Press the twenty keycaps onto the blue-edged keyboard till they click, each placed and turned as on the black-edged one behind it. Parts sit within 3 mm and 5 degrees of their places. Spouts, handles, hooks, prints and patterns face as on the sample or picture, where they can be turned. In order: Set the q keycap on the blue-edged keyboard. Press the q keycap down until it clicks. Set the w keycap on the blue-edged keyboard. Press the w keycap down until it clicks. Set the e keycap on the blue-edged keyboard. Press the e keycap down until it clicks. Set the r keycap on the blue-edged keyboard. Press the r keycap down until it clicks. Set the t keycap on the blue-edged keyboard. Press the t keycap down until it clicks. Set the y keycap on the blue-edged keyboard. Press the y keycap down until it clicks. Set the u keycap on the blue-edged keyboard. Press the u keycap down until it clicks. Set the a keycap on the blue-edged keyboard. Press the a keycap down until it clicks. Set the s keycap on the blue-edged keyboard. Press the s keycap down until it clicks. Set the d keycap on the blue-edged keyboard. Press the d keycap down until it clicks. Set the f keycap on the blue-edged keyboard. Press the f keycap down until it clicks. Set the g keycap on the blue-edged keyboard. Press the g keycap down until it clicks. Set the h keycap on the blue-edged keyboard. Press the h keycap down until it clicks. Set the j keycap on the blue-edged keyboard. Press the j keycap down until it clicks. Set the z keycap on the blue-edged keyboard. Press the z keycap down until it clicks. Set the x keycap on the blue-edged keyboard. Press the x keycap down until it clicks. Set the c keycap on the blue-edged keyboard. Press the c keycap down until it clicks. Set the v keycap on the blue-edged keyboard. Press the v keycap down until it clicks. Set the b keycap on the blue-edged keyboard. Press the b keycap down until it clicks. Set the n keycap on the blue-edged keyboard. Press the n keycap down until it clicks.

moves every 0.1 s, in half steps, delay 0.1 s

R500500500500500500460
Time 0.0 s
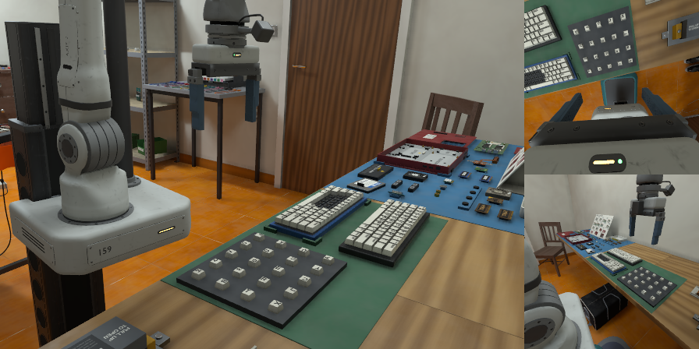C518 R486534440500600500432500427110e409457489

R500508500500494500460
R499520497500484500460
R497542493500468500460
R496566488500450500460
R495590485500432500460
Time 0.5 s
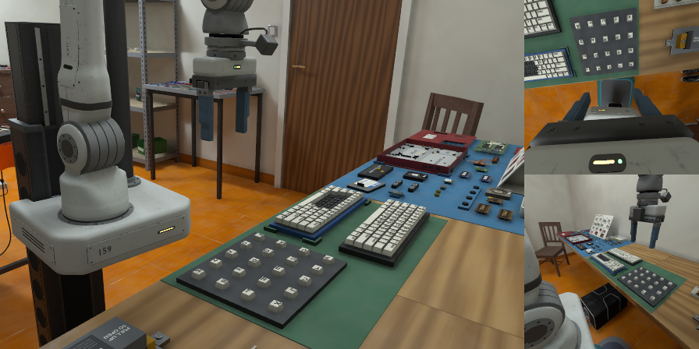C518 R485543439500600500450500413071e411457488

R495606482500416500460
R493612481500408500467
R494610480500404500500
R494602480498404499500
R494594480498404499500
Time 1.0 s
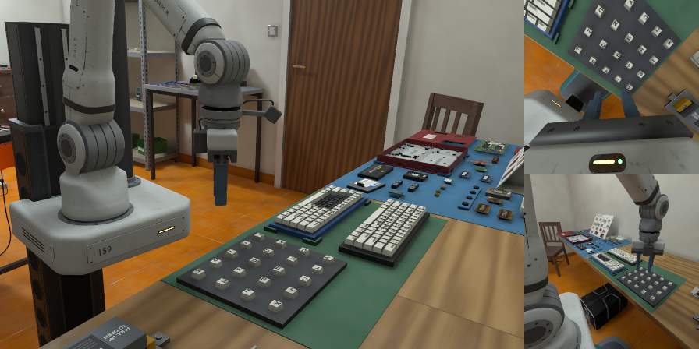C518 R484572434500600500532500405029e423459478

R493578481500412500500
R495560485500424500500
R497542491498442499500
R497530493498460499500
R498522496500478500500
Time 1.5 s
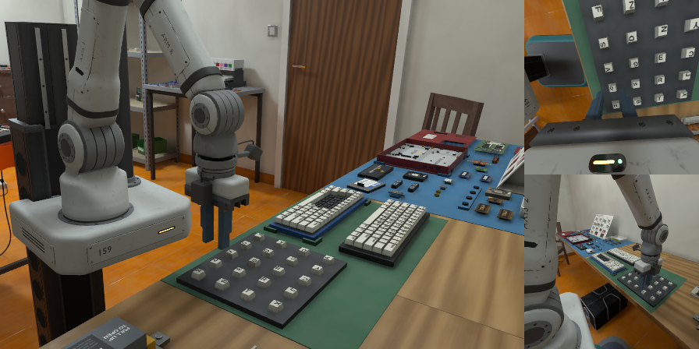C518 R483587430500600500581500442029e432462470

R499514497500492500500
R498506499
R500502500
R500502500
hold
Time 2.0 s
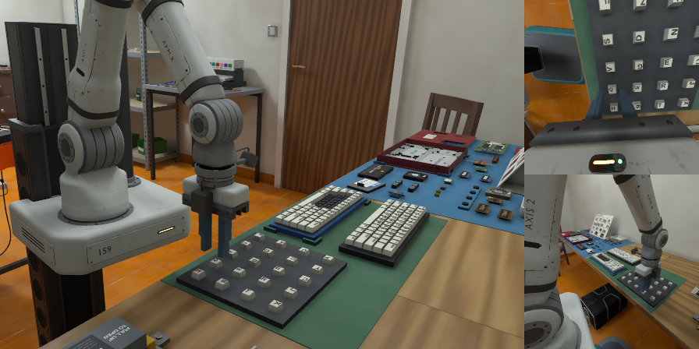C518 R483589430500600500584500445029e434462469

hold
R500502500
R503514499
R506528499
R503530499
R500524500
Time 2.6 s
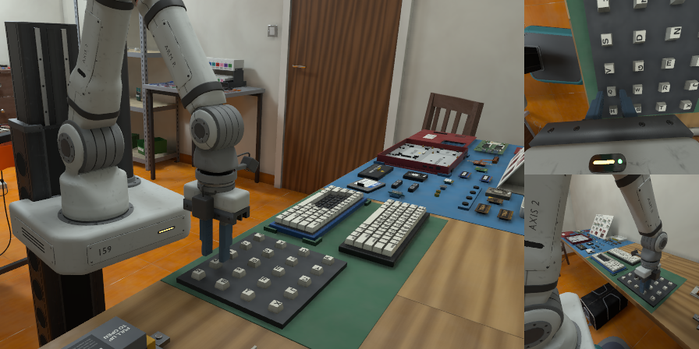C518 R483594430500600500583500445029e437464467

R500512500
R500506500
hold
hold
R500500500500500500487
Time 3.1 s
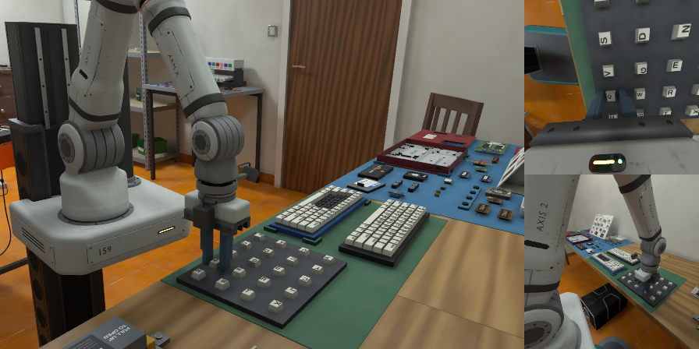C518 R483596430500600500583500445029e438465466

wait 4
R500500500500500500497
R500500500500500500497
hold
hold
hold
R500486500
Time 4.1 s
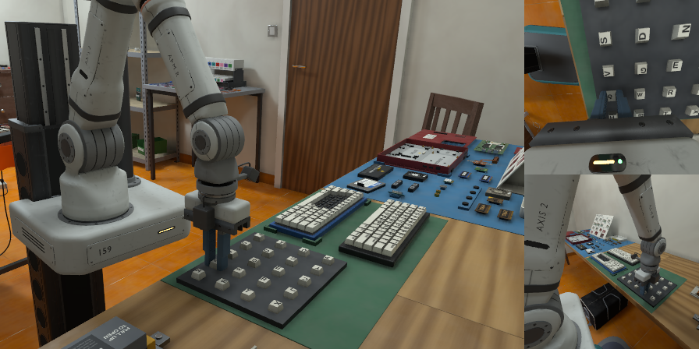C518 R483596430500600500583500445017e438465465

R501472503
R508462510500506500500
R519458522500512500500
R538458544500522500500
R555464565500532500500
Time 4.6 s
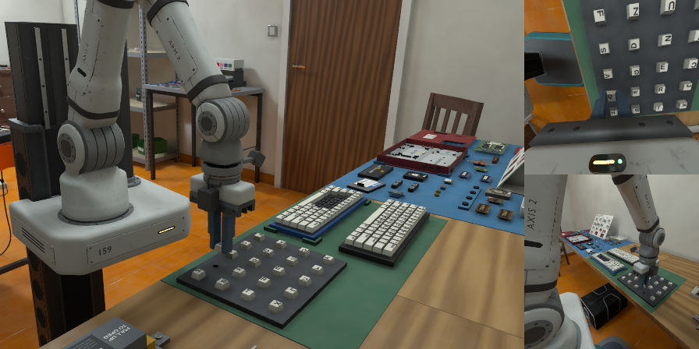C518 R488587435500600500578500437017e434462472

R572480583500542500500
R584494595500550500500
R590500604501554498500
R590502607503554499500
R589502606503552499500
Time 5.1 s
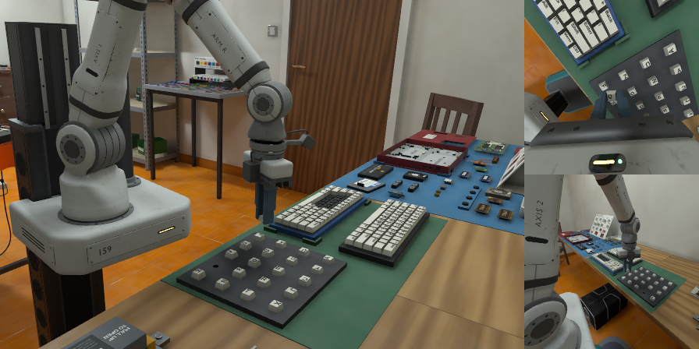C518 R509584460500600499543500410017e443463480

R590502604501552498500
R590502604501554498500
R591502605501554498500
R591502605502554501500
R590502604502554501500
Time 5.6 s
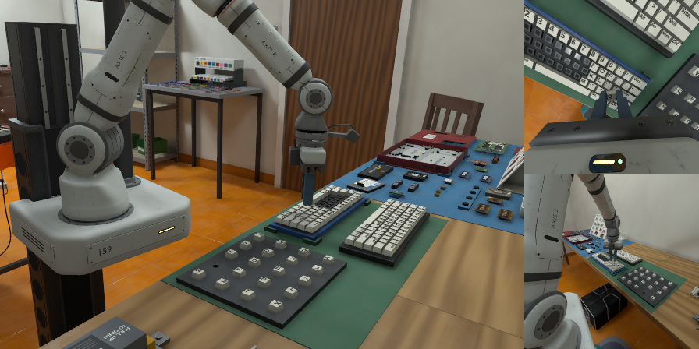C518 R533584489499600499495499400017e458470489

R590502604501554498500
R588502603501552498500
R578500592501546498500
R567502577501540498500
R548506555501528498500
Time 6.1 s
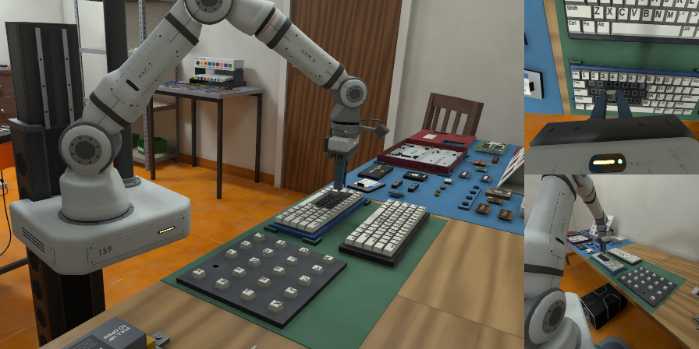C518 R554584514499600499452499412017e474482500

R530510534501518498500
R515510514
R504508505
R500506500
hold
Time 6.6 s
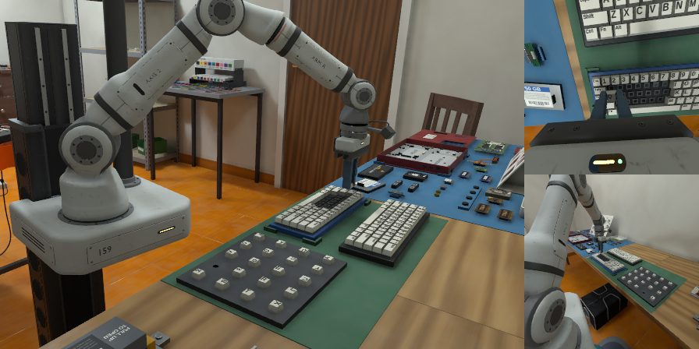C518 R558587519500600500445500417017e477485503

hold
hold
R500500500
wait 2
R502506501
R503512499500502500500
R503516499
R500516500
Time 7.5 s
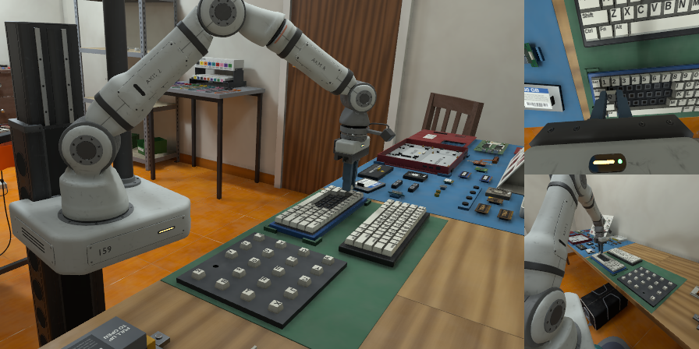C518 R559589519500600500444500417017e478486503

R497512501
R500508500
hold
hold
hold
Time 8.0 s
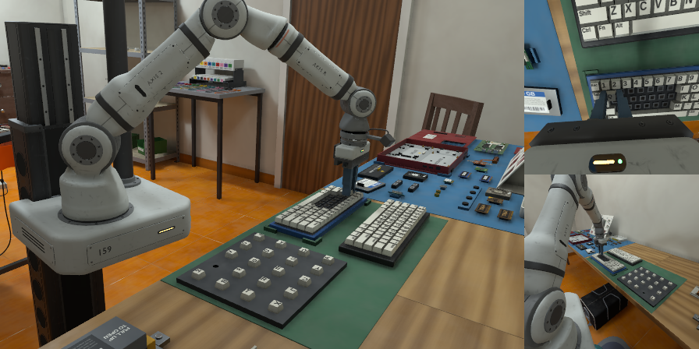C518 R559591519500600500444500417017e479487503

hold
hold
R497500501500500500507
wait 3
R500498500
R500494500
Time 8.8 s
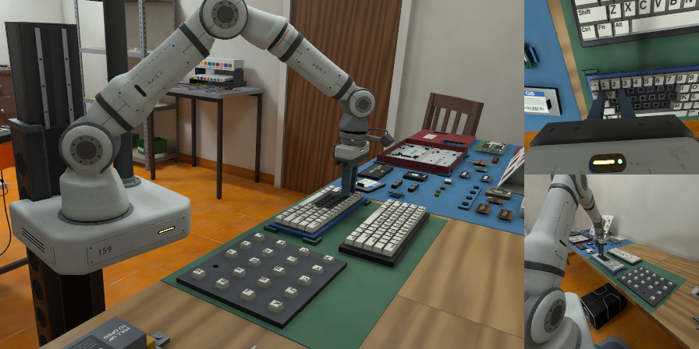C518 R558591519500600500444500417024e479487503

R500494500500500500483
hold
hold
hold
hold
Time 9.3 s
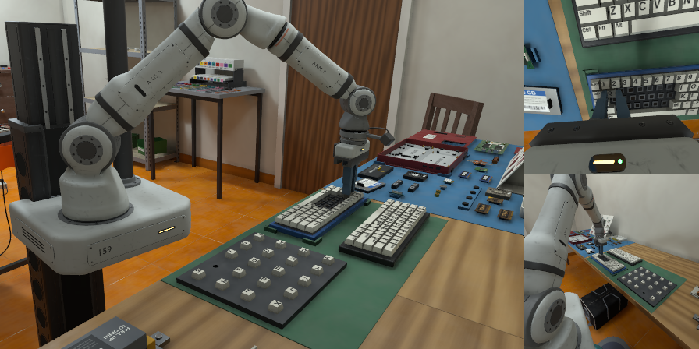C518 R558590519500600500444500417005e478487503

hold
R500502500
R500510500
R500516500
R498522499
R498526499
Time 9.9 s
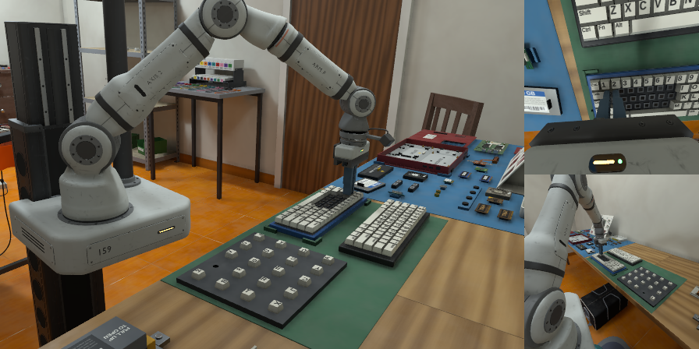C518 R558591519500600500444500417005e479487503

hold
hold
R500506500499500502525
R498488499
R490478489499494502500
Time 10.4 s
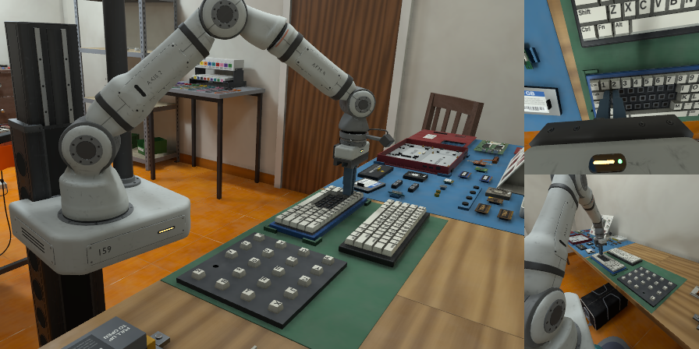C518 R558590519500600500444500417005e478487503

R481474474500488500500
R469482453500478500500
R454490432500468500500
R438496409500458500500
R429498394500450500500
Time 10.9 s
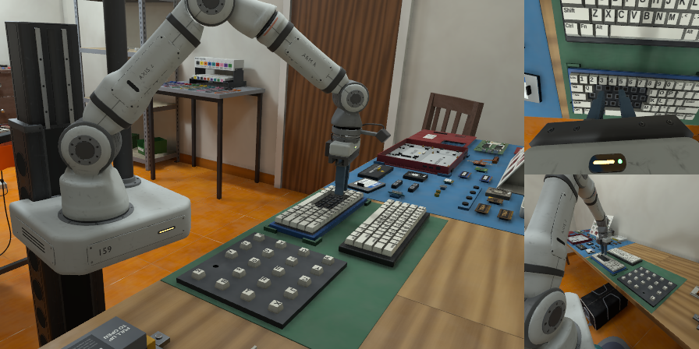C518 R548586504500600500466500406030e470478495

R425500389500446500500
R423500388500446500500
R423498388499446502500
R424498386497446501500
R424500386497446501500
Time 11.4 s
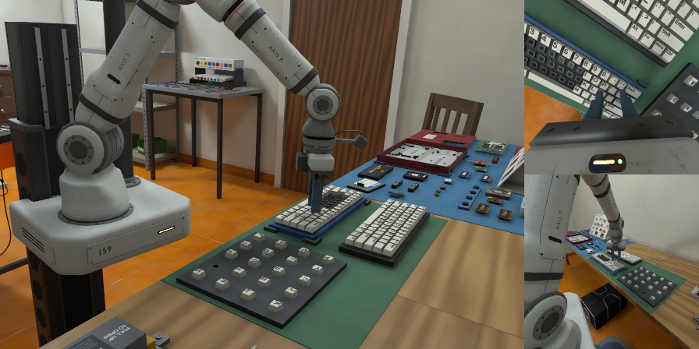C518 R528586473500600500516500401030e456469483

R423500388499446502500
R423500388499446502500
R424498386498446499500
R424498386498446499500
R426500387499448502500
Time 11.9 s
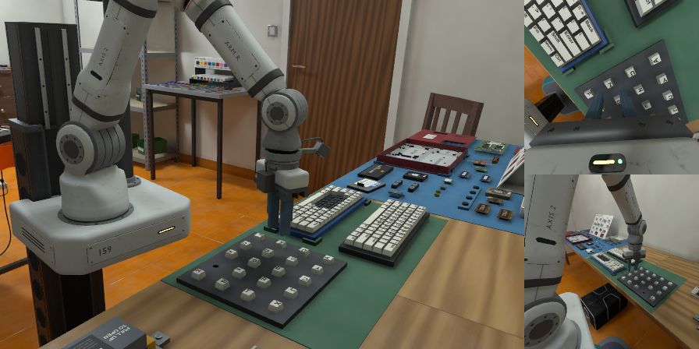C518 R508586443501600501561500421030e445465472

R434500400499454502500
R445502416497462501500
R460510440497472501500
R476520460499482502500
R489520481499490502500
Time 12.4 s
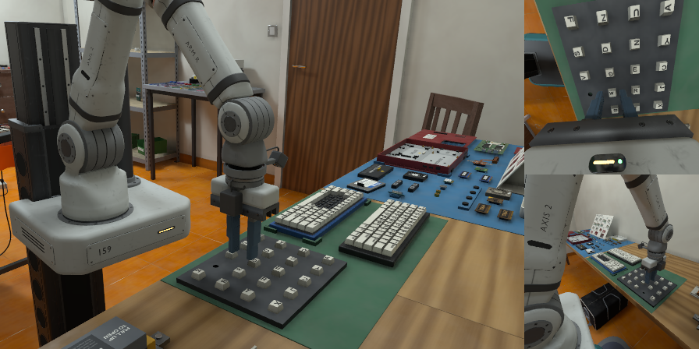C518 R495589423500600501583500444030e441466464

R497512493
R500504500
hold
hold
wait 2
R500514500
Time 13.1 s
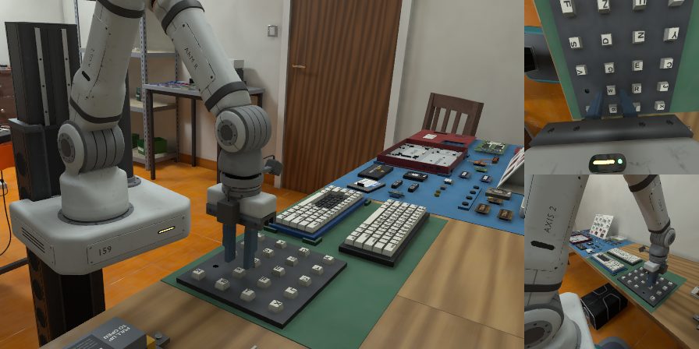C518 R494590422500600500584500445030e442466463

R500526500500502500500
R500526500
R500518500
R499512502
R500508500500500500486
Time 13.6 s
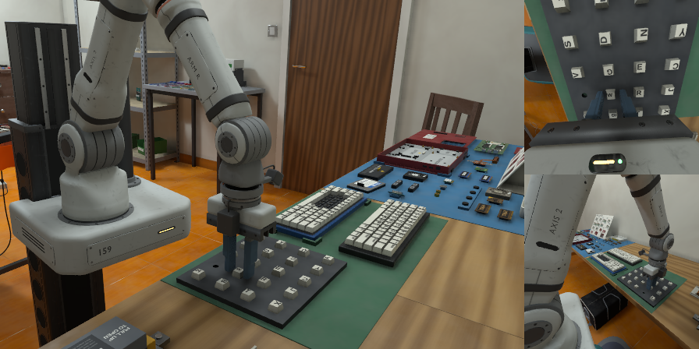C518 R494595422500600500583500445030e445468461

R500502500
hold
hold
hold
R500500500500500500497
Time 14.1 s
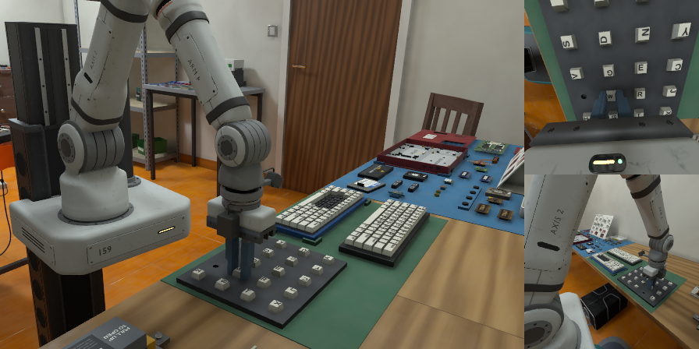C518 R494596422500600500583500445017e445468461

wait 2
R500498500
R500486500
R501472503
R507464512500506500500
R517460525500512500500
R533466545500522500500
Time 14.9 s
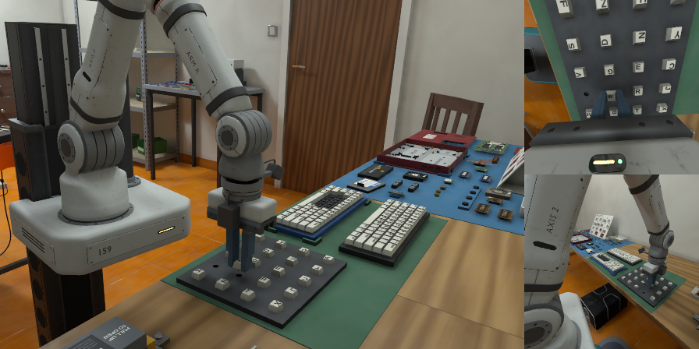C518 R495590424500600500581500442017e442466465

R546474566500532500500
R558486586500542500500
R569496600501550498500
R573500608501552498500
R572500609502552501500
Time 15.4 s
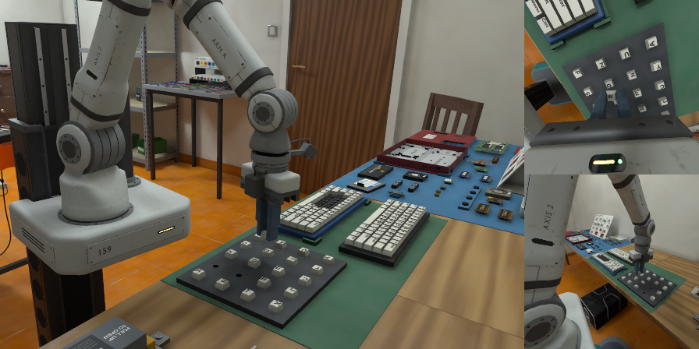C518 R510586445500600500556500417017e446466474

R572500609502554501500
R573502608501554498500
R575502609501554498500
R575500609501554498500
R575500609503554499500
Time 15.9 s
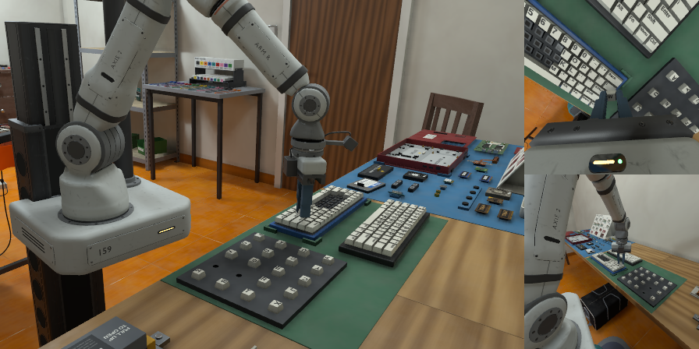C518 R529586475500600499509499400017e458470485

R573500608503552499500
R575502609500552500500
R574502606500552500500
R565504595501548498500
R552508577501540498500
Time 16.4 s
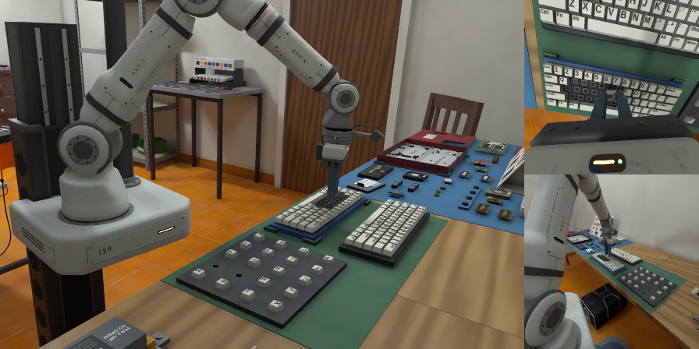C518 R548586504499600499462499408017e471479497

R538516556503528499500
R525522535503518499500
R512518515
R504512505
R500506500
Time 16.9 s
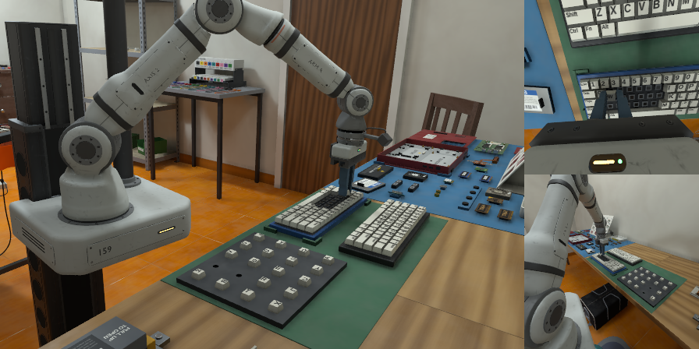C518 R556590515500600500445500417017e477485501

R498504499
hold
hold
hold
R500500500500500500507
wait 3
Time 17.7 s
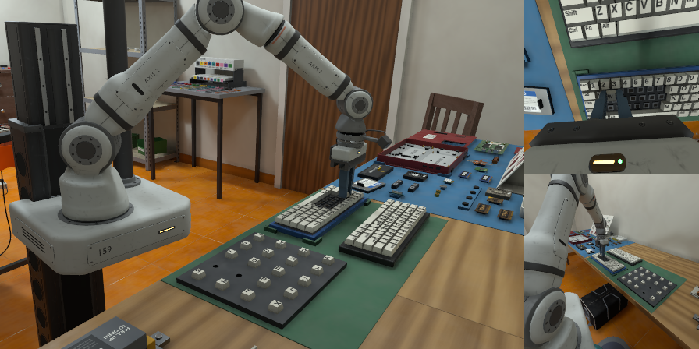C518 R556591515500600500445500416022e477485501

hold
hold
R501498498
R501496498
R501494498500500500483
R500496500
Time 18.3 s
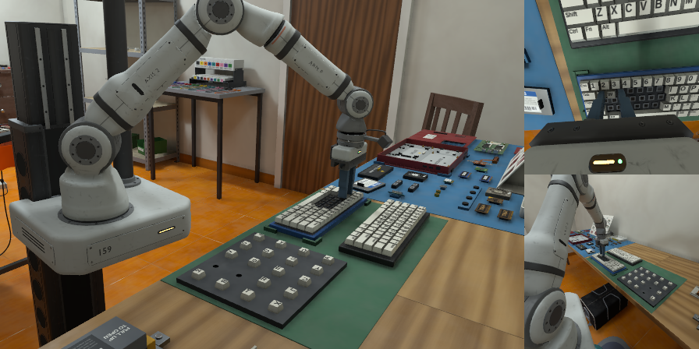C518 R556590514500600500445500416024e477485501

hold
hold
hold
hold
R500504500
R500510500
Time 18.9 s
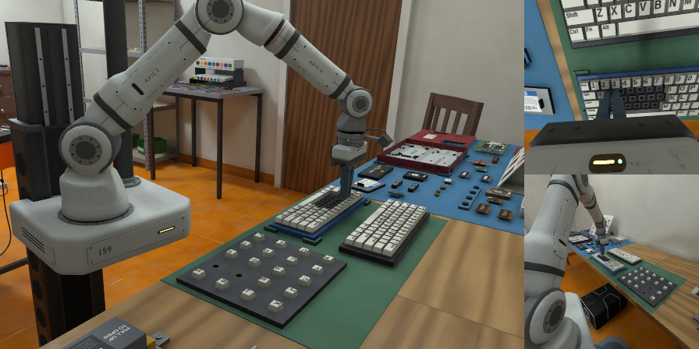C518 R556590515500600500445500416005e477485501

R500516500
R500522500
R500526500
R500526500
hold
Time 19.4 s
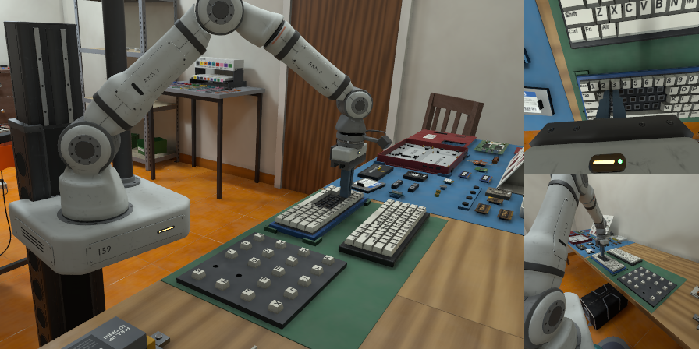C518 R556591514500600500445501416005e477485501

R500526500499500502500
hold
hold
R500506500499500502525
R498488499
R493478488500494500500
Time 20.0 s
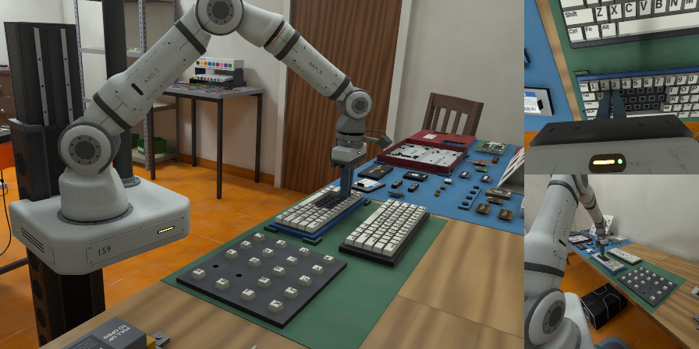C518 R556591514500600500445499416004e477485501

R486474474501486498500
R475482450500474500500
R463492425500464500500
R450496401500452500500
R443498386500444500500
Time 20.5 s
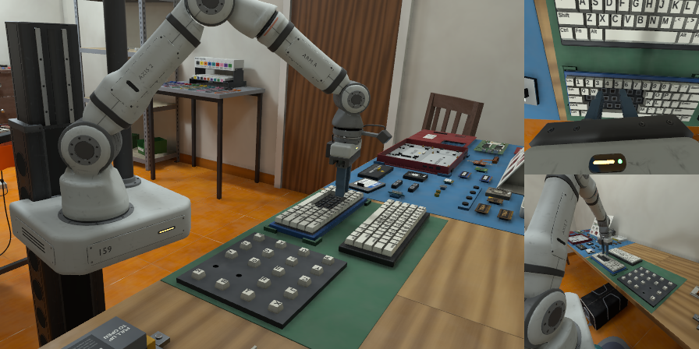C518 R549587501500600500465500406030e469478493

R439500381500440500500
R437500380500438500500
R437500380499438502500
R438500379497438501500
R440500380497438501500
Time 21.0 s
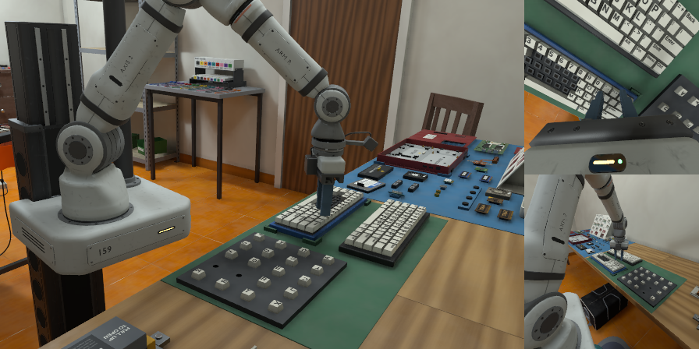C518 R533587469500600501521501402030e459471479

R438498379497438501500
R438498379500440500500
R441500382500440500500
R447502394497446501500
R457502412497454501500
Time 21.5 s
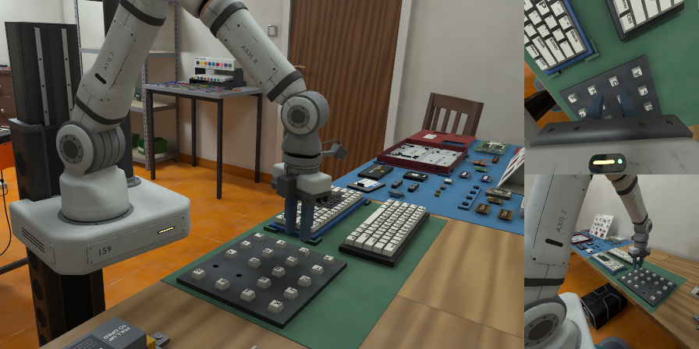C518 R517587437500600501570501428030e451469467

R469510437497468501500
R481520459499480502500
R492518480499490502500
R497512493
hold
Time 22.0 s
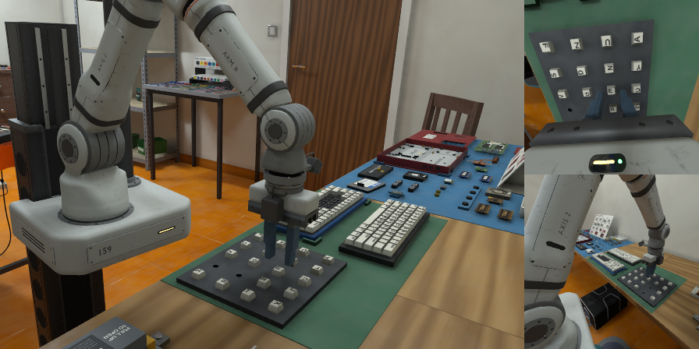C518 R511590425500600500584500445030e451471462

hold
hold
R500500500
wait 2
R500512500
R500524500
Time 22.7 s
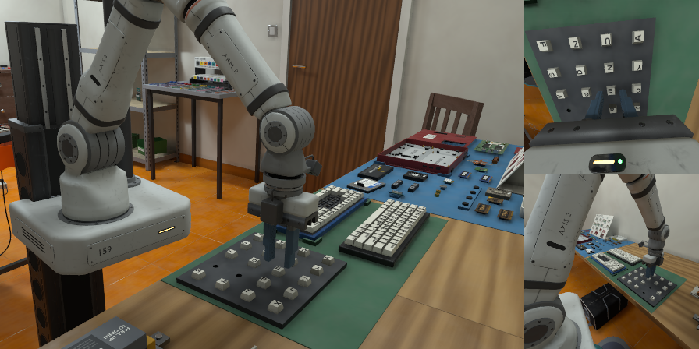C518 R511591425500600500583500445030e452471462

R500526500
R499520502
R499512502
R500506500500500500486
hold
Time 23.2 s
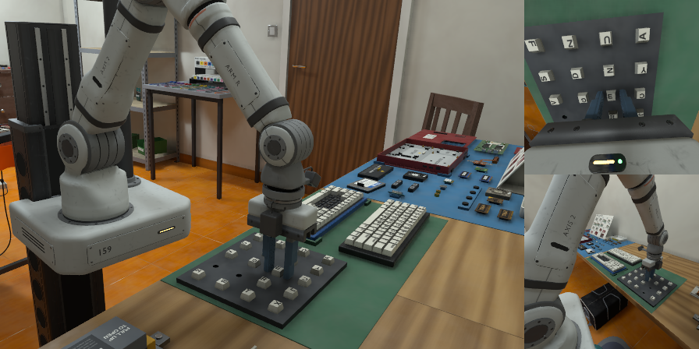C518 R511596425499600500583500445030e454473460

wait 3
R500500500500500500496
hold
hold
R499498502
R499486502
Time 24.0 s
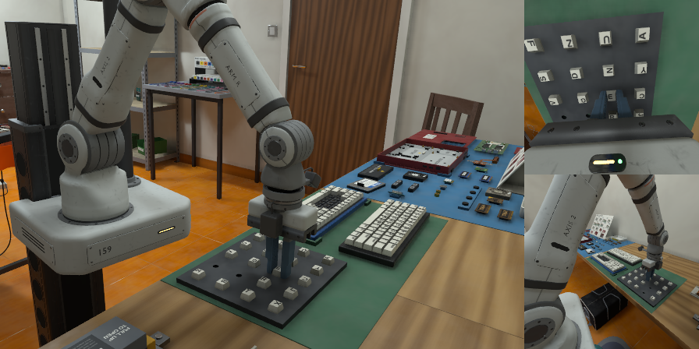C518 R511596425500600500583500445017e454473460

R501472503
R505464510500506500500
R512462525500514500500
R524466547500526500500
R536474569501536498500
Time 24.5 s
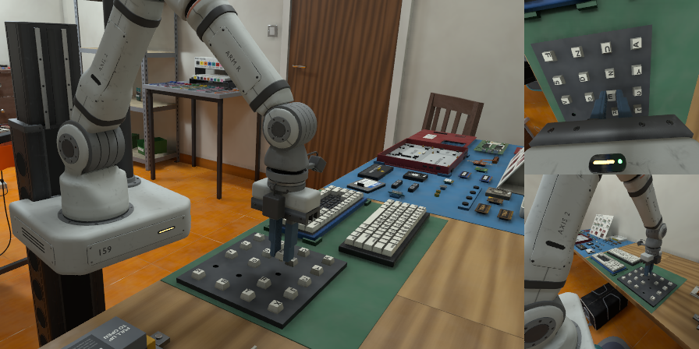C518 R514587430500600500577500436017e451470465

R547486593500548500500
R553496609502556501500
R558500617503560499500
R556500615501562498500
R556500615500562500500
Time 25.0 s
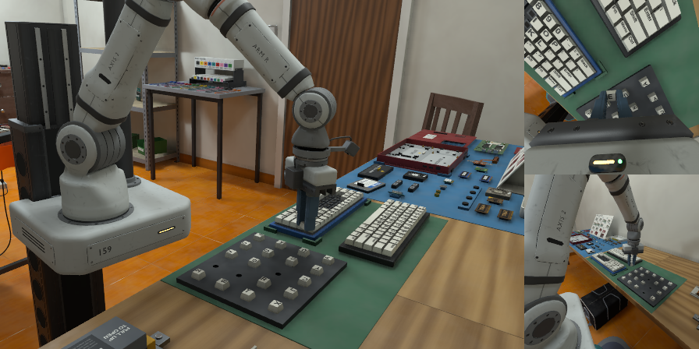C518 R528586459500600499536500407017e456470477

R558502617502562501500
R559502615503562499500
R557500614501562498500
R557500614501562498500
R557502614501560498500
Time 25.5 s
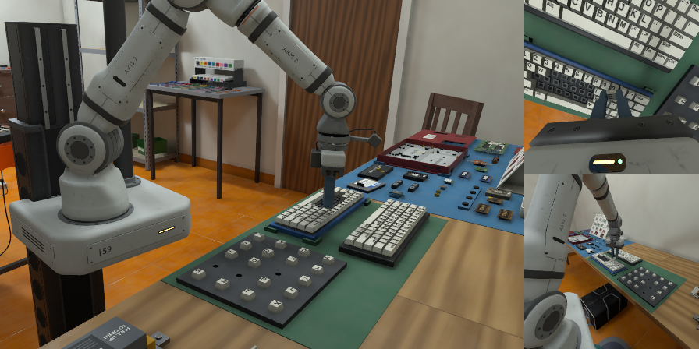C518 R543586490500600499480499402017e466475490

R551504601502554501500
R542506585502544501500
R528514559501532498500
R518520538501520498500
R508520517501510498500
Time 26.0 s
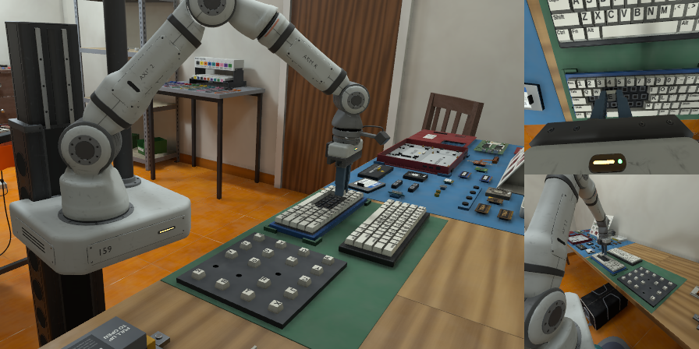C518 R553589510500600500446500416017e474482499

R505514503
R499508497
hold
R500502500
hold
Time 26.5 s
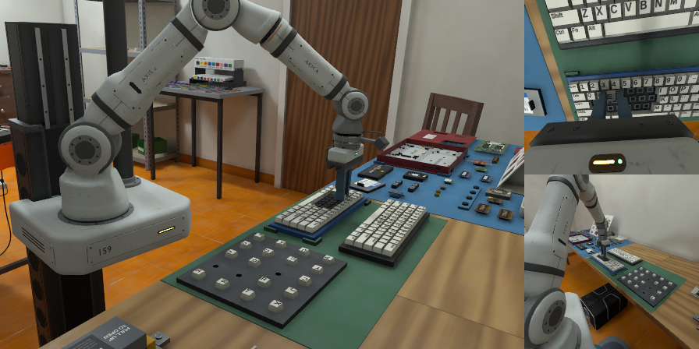C518 R553591511500600500445500416017e475483499

hold
hold
R498500499500500500510
R500500500500500500507
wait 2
R498498499
R498494499
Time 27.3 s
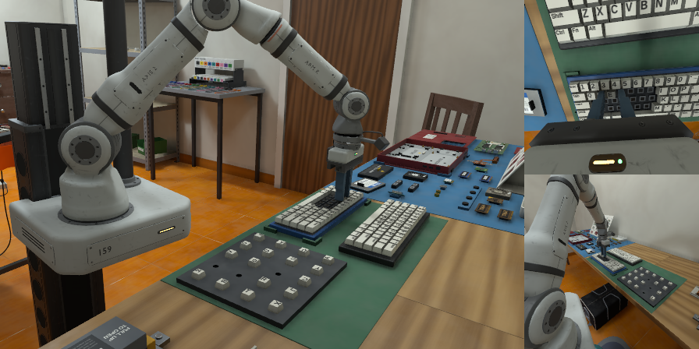C518 R553591511500600500445500416024e475483499

R500494500500500500483
hold
hold
R499498502
R499502502
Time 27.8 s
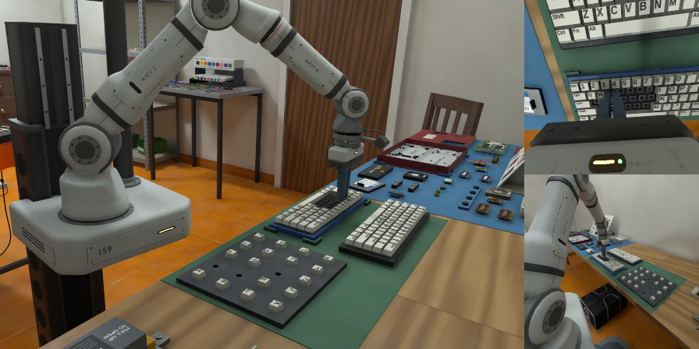C518 R553590511500600500445500416004e475483499

R500510500
R500518500
R498522499
R498526499
hold
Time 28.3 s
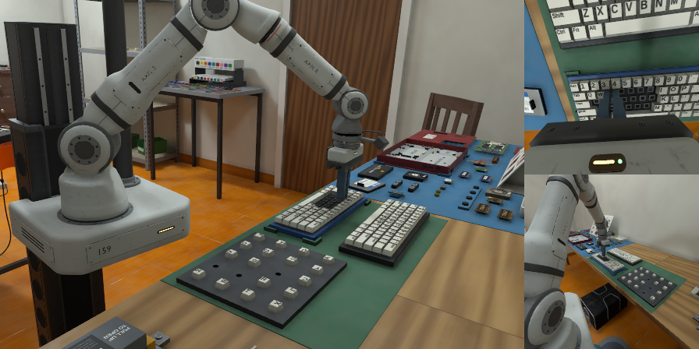C518 R553591511501600500445501416004e475483499

R500526500
hold
hold
R500506500501500503525
R499488497
R493478488500496500500
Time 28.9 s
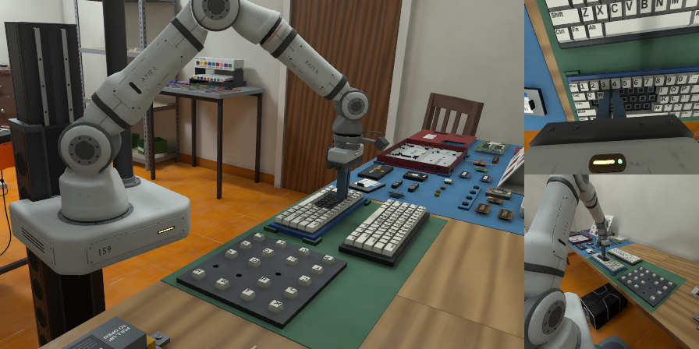C518 R553590511499600500445500416011e475483499

R486474474498488499500
R476482453500478500500
R466492432500468500500
R454496410500458500500
R446498396500450500500
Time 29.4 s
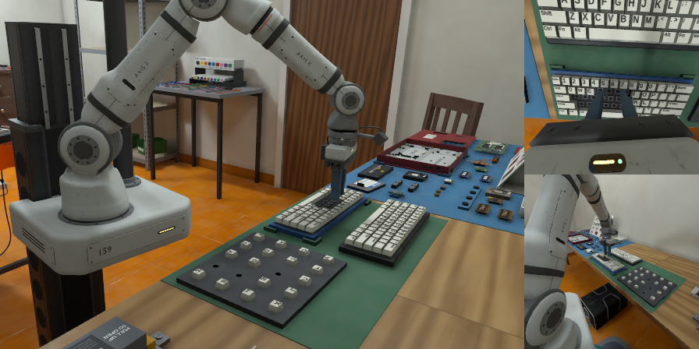C518 R546586496500600500467500406029e468477492

R444500389500446500500
R442500388498446499500
R442500388497446501500
R442500388499446502500
R442500388499448502500
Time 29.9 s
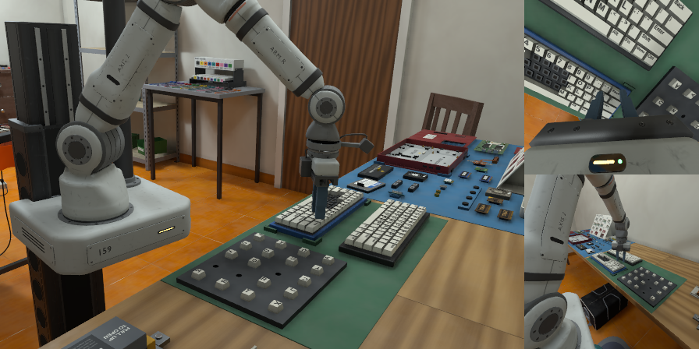C518 R530587465500600501516501401029e458471479

R442498388498448499500
R444498389498446499500
R444500389499446502500
R444500389499446502500
R444500389497446501500
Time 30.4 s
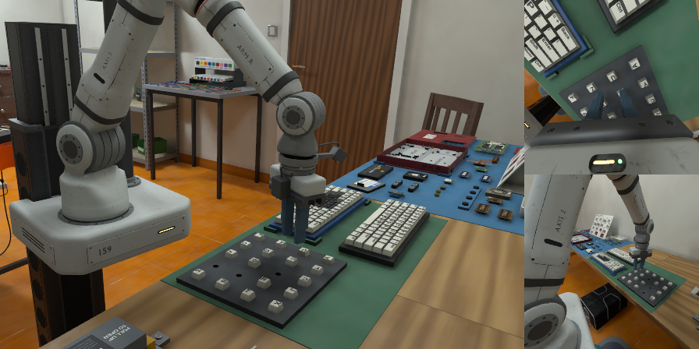C518 R515587435500600501561501421029e451469468

R449500402498452499500
R458502418500462500500
R472510441499472502500
R482518462497482501500
R492518483
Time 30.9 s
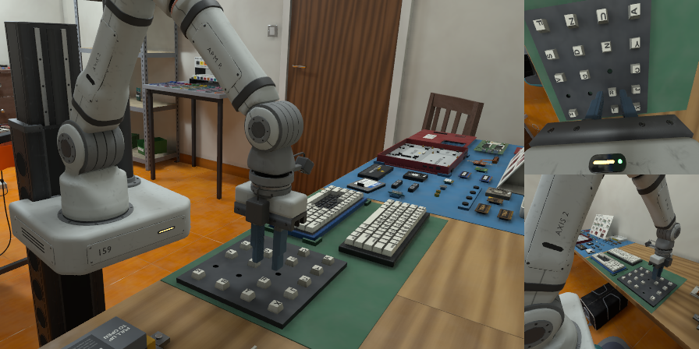C518 R505589416500600500583500444029e448471459

R498512496
hold
R502502501500498500500
hold
R500500500500500500500
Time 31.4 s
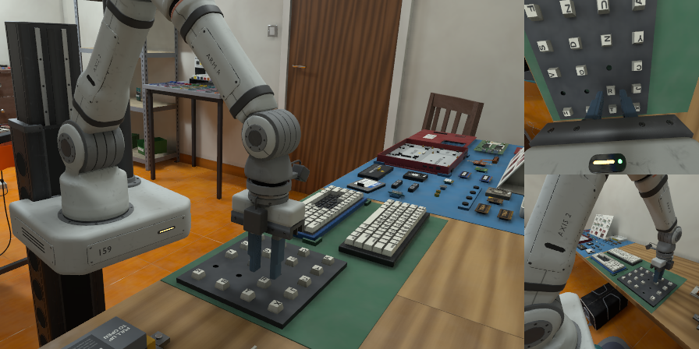C518 R505590415500600500584500445029e449471458

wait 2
R499512502
R497524501
R498526499
R500520500
R500512500
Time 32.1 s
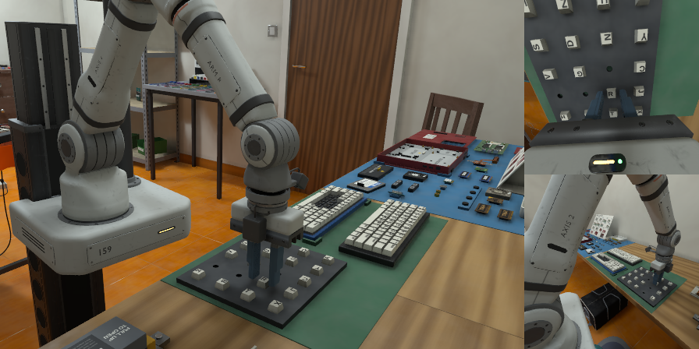C518 R505595415500600500584500445029e451473456

R500506500500500500486
R500502500
hold
hold
hold
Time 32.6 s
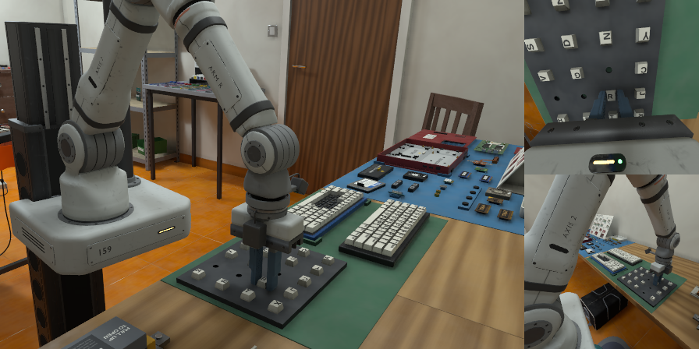C518 R505596415500600500584500445018e451473456

R500500500500500500497
R500498500500500500497
R500486500
R501472503500502500500
R506462513500506500500
R514460526500514500500
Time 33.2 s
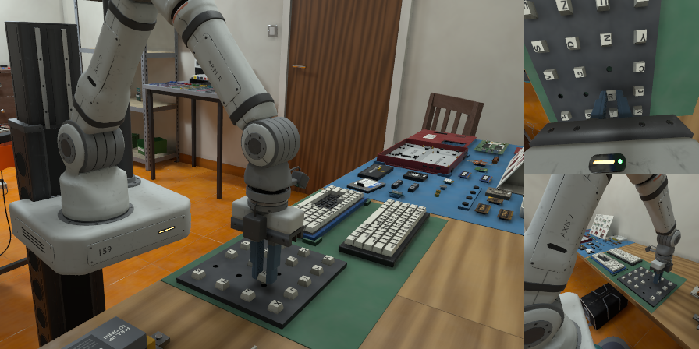C518 R505591416500600500582500443017e449471458

R527468551500524500500
R537476575500536500500
R550486599500548500500
R559494615500558500500
R563500623502562501500
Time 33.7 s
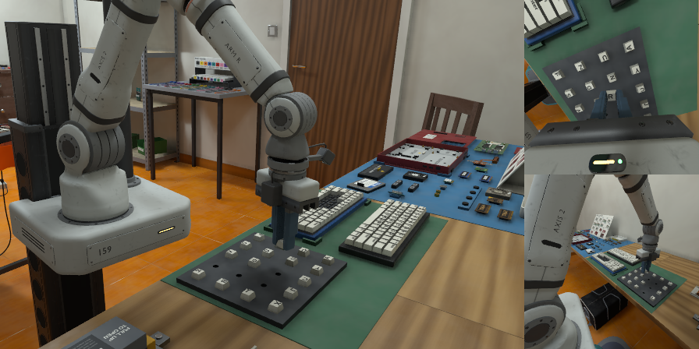C518 R516585438500600499556500417017e451469469

R562502624502562501500
R563500623501560498500
R563500623501560498500
R563500623503562499500
R563502623503562499500
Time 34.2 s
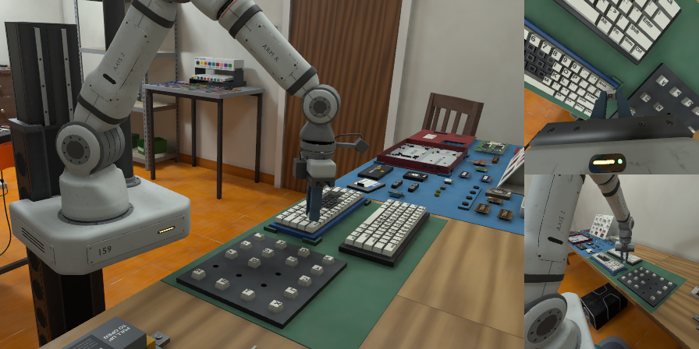C518 R533586471499600500503500400017e459471482

R563500623501562498500
R562502621500560500500
R556504608502554501500
R546508590503546499500
R533514562501532498500
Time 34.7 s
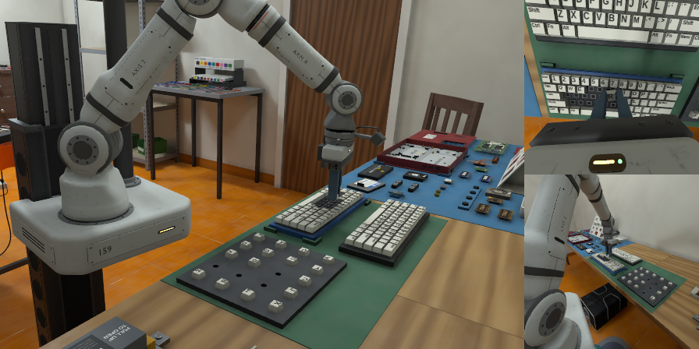C518 R548586501499600500453500412017e470478494

R521522540501520498500
R511520519501510498500
R502514504
hold
R500504500
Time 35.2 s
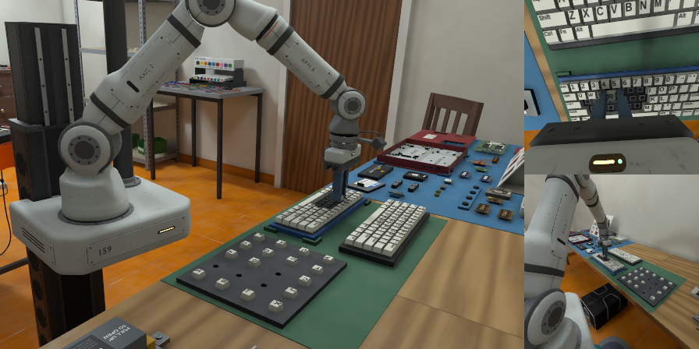C518 R550591507500600500445500417017e473481497

hold
hold
hold
R500500500500500500507
hold
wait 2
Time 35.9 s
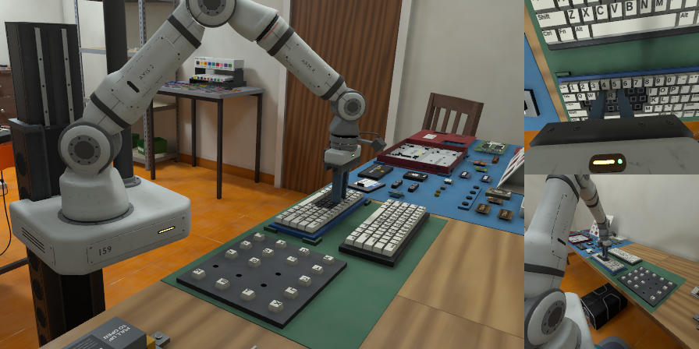C518 R551591507500600500445500417024e473481497

R498498499
R498494499
R500494500500500500483
hold
hold
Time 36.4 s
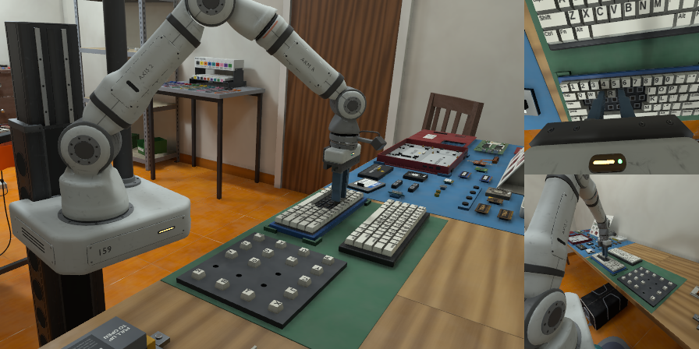C518 R551590507500600500445500417015e473481497

hold
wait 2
R500502500
R500510500
R500516500
R500522500
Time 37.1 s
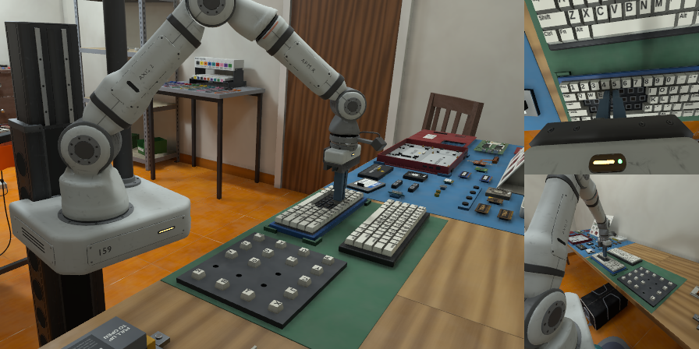C518 R551591507501600500445500417004e473481497

R498526499
hold
hold
R500506500501500503525
R499488497
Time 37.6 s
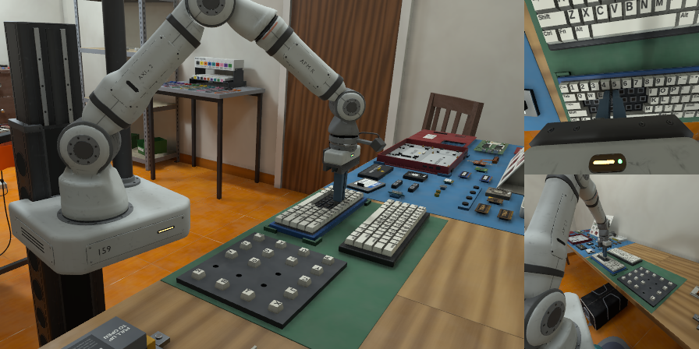C518 R551591507500600500445500416004e473481497

R494478487499496502500
R484474473498488499500
R472484451500478500500
R463490428500468500500
R451496403500458500500
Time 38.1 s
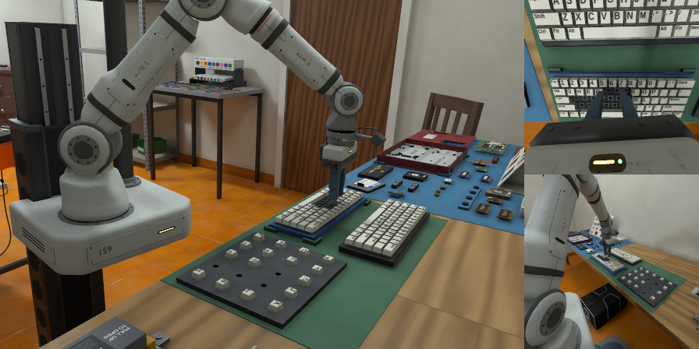C518 R545587496500600500459500409029e468477492

R441498390500450500500
R438498383500446500500
R438498383500446500500
R437500380497446501500
R437500380497446501500
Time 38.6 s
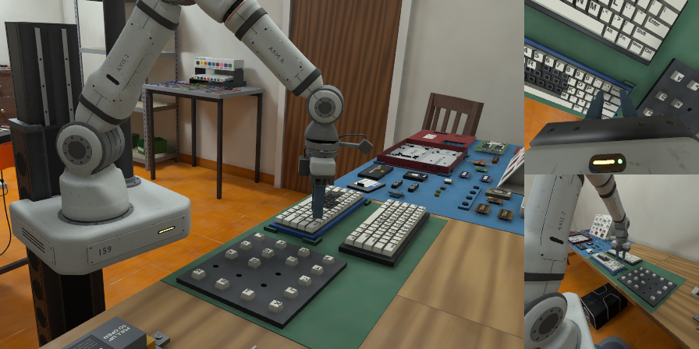C518 R529586465500600501506501400029e457470479

R436500382500446500500
R436500382500448500500
R439500381497448501500
R439500381497446501500
R437500380497446501500
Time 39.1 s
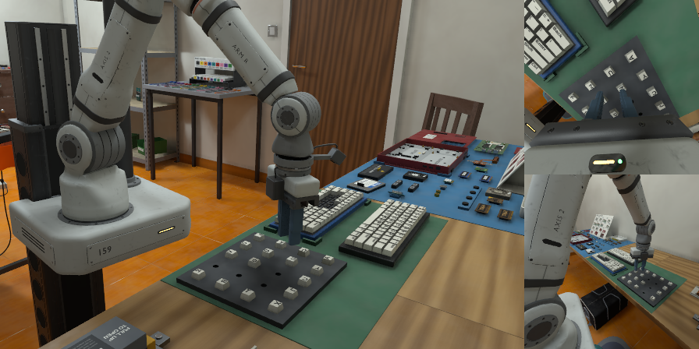C518 R513586433500600501553500415029e449469467

R439500381497448501500
R446498396499452502500
R456500414499460502500
R469510437498472499500
R480520461498482499500
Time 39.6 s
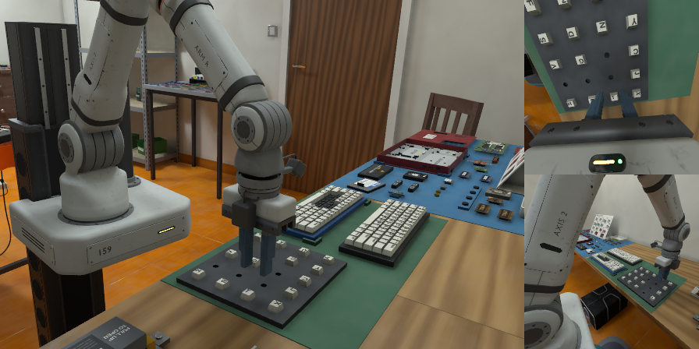C518 R500587408500600501581500442029e445470456

R490520482
R497512493499498502500
R500506500
hold
hold
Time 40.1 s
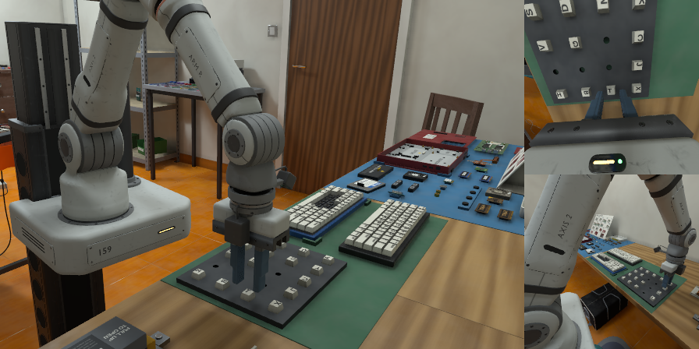C518 R499590406500600500583500445029e446472454

hold
hold
R500512500
R500524500
R500526500
R499520502
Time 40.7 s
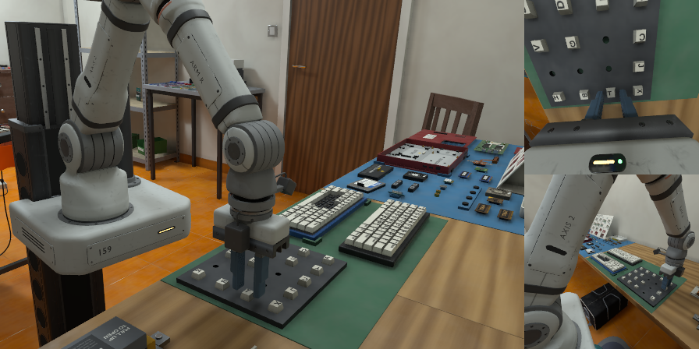C518 R499594406500600500583500445029e448473452

R499512502
R500506500500500500486
hold
hold
hold
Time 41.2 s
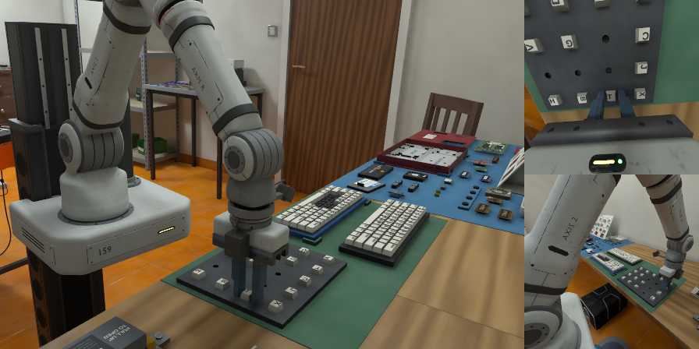C518 R499596406500600500583500445018e449474452

R500498500
R500486500500500500496
R501472503
R506464513500504500500
R512462525500512500500
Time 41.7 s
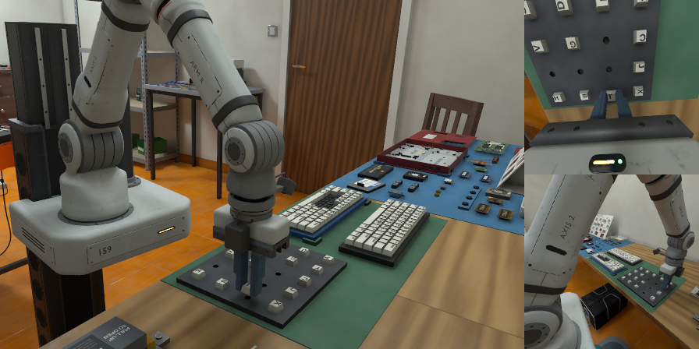C518 R499591407500600500583500444017e447472454

R524466547500522500500
R536474569500532500500
R548486591500542500500
R555496605502550501500
R559500615503552499500
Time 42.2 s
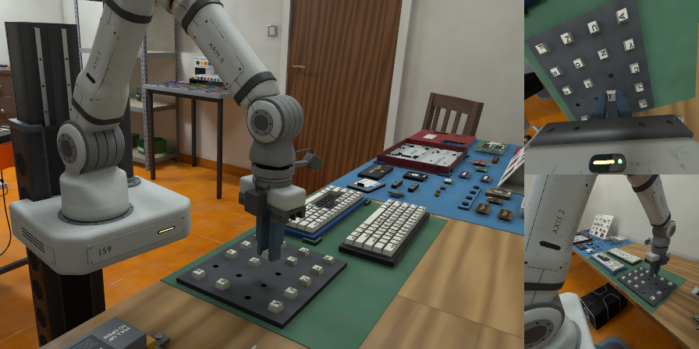C518 R509586427499600499560500420017e448469465

R559500615501554498500
R559500615501554498500
R560500613501554498500
R560502613502554501500
R559502615502554501500
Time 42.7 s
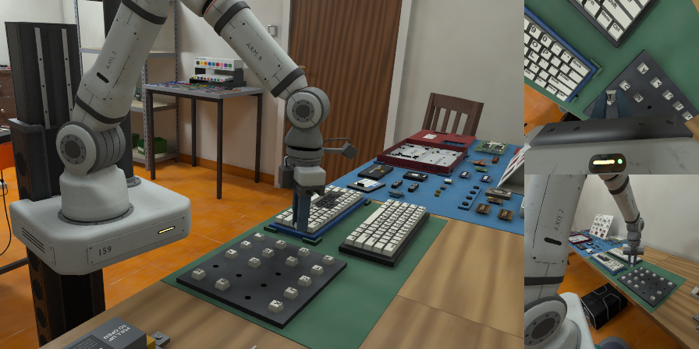C518 R525586458499600499515500401017e455469477

R561500614501554498500
R560500613501554498500
R560500613503552499500
R558502612503552499500
R551504601500548500500
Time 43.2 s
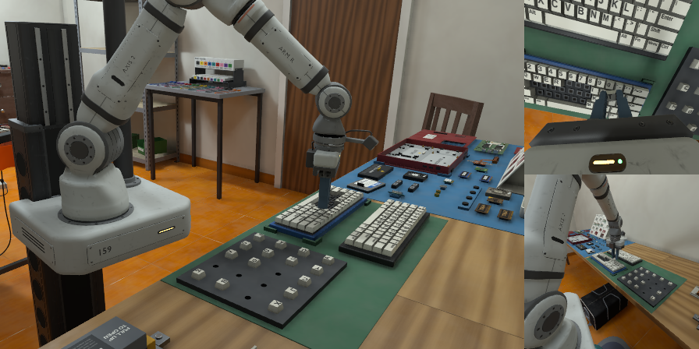C518 R541586488499600500466500406017e464474489

R543508583500540500500
R531514559501528498500
R519520536501518498500
R510518518
R504514505
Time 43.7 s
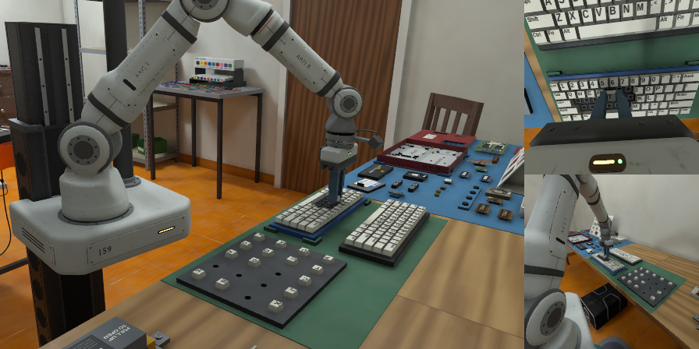C518 R548590503500600500445500417017e471479495

R500508500
hold
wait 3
R500500500500500500510
R500500500500500500507
hold
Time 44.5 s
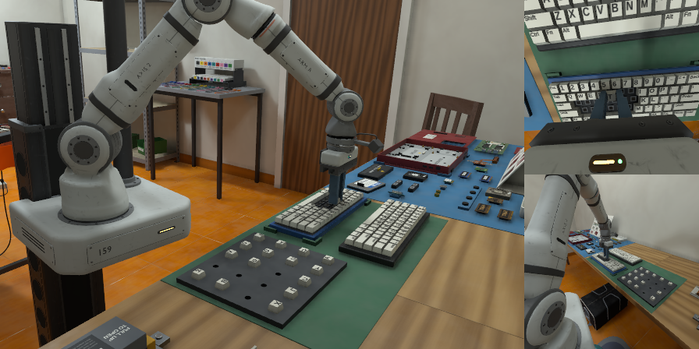C518 R548591503500600500445500416021e472480495

hold
R498498499
R499496497
R501494498500500500483
hold
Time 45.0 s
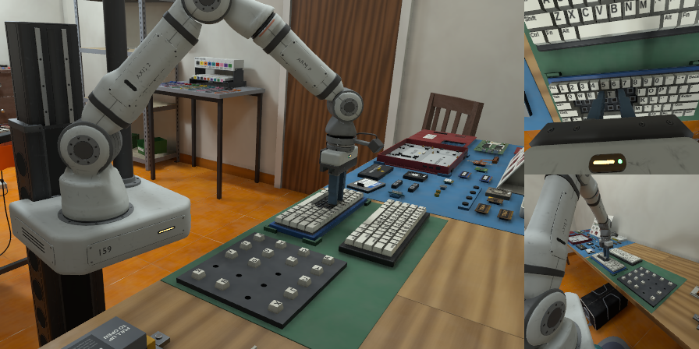C518 R548590503500600500445500416015e471479495

hold
hold
R498504499
R498512499
R500516500
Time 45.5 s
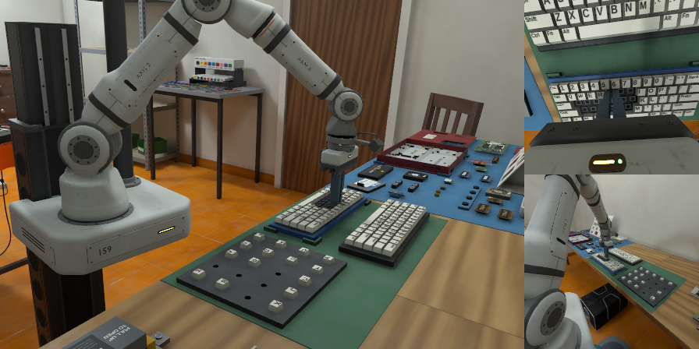C518 R548591503500600500445500416004e472480495

R500522500
R500526500
R500526500
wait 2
R500506500501500503525
R500488500501502503500
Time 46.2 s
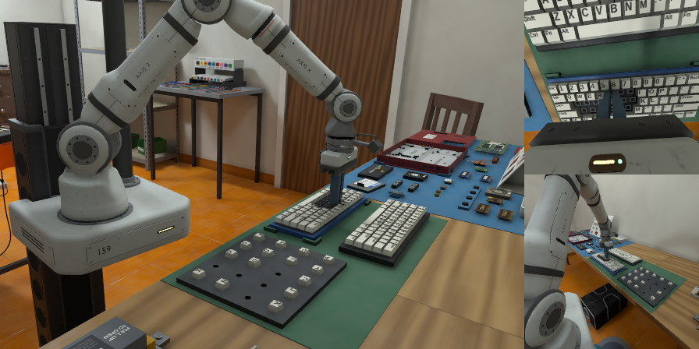C518 R548591503500600500445500416004e472480495

R498478489500508500500
R493474474499516497500
R485484450500530500500
R480492428500542500500
R474496404500556500500
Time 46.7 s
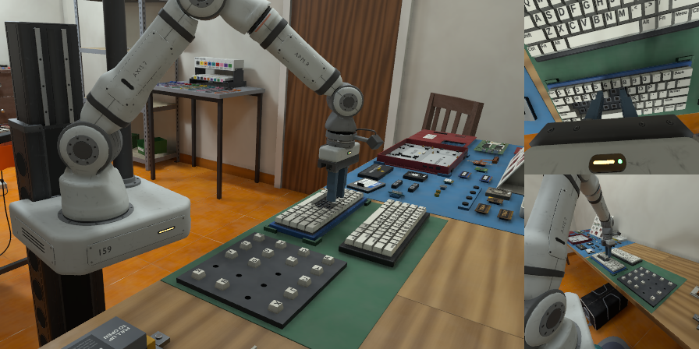C518 R546587495500600500432500427029e468476490

R471498388500566500500
R470500382500572500500
R468500381499572502500
R468500381499570502500
R470500382498570499500
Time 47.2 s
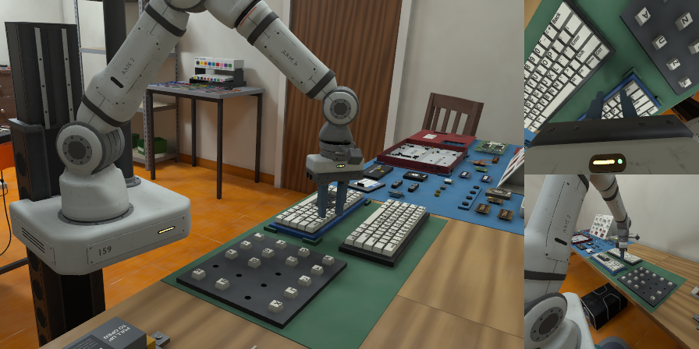C518 R538587464500600501402500481029e463474477

R468500381498570499500
R468498384499570502500
R472500396499562502500
R477502415500550500500
R483510441500536500500
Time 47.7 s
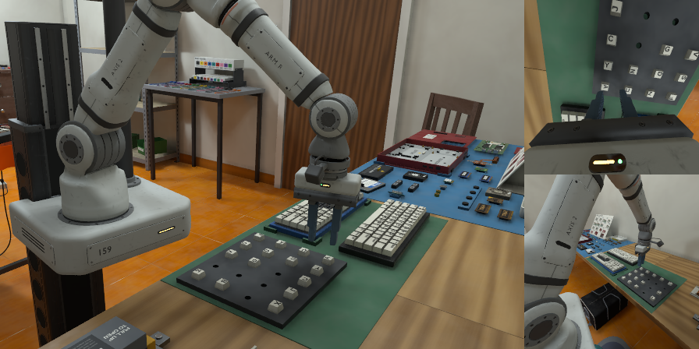C518 R530587434500600501409500542029e460475464

R489518462497524501500
R496518481497512501500
R499512494
hold
hold
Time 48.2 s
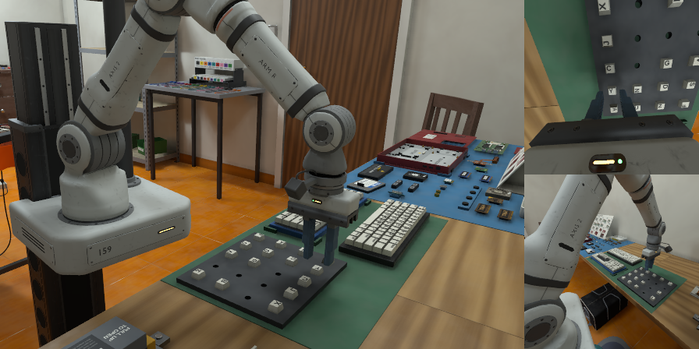C518 R529590427500600500417500555029e461477462

hold
hold
hold
R499514502
R501526503
R501526503
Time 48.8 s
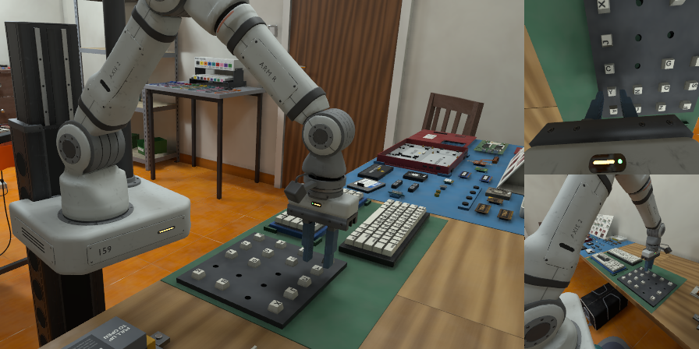C518 R529593427500600500417500555029e463478461

R500518500
R497512501
R500508500500498500486
hold
R500500500500500500500
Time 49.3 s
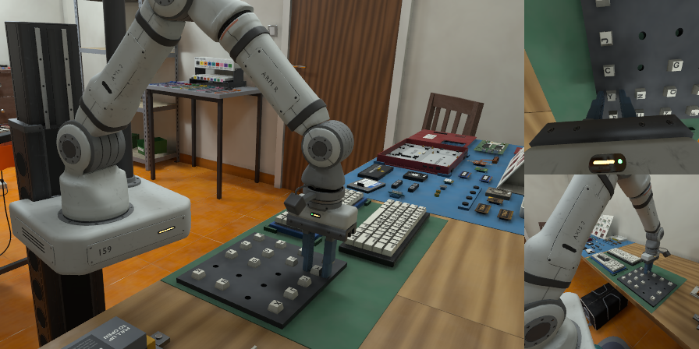C518 R529596427500600500416500554018e464479460

hold
R500496500500500500497
R500486500500500500497
R501472503
R502464511500494500500
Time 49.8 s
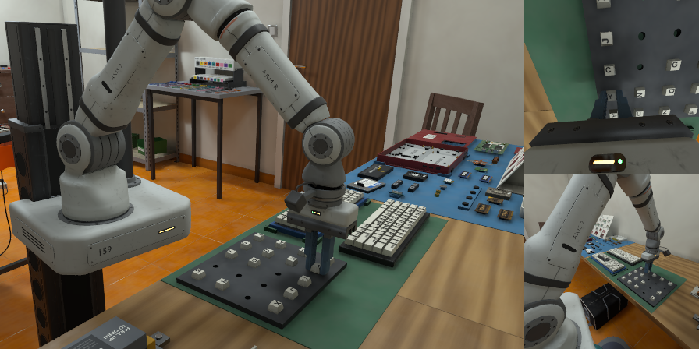C518 R529593428500600500416500555017e463478461

R505460525500484500500
R512466548500470500500
R516476570500456500500
R522488591500444500500
R525496605500434500500
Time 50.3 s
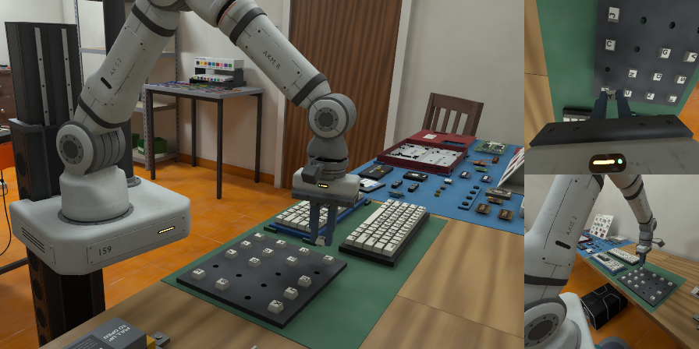C518 R532586442500600500403500525017e460474469

R528498611500430500500
R528500611502428501500
R528500611502428501500
R528500611503430499500
R527500613501430498500
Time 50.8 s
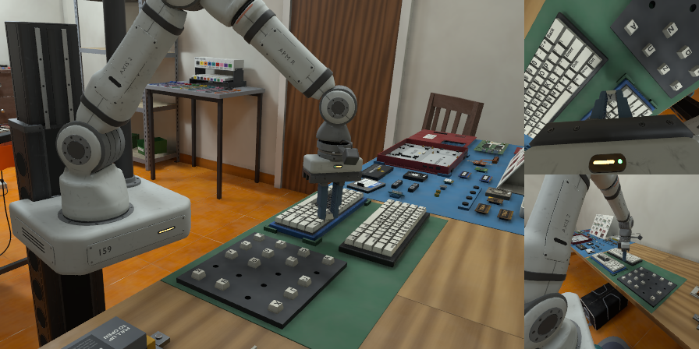C518 R539586473500600500409500460017e464474482

R526500610500432500500
R524502599500438500500
R520508582502448501500
R513516556503464499500
R509520534503478499500
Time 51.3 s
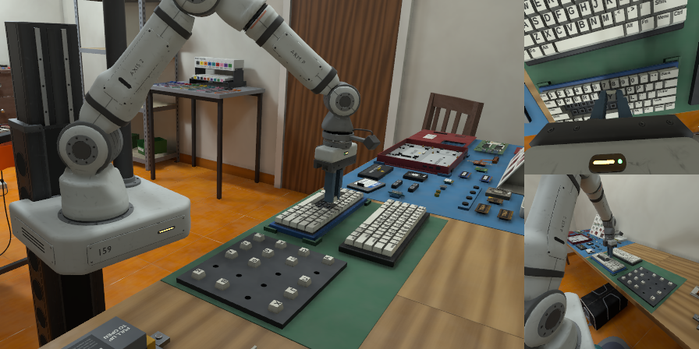C518 R545588497500600500441500419017e468477492

R503518517500490500500
R501514506500496500500
R502508501
hold
hold
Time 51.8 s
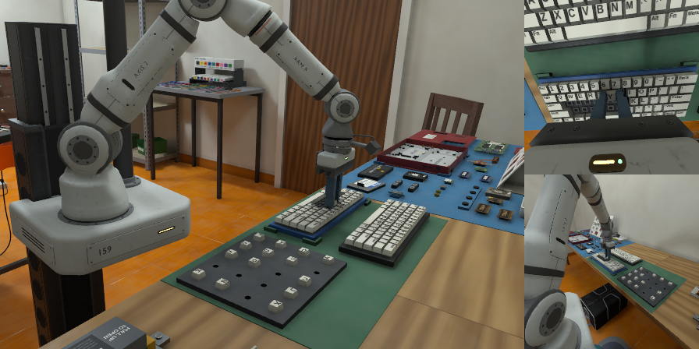C518 R545591499500600500445500416017e470478493

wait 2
R498500499500500500507
hold
R500500500
hold
R500498500
R500494500
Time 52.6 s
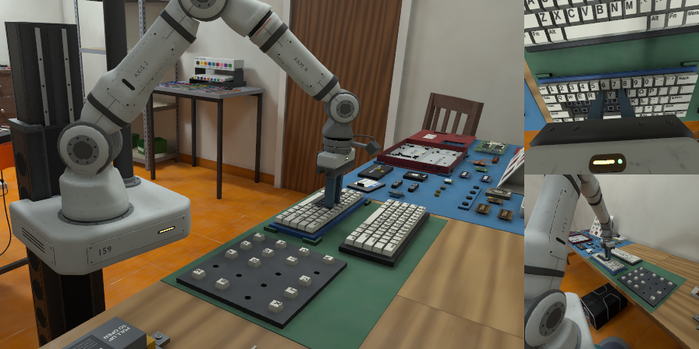C518 R545591499500600500445500416024e470478493

R500494500500500500483
hold
hold
hold
hold
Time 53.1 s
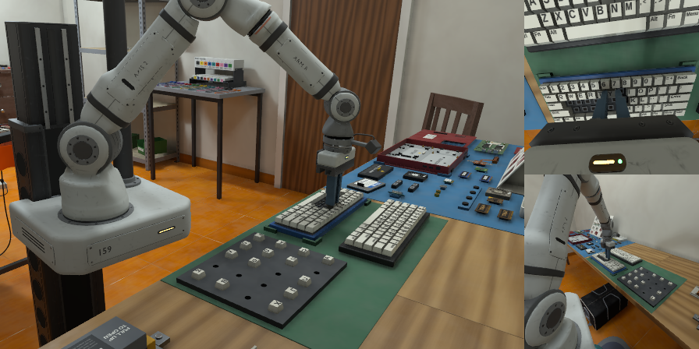C518 R545590499500600500445500416005e470478493

hold
R500504500
R500510500
R500516500
R500522500
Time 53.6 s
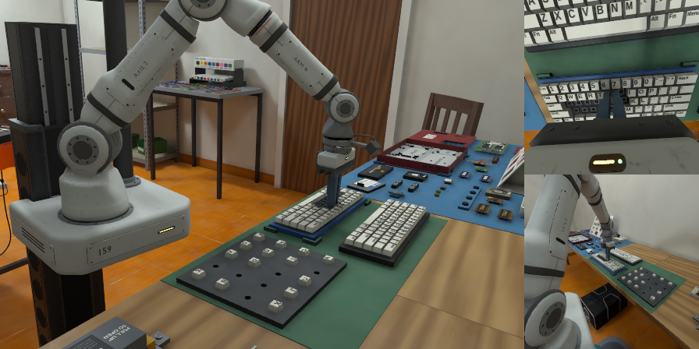C518 R545591499500600500445500416004e470478493

R500526500
hold
hold
R500506500499500502525
R498488499500502500500
R495478490500510500500
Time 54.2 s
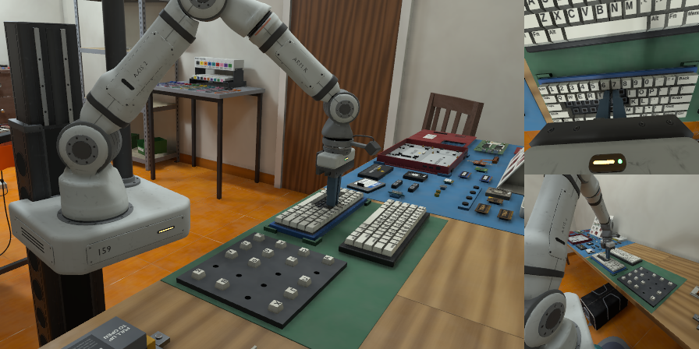C518 R545591499500600500445500416005e469478493

R489474476500520500500
R484484456500534500500
R475492436500552500500
R465496418500568500500
R461498405500580500500
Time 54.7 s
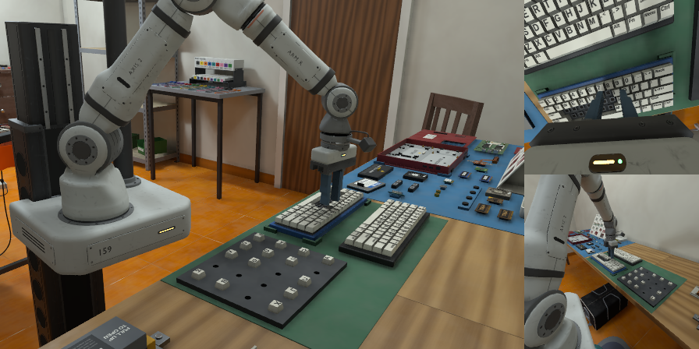C518 R541586487500600500421500438029e464474487

R460500397500586500500
R458500396499586502500
R458500396499586502500
R460500400500584500500
R463500411500574500500
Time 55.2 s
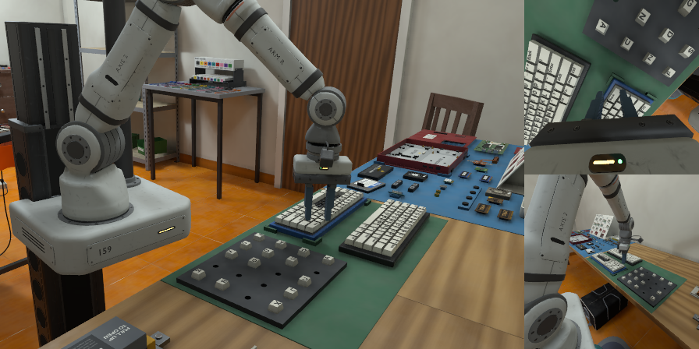C518 R530586460500600501401500513029e458471476

R470500425499562502500
R477510447497544501500
R486520467497528501500
R494518484500514500500
R499512494500504500500
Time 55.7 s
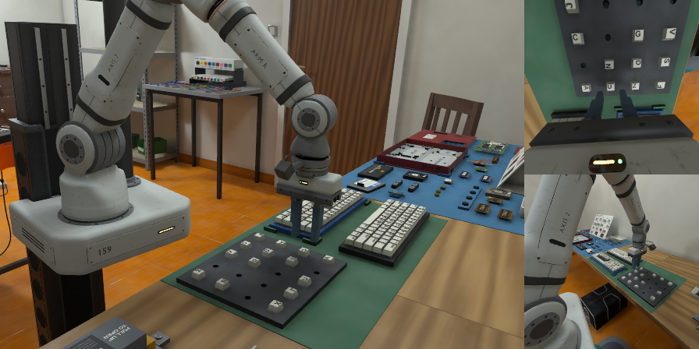C518 R524589444500600500416500555029e457472470

R500506500
hold
hold
hold
hold
R500512500
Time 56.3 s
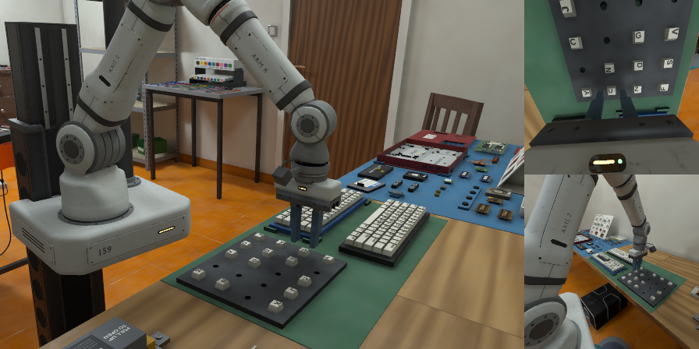C518 R524590444500600500417500555029e457472470

R500524500
R500526500
R500520500
R499512502
R500506500500500500486
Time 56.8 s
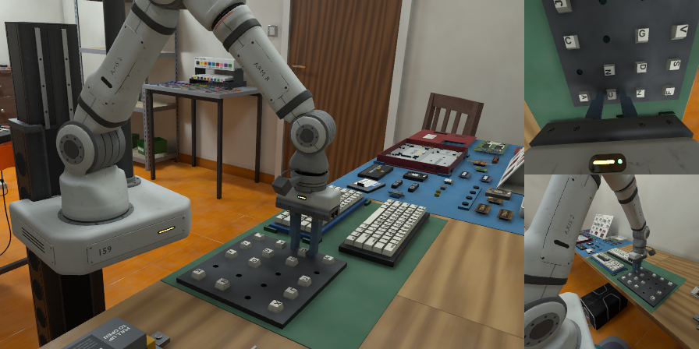C518 R524596444500600500417500555029e460474469

R500502500
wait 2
R500500500500500500496
hold
R500498500
R500486500
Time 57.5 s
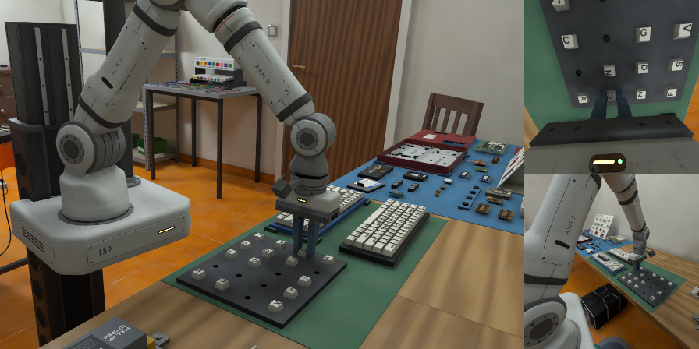C518 R524596444500600500417500555017e460474469

R501472503500498500500
R504462512500488500500
R509462527500476500500
R519468551500456500500
R528476574500436500500
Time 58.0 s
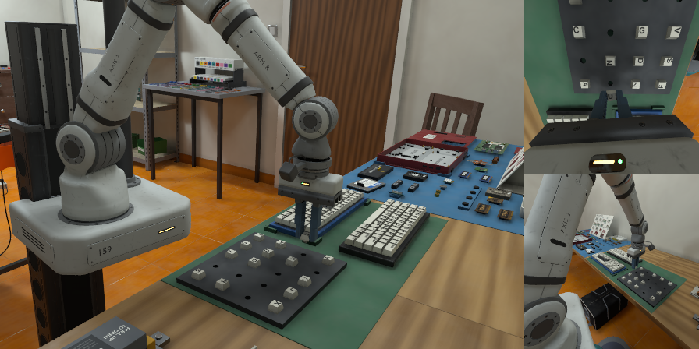C518 R526587450500600500408500538017e457471473

R537486596500414500500
R543494614500400500500
R545500621502394501500
R545502618502394501500
R539504604503404499500
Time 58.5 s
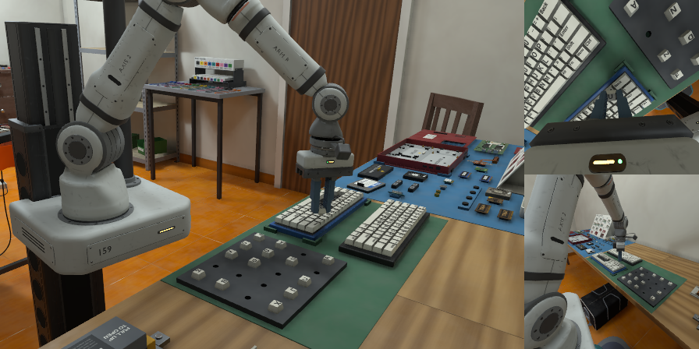C518 R537586480499600499413499451017e462473485

R533508588501420498500
R523516563501444498500
R515520539501464498500
R505518518502484501500
R501514506
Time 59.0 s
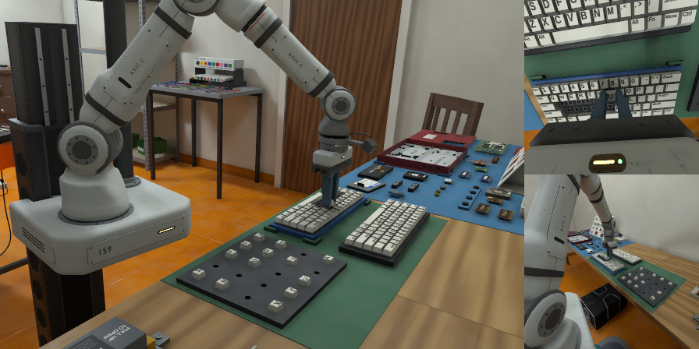C518 R543590495500600500445500417017e468476492

R500508500500500500500
hold
hold
R500500500
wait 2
R500500500500500500510
R500500500500500500507
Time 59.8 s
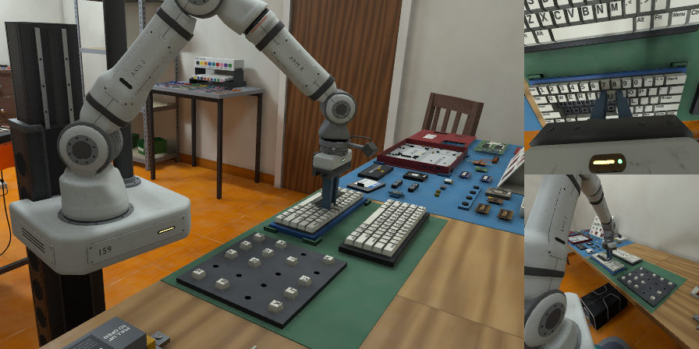C518 R543591495500600500445500417017e468477492

hold
hold
hold
R500496500
R500494500500500500483
hold
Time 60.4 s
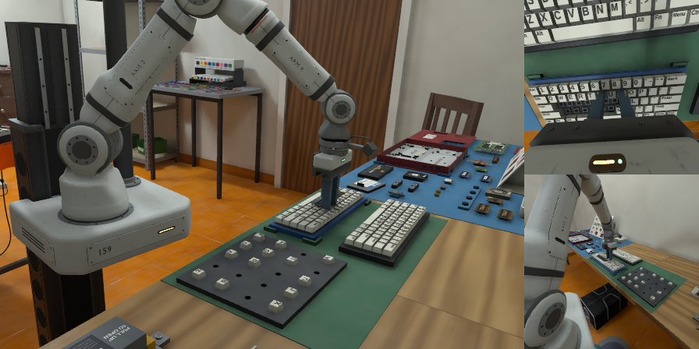C518 R543590495500600500445500417020e468477492

hold
hold
R498504499
R498510499
R500516500
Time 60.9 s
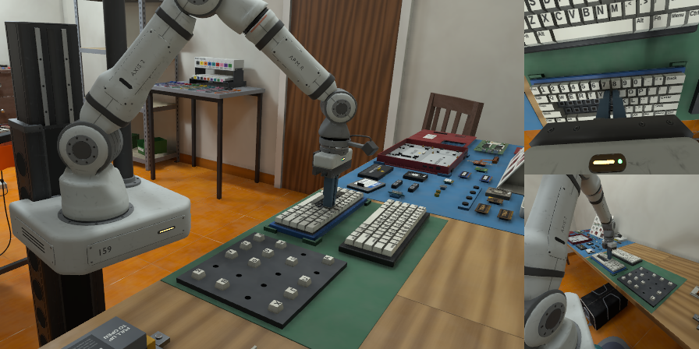C518 R543591495500600500445500417004e468477492

R500522500
R500526500
R500526500
hold
hold
R500522500502500501525
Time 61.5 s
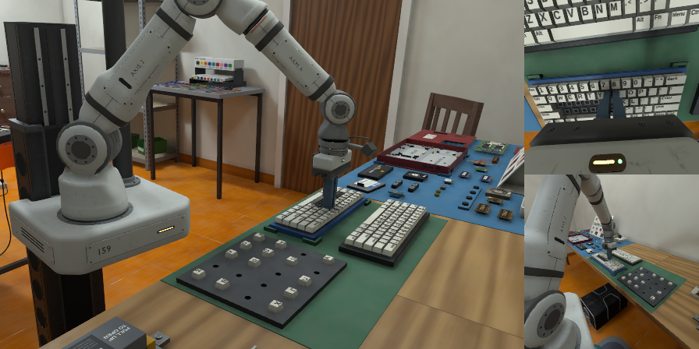C518 R543591495500600500445500417004e469477492

R500506500
R501488498500498500500
R499478490501492498500
R495474478501482498500
R492482454500464500500
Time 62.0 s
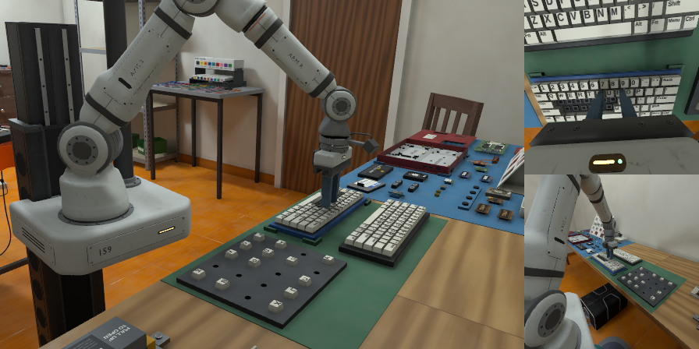C518 R542588492500600500450500413029e466475490

R492492432500448500500
R489498411500432500500
R484498396500420500500
R483498391498414499500
R484500389498412499500
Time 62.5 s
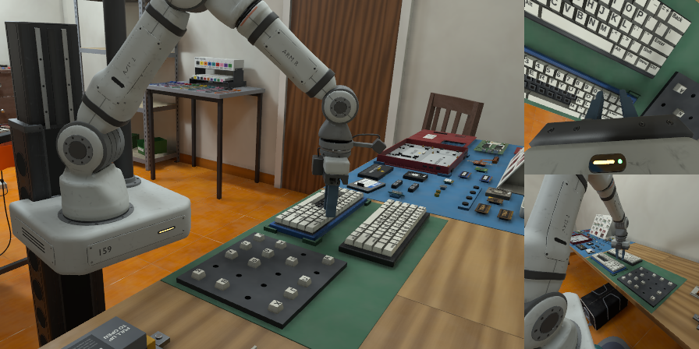C518 R539586468500600501512501401029e464474480

R484500389498412499500
R485500392500416500500
R486500405499424502500
R488502420497436501500
R491510444498454499500
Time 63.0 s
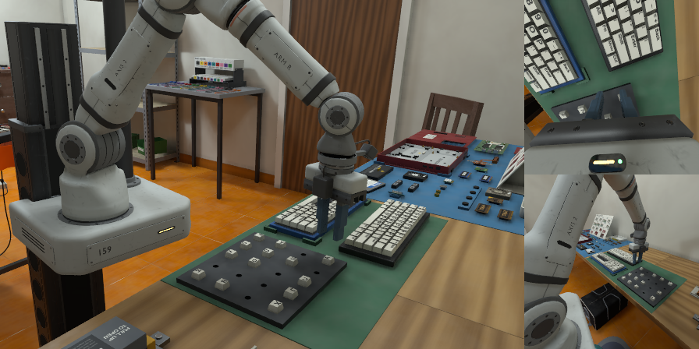C518 R535587442500600500575501434029e463476468

R494518465500472500500
R499518483500486500500
R500512493
R500506500
hold
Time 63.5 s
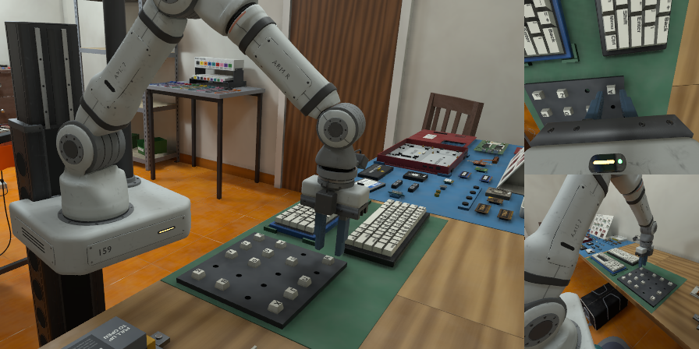C518 R535590437500600501583500445029e465478465

hold
hold
hold
R500512500
R500524500
R499526502
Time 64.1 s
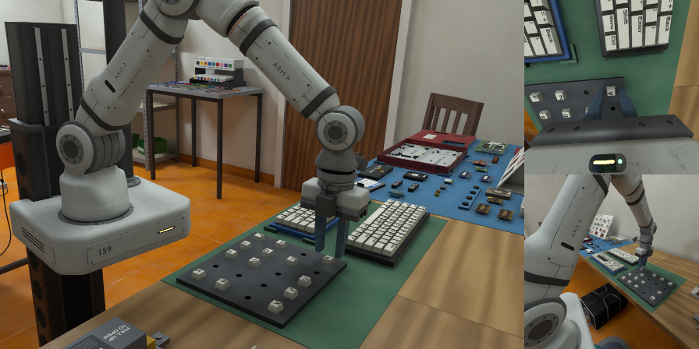C518 R535593437500600500583500445029e466479465

R499520502
R500512500
R500506500500500500486
R500502500
hold
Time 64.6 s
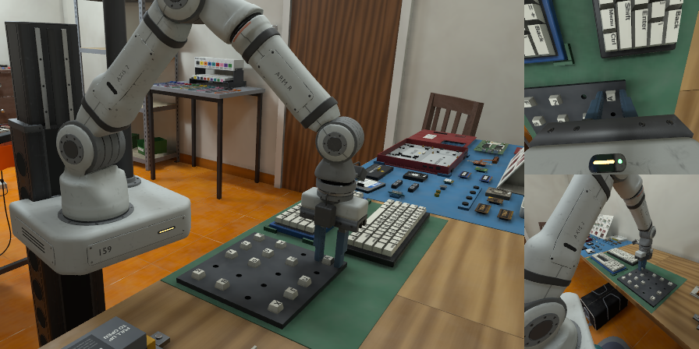C518 R535596437500600500583500445022e467480465

hold
R500498500500500500496
R500486500
R499472502
R501462510500510500500
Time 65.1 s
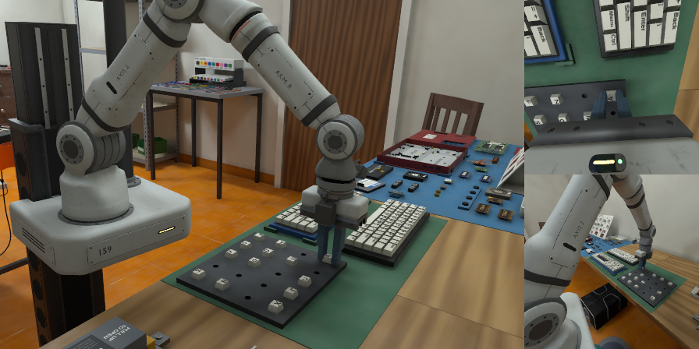C518 R535593437500600500583500445017e466479465

R505462522500524500500
R511468541499544502500
R516474560500564500500
R520486580500584500500
R521496592500600500500
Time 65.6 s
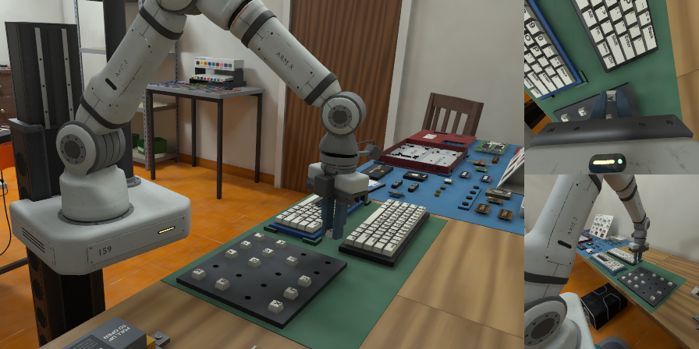C518 R538586450500600500548500412017e464476472

R522500598502606501500
R522500598502606501500
R522500598500608500500
R524500599500608500500
R525500597501608498500
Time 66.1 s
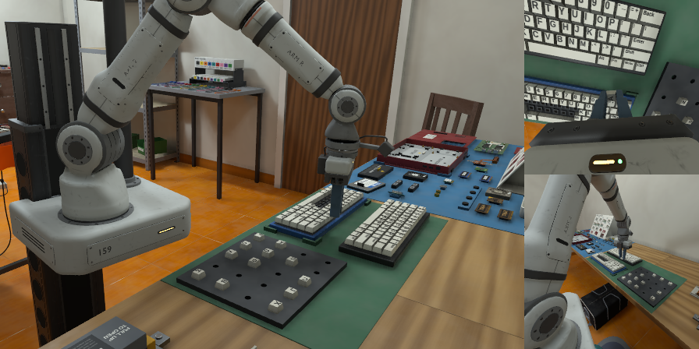C518 R544586477499600499453499412017e467476484

R523500596501608498500
R522500598501608498500
R522500598502608501500
R525498597502608501500
R524500595500606500500
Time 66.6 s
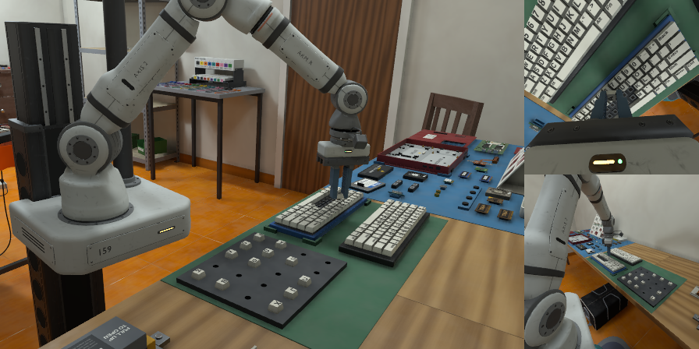C518 R550586503499600500400499492017e471479495

R518504586500594500500
R515508572501578498500
R512514551501556498500
R508520532500536500500
R505520515500518500500
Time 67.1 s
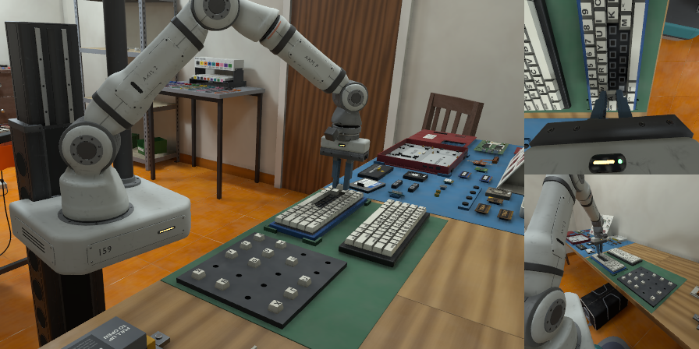C518 R554589520499600500415500553017e475484503

R502514504
R498506499
hold
hold
R500500500
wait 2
R499500497500502500500
R499500497500502500510
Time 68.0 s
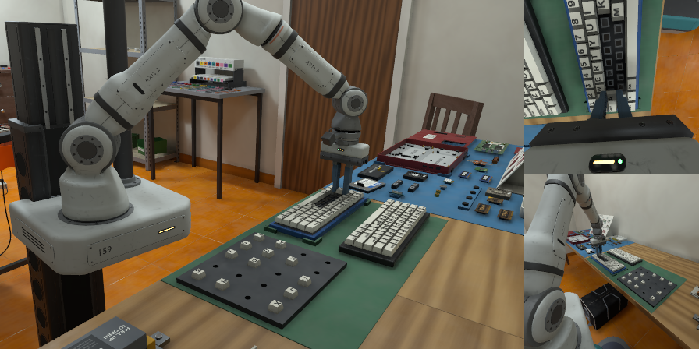C518 R554591520500600500416500555017e476484504

R499500497500502500507
R500500500
hold
hold
R500496500
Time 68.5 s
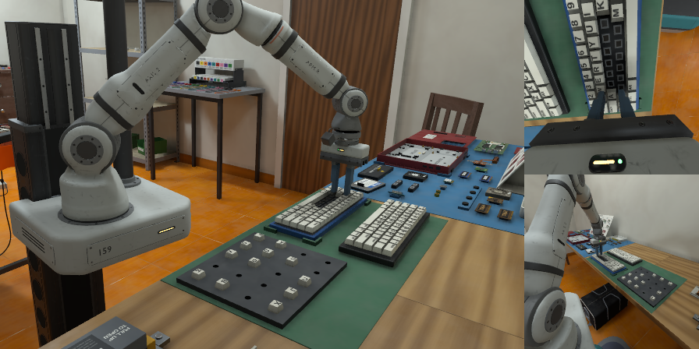C518 R554591520500600500417500556024e476484503

R500494500500500500483
hold
R500498500
hold
hold
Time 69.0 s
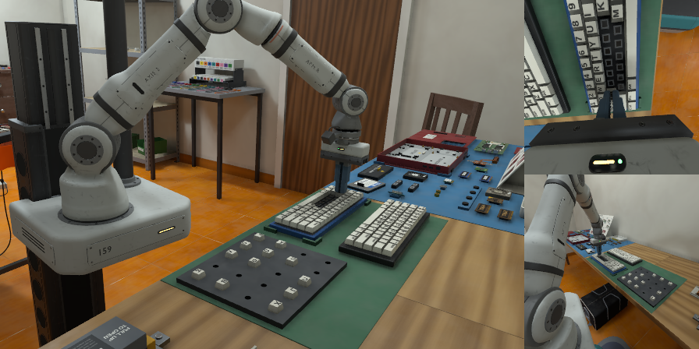C518 R554590520500600500417500556004e476484503

R499506502
R499514502
R500520500
R500526500
R500526500
hold
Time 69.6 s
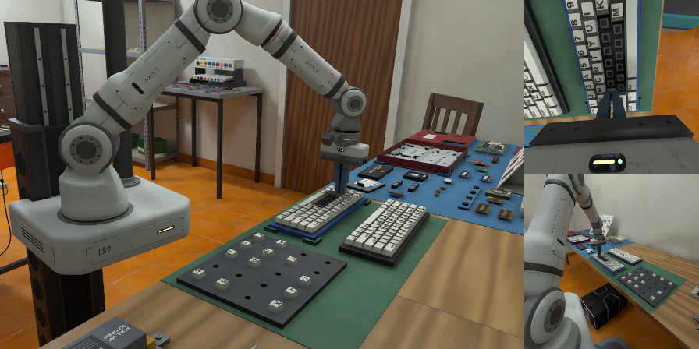C518 R554591520500600500417500556004e476485504

hold
R500506500500500500525
R498488499
R492478490
R483472479
R467482459
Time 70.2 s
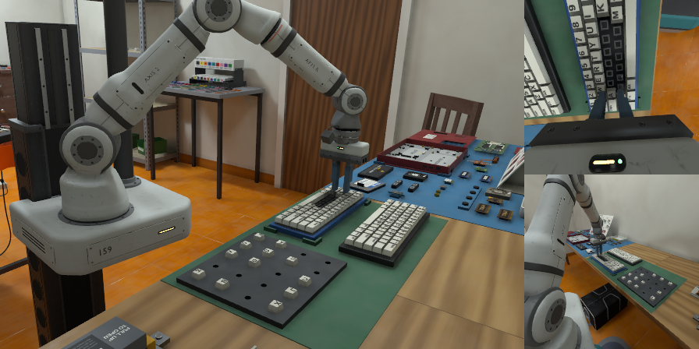C518 R553588519500600500417500556029e473482502

R452492442
R438496423
R427498411
R421500405499498502500
R419500404
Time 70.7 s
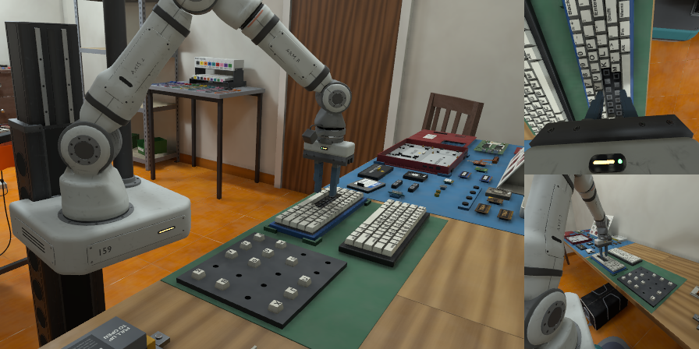C518 R537586500500600500417500556029e461472492

R421498405
R421498405
R421500405
R424500405
R422498404
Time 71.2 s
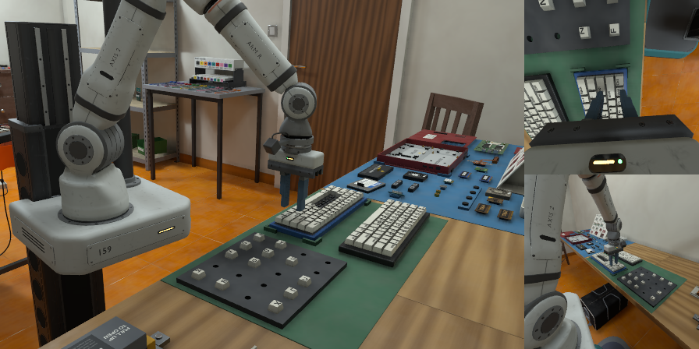C518 R516586474500600500417500555029e447465483

R423498406
R430500416
R443502430
R461512450
R476520467
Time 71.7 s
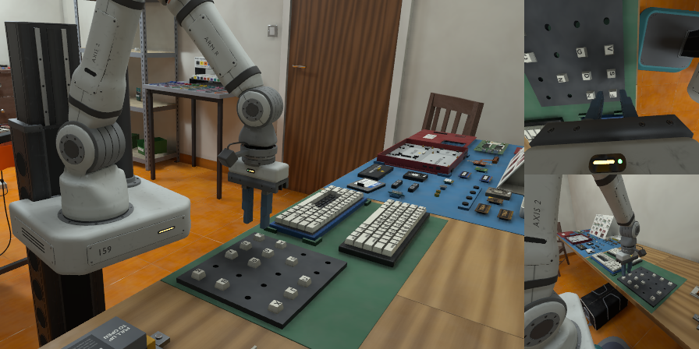C518 R498587452500600500417500555029e438462477

R489520483
R496512495
hold
R502502501
hold
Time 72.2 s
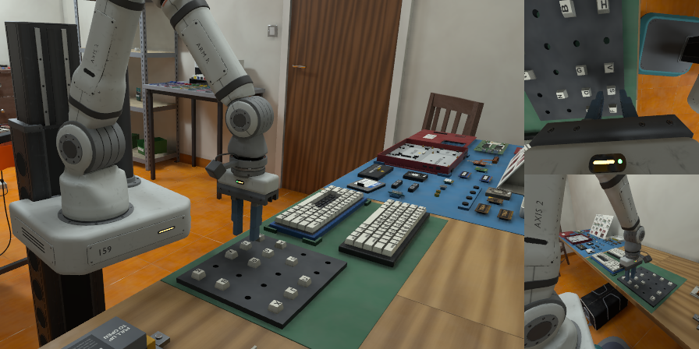C518 R496590449500600500417500555029e439463475

hold
hold
R500512500
R500524500
R500526500
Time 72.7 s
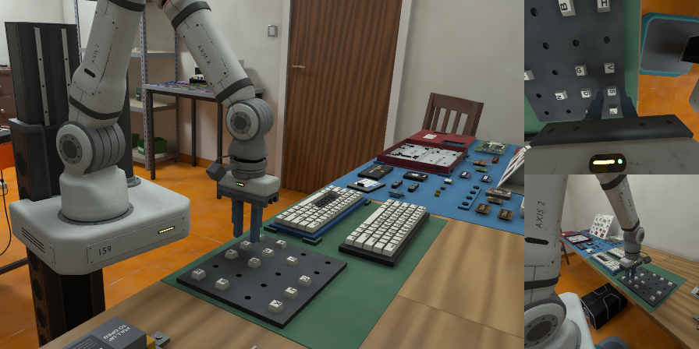C518 R496593449500600500417500555029e441464474

R500520500
R500512500
R500506500500500500486
hold
hold
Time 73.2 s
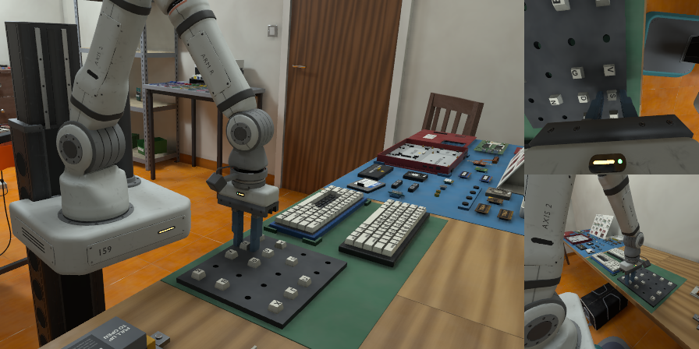C518 R496596449500600500417500555029e443465473

hold
hold
hold
R500498500
R500486500500500500497
R502472501500498500500
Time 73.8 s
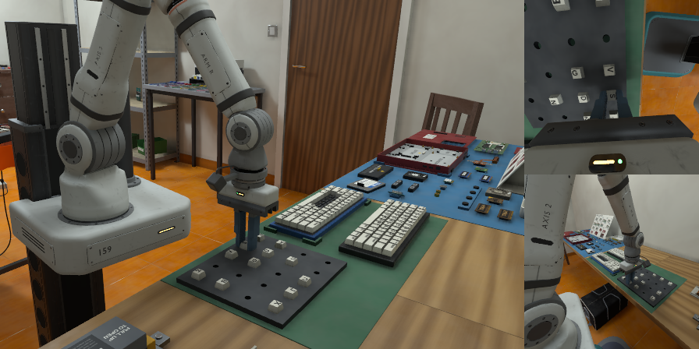C518 R496595449500600500417500555017e443464474

R506464509500490500500
R515462517500476500500
R527466532500456500500
R539474547500436500500
R552486563500414500500
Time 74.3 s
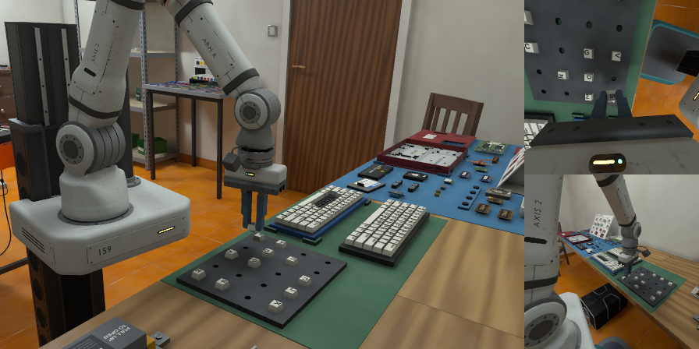C518 R502586456500600500404500526017e439462478

R562496574502400501500
R566500579502396501500
R566502579501394498500
R566500579501394498500
R566500579501394498500
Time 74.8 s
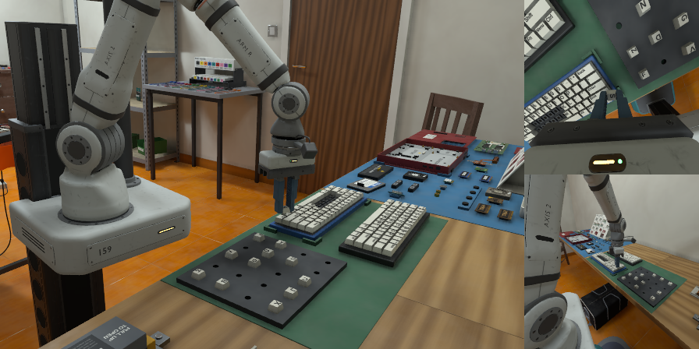C518 R519586477500600500423499436017e449466485

R567500577500392500500
R565500576500392500500
R564500578502394501500
R566500579503394499500
R566500579501394498500
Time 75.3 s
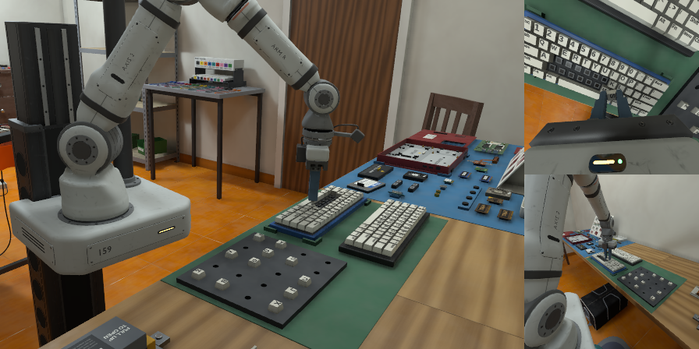C518 R536586498499600500513500401017e462472493

R563502575501396498500
R556504568501406498500
R547508557500422500500
R533514541500444500500
R521520526501464498500
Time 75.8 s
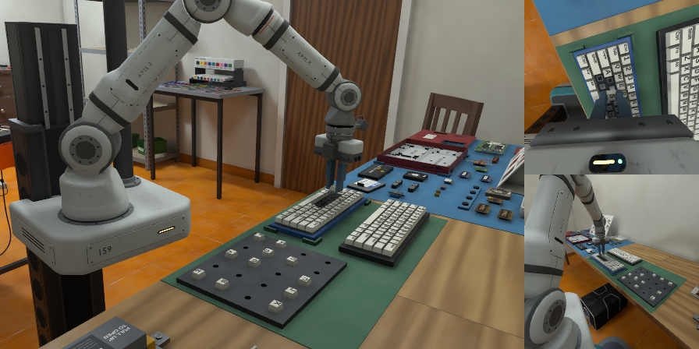C518 R550588515499600499579500439017e472480501

R510518511501484498500
R503514502
R500508500
hold
R500500500
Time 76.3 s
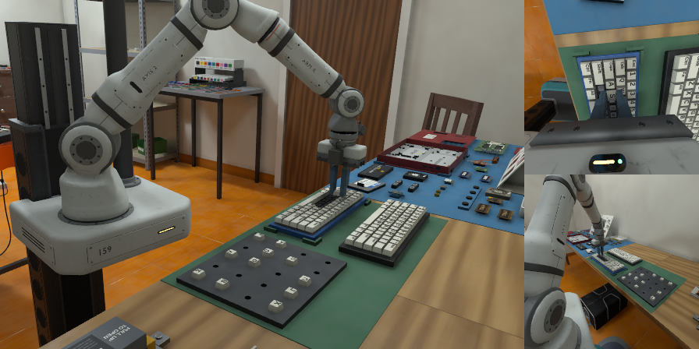C518 R551591516500600500583500445017e474482501

hold
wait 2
R498500499500498500507
hold
R500500500500500500500
hold
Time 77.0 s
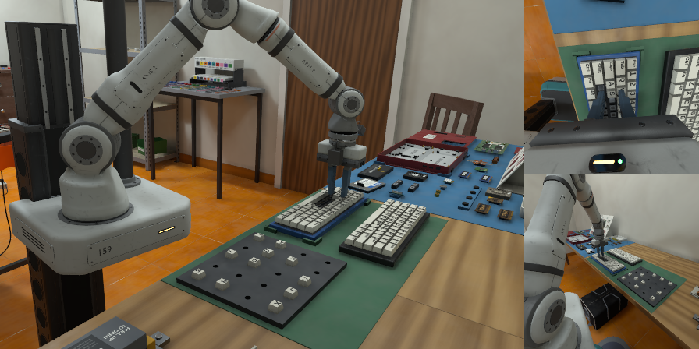C518 R551591516500600500583500445024e474482501

R500498500
R499494502
R499494502500500500483
hold
hold
hold
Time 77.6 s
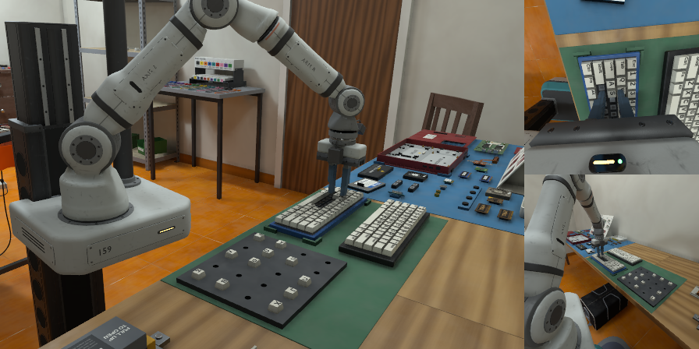C518 R551590516500600500583500445013e474482501

hold
hold
R500504500
R500510500
R500516500
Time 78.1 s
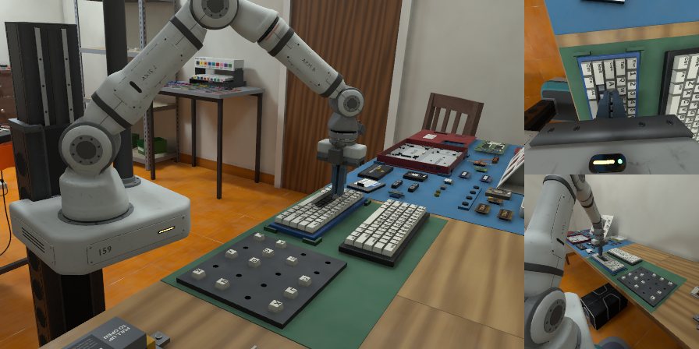C518 R551591516500600500583500445004e474482502

R500522500
R500526500
hold
hold
R500506500501500503525
R499488497
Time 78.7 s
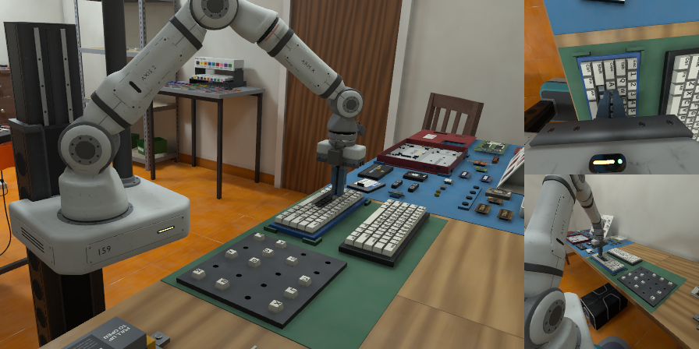C518 R551591516500600500583500445004e474482502

R493478488
R483474475
R470482451
R457492427
R443496405
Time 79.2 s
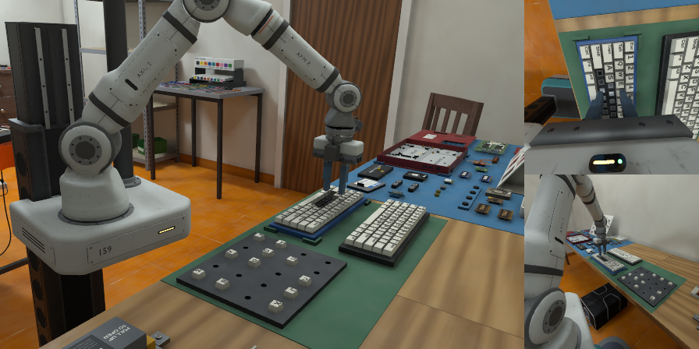C518 R545587506500600500583501445029e468477496

R434498390
R430498385
R428498384
R428500384
R429500382
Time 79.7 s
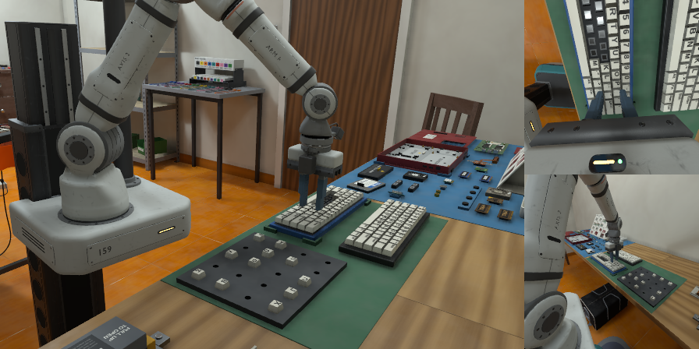C518 R527586475500600501583501445029e455469484

R429500382
R431500386
R438498397
R449500414
R464512438
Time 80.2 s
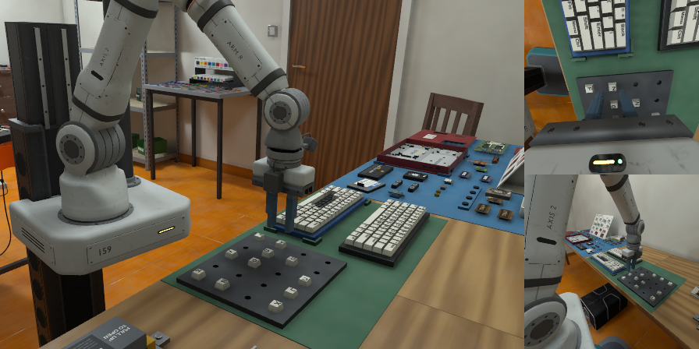C518 R510586447500600501583501445029e446466473

R479522460
R490520482
R496510495
R498504499498500499500
hold
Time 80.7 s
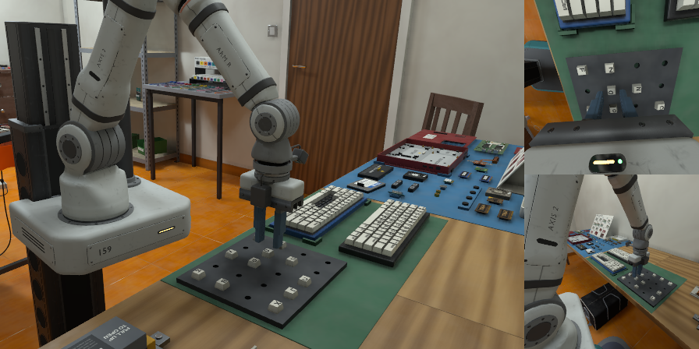C518 R507590442500600500584500445029e447467471

hold
R502500501
hold
hold
hold
R500512500
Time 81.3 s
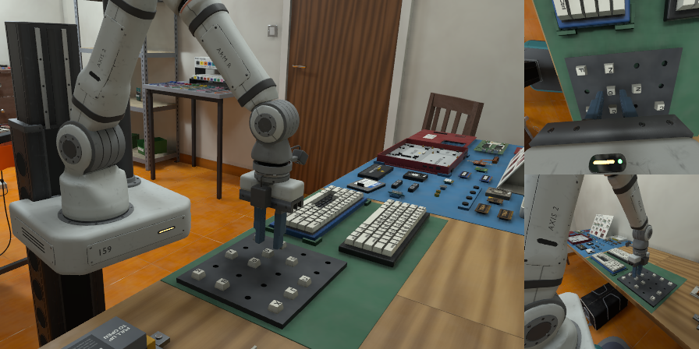C518 R507590442500600500584500445029e447467471

R500524500
R500526500
R500520500
R498512499
R500506500500500500486
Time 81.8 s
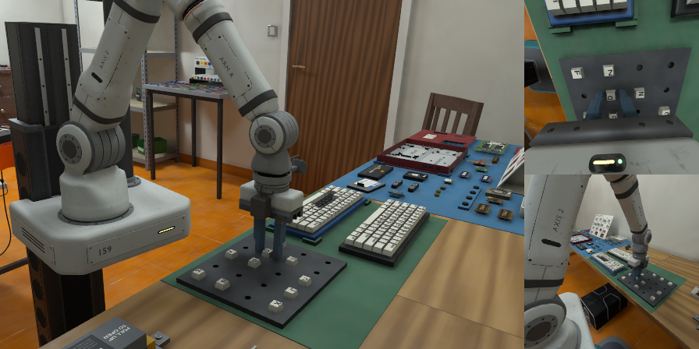C518 R507596442500600500584500445029e450469469

R500502500
hold
hold
hold
R500500500500500500496
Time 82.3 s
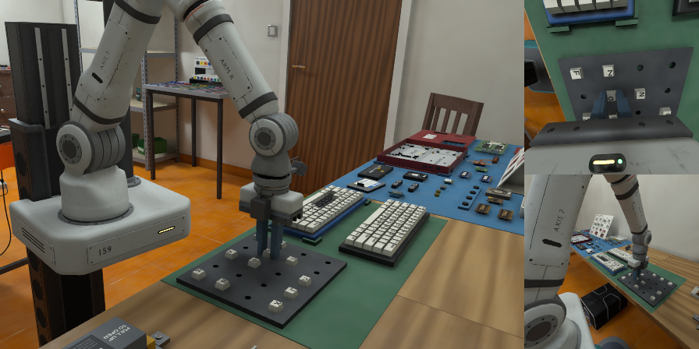C518 R507596442500600500584500445017e450469469

R500498500
R500486500
R501472503500502500500
R503464509500512500500
R511460519500524500500
R521466533500544500500
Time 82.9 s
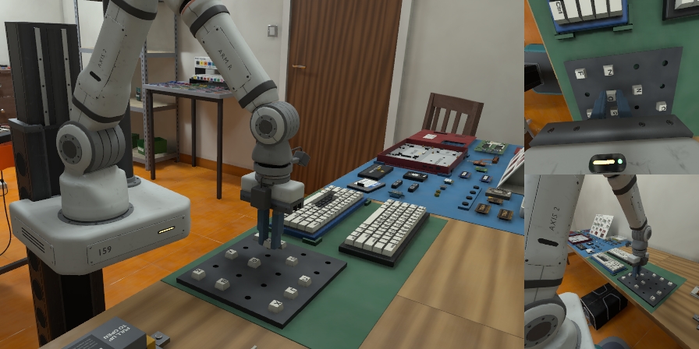C518 R508589444500600500578500438017e447466472

R532474550500564500500
R540486567502584501500
R547496578502598501500
R549502582500606500500
R551500583501608498500
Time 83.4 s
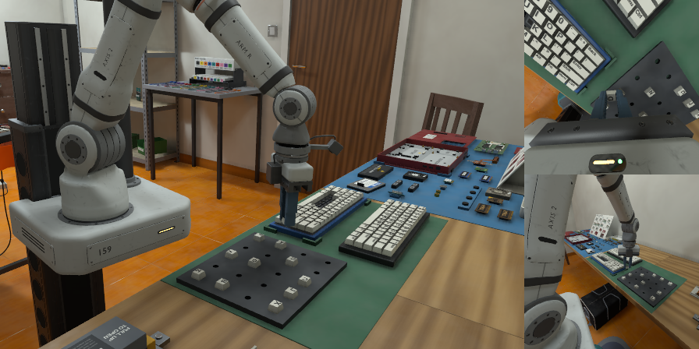C518 R519586462499600499511499401017e450467479

R549500582501608498500
R549500582501608498500
R551500583502608501500
R551500583502608501500
R549500582501608498500
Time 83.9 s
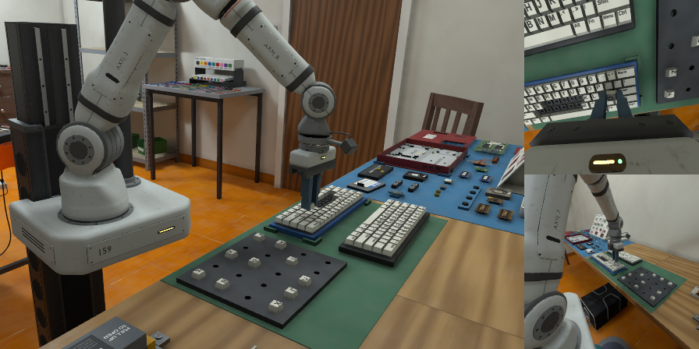C518 R532586484499600500422499437017e459471487

R549500582501608498500
R549498582501608498500
R549500582500604500500
R543504573500594500500
R535508559500578500500
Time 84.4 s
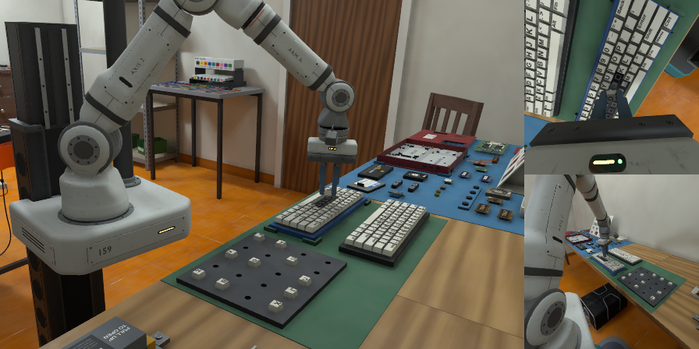C518 R545586506499600499404499527017e468477497

R526514541501556498500
R516520527501536498500
R507520512500518500500
R502514504500506500500
R500506500
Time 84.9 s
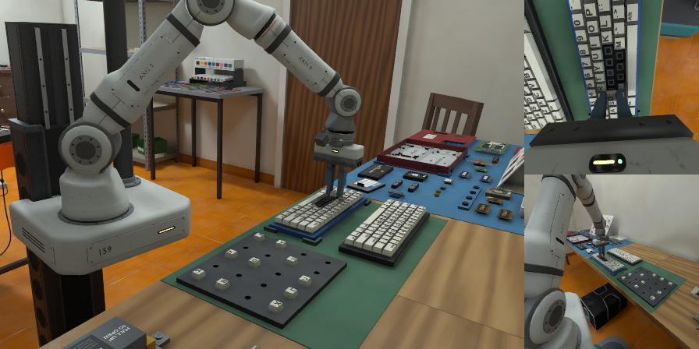C518 R549590512500600500417500555017e472481500

R500504500
R500502500
hold
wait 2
R500500500500500500510
R500500500500500500507
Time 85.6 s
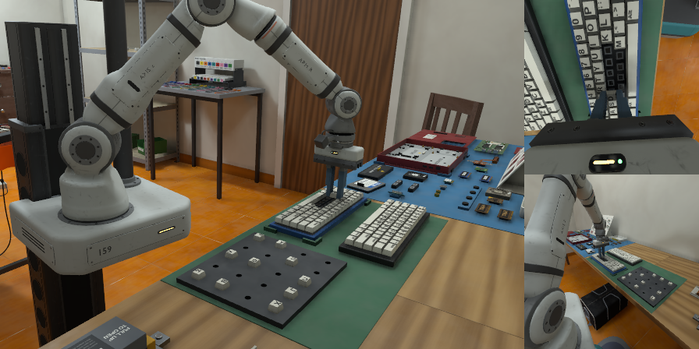C518 R549591512500600500417500555017e472481500

hold
hold
R498498499
R498496499
R497494501
hold
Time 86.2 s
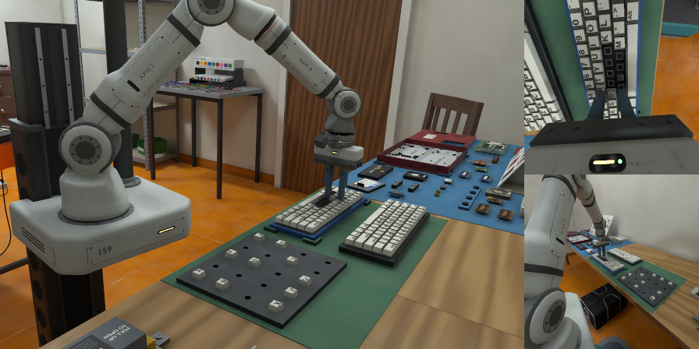C518 R549590512500600500417500555024e472480500

R500498500
R500498500500500500483
R500500500
R500500500
hold
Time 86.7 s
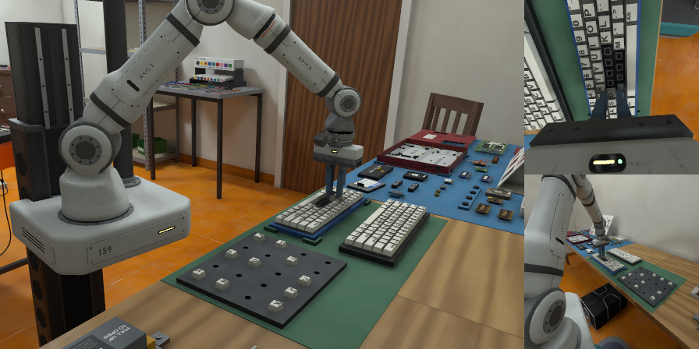C518 R548590512500600500417500555007e472480500

R500500500
R500506500
R500514500
R500518500
R500524500
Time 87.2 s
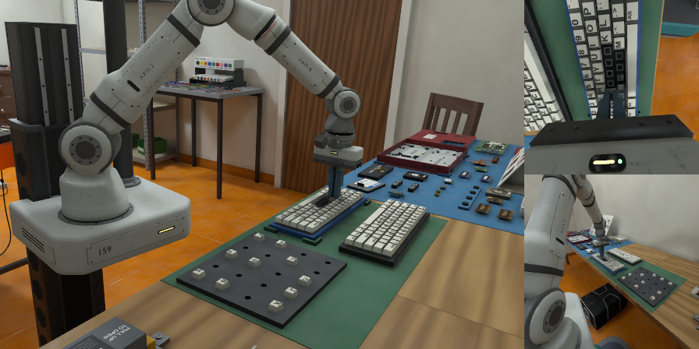C518 R549591512500600500417500555004e472481500

hold
hold
R500506500501500503525
R498488499
R490478489500492500500
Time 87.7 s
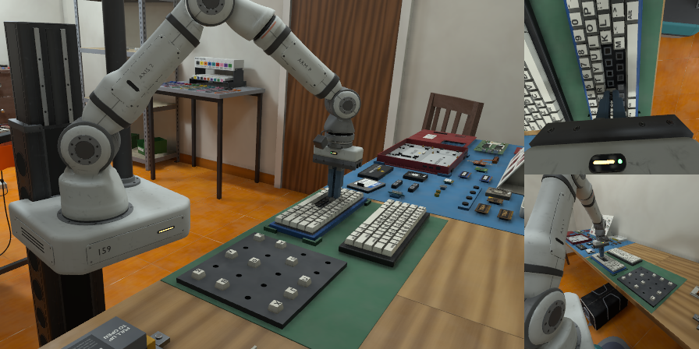C518 R549591512499600500417500555004e472480500

R479474477501480498500
R464482457500464500500
R447492439500448500500
R428496420500432500500
R416496405500420500500
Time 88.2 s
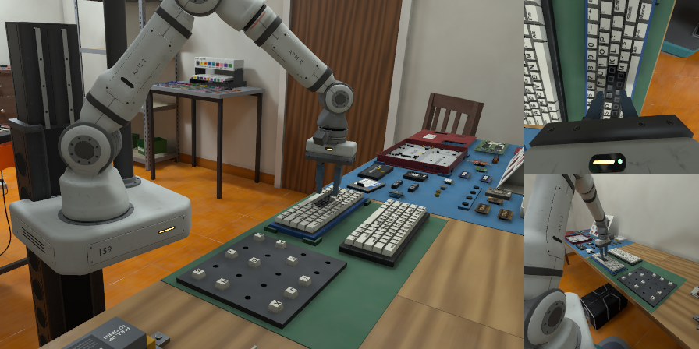C518 R539587501500600500403500526029e462473493

R412498397500414500500
R409500398500414500500
R409500398499414502500
R413500400497414501500
R422500411497424501500
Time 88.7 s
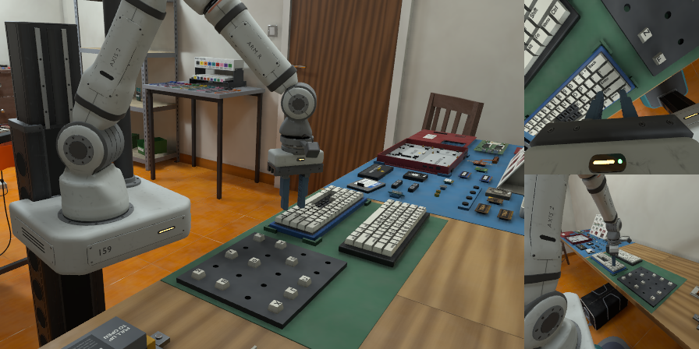C518 R516586474500600501414500450029e446464483

R436500427499436502500
R456510447499454502500
R473520465499470502500
R488520482
R496514495500496500500
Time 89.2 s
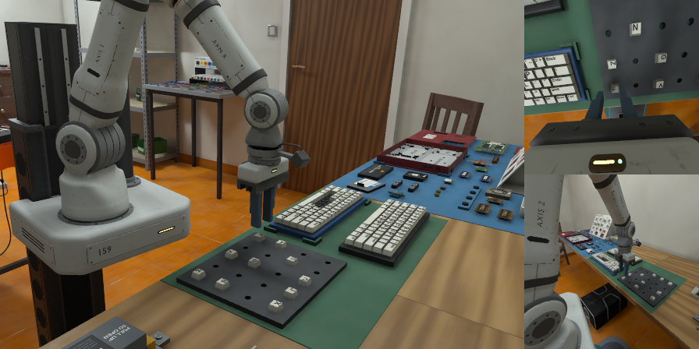C518 R503589459500600500444500417029e442463478

hold
R500502500
hold
hold
hold
R500512500
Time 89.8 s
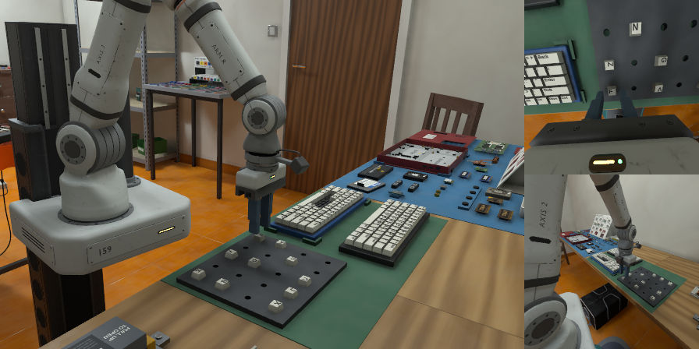C518 R502591459500600500445500417029e442464478

R498524499
R498524499
R500518500
R500512500
R500506500500500500486
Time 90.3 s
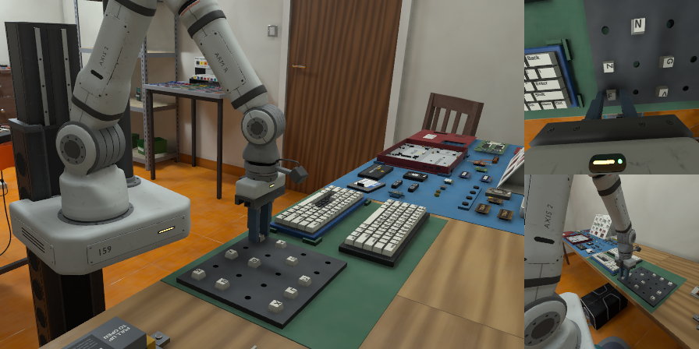C518 R502596458500600500445500417029e446465477

hold
hold
hold
hold
hold
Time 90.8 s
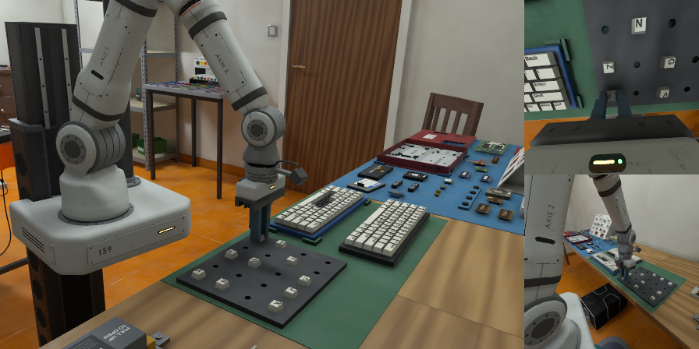C518 R502596458500600501445500417017e446465477

hold
R500488500500500500497
R501474503
R508462510
R517460521
R537466539
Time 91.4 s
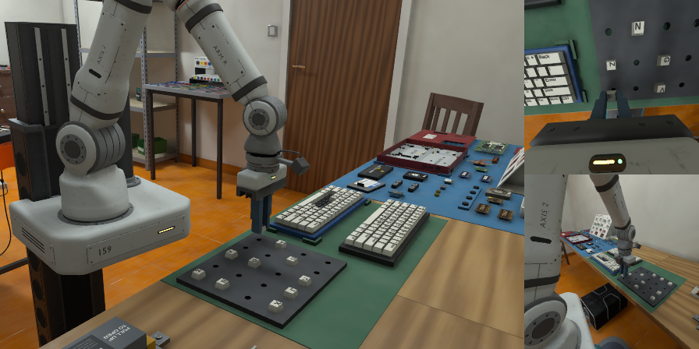C518 R504589461500600500445500417017e442463479

R551476557
R568488575
R579496587500500500500
R584500595
R584500595
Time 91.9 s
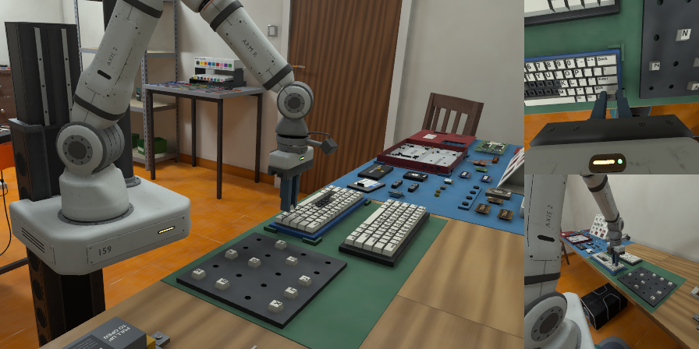C518 R522586481499600500445499417017e452467486

R585500594
R583502592
R572504583
R561508568
R543516547
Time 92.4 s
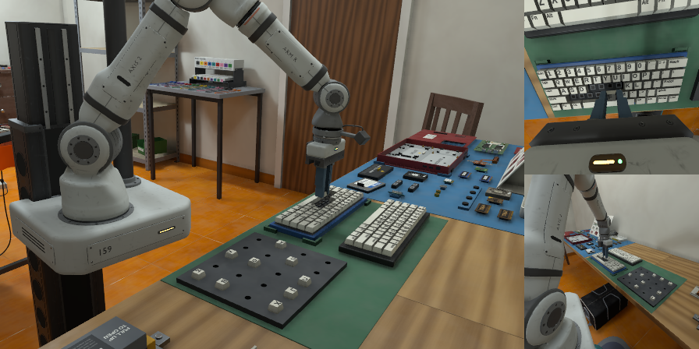C518 R542586504499600500445499417017e466475496

R528522530
R515518514
R504512505
R500508500
hold
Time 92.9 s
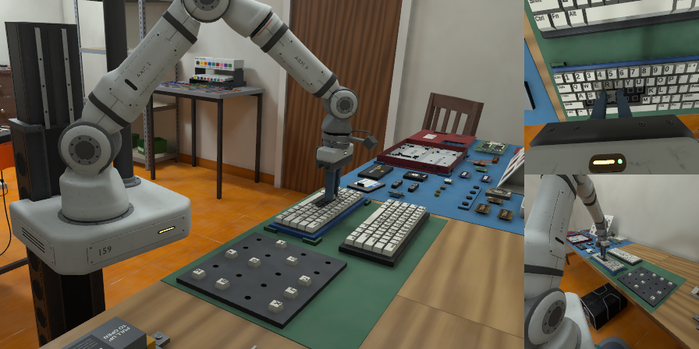C518 R546591508500600500445500417017e470479498

hold
hold
hold
R500500500500500500507
hold
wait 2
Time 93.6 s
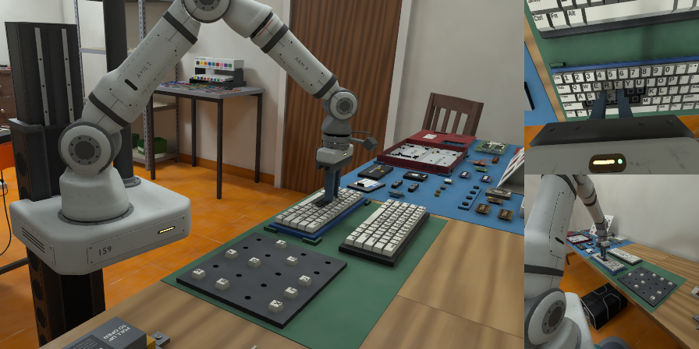C518 R546591508500600500445500417024e471479498

hold
R499496502
R499494502500500500483
hold
hold
hold
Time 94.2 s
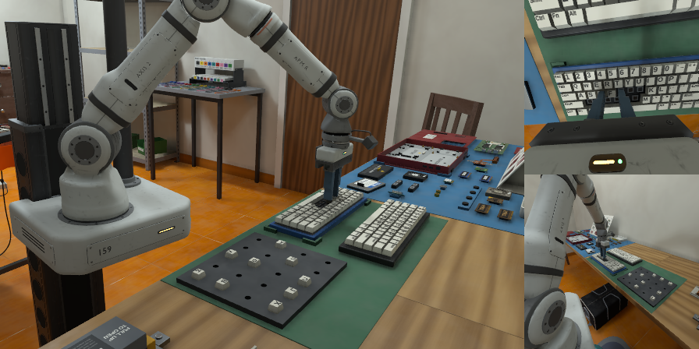C518 R546590508500600500445500417018e470479498

hold
hold
R500504500
R500510500
R498516499
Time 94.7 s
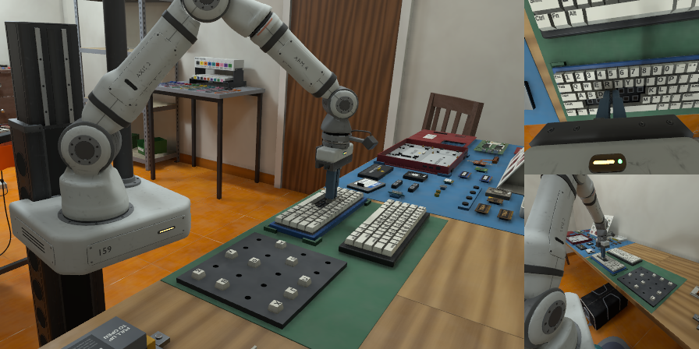C518 R546591508500600500445500417004e470479498

R498522499
R498526499
hold
R500526500
hold
hold
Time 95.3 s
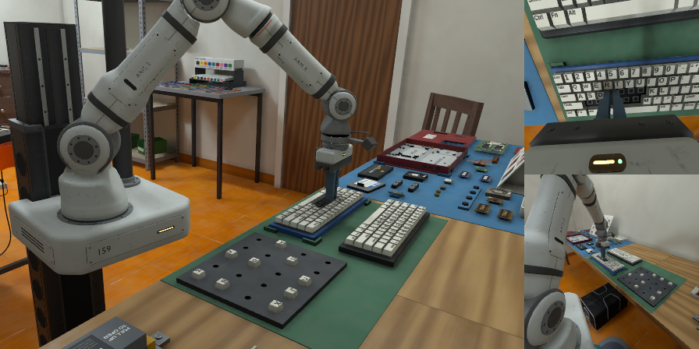C518 R546591508500600500445500417004e471479498

R500506500499500502525
R499488497
R493478488500506500500
R484474477500514500500
R472482458500526500500
R464490438500536500500
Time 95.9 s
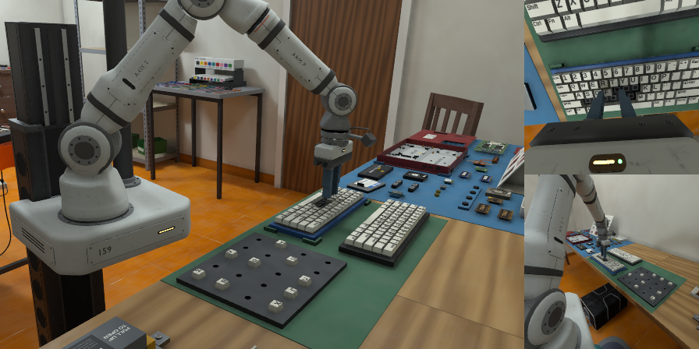C518 R544587505500600500439500421029e466476495

R449496417500548500500
R441500404500556500500
R438500397500560500500
R438498397500562500500
R439498400499562502500
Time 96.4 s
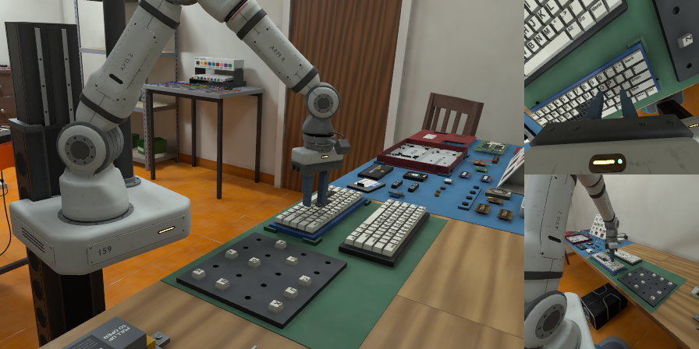C518 R530586481500600501409500459029e456469485

R437500399499560502500
R438500397499560502500
R438500397497560501500
R438500397497560501500
R440500401500560500500
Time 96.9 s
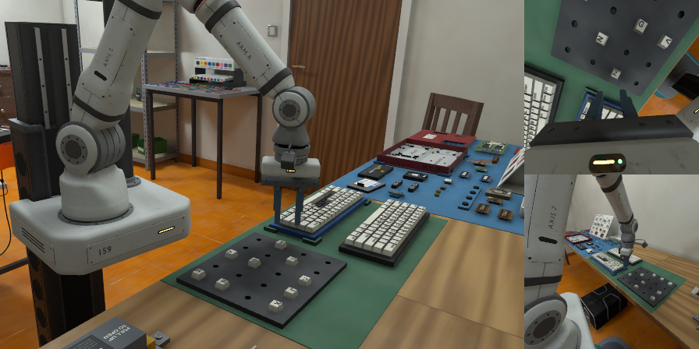C518 R513587453500600500401500515029e446466475

R446500410500552500500
R456502426499544502500
R470510447499532502500
R481518466497520501500
R491518485
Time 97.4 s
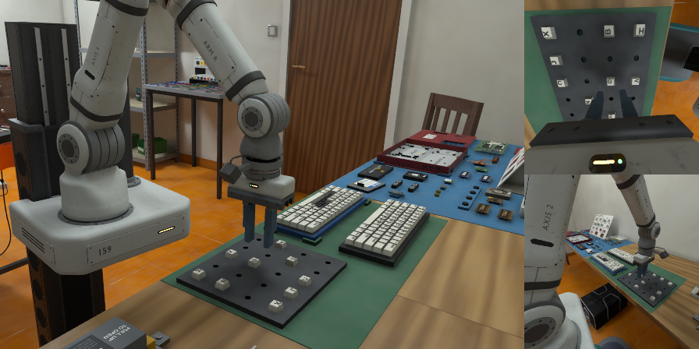C518 R501588434500600501415500553029e443466468

R496512495500502500500
R500506500
hold
hold
R500500500
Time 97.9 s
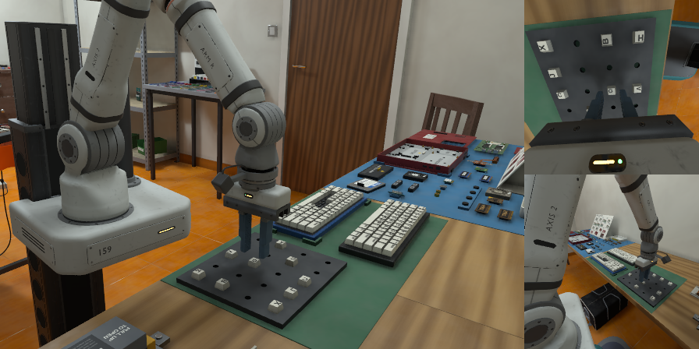C518 R500590432500600500417500555029e444466467

hold
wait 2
R500512500
R500524500
R500526500
R500520500
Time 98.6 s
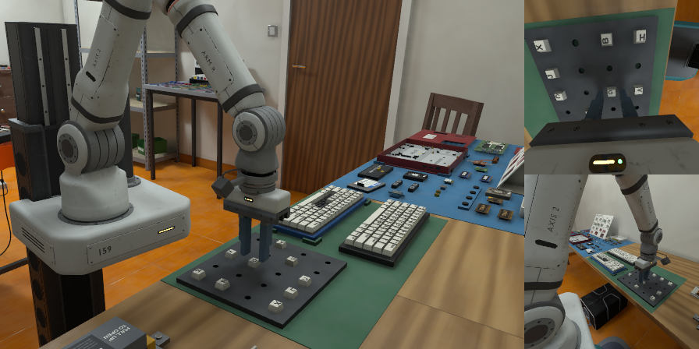C518 R501594432500600500417500555029e446468465

R499512502
R500506500500500500486
R500502500
hold
hold
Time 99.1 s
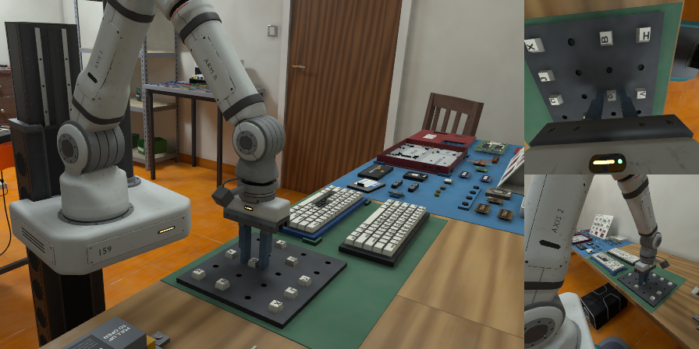C518 R501596432500600500417500555023e447468465

hold
R500500500500500500496
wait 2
R500498500
R500486500
R501472503
R507462512500492500500
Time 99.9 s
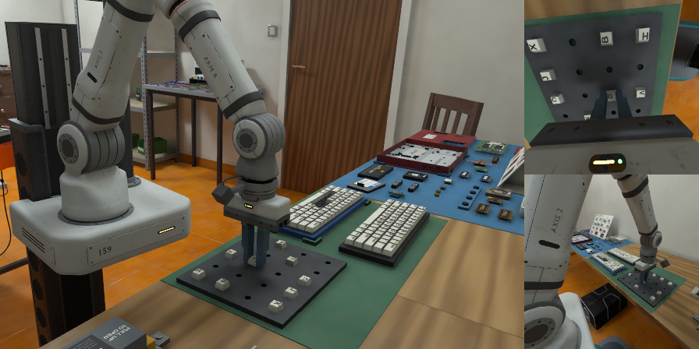C518 R501593432500600500417500555017e446467466

R515460524500484500500
R529468547500470500500
R541476570500456500500
R555486591500444500500
R565496605500434500500
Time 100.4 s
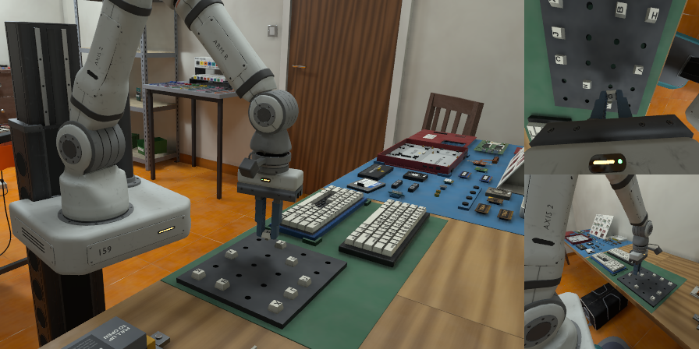C518 R510586447500600500403500525017e445465474

R567500613500430500500
R569500614503428499500
R569500614503428499500
R570502613503428499500
R569502614500430500500
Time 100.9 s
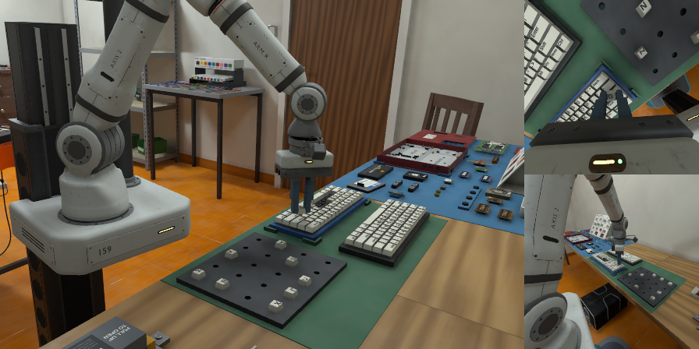C518 R528586478499600500408499460017e455469485

R568502611501430498500
R560504599503438499500
R550508581503448499500
R535516559500462500500
R523520539500476500500
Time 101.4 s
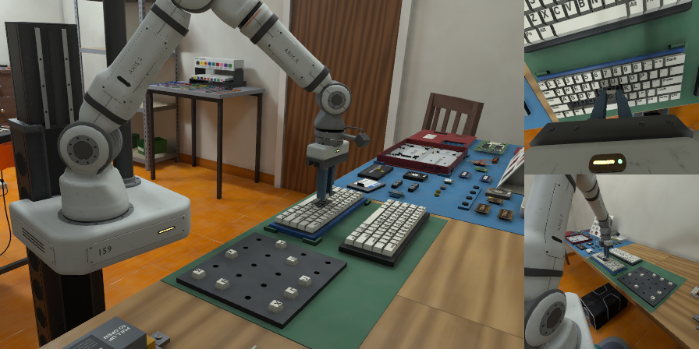C518 R542587502499600500441499419017e466475495

R511520517
R504514505501498498500
R500508500
hold
R499500497500500500500
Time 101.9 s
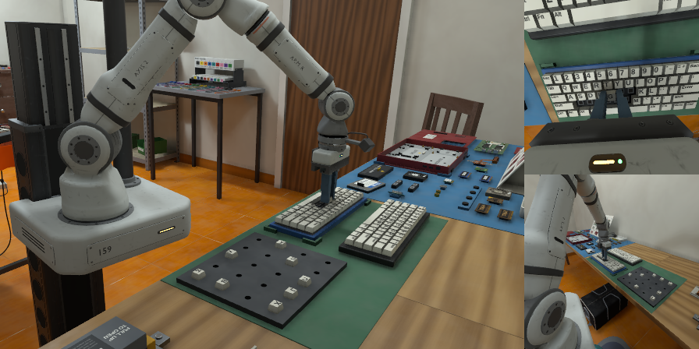C518 R543591504500600500445500417017e469477496

hold
R500500500
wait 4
R499500502500500500510
R499500502500500500507
hold
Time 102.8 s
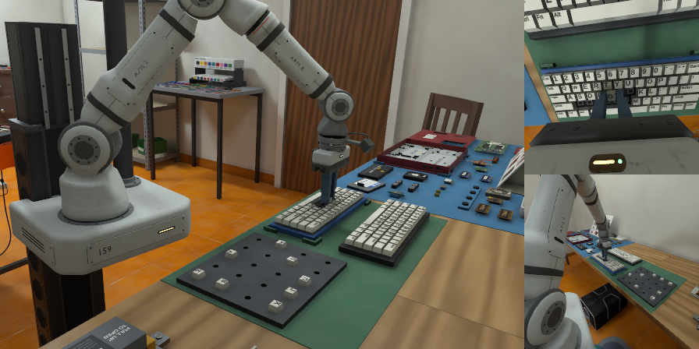C518 R543591504500600500445500417023e469477496

hold
hold
R500496500
R502494501500500500483
hold
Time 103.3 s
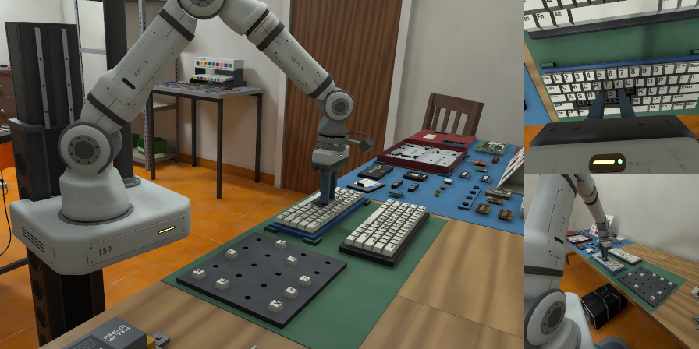C518 R543590505500600500445500417015e468477496

R500498500
hold
R498500499
R500508500
R500514500
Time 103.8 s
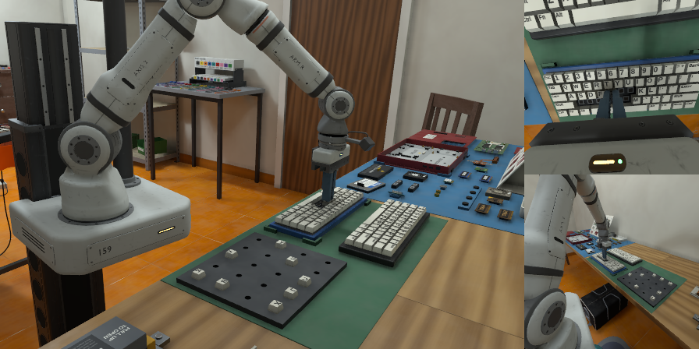C518 R543591505500600500445500417004e469477496

R500518500
R500526500
R500526500
hold
hold
R500506500499500502525
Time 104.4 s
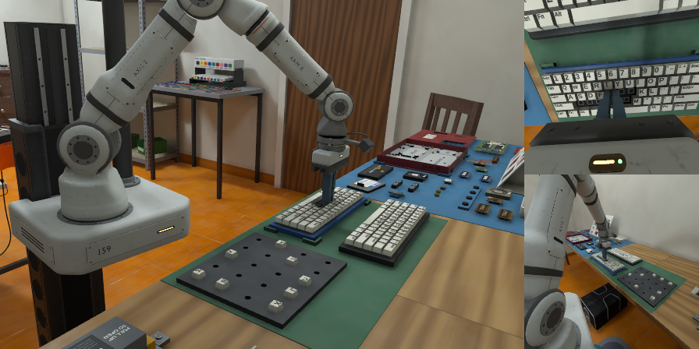C518 R543591505501600500445500417004e469477496

R498488499
R492478490500494500500
R481474478500488500500
R467484459500478500500
R453492441500468500500
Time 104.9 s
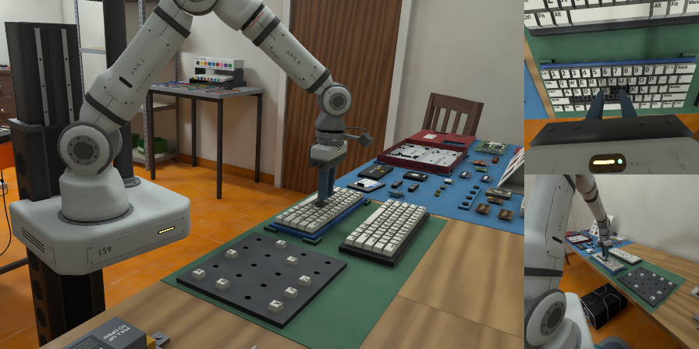C518 R539587500500600500453500412029e464474494

R435494420500458500500
R425498406500450500500
R421500401500446500500
R421500401500446500500
R420498403499448502500
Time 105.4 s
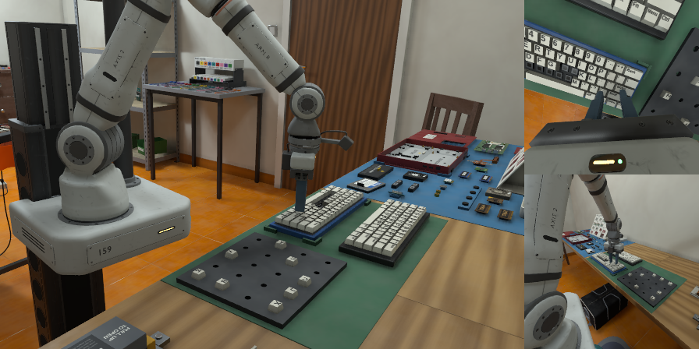C518 R520586475500600501496501400029e451466484

R420498403497446501500
R421500401497446501500
R421500401499446502500
R421500401499446502500
R420500400498446499500
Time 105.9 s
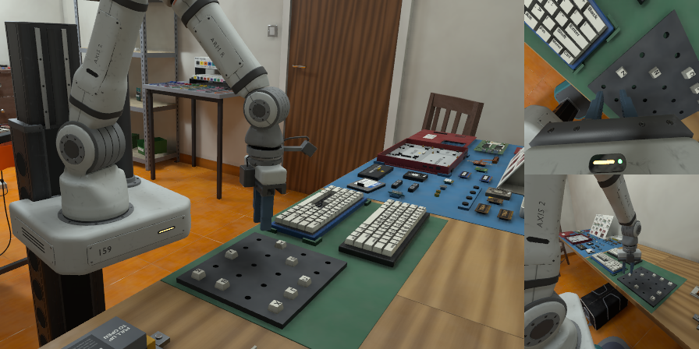C518 R499586449500600501544501410029e439463476

R421500398498448499500
R423500402499448502500
R433500413499452502500
R443500427497460501500
R458510447497472501500
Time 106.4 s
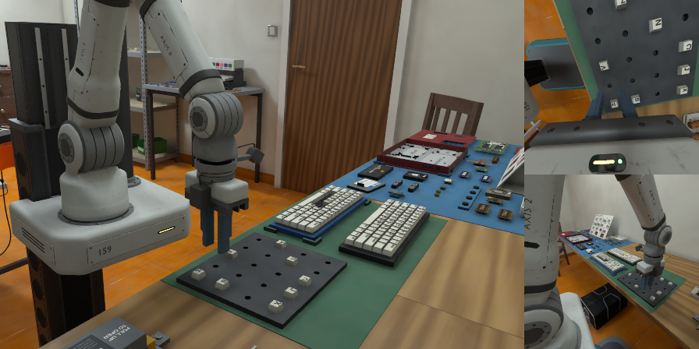C518 R480586425501600501579500438029e431462468

R474520466499482502500
R488520482
R497512493
hold
R500502500
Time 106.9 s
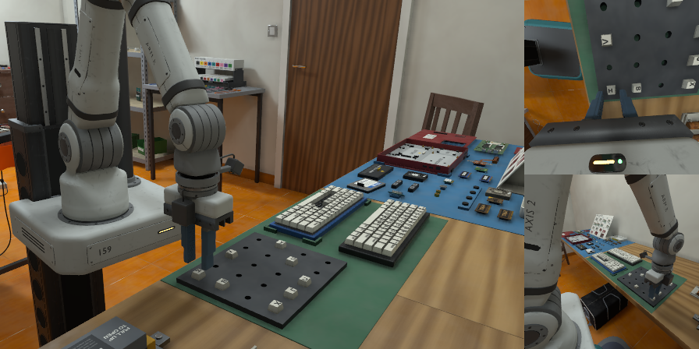C518 R477590420500600500583500445029e432463465

hold
hold
hold
R500514500
R500526500
R500526500
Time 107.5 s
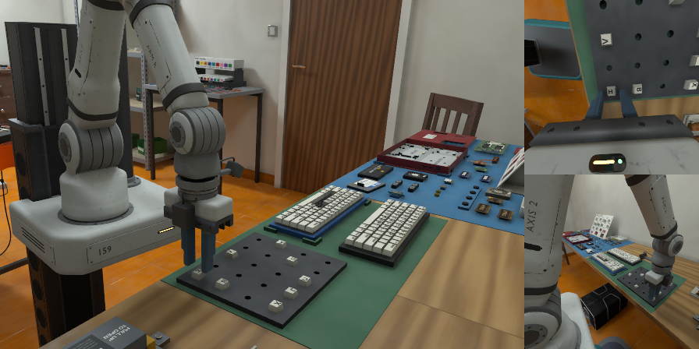C518 R477593420500600500583500445029e434464463

R500518500
R500510500
R500506500500500500486
hold
hold
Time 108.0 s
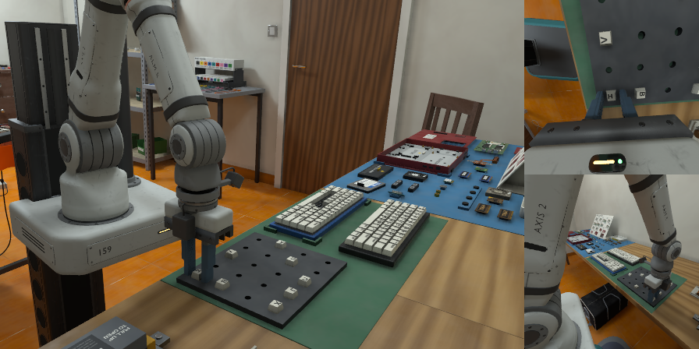C518 R477596420500600500583500445029e436465461

hold
hold
R500500500500500500496
R500498500
R500486500
R503472502
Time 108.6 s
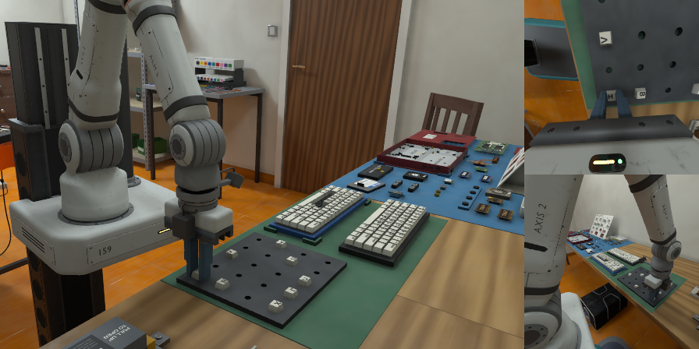C518 R477595420500600500583500445017e435465462

R510464511500506500500
R518462524500512500500
R535466545500524500500
R553474566500538500500
R572486588500550500500
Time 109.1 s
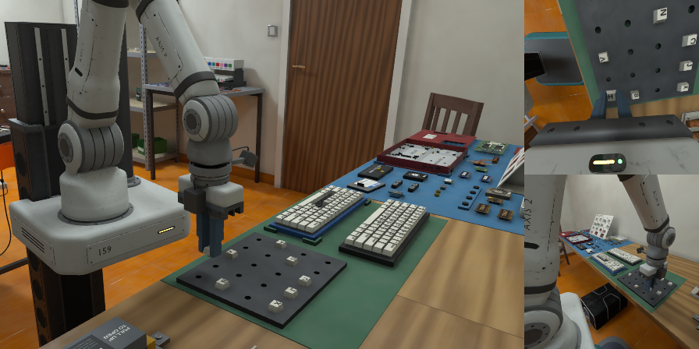C518 R484586429500600500572500431017e433462470

R582496601500556500500
R585500608503560499500
R586502609503562499500
R587502607501562498500
R589500608501560498500
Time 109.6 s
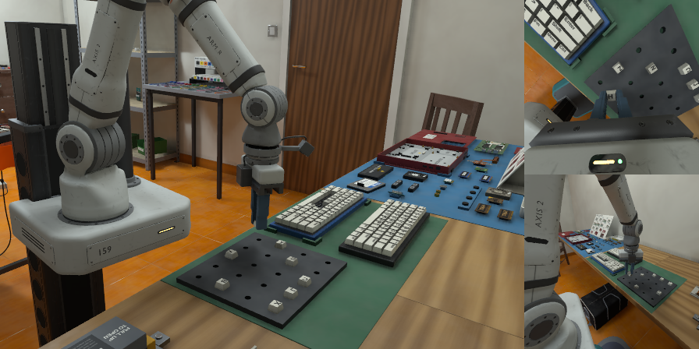C518 R507586457499600499525499403017e442463479

R588500610503560499500
R589500608503562499500
R587502607501562498500
R586502606501560498500
R576504595501554498500
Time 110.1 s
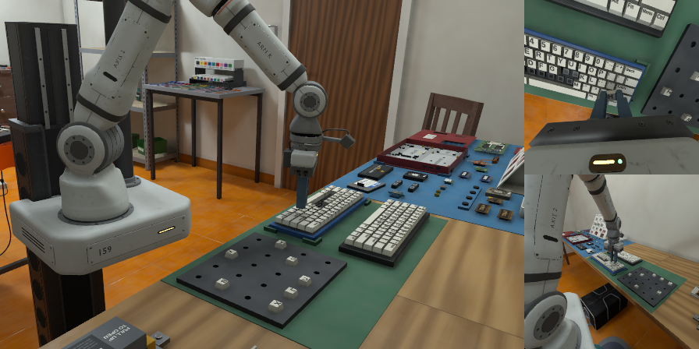C518 R530586487499600499469499405017e457469488

R566508579501546498500
R547516557503532499500
R529522536503520499500
R513520516500510500500
R504514505
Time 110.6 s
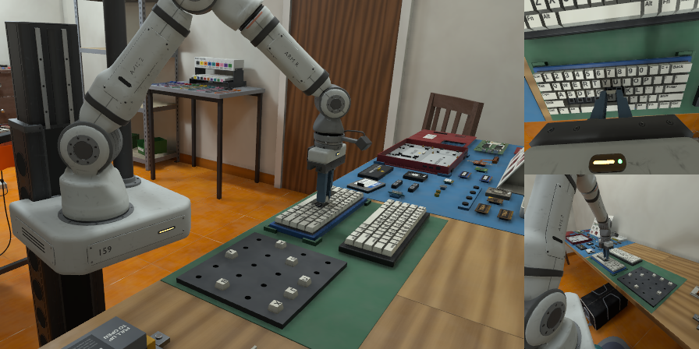C518 R540590500500600500445500416017e466475494

R501508498
R501504498
hold
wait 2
R500500500500500500510
R500500500500500500507
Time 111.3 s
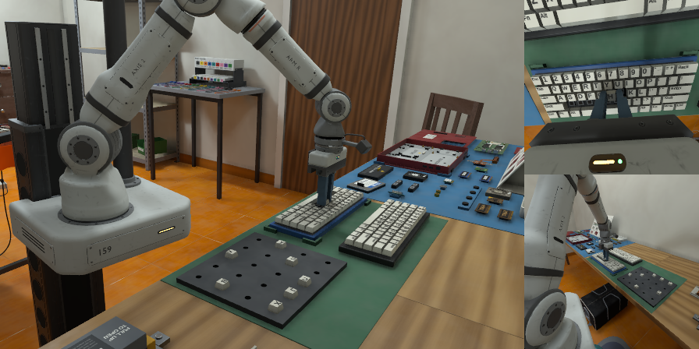C518 R541591500500600500445500416017e467476494

hold
hold
hold
R500496500
R500494500500500500483
hold
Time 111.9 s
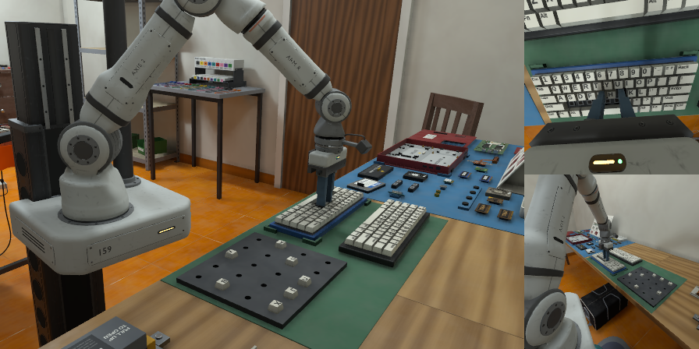C518 R541590500500600500445500416020e467476494

R500498500
hold
R500500500
R500506500
R500514500
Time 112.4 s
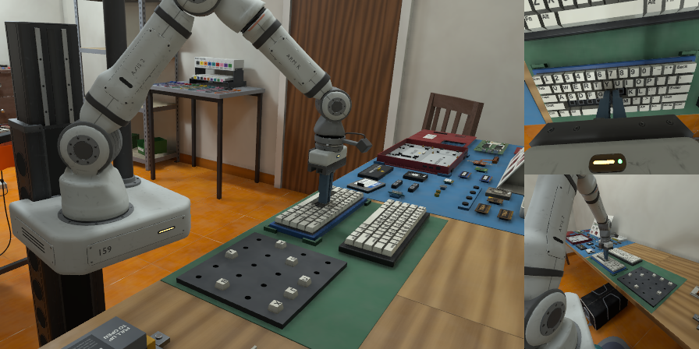C518 R541590500500600500445500416004e467476494

R500518500
R500526500
hold
R500526500
hold
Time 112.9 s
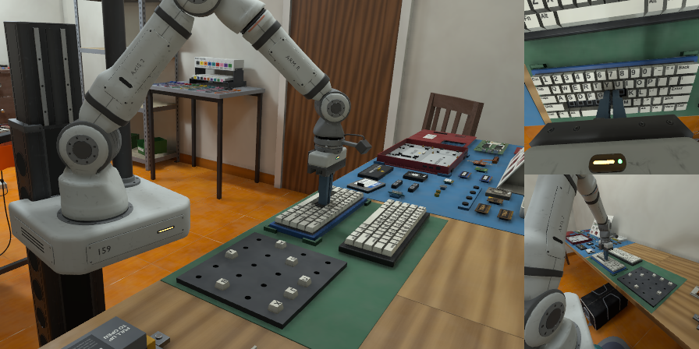C518 R541591500500600500445500416004e467476494

hold
R500506500500500500525
R499488497
R496478488
R491474473500500500500
R483484449
R478492424
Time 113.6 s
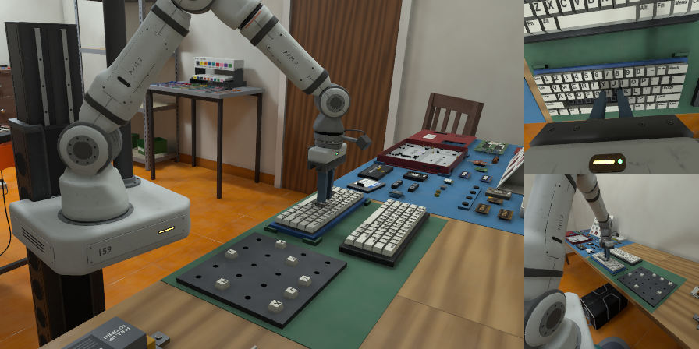C518 R540587496500600500445500416028e464474491

R472496400
R468498384
R466500377
R464500376
R464500376
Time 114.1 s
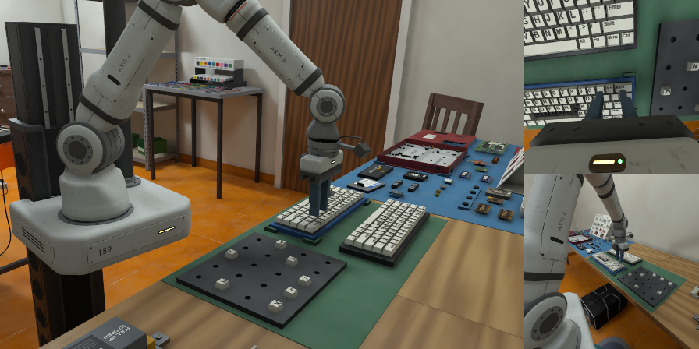C518 R532586467500600501445501416029e458471479

R465500374
R464500376
R466500377
R467500375
R466500377
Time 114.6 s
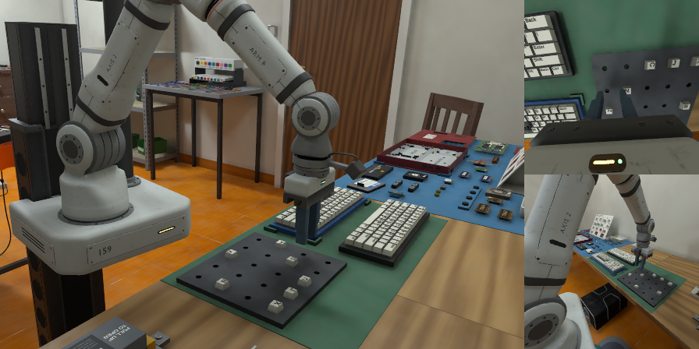C518 R523586434500600501445501416029e455472464

R469500391
R474502411
R484512437
R489520459
R493518481
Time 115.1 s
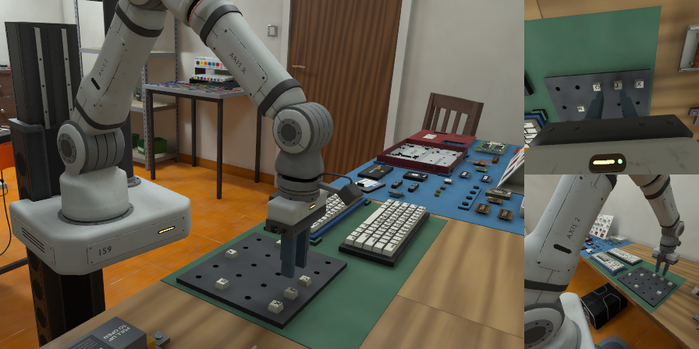C518 R516588410500600501445501416029e455476454

R499510494
hold
R502504501
R500502500
hold
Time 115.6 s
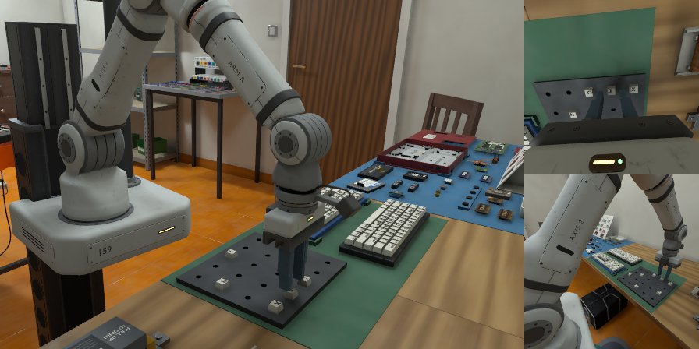C518 R516591408500600500445500416029e456477453

hold
R500512500
R500524500
R500526500
R499518502
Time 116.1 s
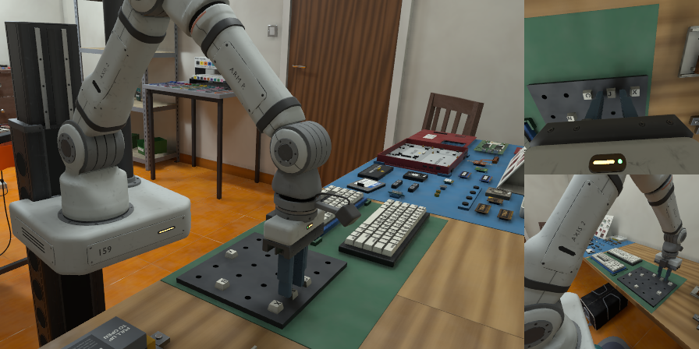C518 R516594408500600500445500416029e457478452

R499512502
R500506500500500500486
R500502500
hold
hold
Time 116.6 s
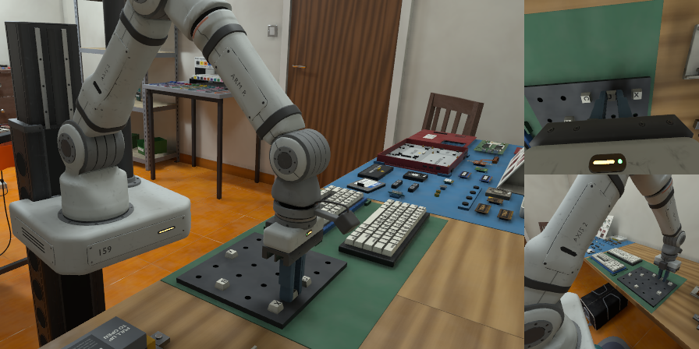C518 R516596408500600500445500416017e458479451

R500498500500500500496
R500486500
R501474503
R502464511
R507460526
R513464549
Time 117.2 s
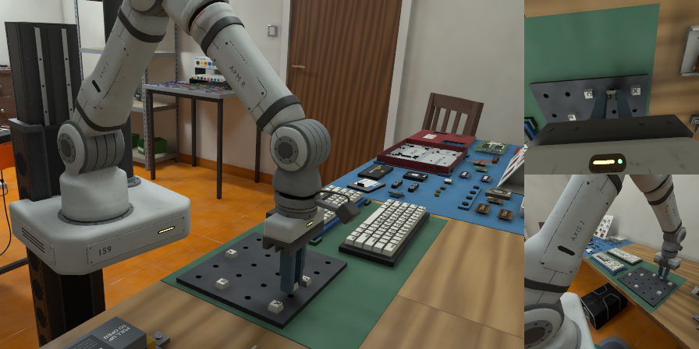C518 R516590410500600500445500416017e455476455

R518474574
R526486596
R530496611
R530500618
R529500620
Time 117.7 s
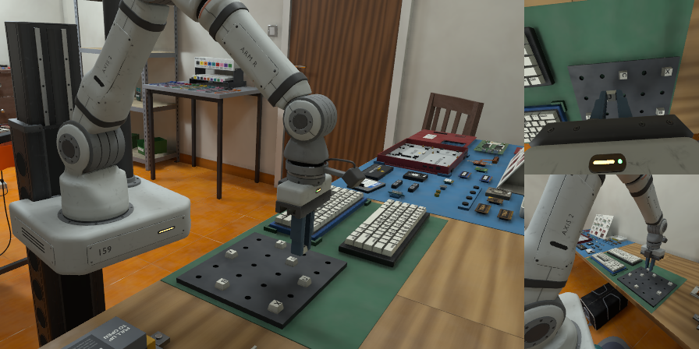C518 R522586433500600500445500416017e455471468

R529500620
R532500619
R532500619
R530498618
R530498618
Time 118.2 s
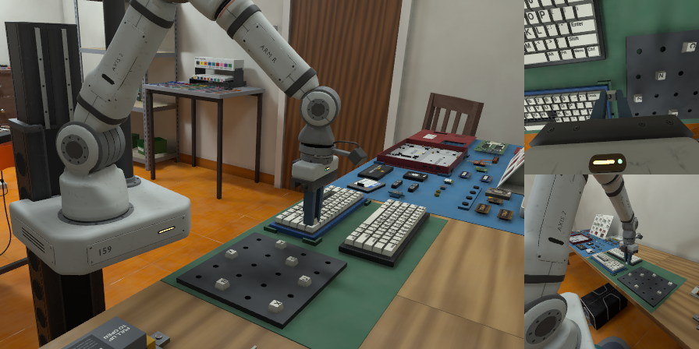C518 R530586466500600499445499416017e458471481

R532500616
R528504604
R522508586
R516516560
R511520538
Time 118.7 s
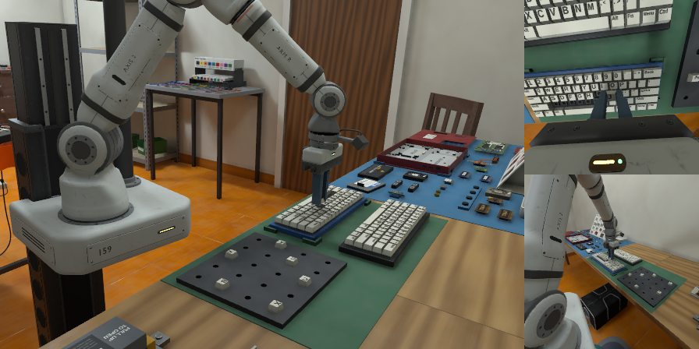C518 R537587493500600500445500416017e463473491

R505520518
R501514506
R500508500
hold
hold
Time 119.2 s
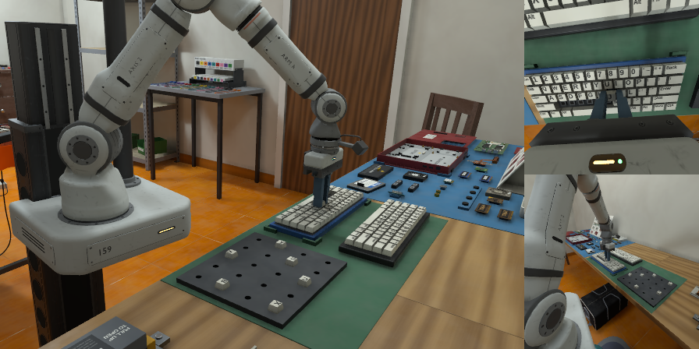C518 R538591497500600500445500416017e465474492

hold
hold
R501500498500500500510
R500500500500500500507
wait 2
R500498500
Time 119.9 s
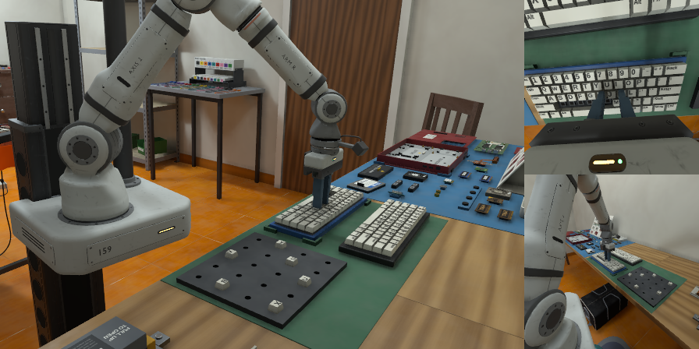C518 R538591497500600500445500416024e465475492

R501496498
R501494498500500500483
hold
hold
hold
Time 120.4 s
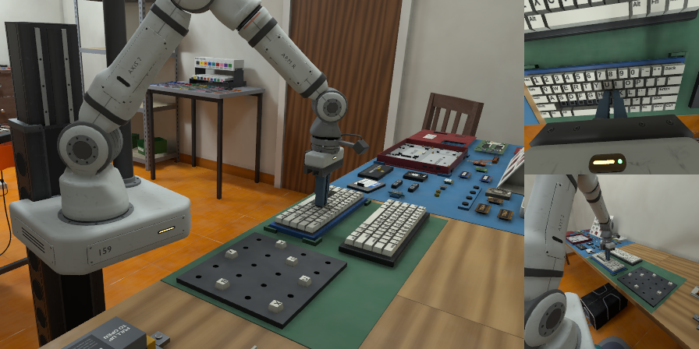C518 R538590496500600500445500416004e465474492

R500504500
R500510500
R500516500
R498522499
R498526499
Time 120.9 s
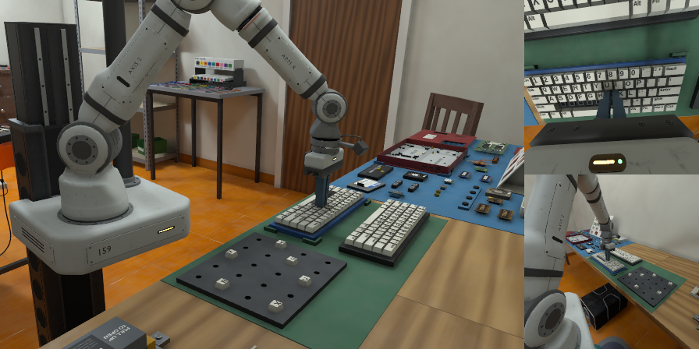C518 R538591496501600500445500416004e465475492

R498528499
hold
hold
R500506500502500501525
R498488499502502501500
R493478488500512500500
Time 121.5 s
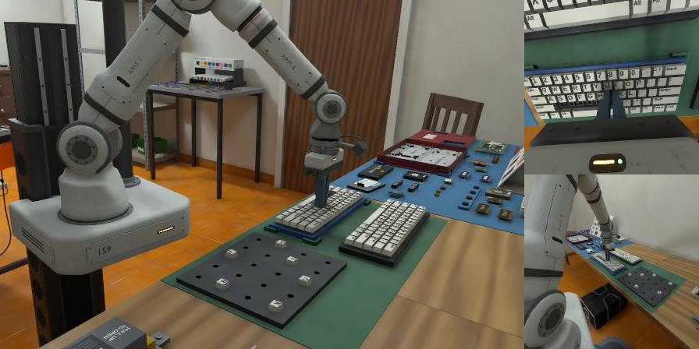C518 R538591496500600500445500417005e465475492

R485474476498524499500
R475482455500544500500
R463492435500566500500
R452496413500586500500
R443498401500600500500
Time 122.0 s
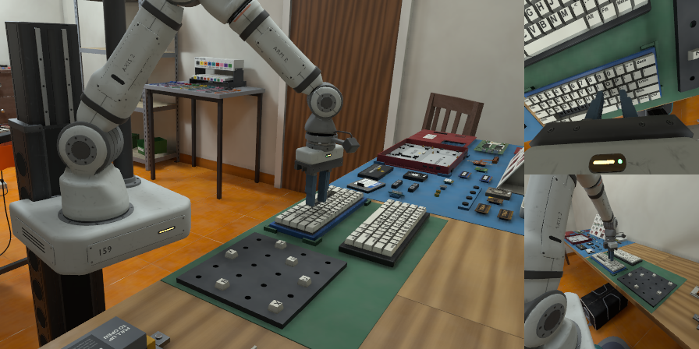C518 R532587485500600500416500445029e458470486

R440498394500608500500
R441500397500606500500
R448500408499594502500
R456502421499578502500
R470512444499556502500
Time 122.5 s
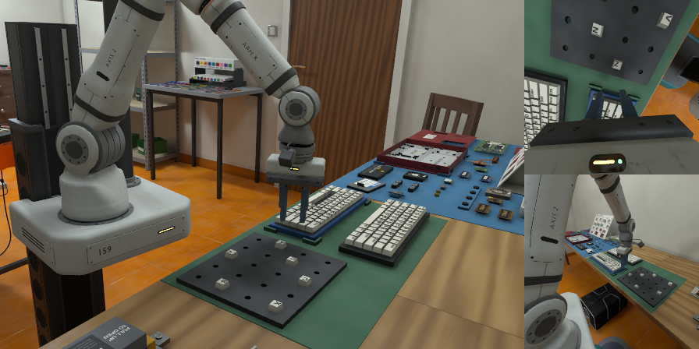C518 R517586458500600501406500534029e449467477

R480520465497536501500
R491518485497518501500
R498510496
R500506500500500500500
hold
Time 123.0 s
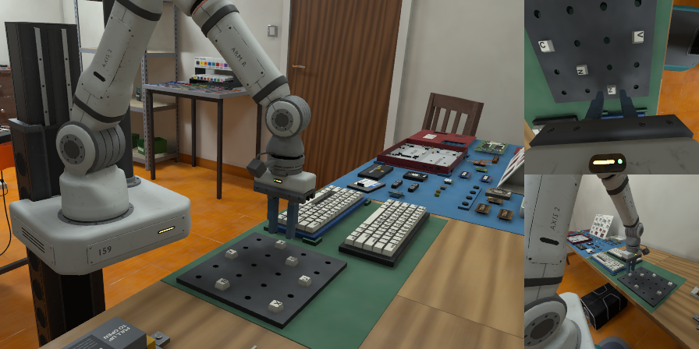C518 R513590451500600500417500555029e450467474

hold
hold
hold
R500512500
R500524500
R500526500
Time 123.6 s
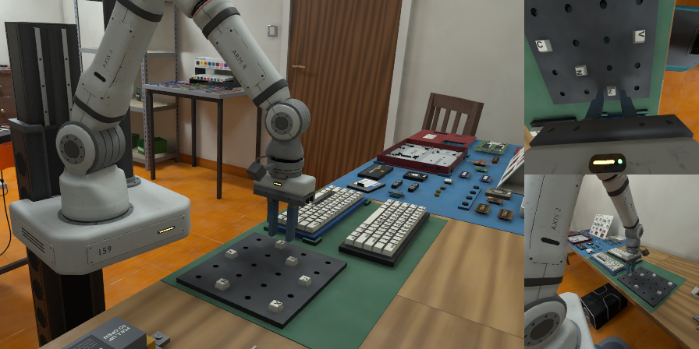C518 R513593451500600500417500555029e452468474

R500520500
R500512500
R500506500500500500486
hold
hold
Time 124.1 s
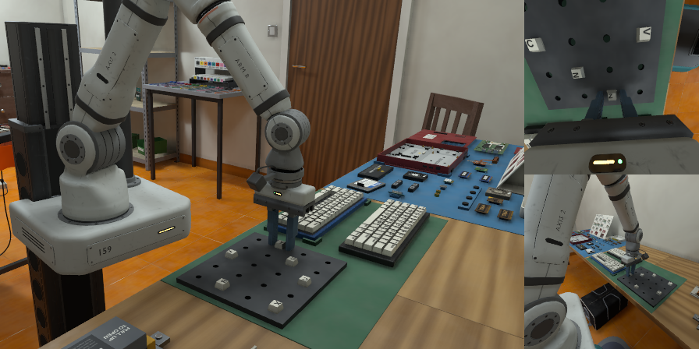C518 R513596451500600500417500555020e454469473

hold
R500498500
R500486500
R499474502500498500497
R505464510500492500500
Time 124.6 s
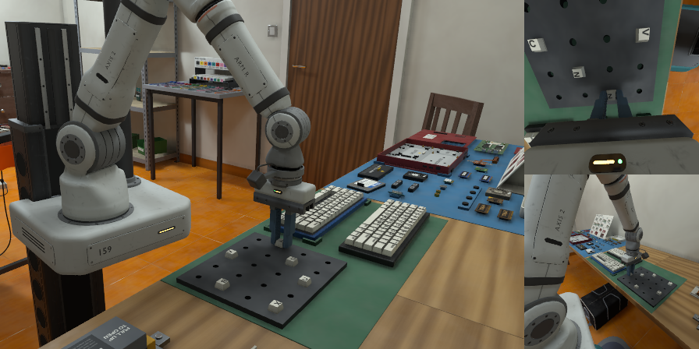C518 R513593452500600500416500555017e452468474

R514462523500484500500
R524466547500470500500
R533474567500458500500
R546486587500444500500
R553496602500434500500
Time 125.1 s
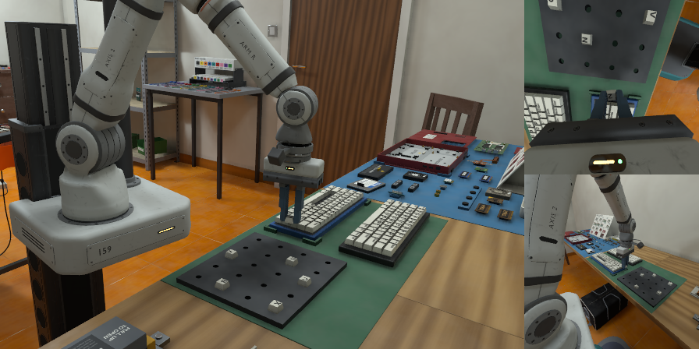C518 R521585466500600499403500525017e451467481

R556502608502428501500
R558500609502428501500
R558500609501430498500
R556500611501430498500
R556500608503428499500
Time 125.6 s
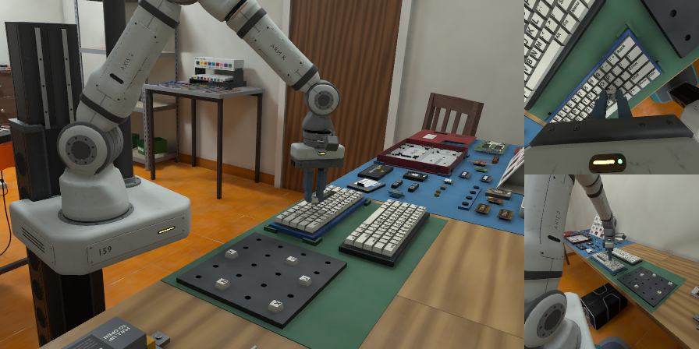C518 R536586496500600499408500460017e461472492

R555502605502430501500
R550504595500438500500
R541508580501448498500
R528514556501464498500
R518520535503478499500
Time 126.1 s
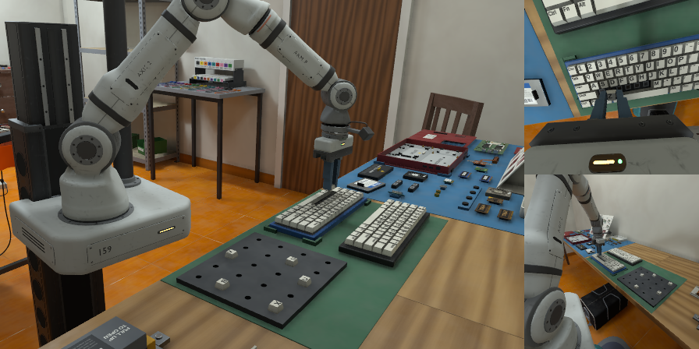C518 R547587519500600499441499419017e470479502

R509520515502490501500
R502514504500496500500
R500508500
hold
hold
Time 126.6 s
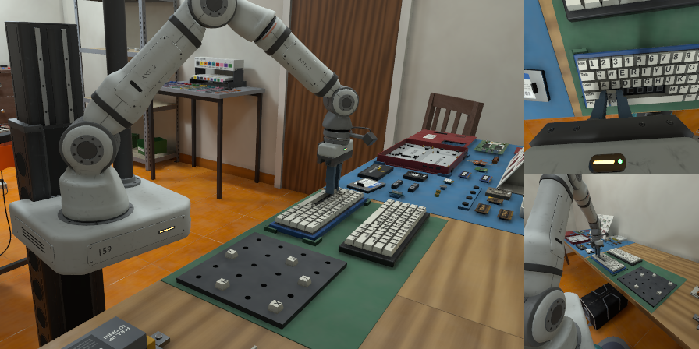C518 R548591521500600500445500416017e473481504

hold
hold
R500500500500500500507
hold
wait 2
R500498500
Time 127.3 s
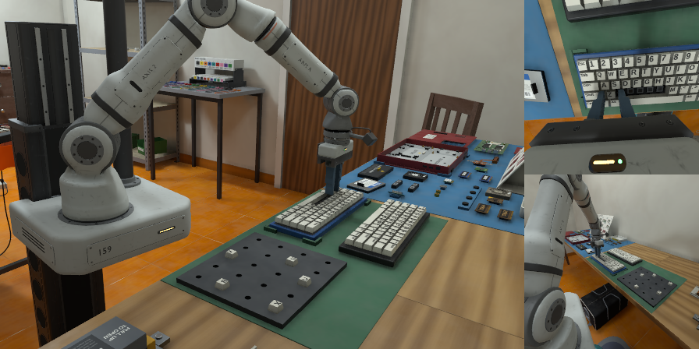C518 R548591521500600500445500416024e473481504

R500494500
R502494501500500500483
hold
hold
hold
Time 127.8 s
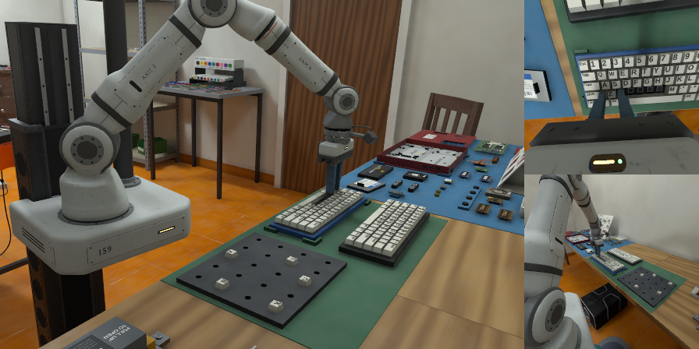C518 R549590521500600500445500416013e472481504

hold
hold
R498502499
R498510499
R500516500
R500522500
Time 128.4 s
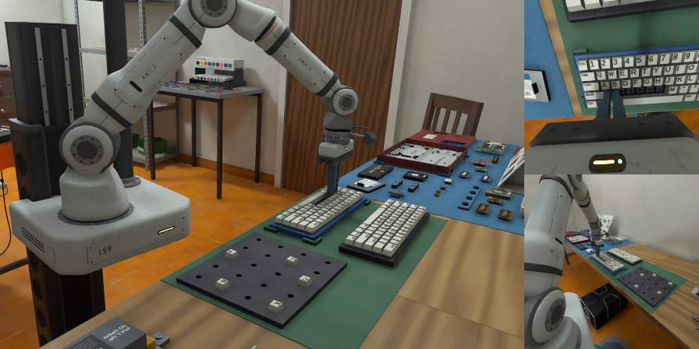C518 R549591521500600500445500416004e473482504

R500526500
hold
hold
R500506500499500502525
R498488499
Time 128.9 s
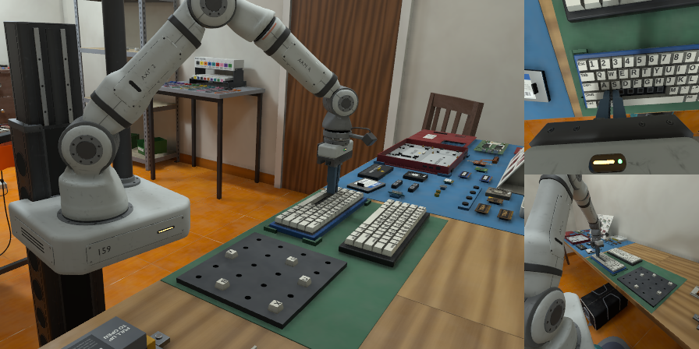C518 R549591521500600500445500416005e473482504

R496478488
R490474472
R483484446
R475490421
R466496399
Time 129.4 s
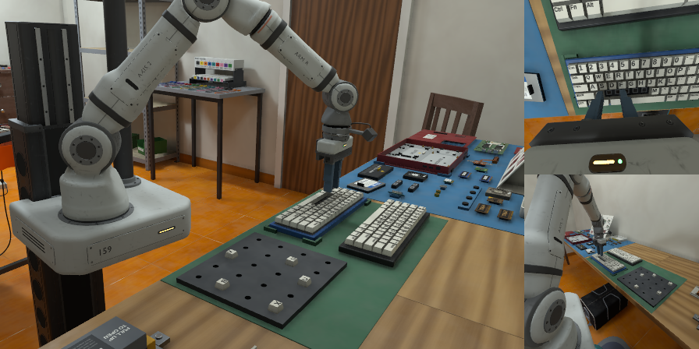C518 R545587510500600500445500416030e468477498

R461498381
R459500373
R457500372
R456500373
R457500372
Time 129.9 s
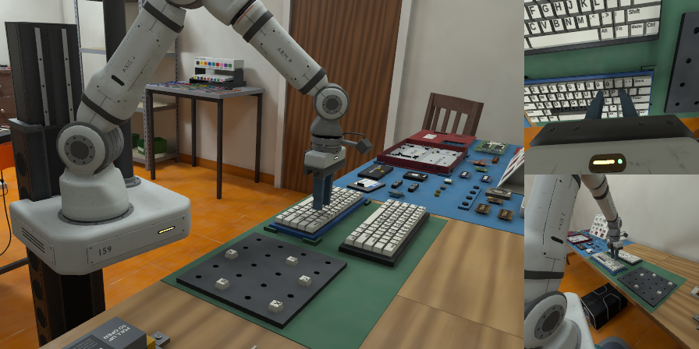C518 R534587476500600500445500416030e461472484

R459498373
R459500373
R457500372
R457500372
R459498373
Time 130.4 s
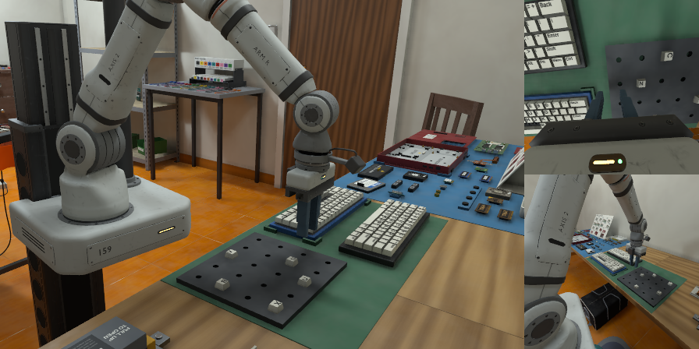C518 R523586442500600500445500416030e455471470

R459500373
R459500373
R458500374
R463498388
R470502407
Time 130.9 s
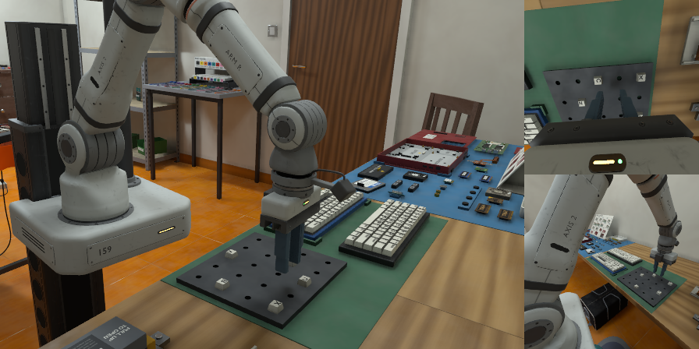C518 R512586409500600501445500416030e452474455

R481512435
R486522460
R494518480
R499512494
hold
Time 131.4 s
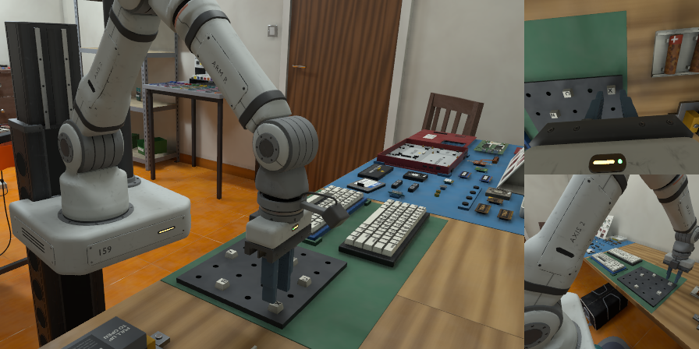C518 R509590398499600500445500416030e453477449

hold
R500500500
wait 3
R500512500
R500524500500502500500
R499526502
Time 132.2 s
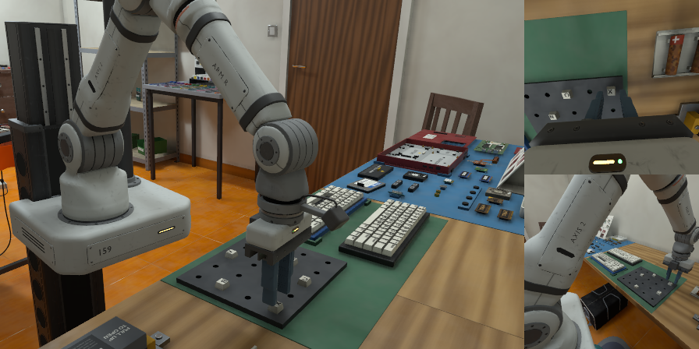C518 R509592398499600500445500416030e454479448

R499520502
R500512500
R500506500500500500486
hold
hold
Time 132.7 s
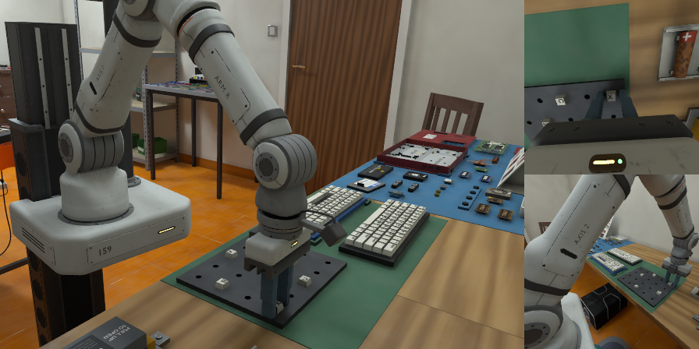C518 R509596399499600500445500417029e455480447

hold
hold
R501500498500500500496
hold
hold
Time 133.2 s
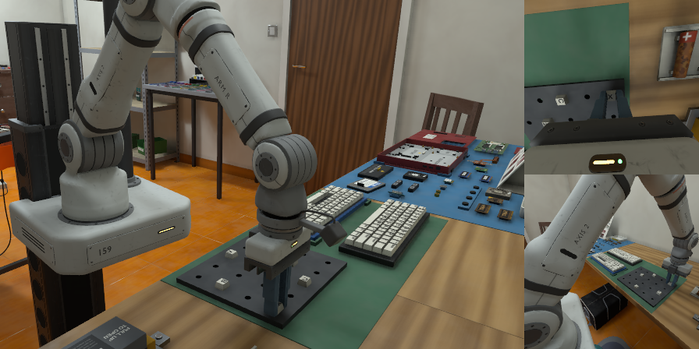C518 R509596398499600500445500417017e455480447

R498498499
R498486499
R501472503
R503462514
R507462529
R517466551
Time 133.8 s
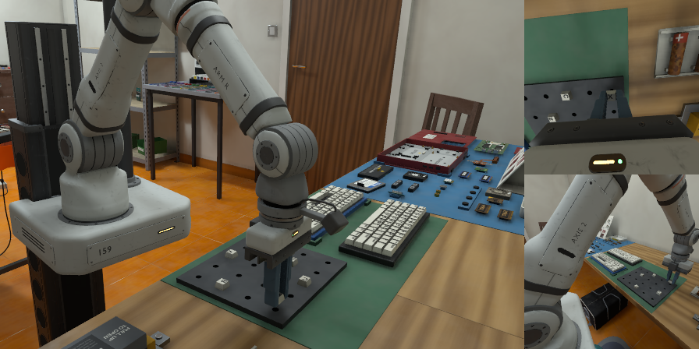C518 R510590400499600500444500417017e453476451

R525474576
R533486600
R537496615501500498500
R539500623
R539500623
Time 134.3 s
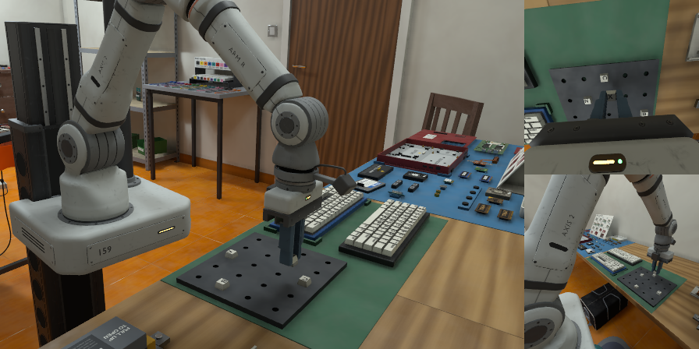C518 R517586425500600500444499417017e453471464

R539500623
R539500623
R539500623
R539500623
R540500624
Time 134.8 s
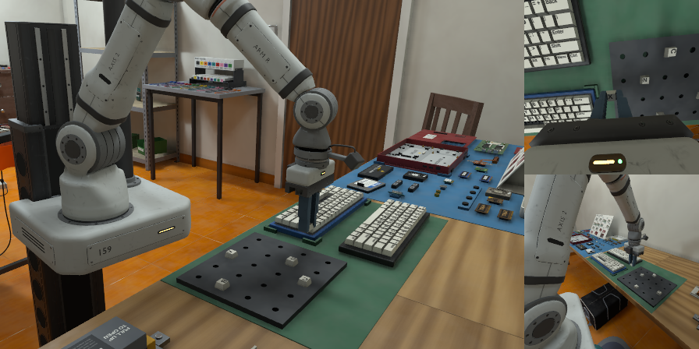C518 R528586458500600499444499417017e457470478

R540500624
R539500623
R540498622
R540500622
R540500622
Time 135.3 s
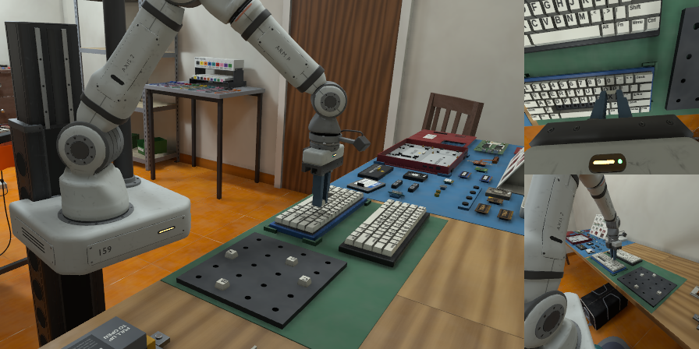C518 R538586491500600499444499417017e463473492

R534504608
R529508588
R522516562
R514520540
R507518519
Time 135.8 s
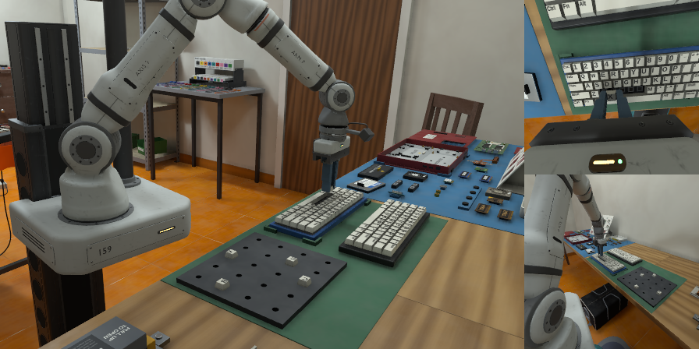C518 R545588515500600500445500417017e470479501

R501512506
R500508500
hold
hold
R498500499
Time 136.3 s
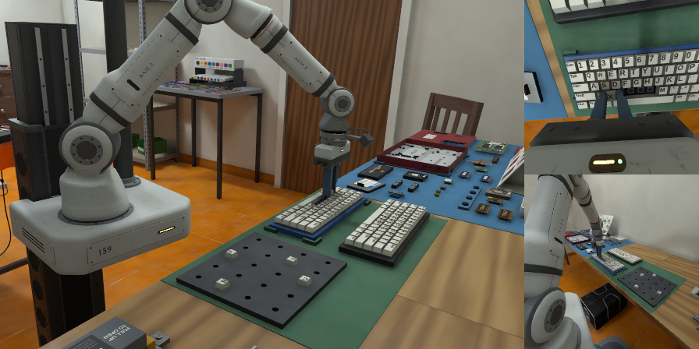C518 R546591517500600500444500417017e471480502

hold
R500500500
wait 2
R500500500500498500510
R500500500500500500507
R500498500500500500500
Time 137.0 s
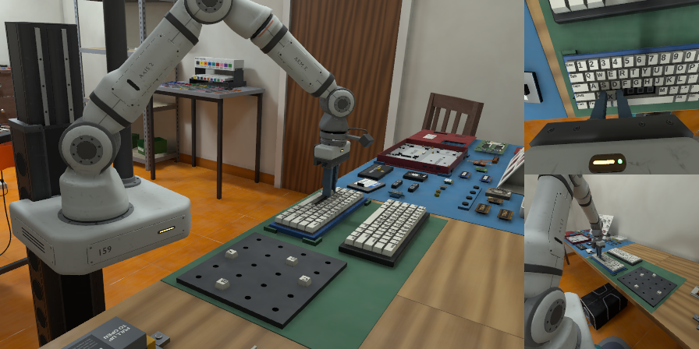C518 R546591517500600500445500416020e471480502

hold
hold
R500498500
R500494500500500500483
hold
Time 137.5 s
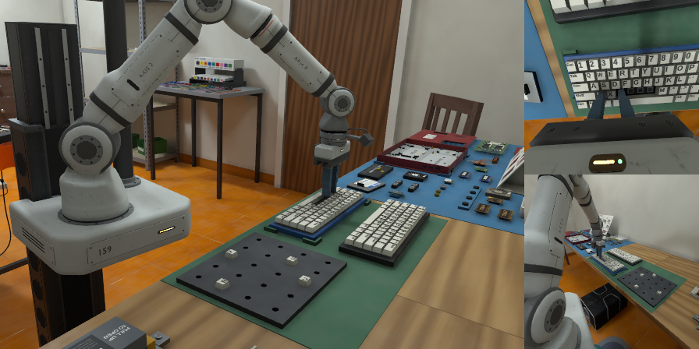C518 R546591517500600500445500417020e470479502

hold
hold
R500502500
R500508500
R500514500
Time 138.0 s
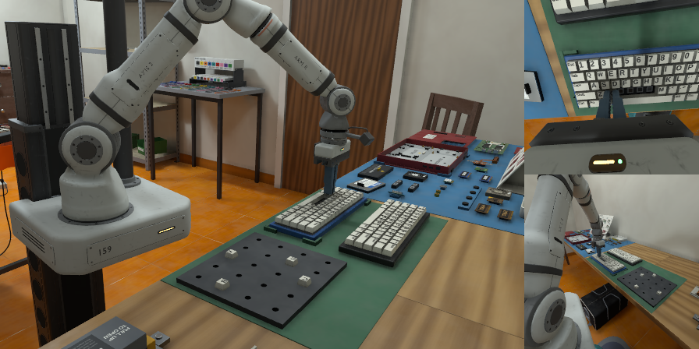C518 R546590517500600500445500417004e471479502

R500518500
R500526500
R500526500
hold
hold
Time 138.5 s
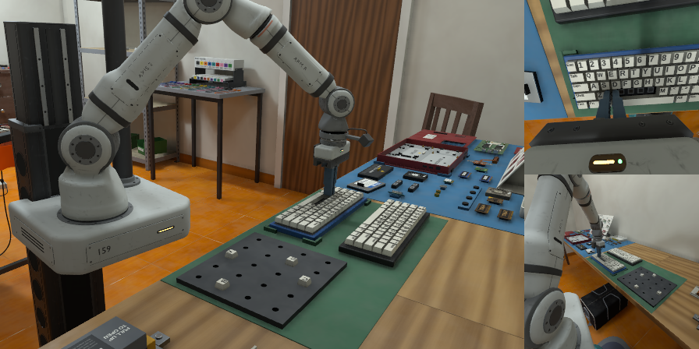C518 R546591517501600500445501417004e471480502

R500506500499500502525
R499488497
R496478488500506500500
R491472470500514500500
R487484444500526500500
R482492419500538500500
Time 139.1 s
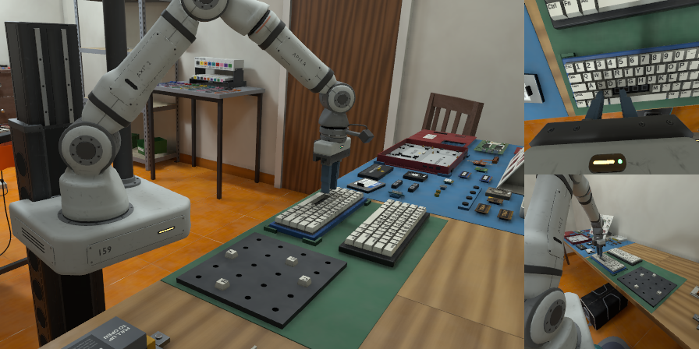C518 R545587513500600500439500421029e468477498

R472496393500548500500
R468498374500556500500
R468500367500560500500
R468500367500560500500
R467500368499560502500
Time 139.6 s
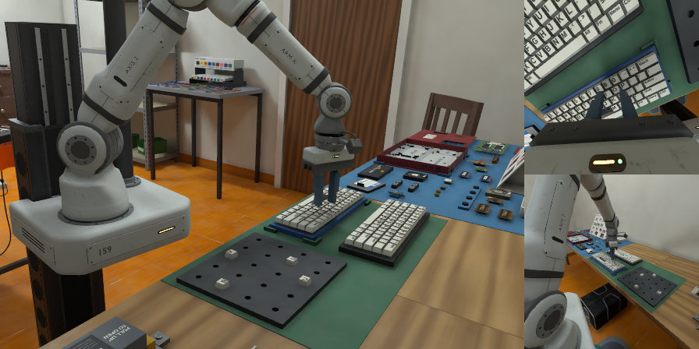C518 R538586481500600501409500459029e462473484

R466500366499562502500
R466498366497562501500
R466498366498560499500
R468500367498560499500
R468500369499560502500
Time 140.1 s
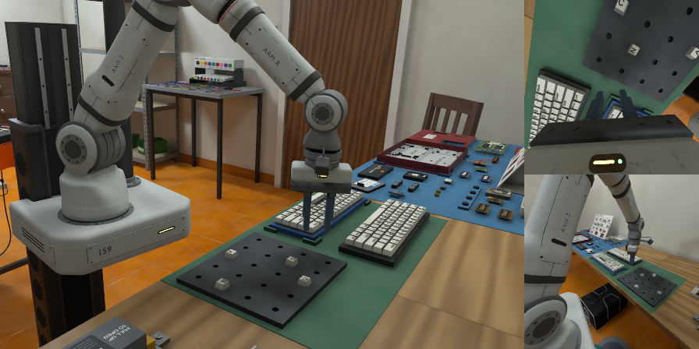C518 R529586445500600501401500515029e458473469

R471500383499552502500
R475502403499544502500
R483510431498532499500
R490520457498520499500
R496520481
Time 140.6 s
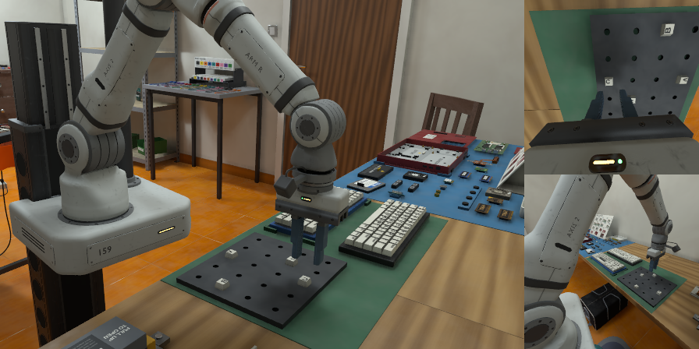C518 R522588419500600501415500553029e458476458

R499512494
R500504500
hold
hold
hold
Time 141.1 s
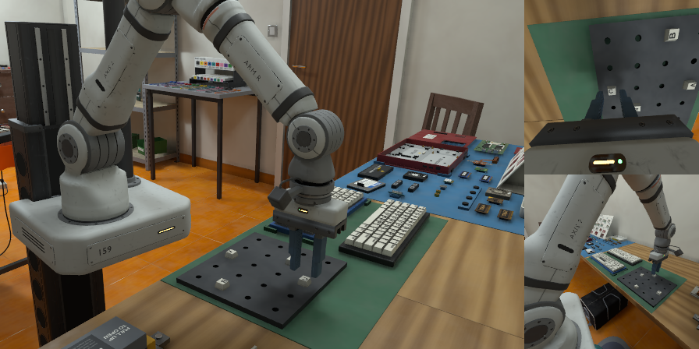C518 R522590418500600500416500555029e458477457

hold
R499514502
R499526502500502500500
R502526501
R500518500
R500510500
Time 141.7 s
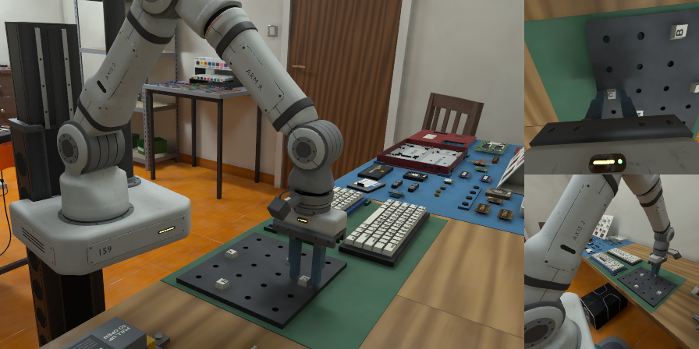C518 R522595418500600500417500555029e460478456

R500506500500500500486
hold
hold
hold
R500500500
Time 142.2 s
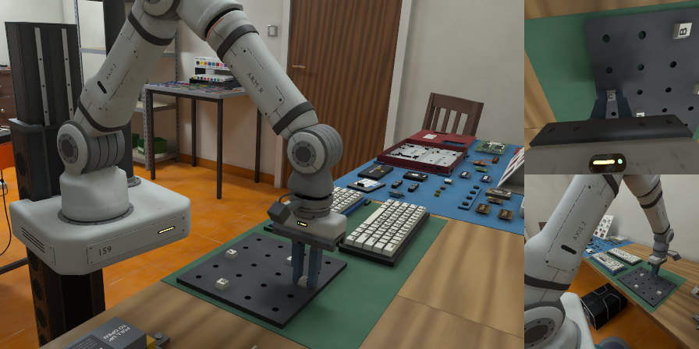C518 R522596418500600500417500555017e461479456

R500500500500500500497
R500498500500500500497
R500486500
R499474502500498500500
R501464513500494500500
R507460529500486500500
R513466554500474500500
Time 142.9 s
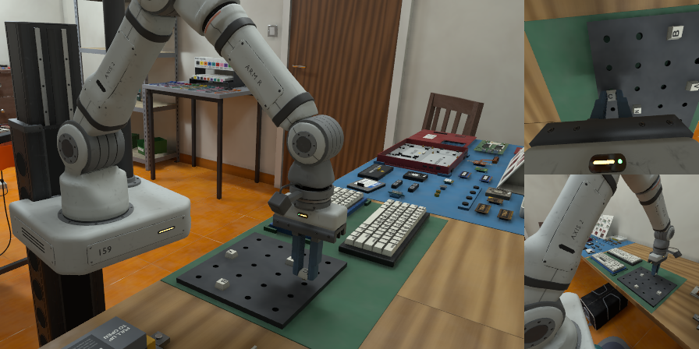C518 R523590420500600500415500553017e458476459

R518474579500464500500
R523486604500452500500
R527494620500444500500
R529500627500440500500
R530500630502438501500
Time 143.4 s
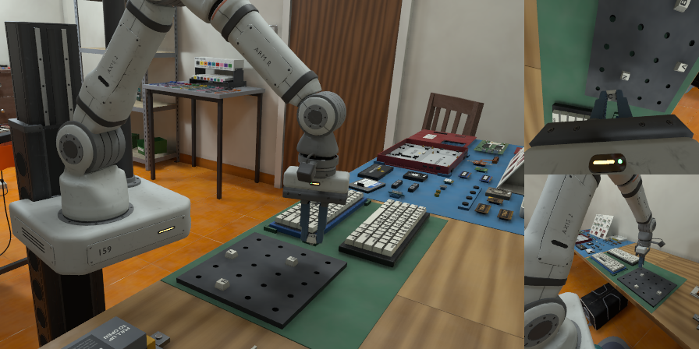C518 R528586445500600500401500514017e458472473

R530500630502438501500
R529500627500440500500
R529500627501440498500
R529500627503440499500
R531500628502440501500
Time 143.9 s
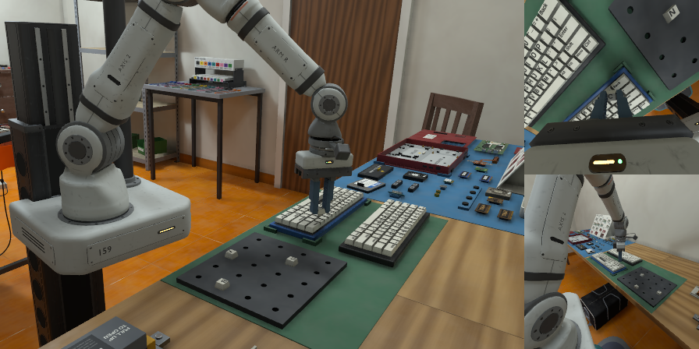C518 R536586480500600499409500458017e461472487

R531500625502440501500
R525504612501446498500
R521508592501456498500
R515514565502468501500
R510522543502480501500
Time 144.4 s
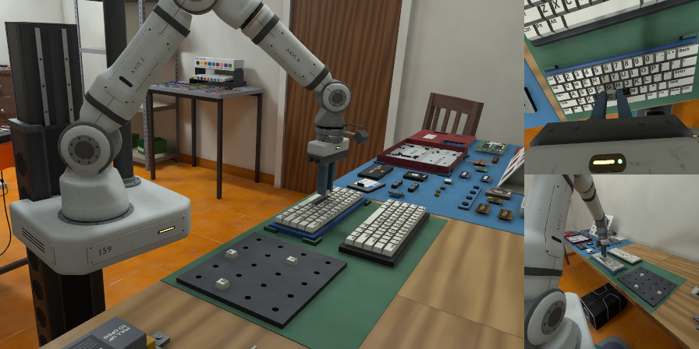C518 R542587509500600499440499420017e467476498

R504520519
R501512506501498498500
R501506498
hold
R500502500
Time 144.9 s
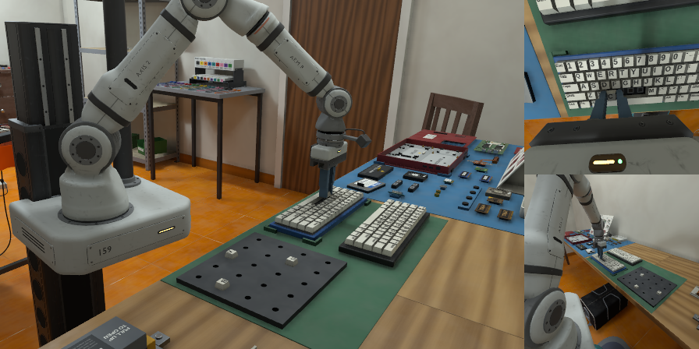C518 R543591513500600500445500417017e469478500

hold
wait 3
R497498501500500500507
hold
hold
hold
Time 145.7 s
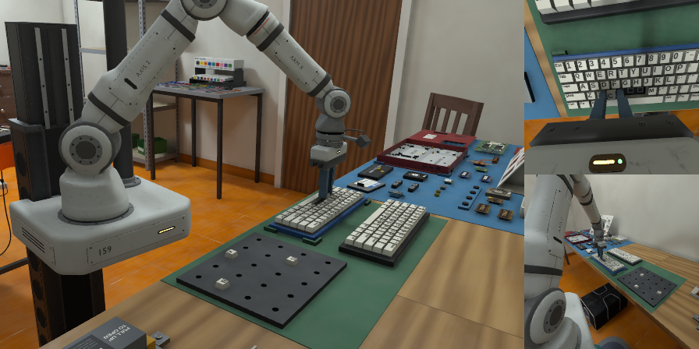C518 R543591513500600500445500417024e469478500

hold
R500498500
R500496500500500500483
R500496500
hold
hold
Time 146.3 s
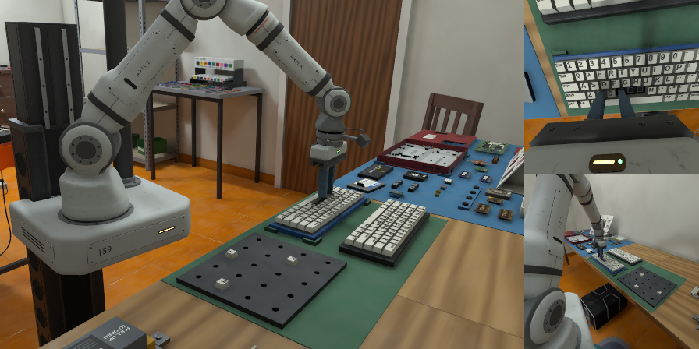C518 R543590513500600500445500417019e468477500

hold
R500498500
R500500500
R500506500
R500514500
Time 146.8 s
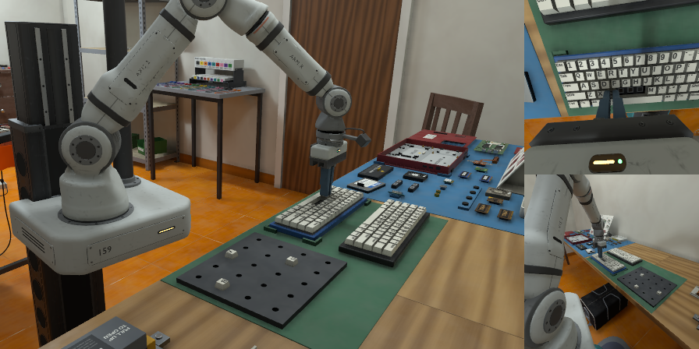C518 R543591513500600500445500417004e469478500

R500518500
R500524500
R500524500
hold
hold
R500506500499500502525
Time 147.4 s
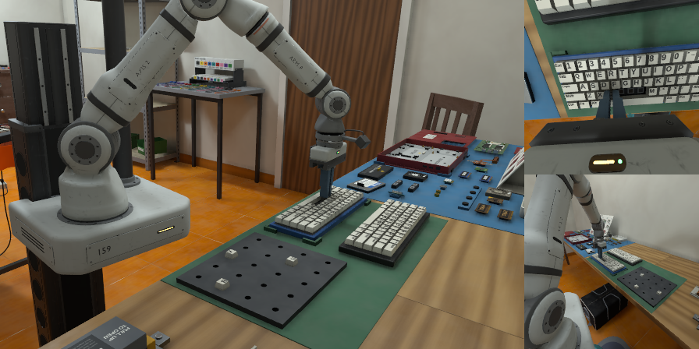C518 R543591513501600500445501417005e469478500

R498488499499502502500
R492476490500506500500
R484474477500514500500
R470484459500526500500
R457492441500536500500
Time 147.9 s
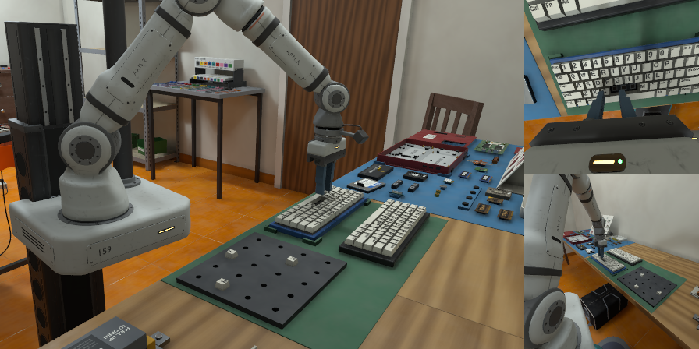C518 R540587508500600500436500423030e464474497

R440496420500548500500
R431498407500556500500
R428498402500560500500
R426498401500562500500
R426500401499562502500
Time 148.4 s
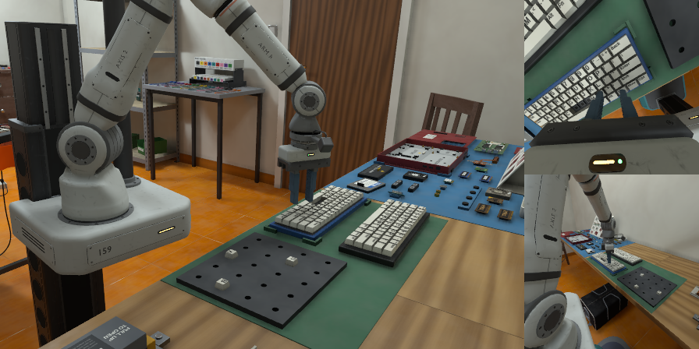C518 R522586484501600501406501465030e451467487

R427500400499560502500
R429500401499560502500
R428500402499560502500
R428500402499560502500
R429500404497560501500
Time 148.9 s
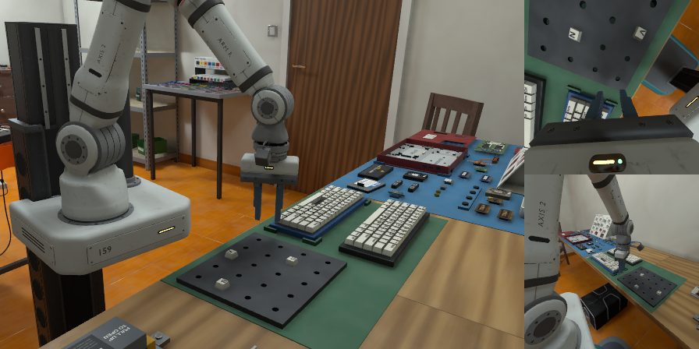C518 R502586457500600501402500521030e440463479

R437500413497552501500
R447500427499544502500
R463510447499532502500
R477520466500520500500
R489520483
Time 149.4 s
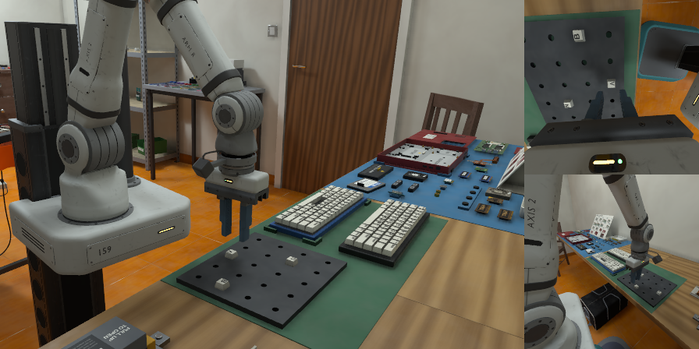C518 R490589440500600501416500554030e435462473

R496512495499502502500
R500504500
hold
R501500498
hold
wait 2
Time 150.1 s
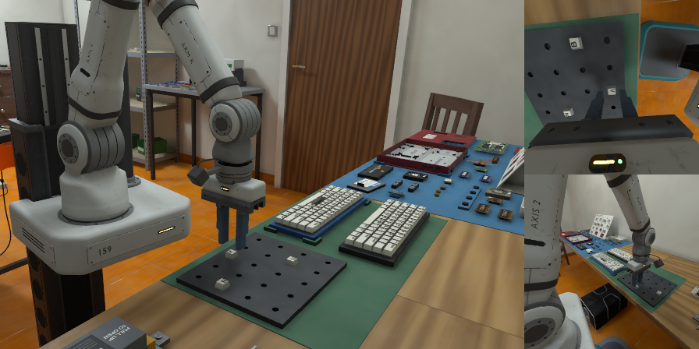C518 R490590439499600500417499555030e437463472

R500512500
R500524500
R500526500
R499520502
R499512502
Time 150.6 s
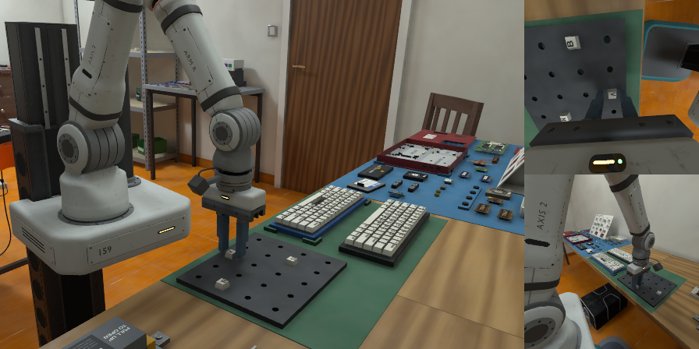C518 R490595439499600500417499555030e440464470

R500508500500500500486
hold
hold
hold
hold
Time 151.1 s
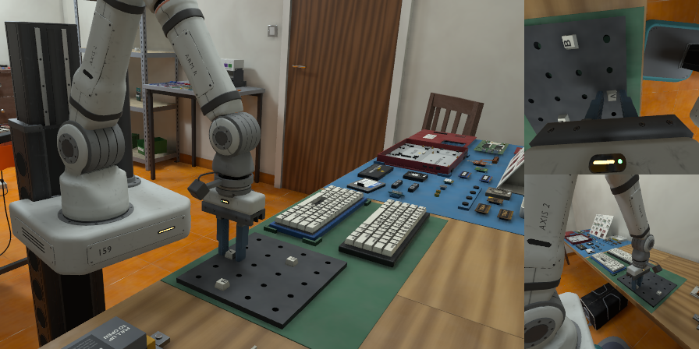C518 R490596439499600500417499555029e441465469

hold
hold
R499500502500500500496
hold
hold
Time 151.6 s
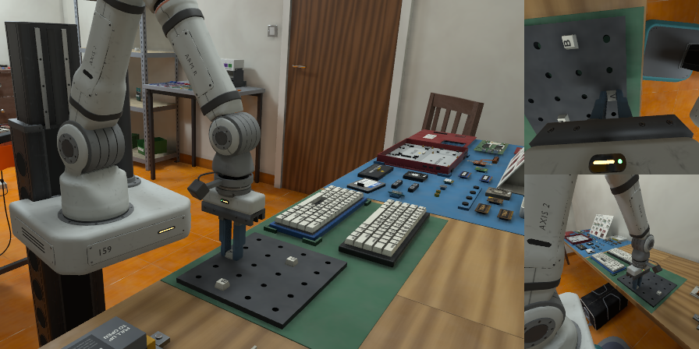C518 R490596439499600500417499555017e441464469

R500496500
R500486500
R502474501498498499500
R506464509500490500500
R512460518500476500500
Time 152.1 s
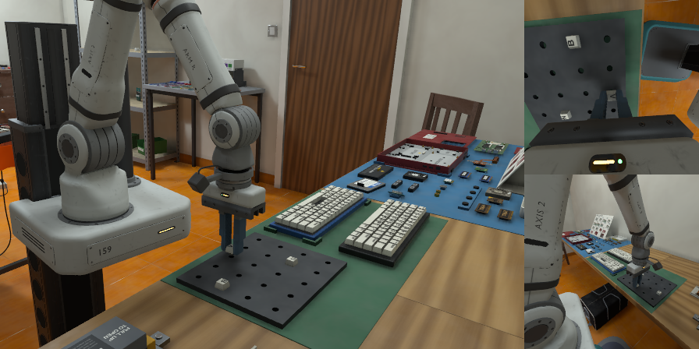C518 R490591440500600500415500553017e437463472

R526466534500456500500
R538474548500436500500
R548486565500416500500
R558496576503400499500
R562500581503394499500
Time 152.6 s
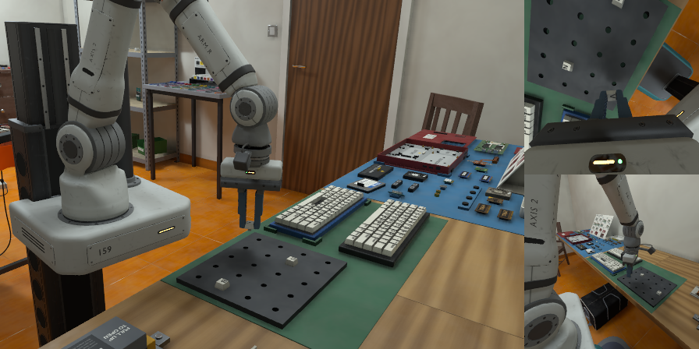C518 R501585455500600500401500490017e438462478

R562502581500394500500
R559500582500394500500
R559500582503394499500
R562500581503394499500
R562500581501394498500
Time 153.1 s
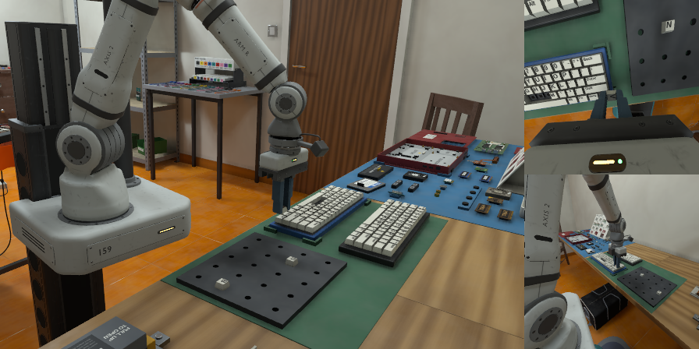C518 R517586477499600500454500411017e448465485

R561500583500394500500
R560500580500392500500
R560500580501392498500
R558500579501396498500
R552502570501408498500
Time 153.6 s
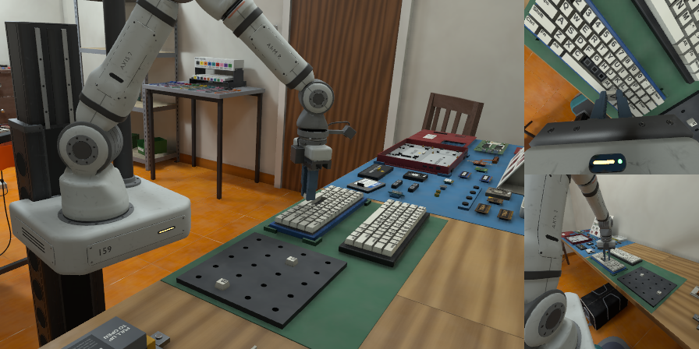C518 R533586499500600499550500413017e459471493

R545508558502422501500
R532516542502444501500
R520522528501464498500
R508518513501482498500
R501512503
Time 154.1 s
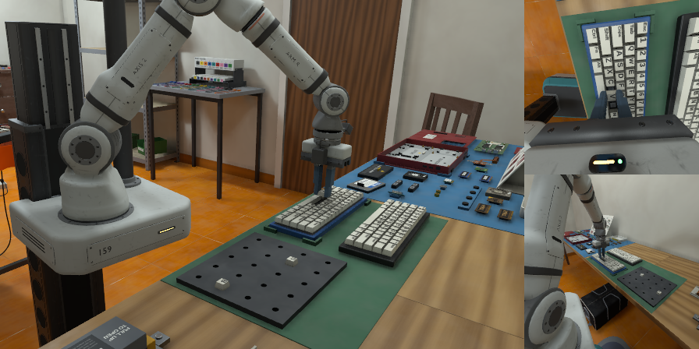C518 R541590509500600500584500445017e467476498

R500508500
hold
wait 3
R499500497500500500510
R498500499500500500507
R500500500
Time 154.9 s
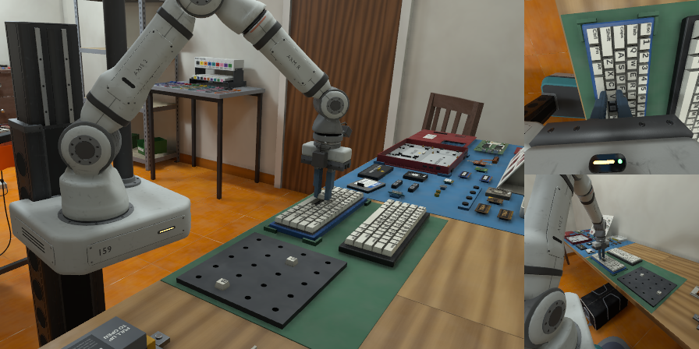C518 R541591509500600500584501445020e467476498

hold
R500498500
R500494500
R500494500498500499483
hold
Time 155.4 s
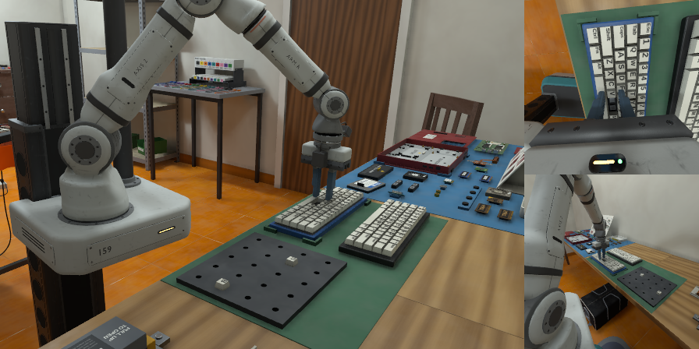C518 R541590509500600500584500445020e467476498

R498500499500500500500
R500500500
R500502500
R499510502
R500516500
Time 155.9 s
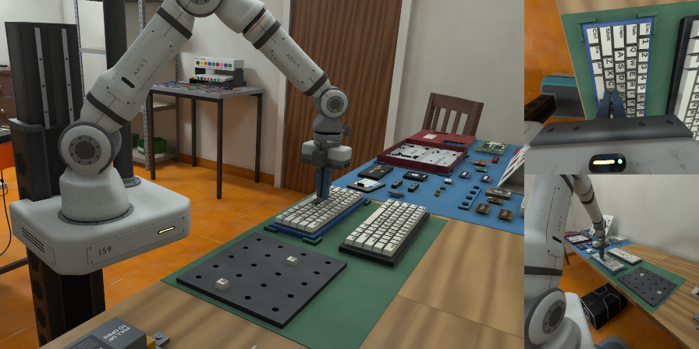C518 R541590509500600500584500445004e467476498

R500522500
R500526500
hold
hold
R500506500500500500525
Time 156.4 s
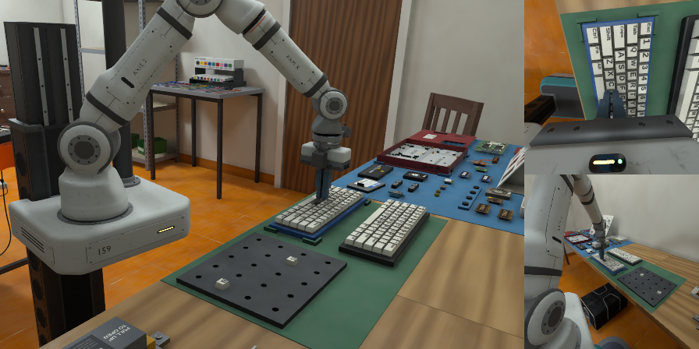C518 R541591509500600500584500445004e468477498

R498488499500502500500
R493476488500506500500
R486474474500512500500
R474484452500522500500
R461492432500532500500
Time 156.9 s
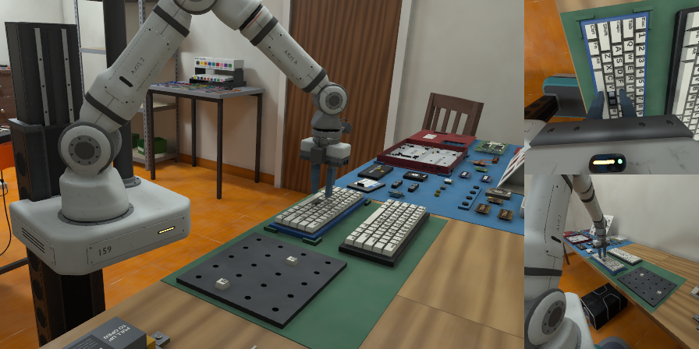C518 R539587505500600500580500440029e463473495

R449496409500542500500
R442498395500550500500
R436500389500552500500
R435500388500552500500
R435498388499554502500
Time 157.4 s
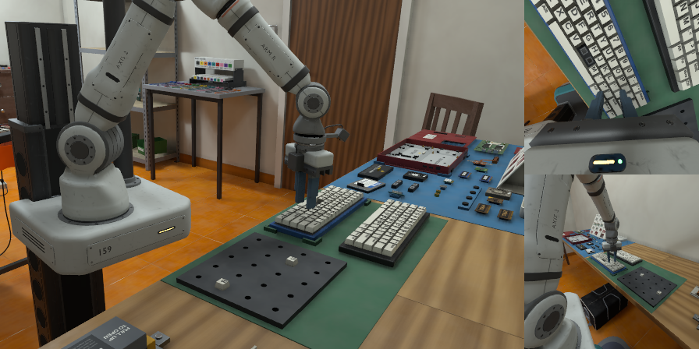C518 R524586479500600501548501412029e452467484

R437498387499554502500
R437500387497552501500
R437500387497552501500
R437500387499554502500
R437500385499554502500
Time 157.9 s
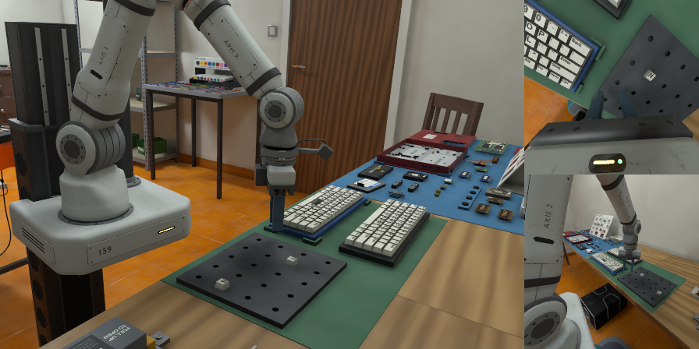C518 R507586448500600500500500400029e443465473

R436500386499552502500
R438500390499552502500
R446500400499546502500
R455502416497538501500
R467510440497528501500
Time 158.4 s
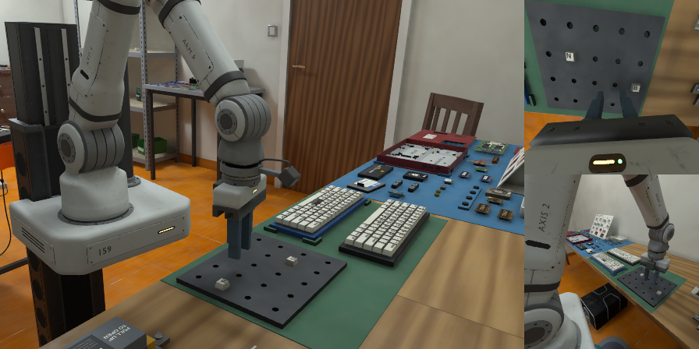C518 R492586420500600501455501411029e438465463

R479520462499518502500
R492520480500508500500
R497512493
hold
R502502501
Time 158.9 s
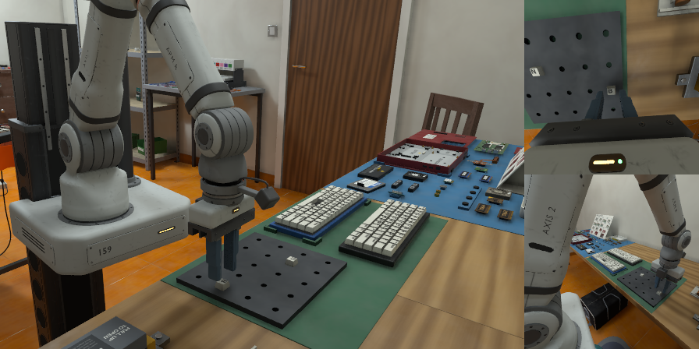C518 R488590413500600500445500417029e439467459

hold
hold
hold
R500514500
R500526500
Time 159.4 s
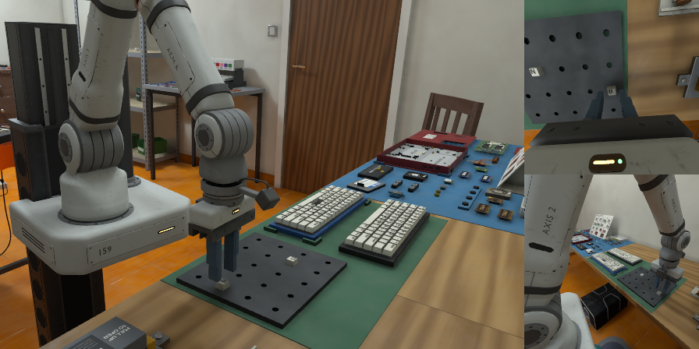C518 R488591413500600500445500417029e440467459

R498526499
R498518499
R500512500
R502506501500500500486
hold
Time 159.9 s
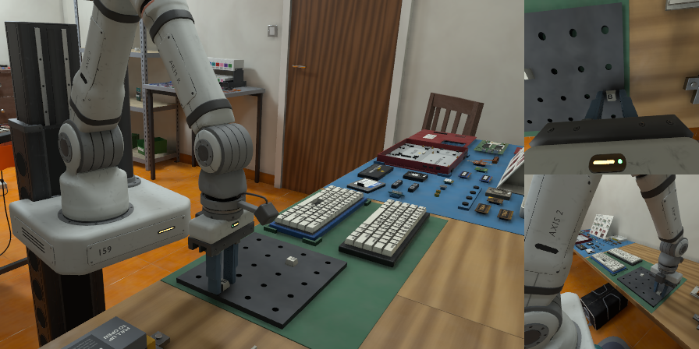C518 R488596413500600500445500417026e442469456

R500500500
hold
R500498500
R500486500500500500497
R501472503
R505464510
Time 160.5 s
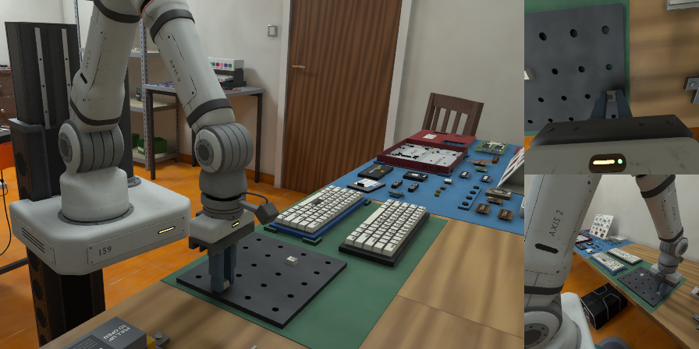C518 R488594413500600500445500417017e441468458

R514462523
R525466545
R536474566
R547486588
R556494601
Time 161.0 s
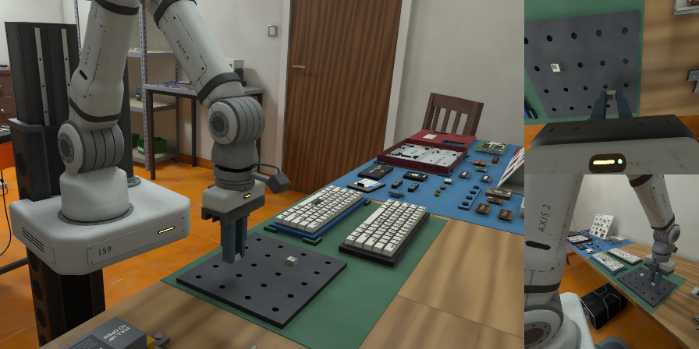C518 R494586425500600500445500417017e439465467

R561500607
R560502609
R560502609
R560500609
R560500609
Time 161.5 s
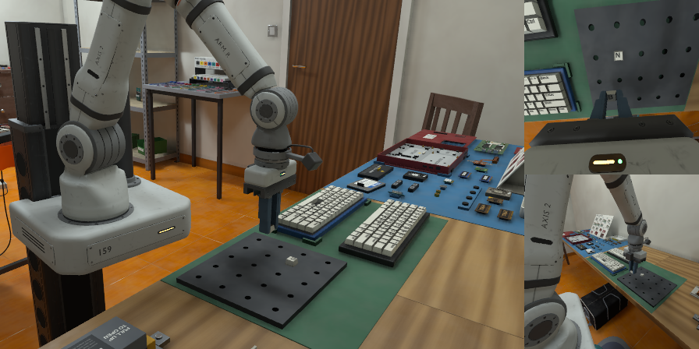C518 R510586453500600499445499417017e445465478

R561500607
R560500609
R560500609
R562500610
R560502606
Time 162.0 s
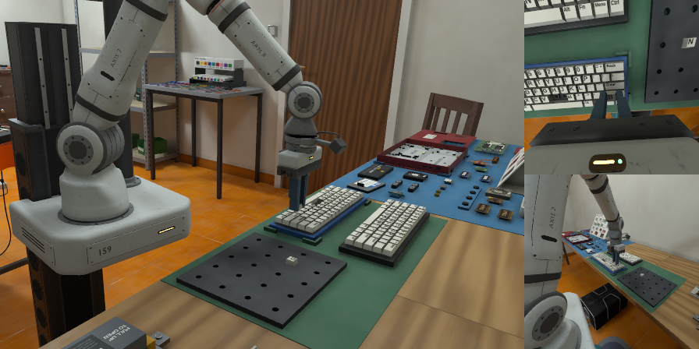C518 R526585483500600499445499417017e455468488

R553506594
R546508580
R533516555
R520522535
R511520517
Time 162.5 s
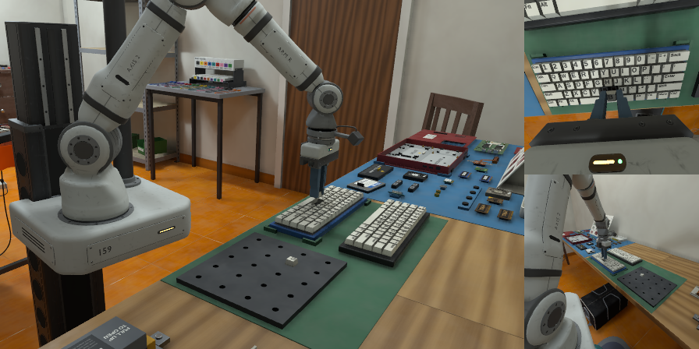C518 R537588504500600500445500417017e464474496

R504512505
R500506500
R498504499
hold
hold
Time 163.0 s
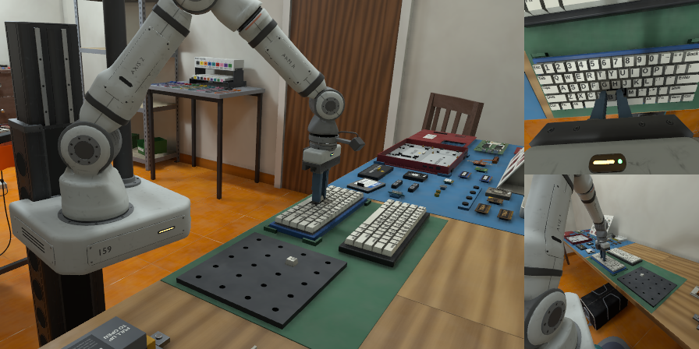C518 R538591505500600500445500417017e465475496

hold
R500500500500500500507
hold
hold
hold
R500498500
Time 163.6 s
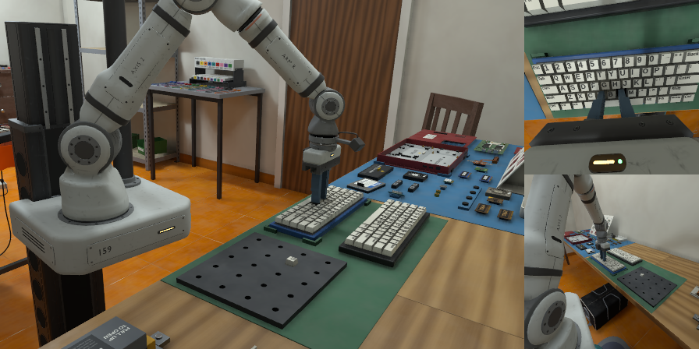C518 R538591505500600500445500417024e465475496

R500494500
R500494500500500500483
hold
hold
hold
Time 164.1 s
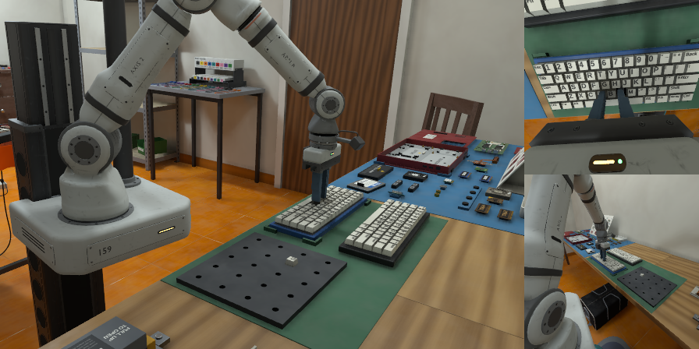C518 R538590505500600500445500417013e465475496

hold
hold
R500502500
R498510499
R498516499
R500522500
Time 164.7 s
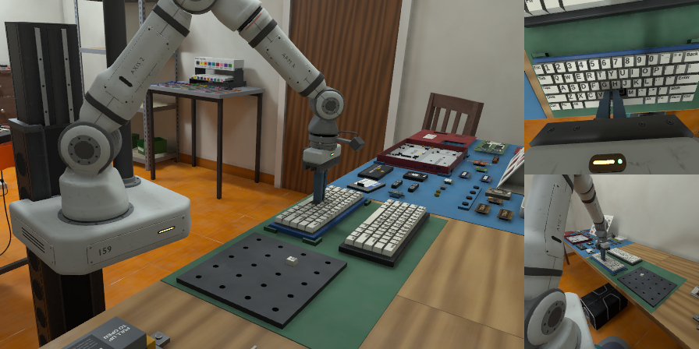C518 R538591505500600500445500417004e465475496

R500524500
hold
hold
R500506500499500502525
R499488497
R496476488
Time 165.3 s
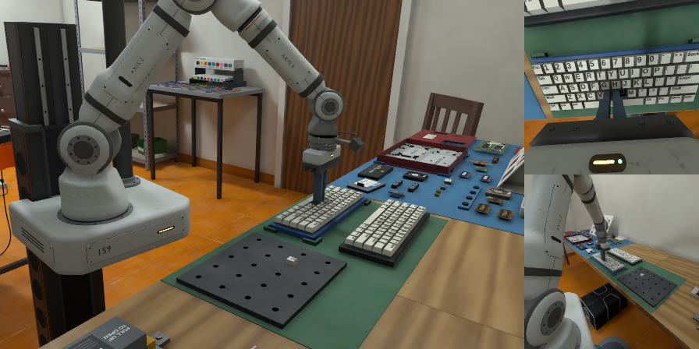C518 R538591505500600500445500416004e465475496

R492474476
R487484454
R480492432
R473496410
R470498397
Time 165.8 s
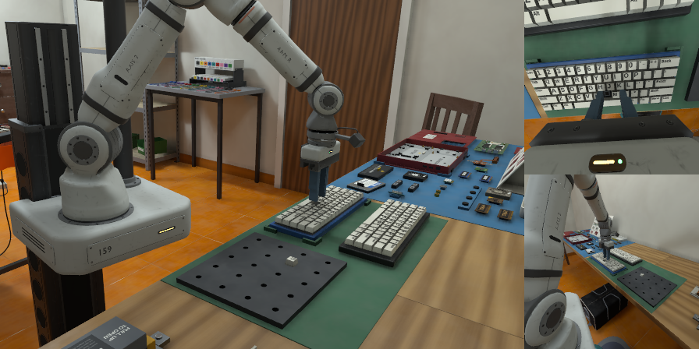C518 R535586493500600500445500416029e460471490

R467500390
R465500389
R467500390
R467500390
R467498390
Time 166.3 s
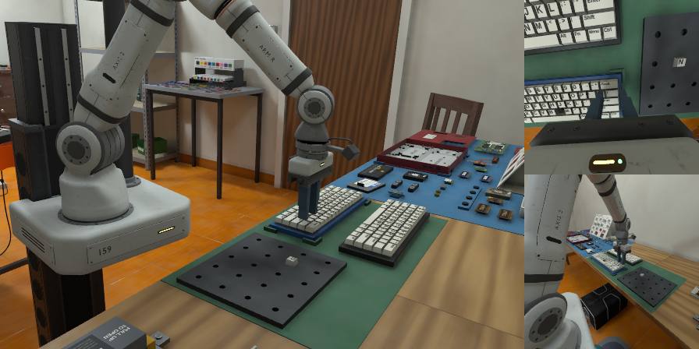C518 R526587463500600500445500416029e455469478

R467498393
R473500403
R477502418
R483512441
R488520463
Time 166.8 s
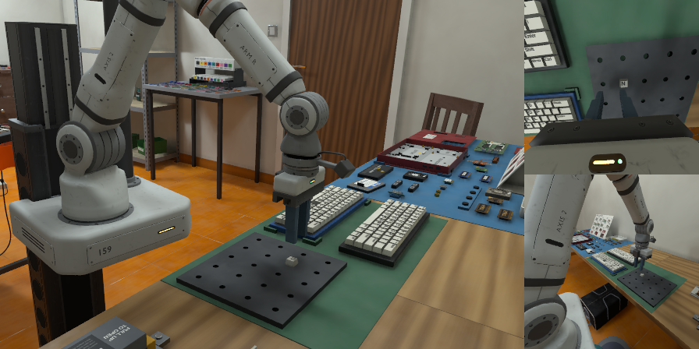C518 R519587438500600500445500417029e453470468

R495520485
R498512496
hold
R500502500
hold
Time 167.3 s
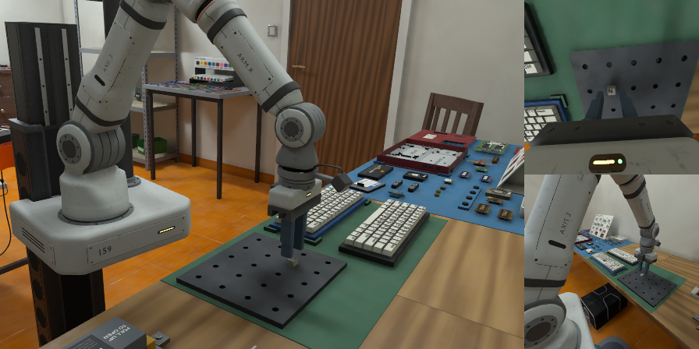C518 R518590434500600500445500416029e454471466

hold
hold
R500512500
R500524500
R499526502
R499518502
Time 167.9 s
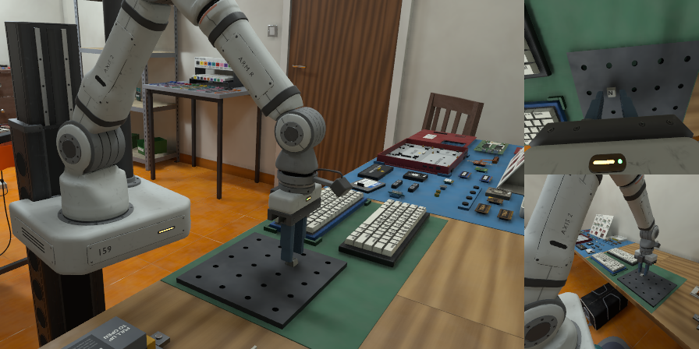C518 R518594434500600500445500416029e456473465

R500510500
R500506500500500500486
hold
R500500500
hold
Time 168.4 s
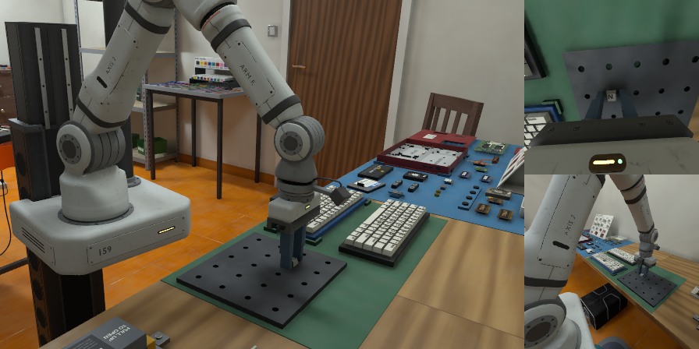C518 R518596435500600500445500416021e457473465

hold
R500500500500500500496
R500498500
R500486500
R501474503
R503464514
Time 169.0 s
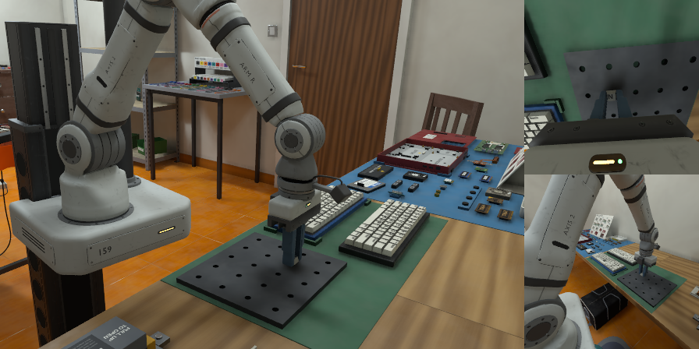C518 R518593435500600500445500416017e456472465

R507460529
R514466552
R522474576
R529486602
R532496619
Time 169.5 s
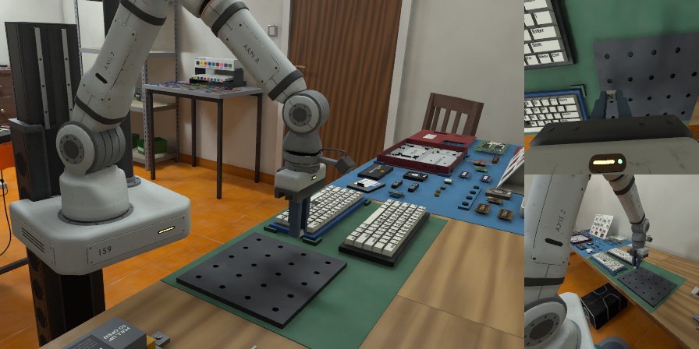C518 R522586451500600499445499417017e453469474

R533500625
R535500626
R535500626
R536500624
R530504611
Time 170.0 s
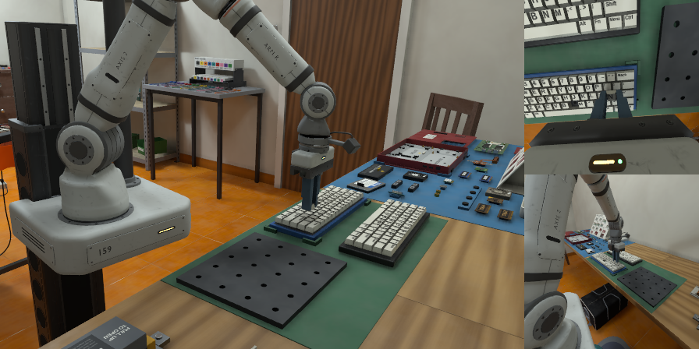C518 R531585485500600499445499417017e458470488

R525508593
R517516566
R511522541
R505520518
R502514504
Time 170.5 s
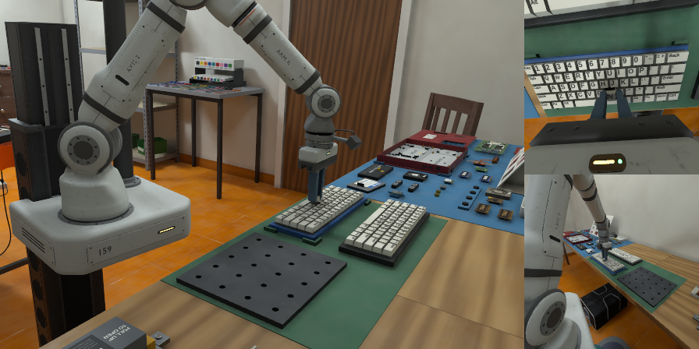C518 R535590501500600500445499417017e463473494

R500508500
hold
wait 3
R500500500500500500510
R500500500500500500507
hold
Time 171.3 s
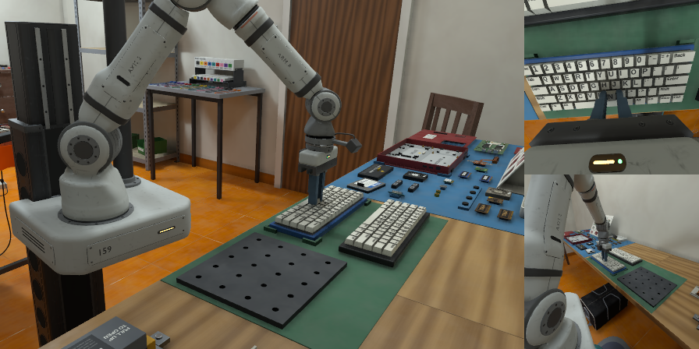C518 R535591501500600500445500416018e463473494

hold
R500498500
R500496500
R499494502500500500483
hold
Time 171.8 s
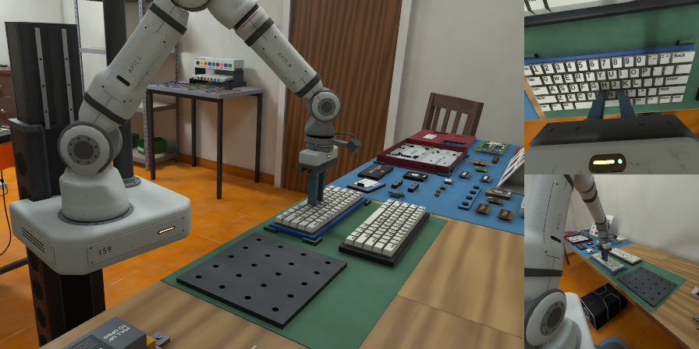C518 R535590501500600500445500417020e463473494

hold
hold
R500504500
R500510500
R500516500
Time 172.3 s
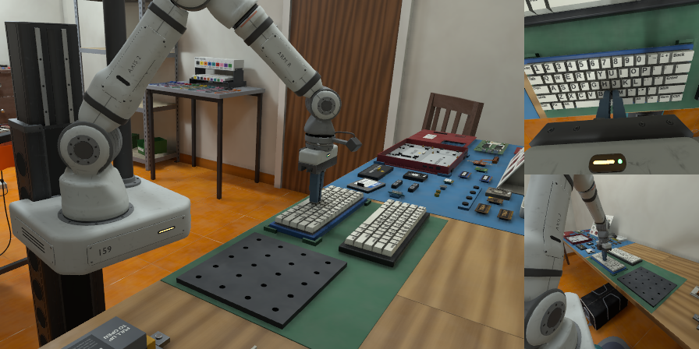C518 R535591501500600500445500416004e463473494

R500522500
R500526500
hold
hold
R500516500
R498504499502500501536
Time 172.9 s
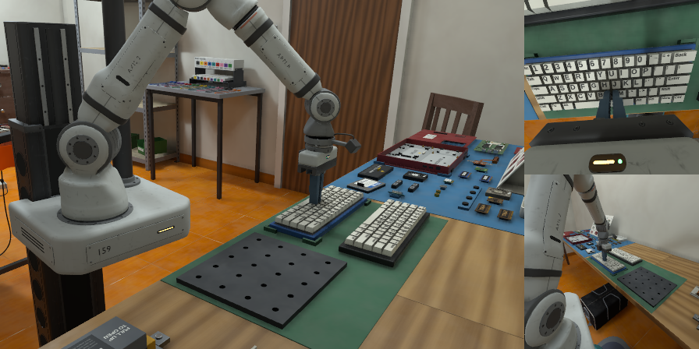C518 R535591501500600500445500417004e464474494

R497478498
R489444498500500500540
R479414499498500499540
R466406497500500500540
R452410497500500500540
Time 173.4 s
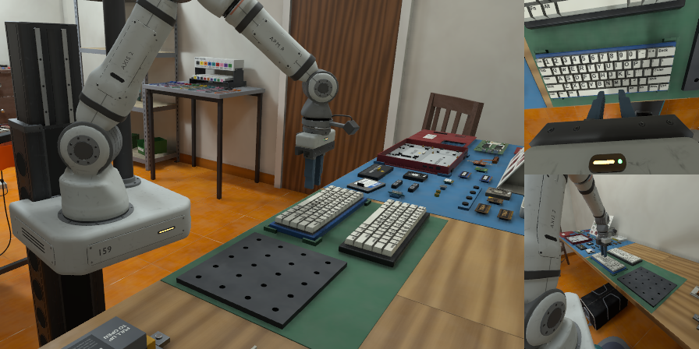C518 R531576501500600500445500417034e452467493

R441416495499500502540
R440430497499500502540
R446448495500500500540
R459468497500500500540
R472482499501500503540
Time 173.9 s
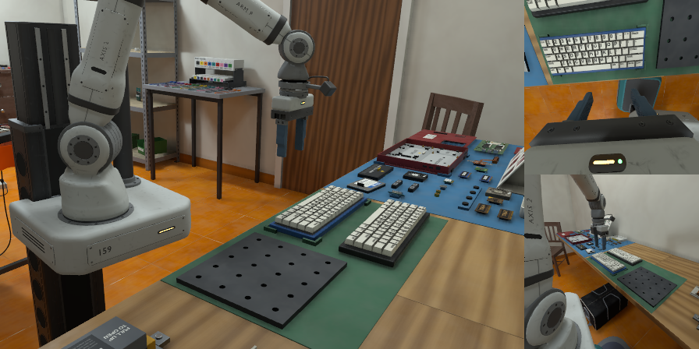C518 R517559499501600500445500417079e433460492

R486492500
R493496500500500500500
R496498499
hold
hold
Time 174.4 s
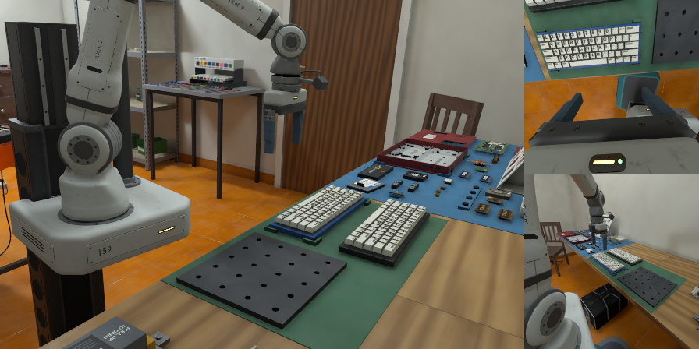C518 R514558499500600500445500417110e430459492

hold
hold
hold
hold
hold
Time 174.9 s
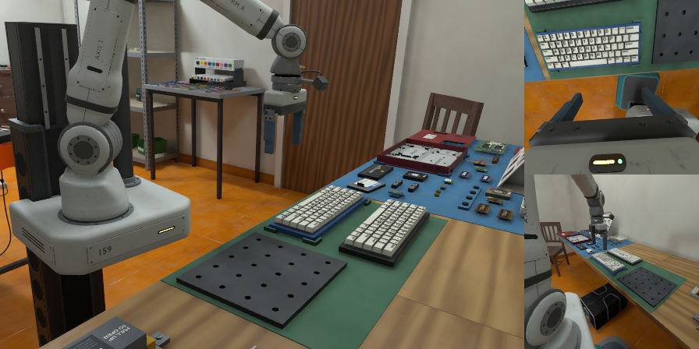C518 R514558499500600500445500417110e431459492

hold
hold
hold
hold
hold
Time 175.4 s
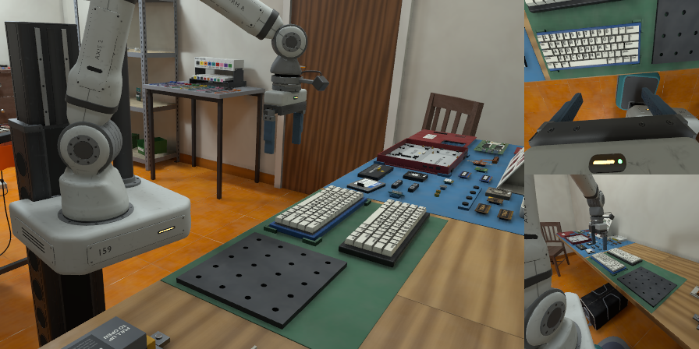C518 R514558499500600500445500417110e431459492

done
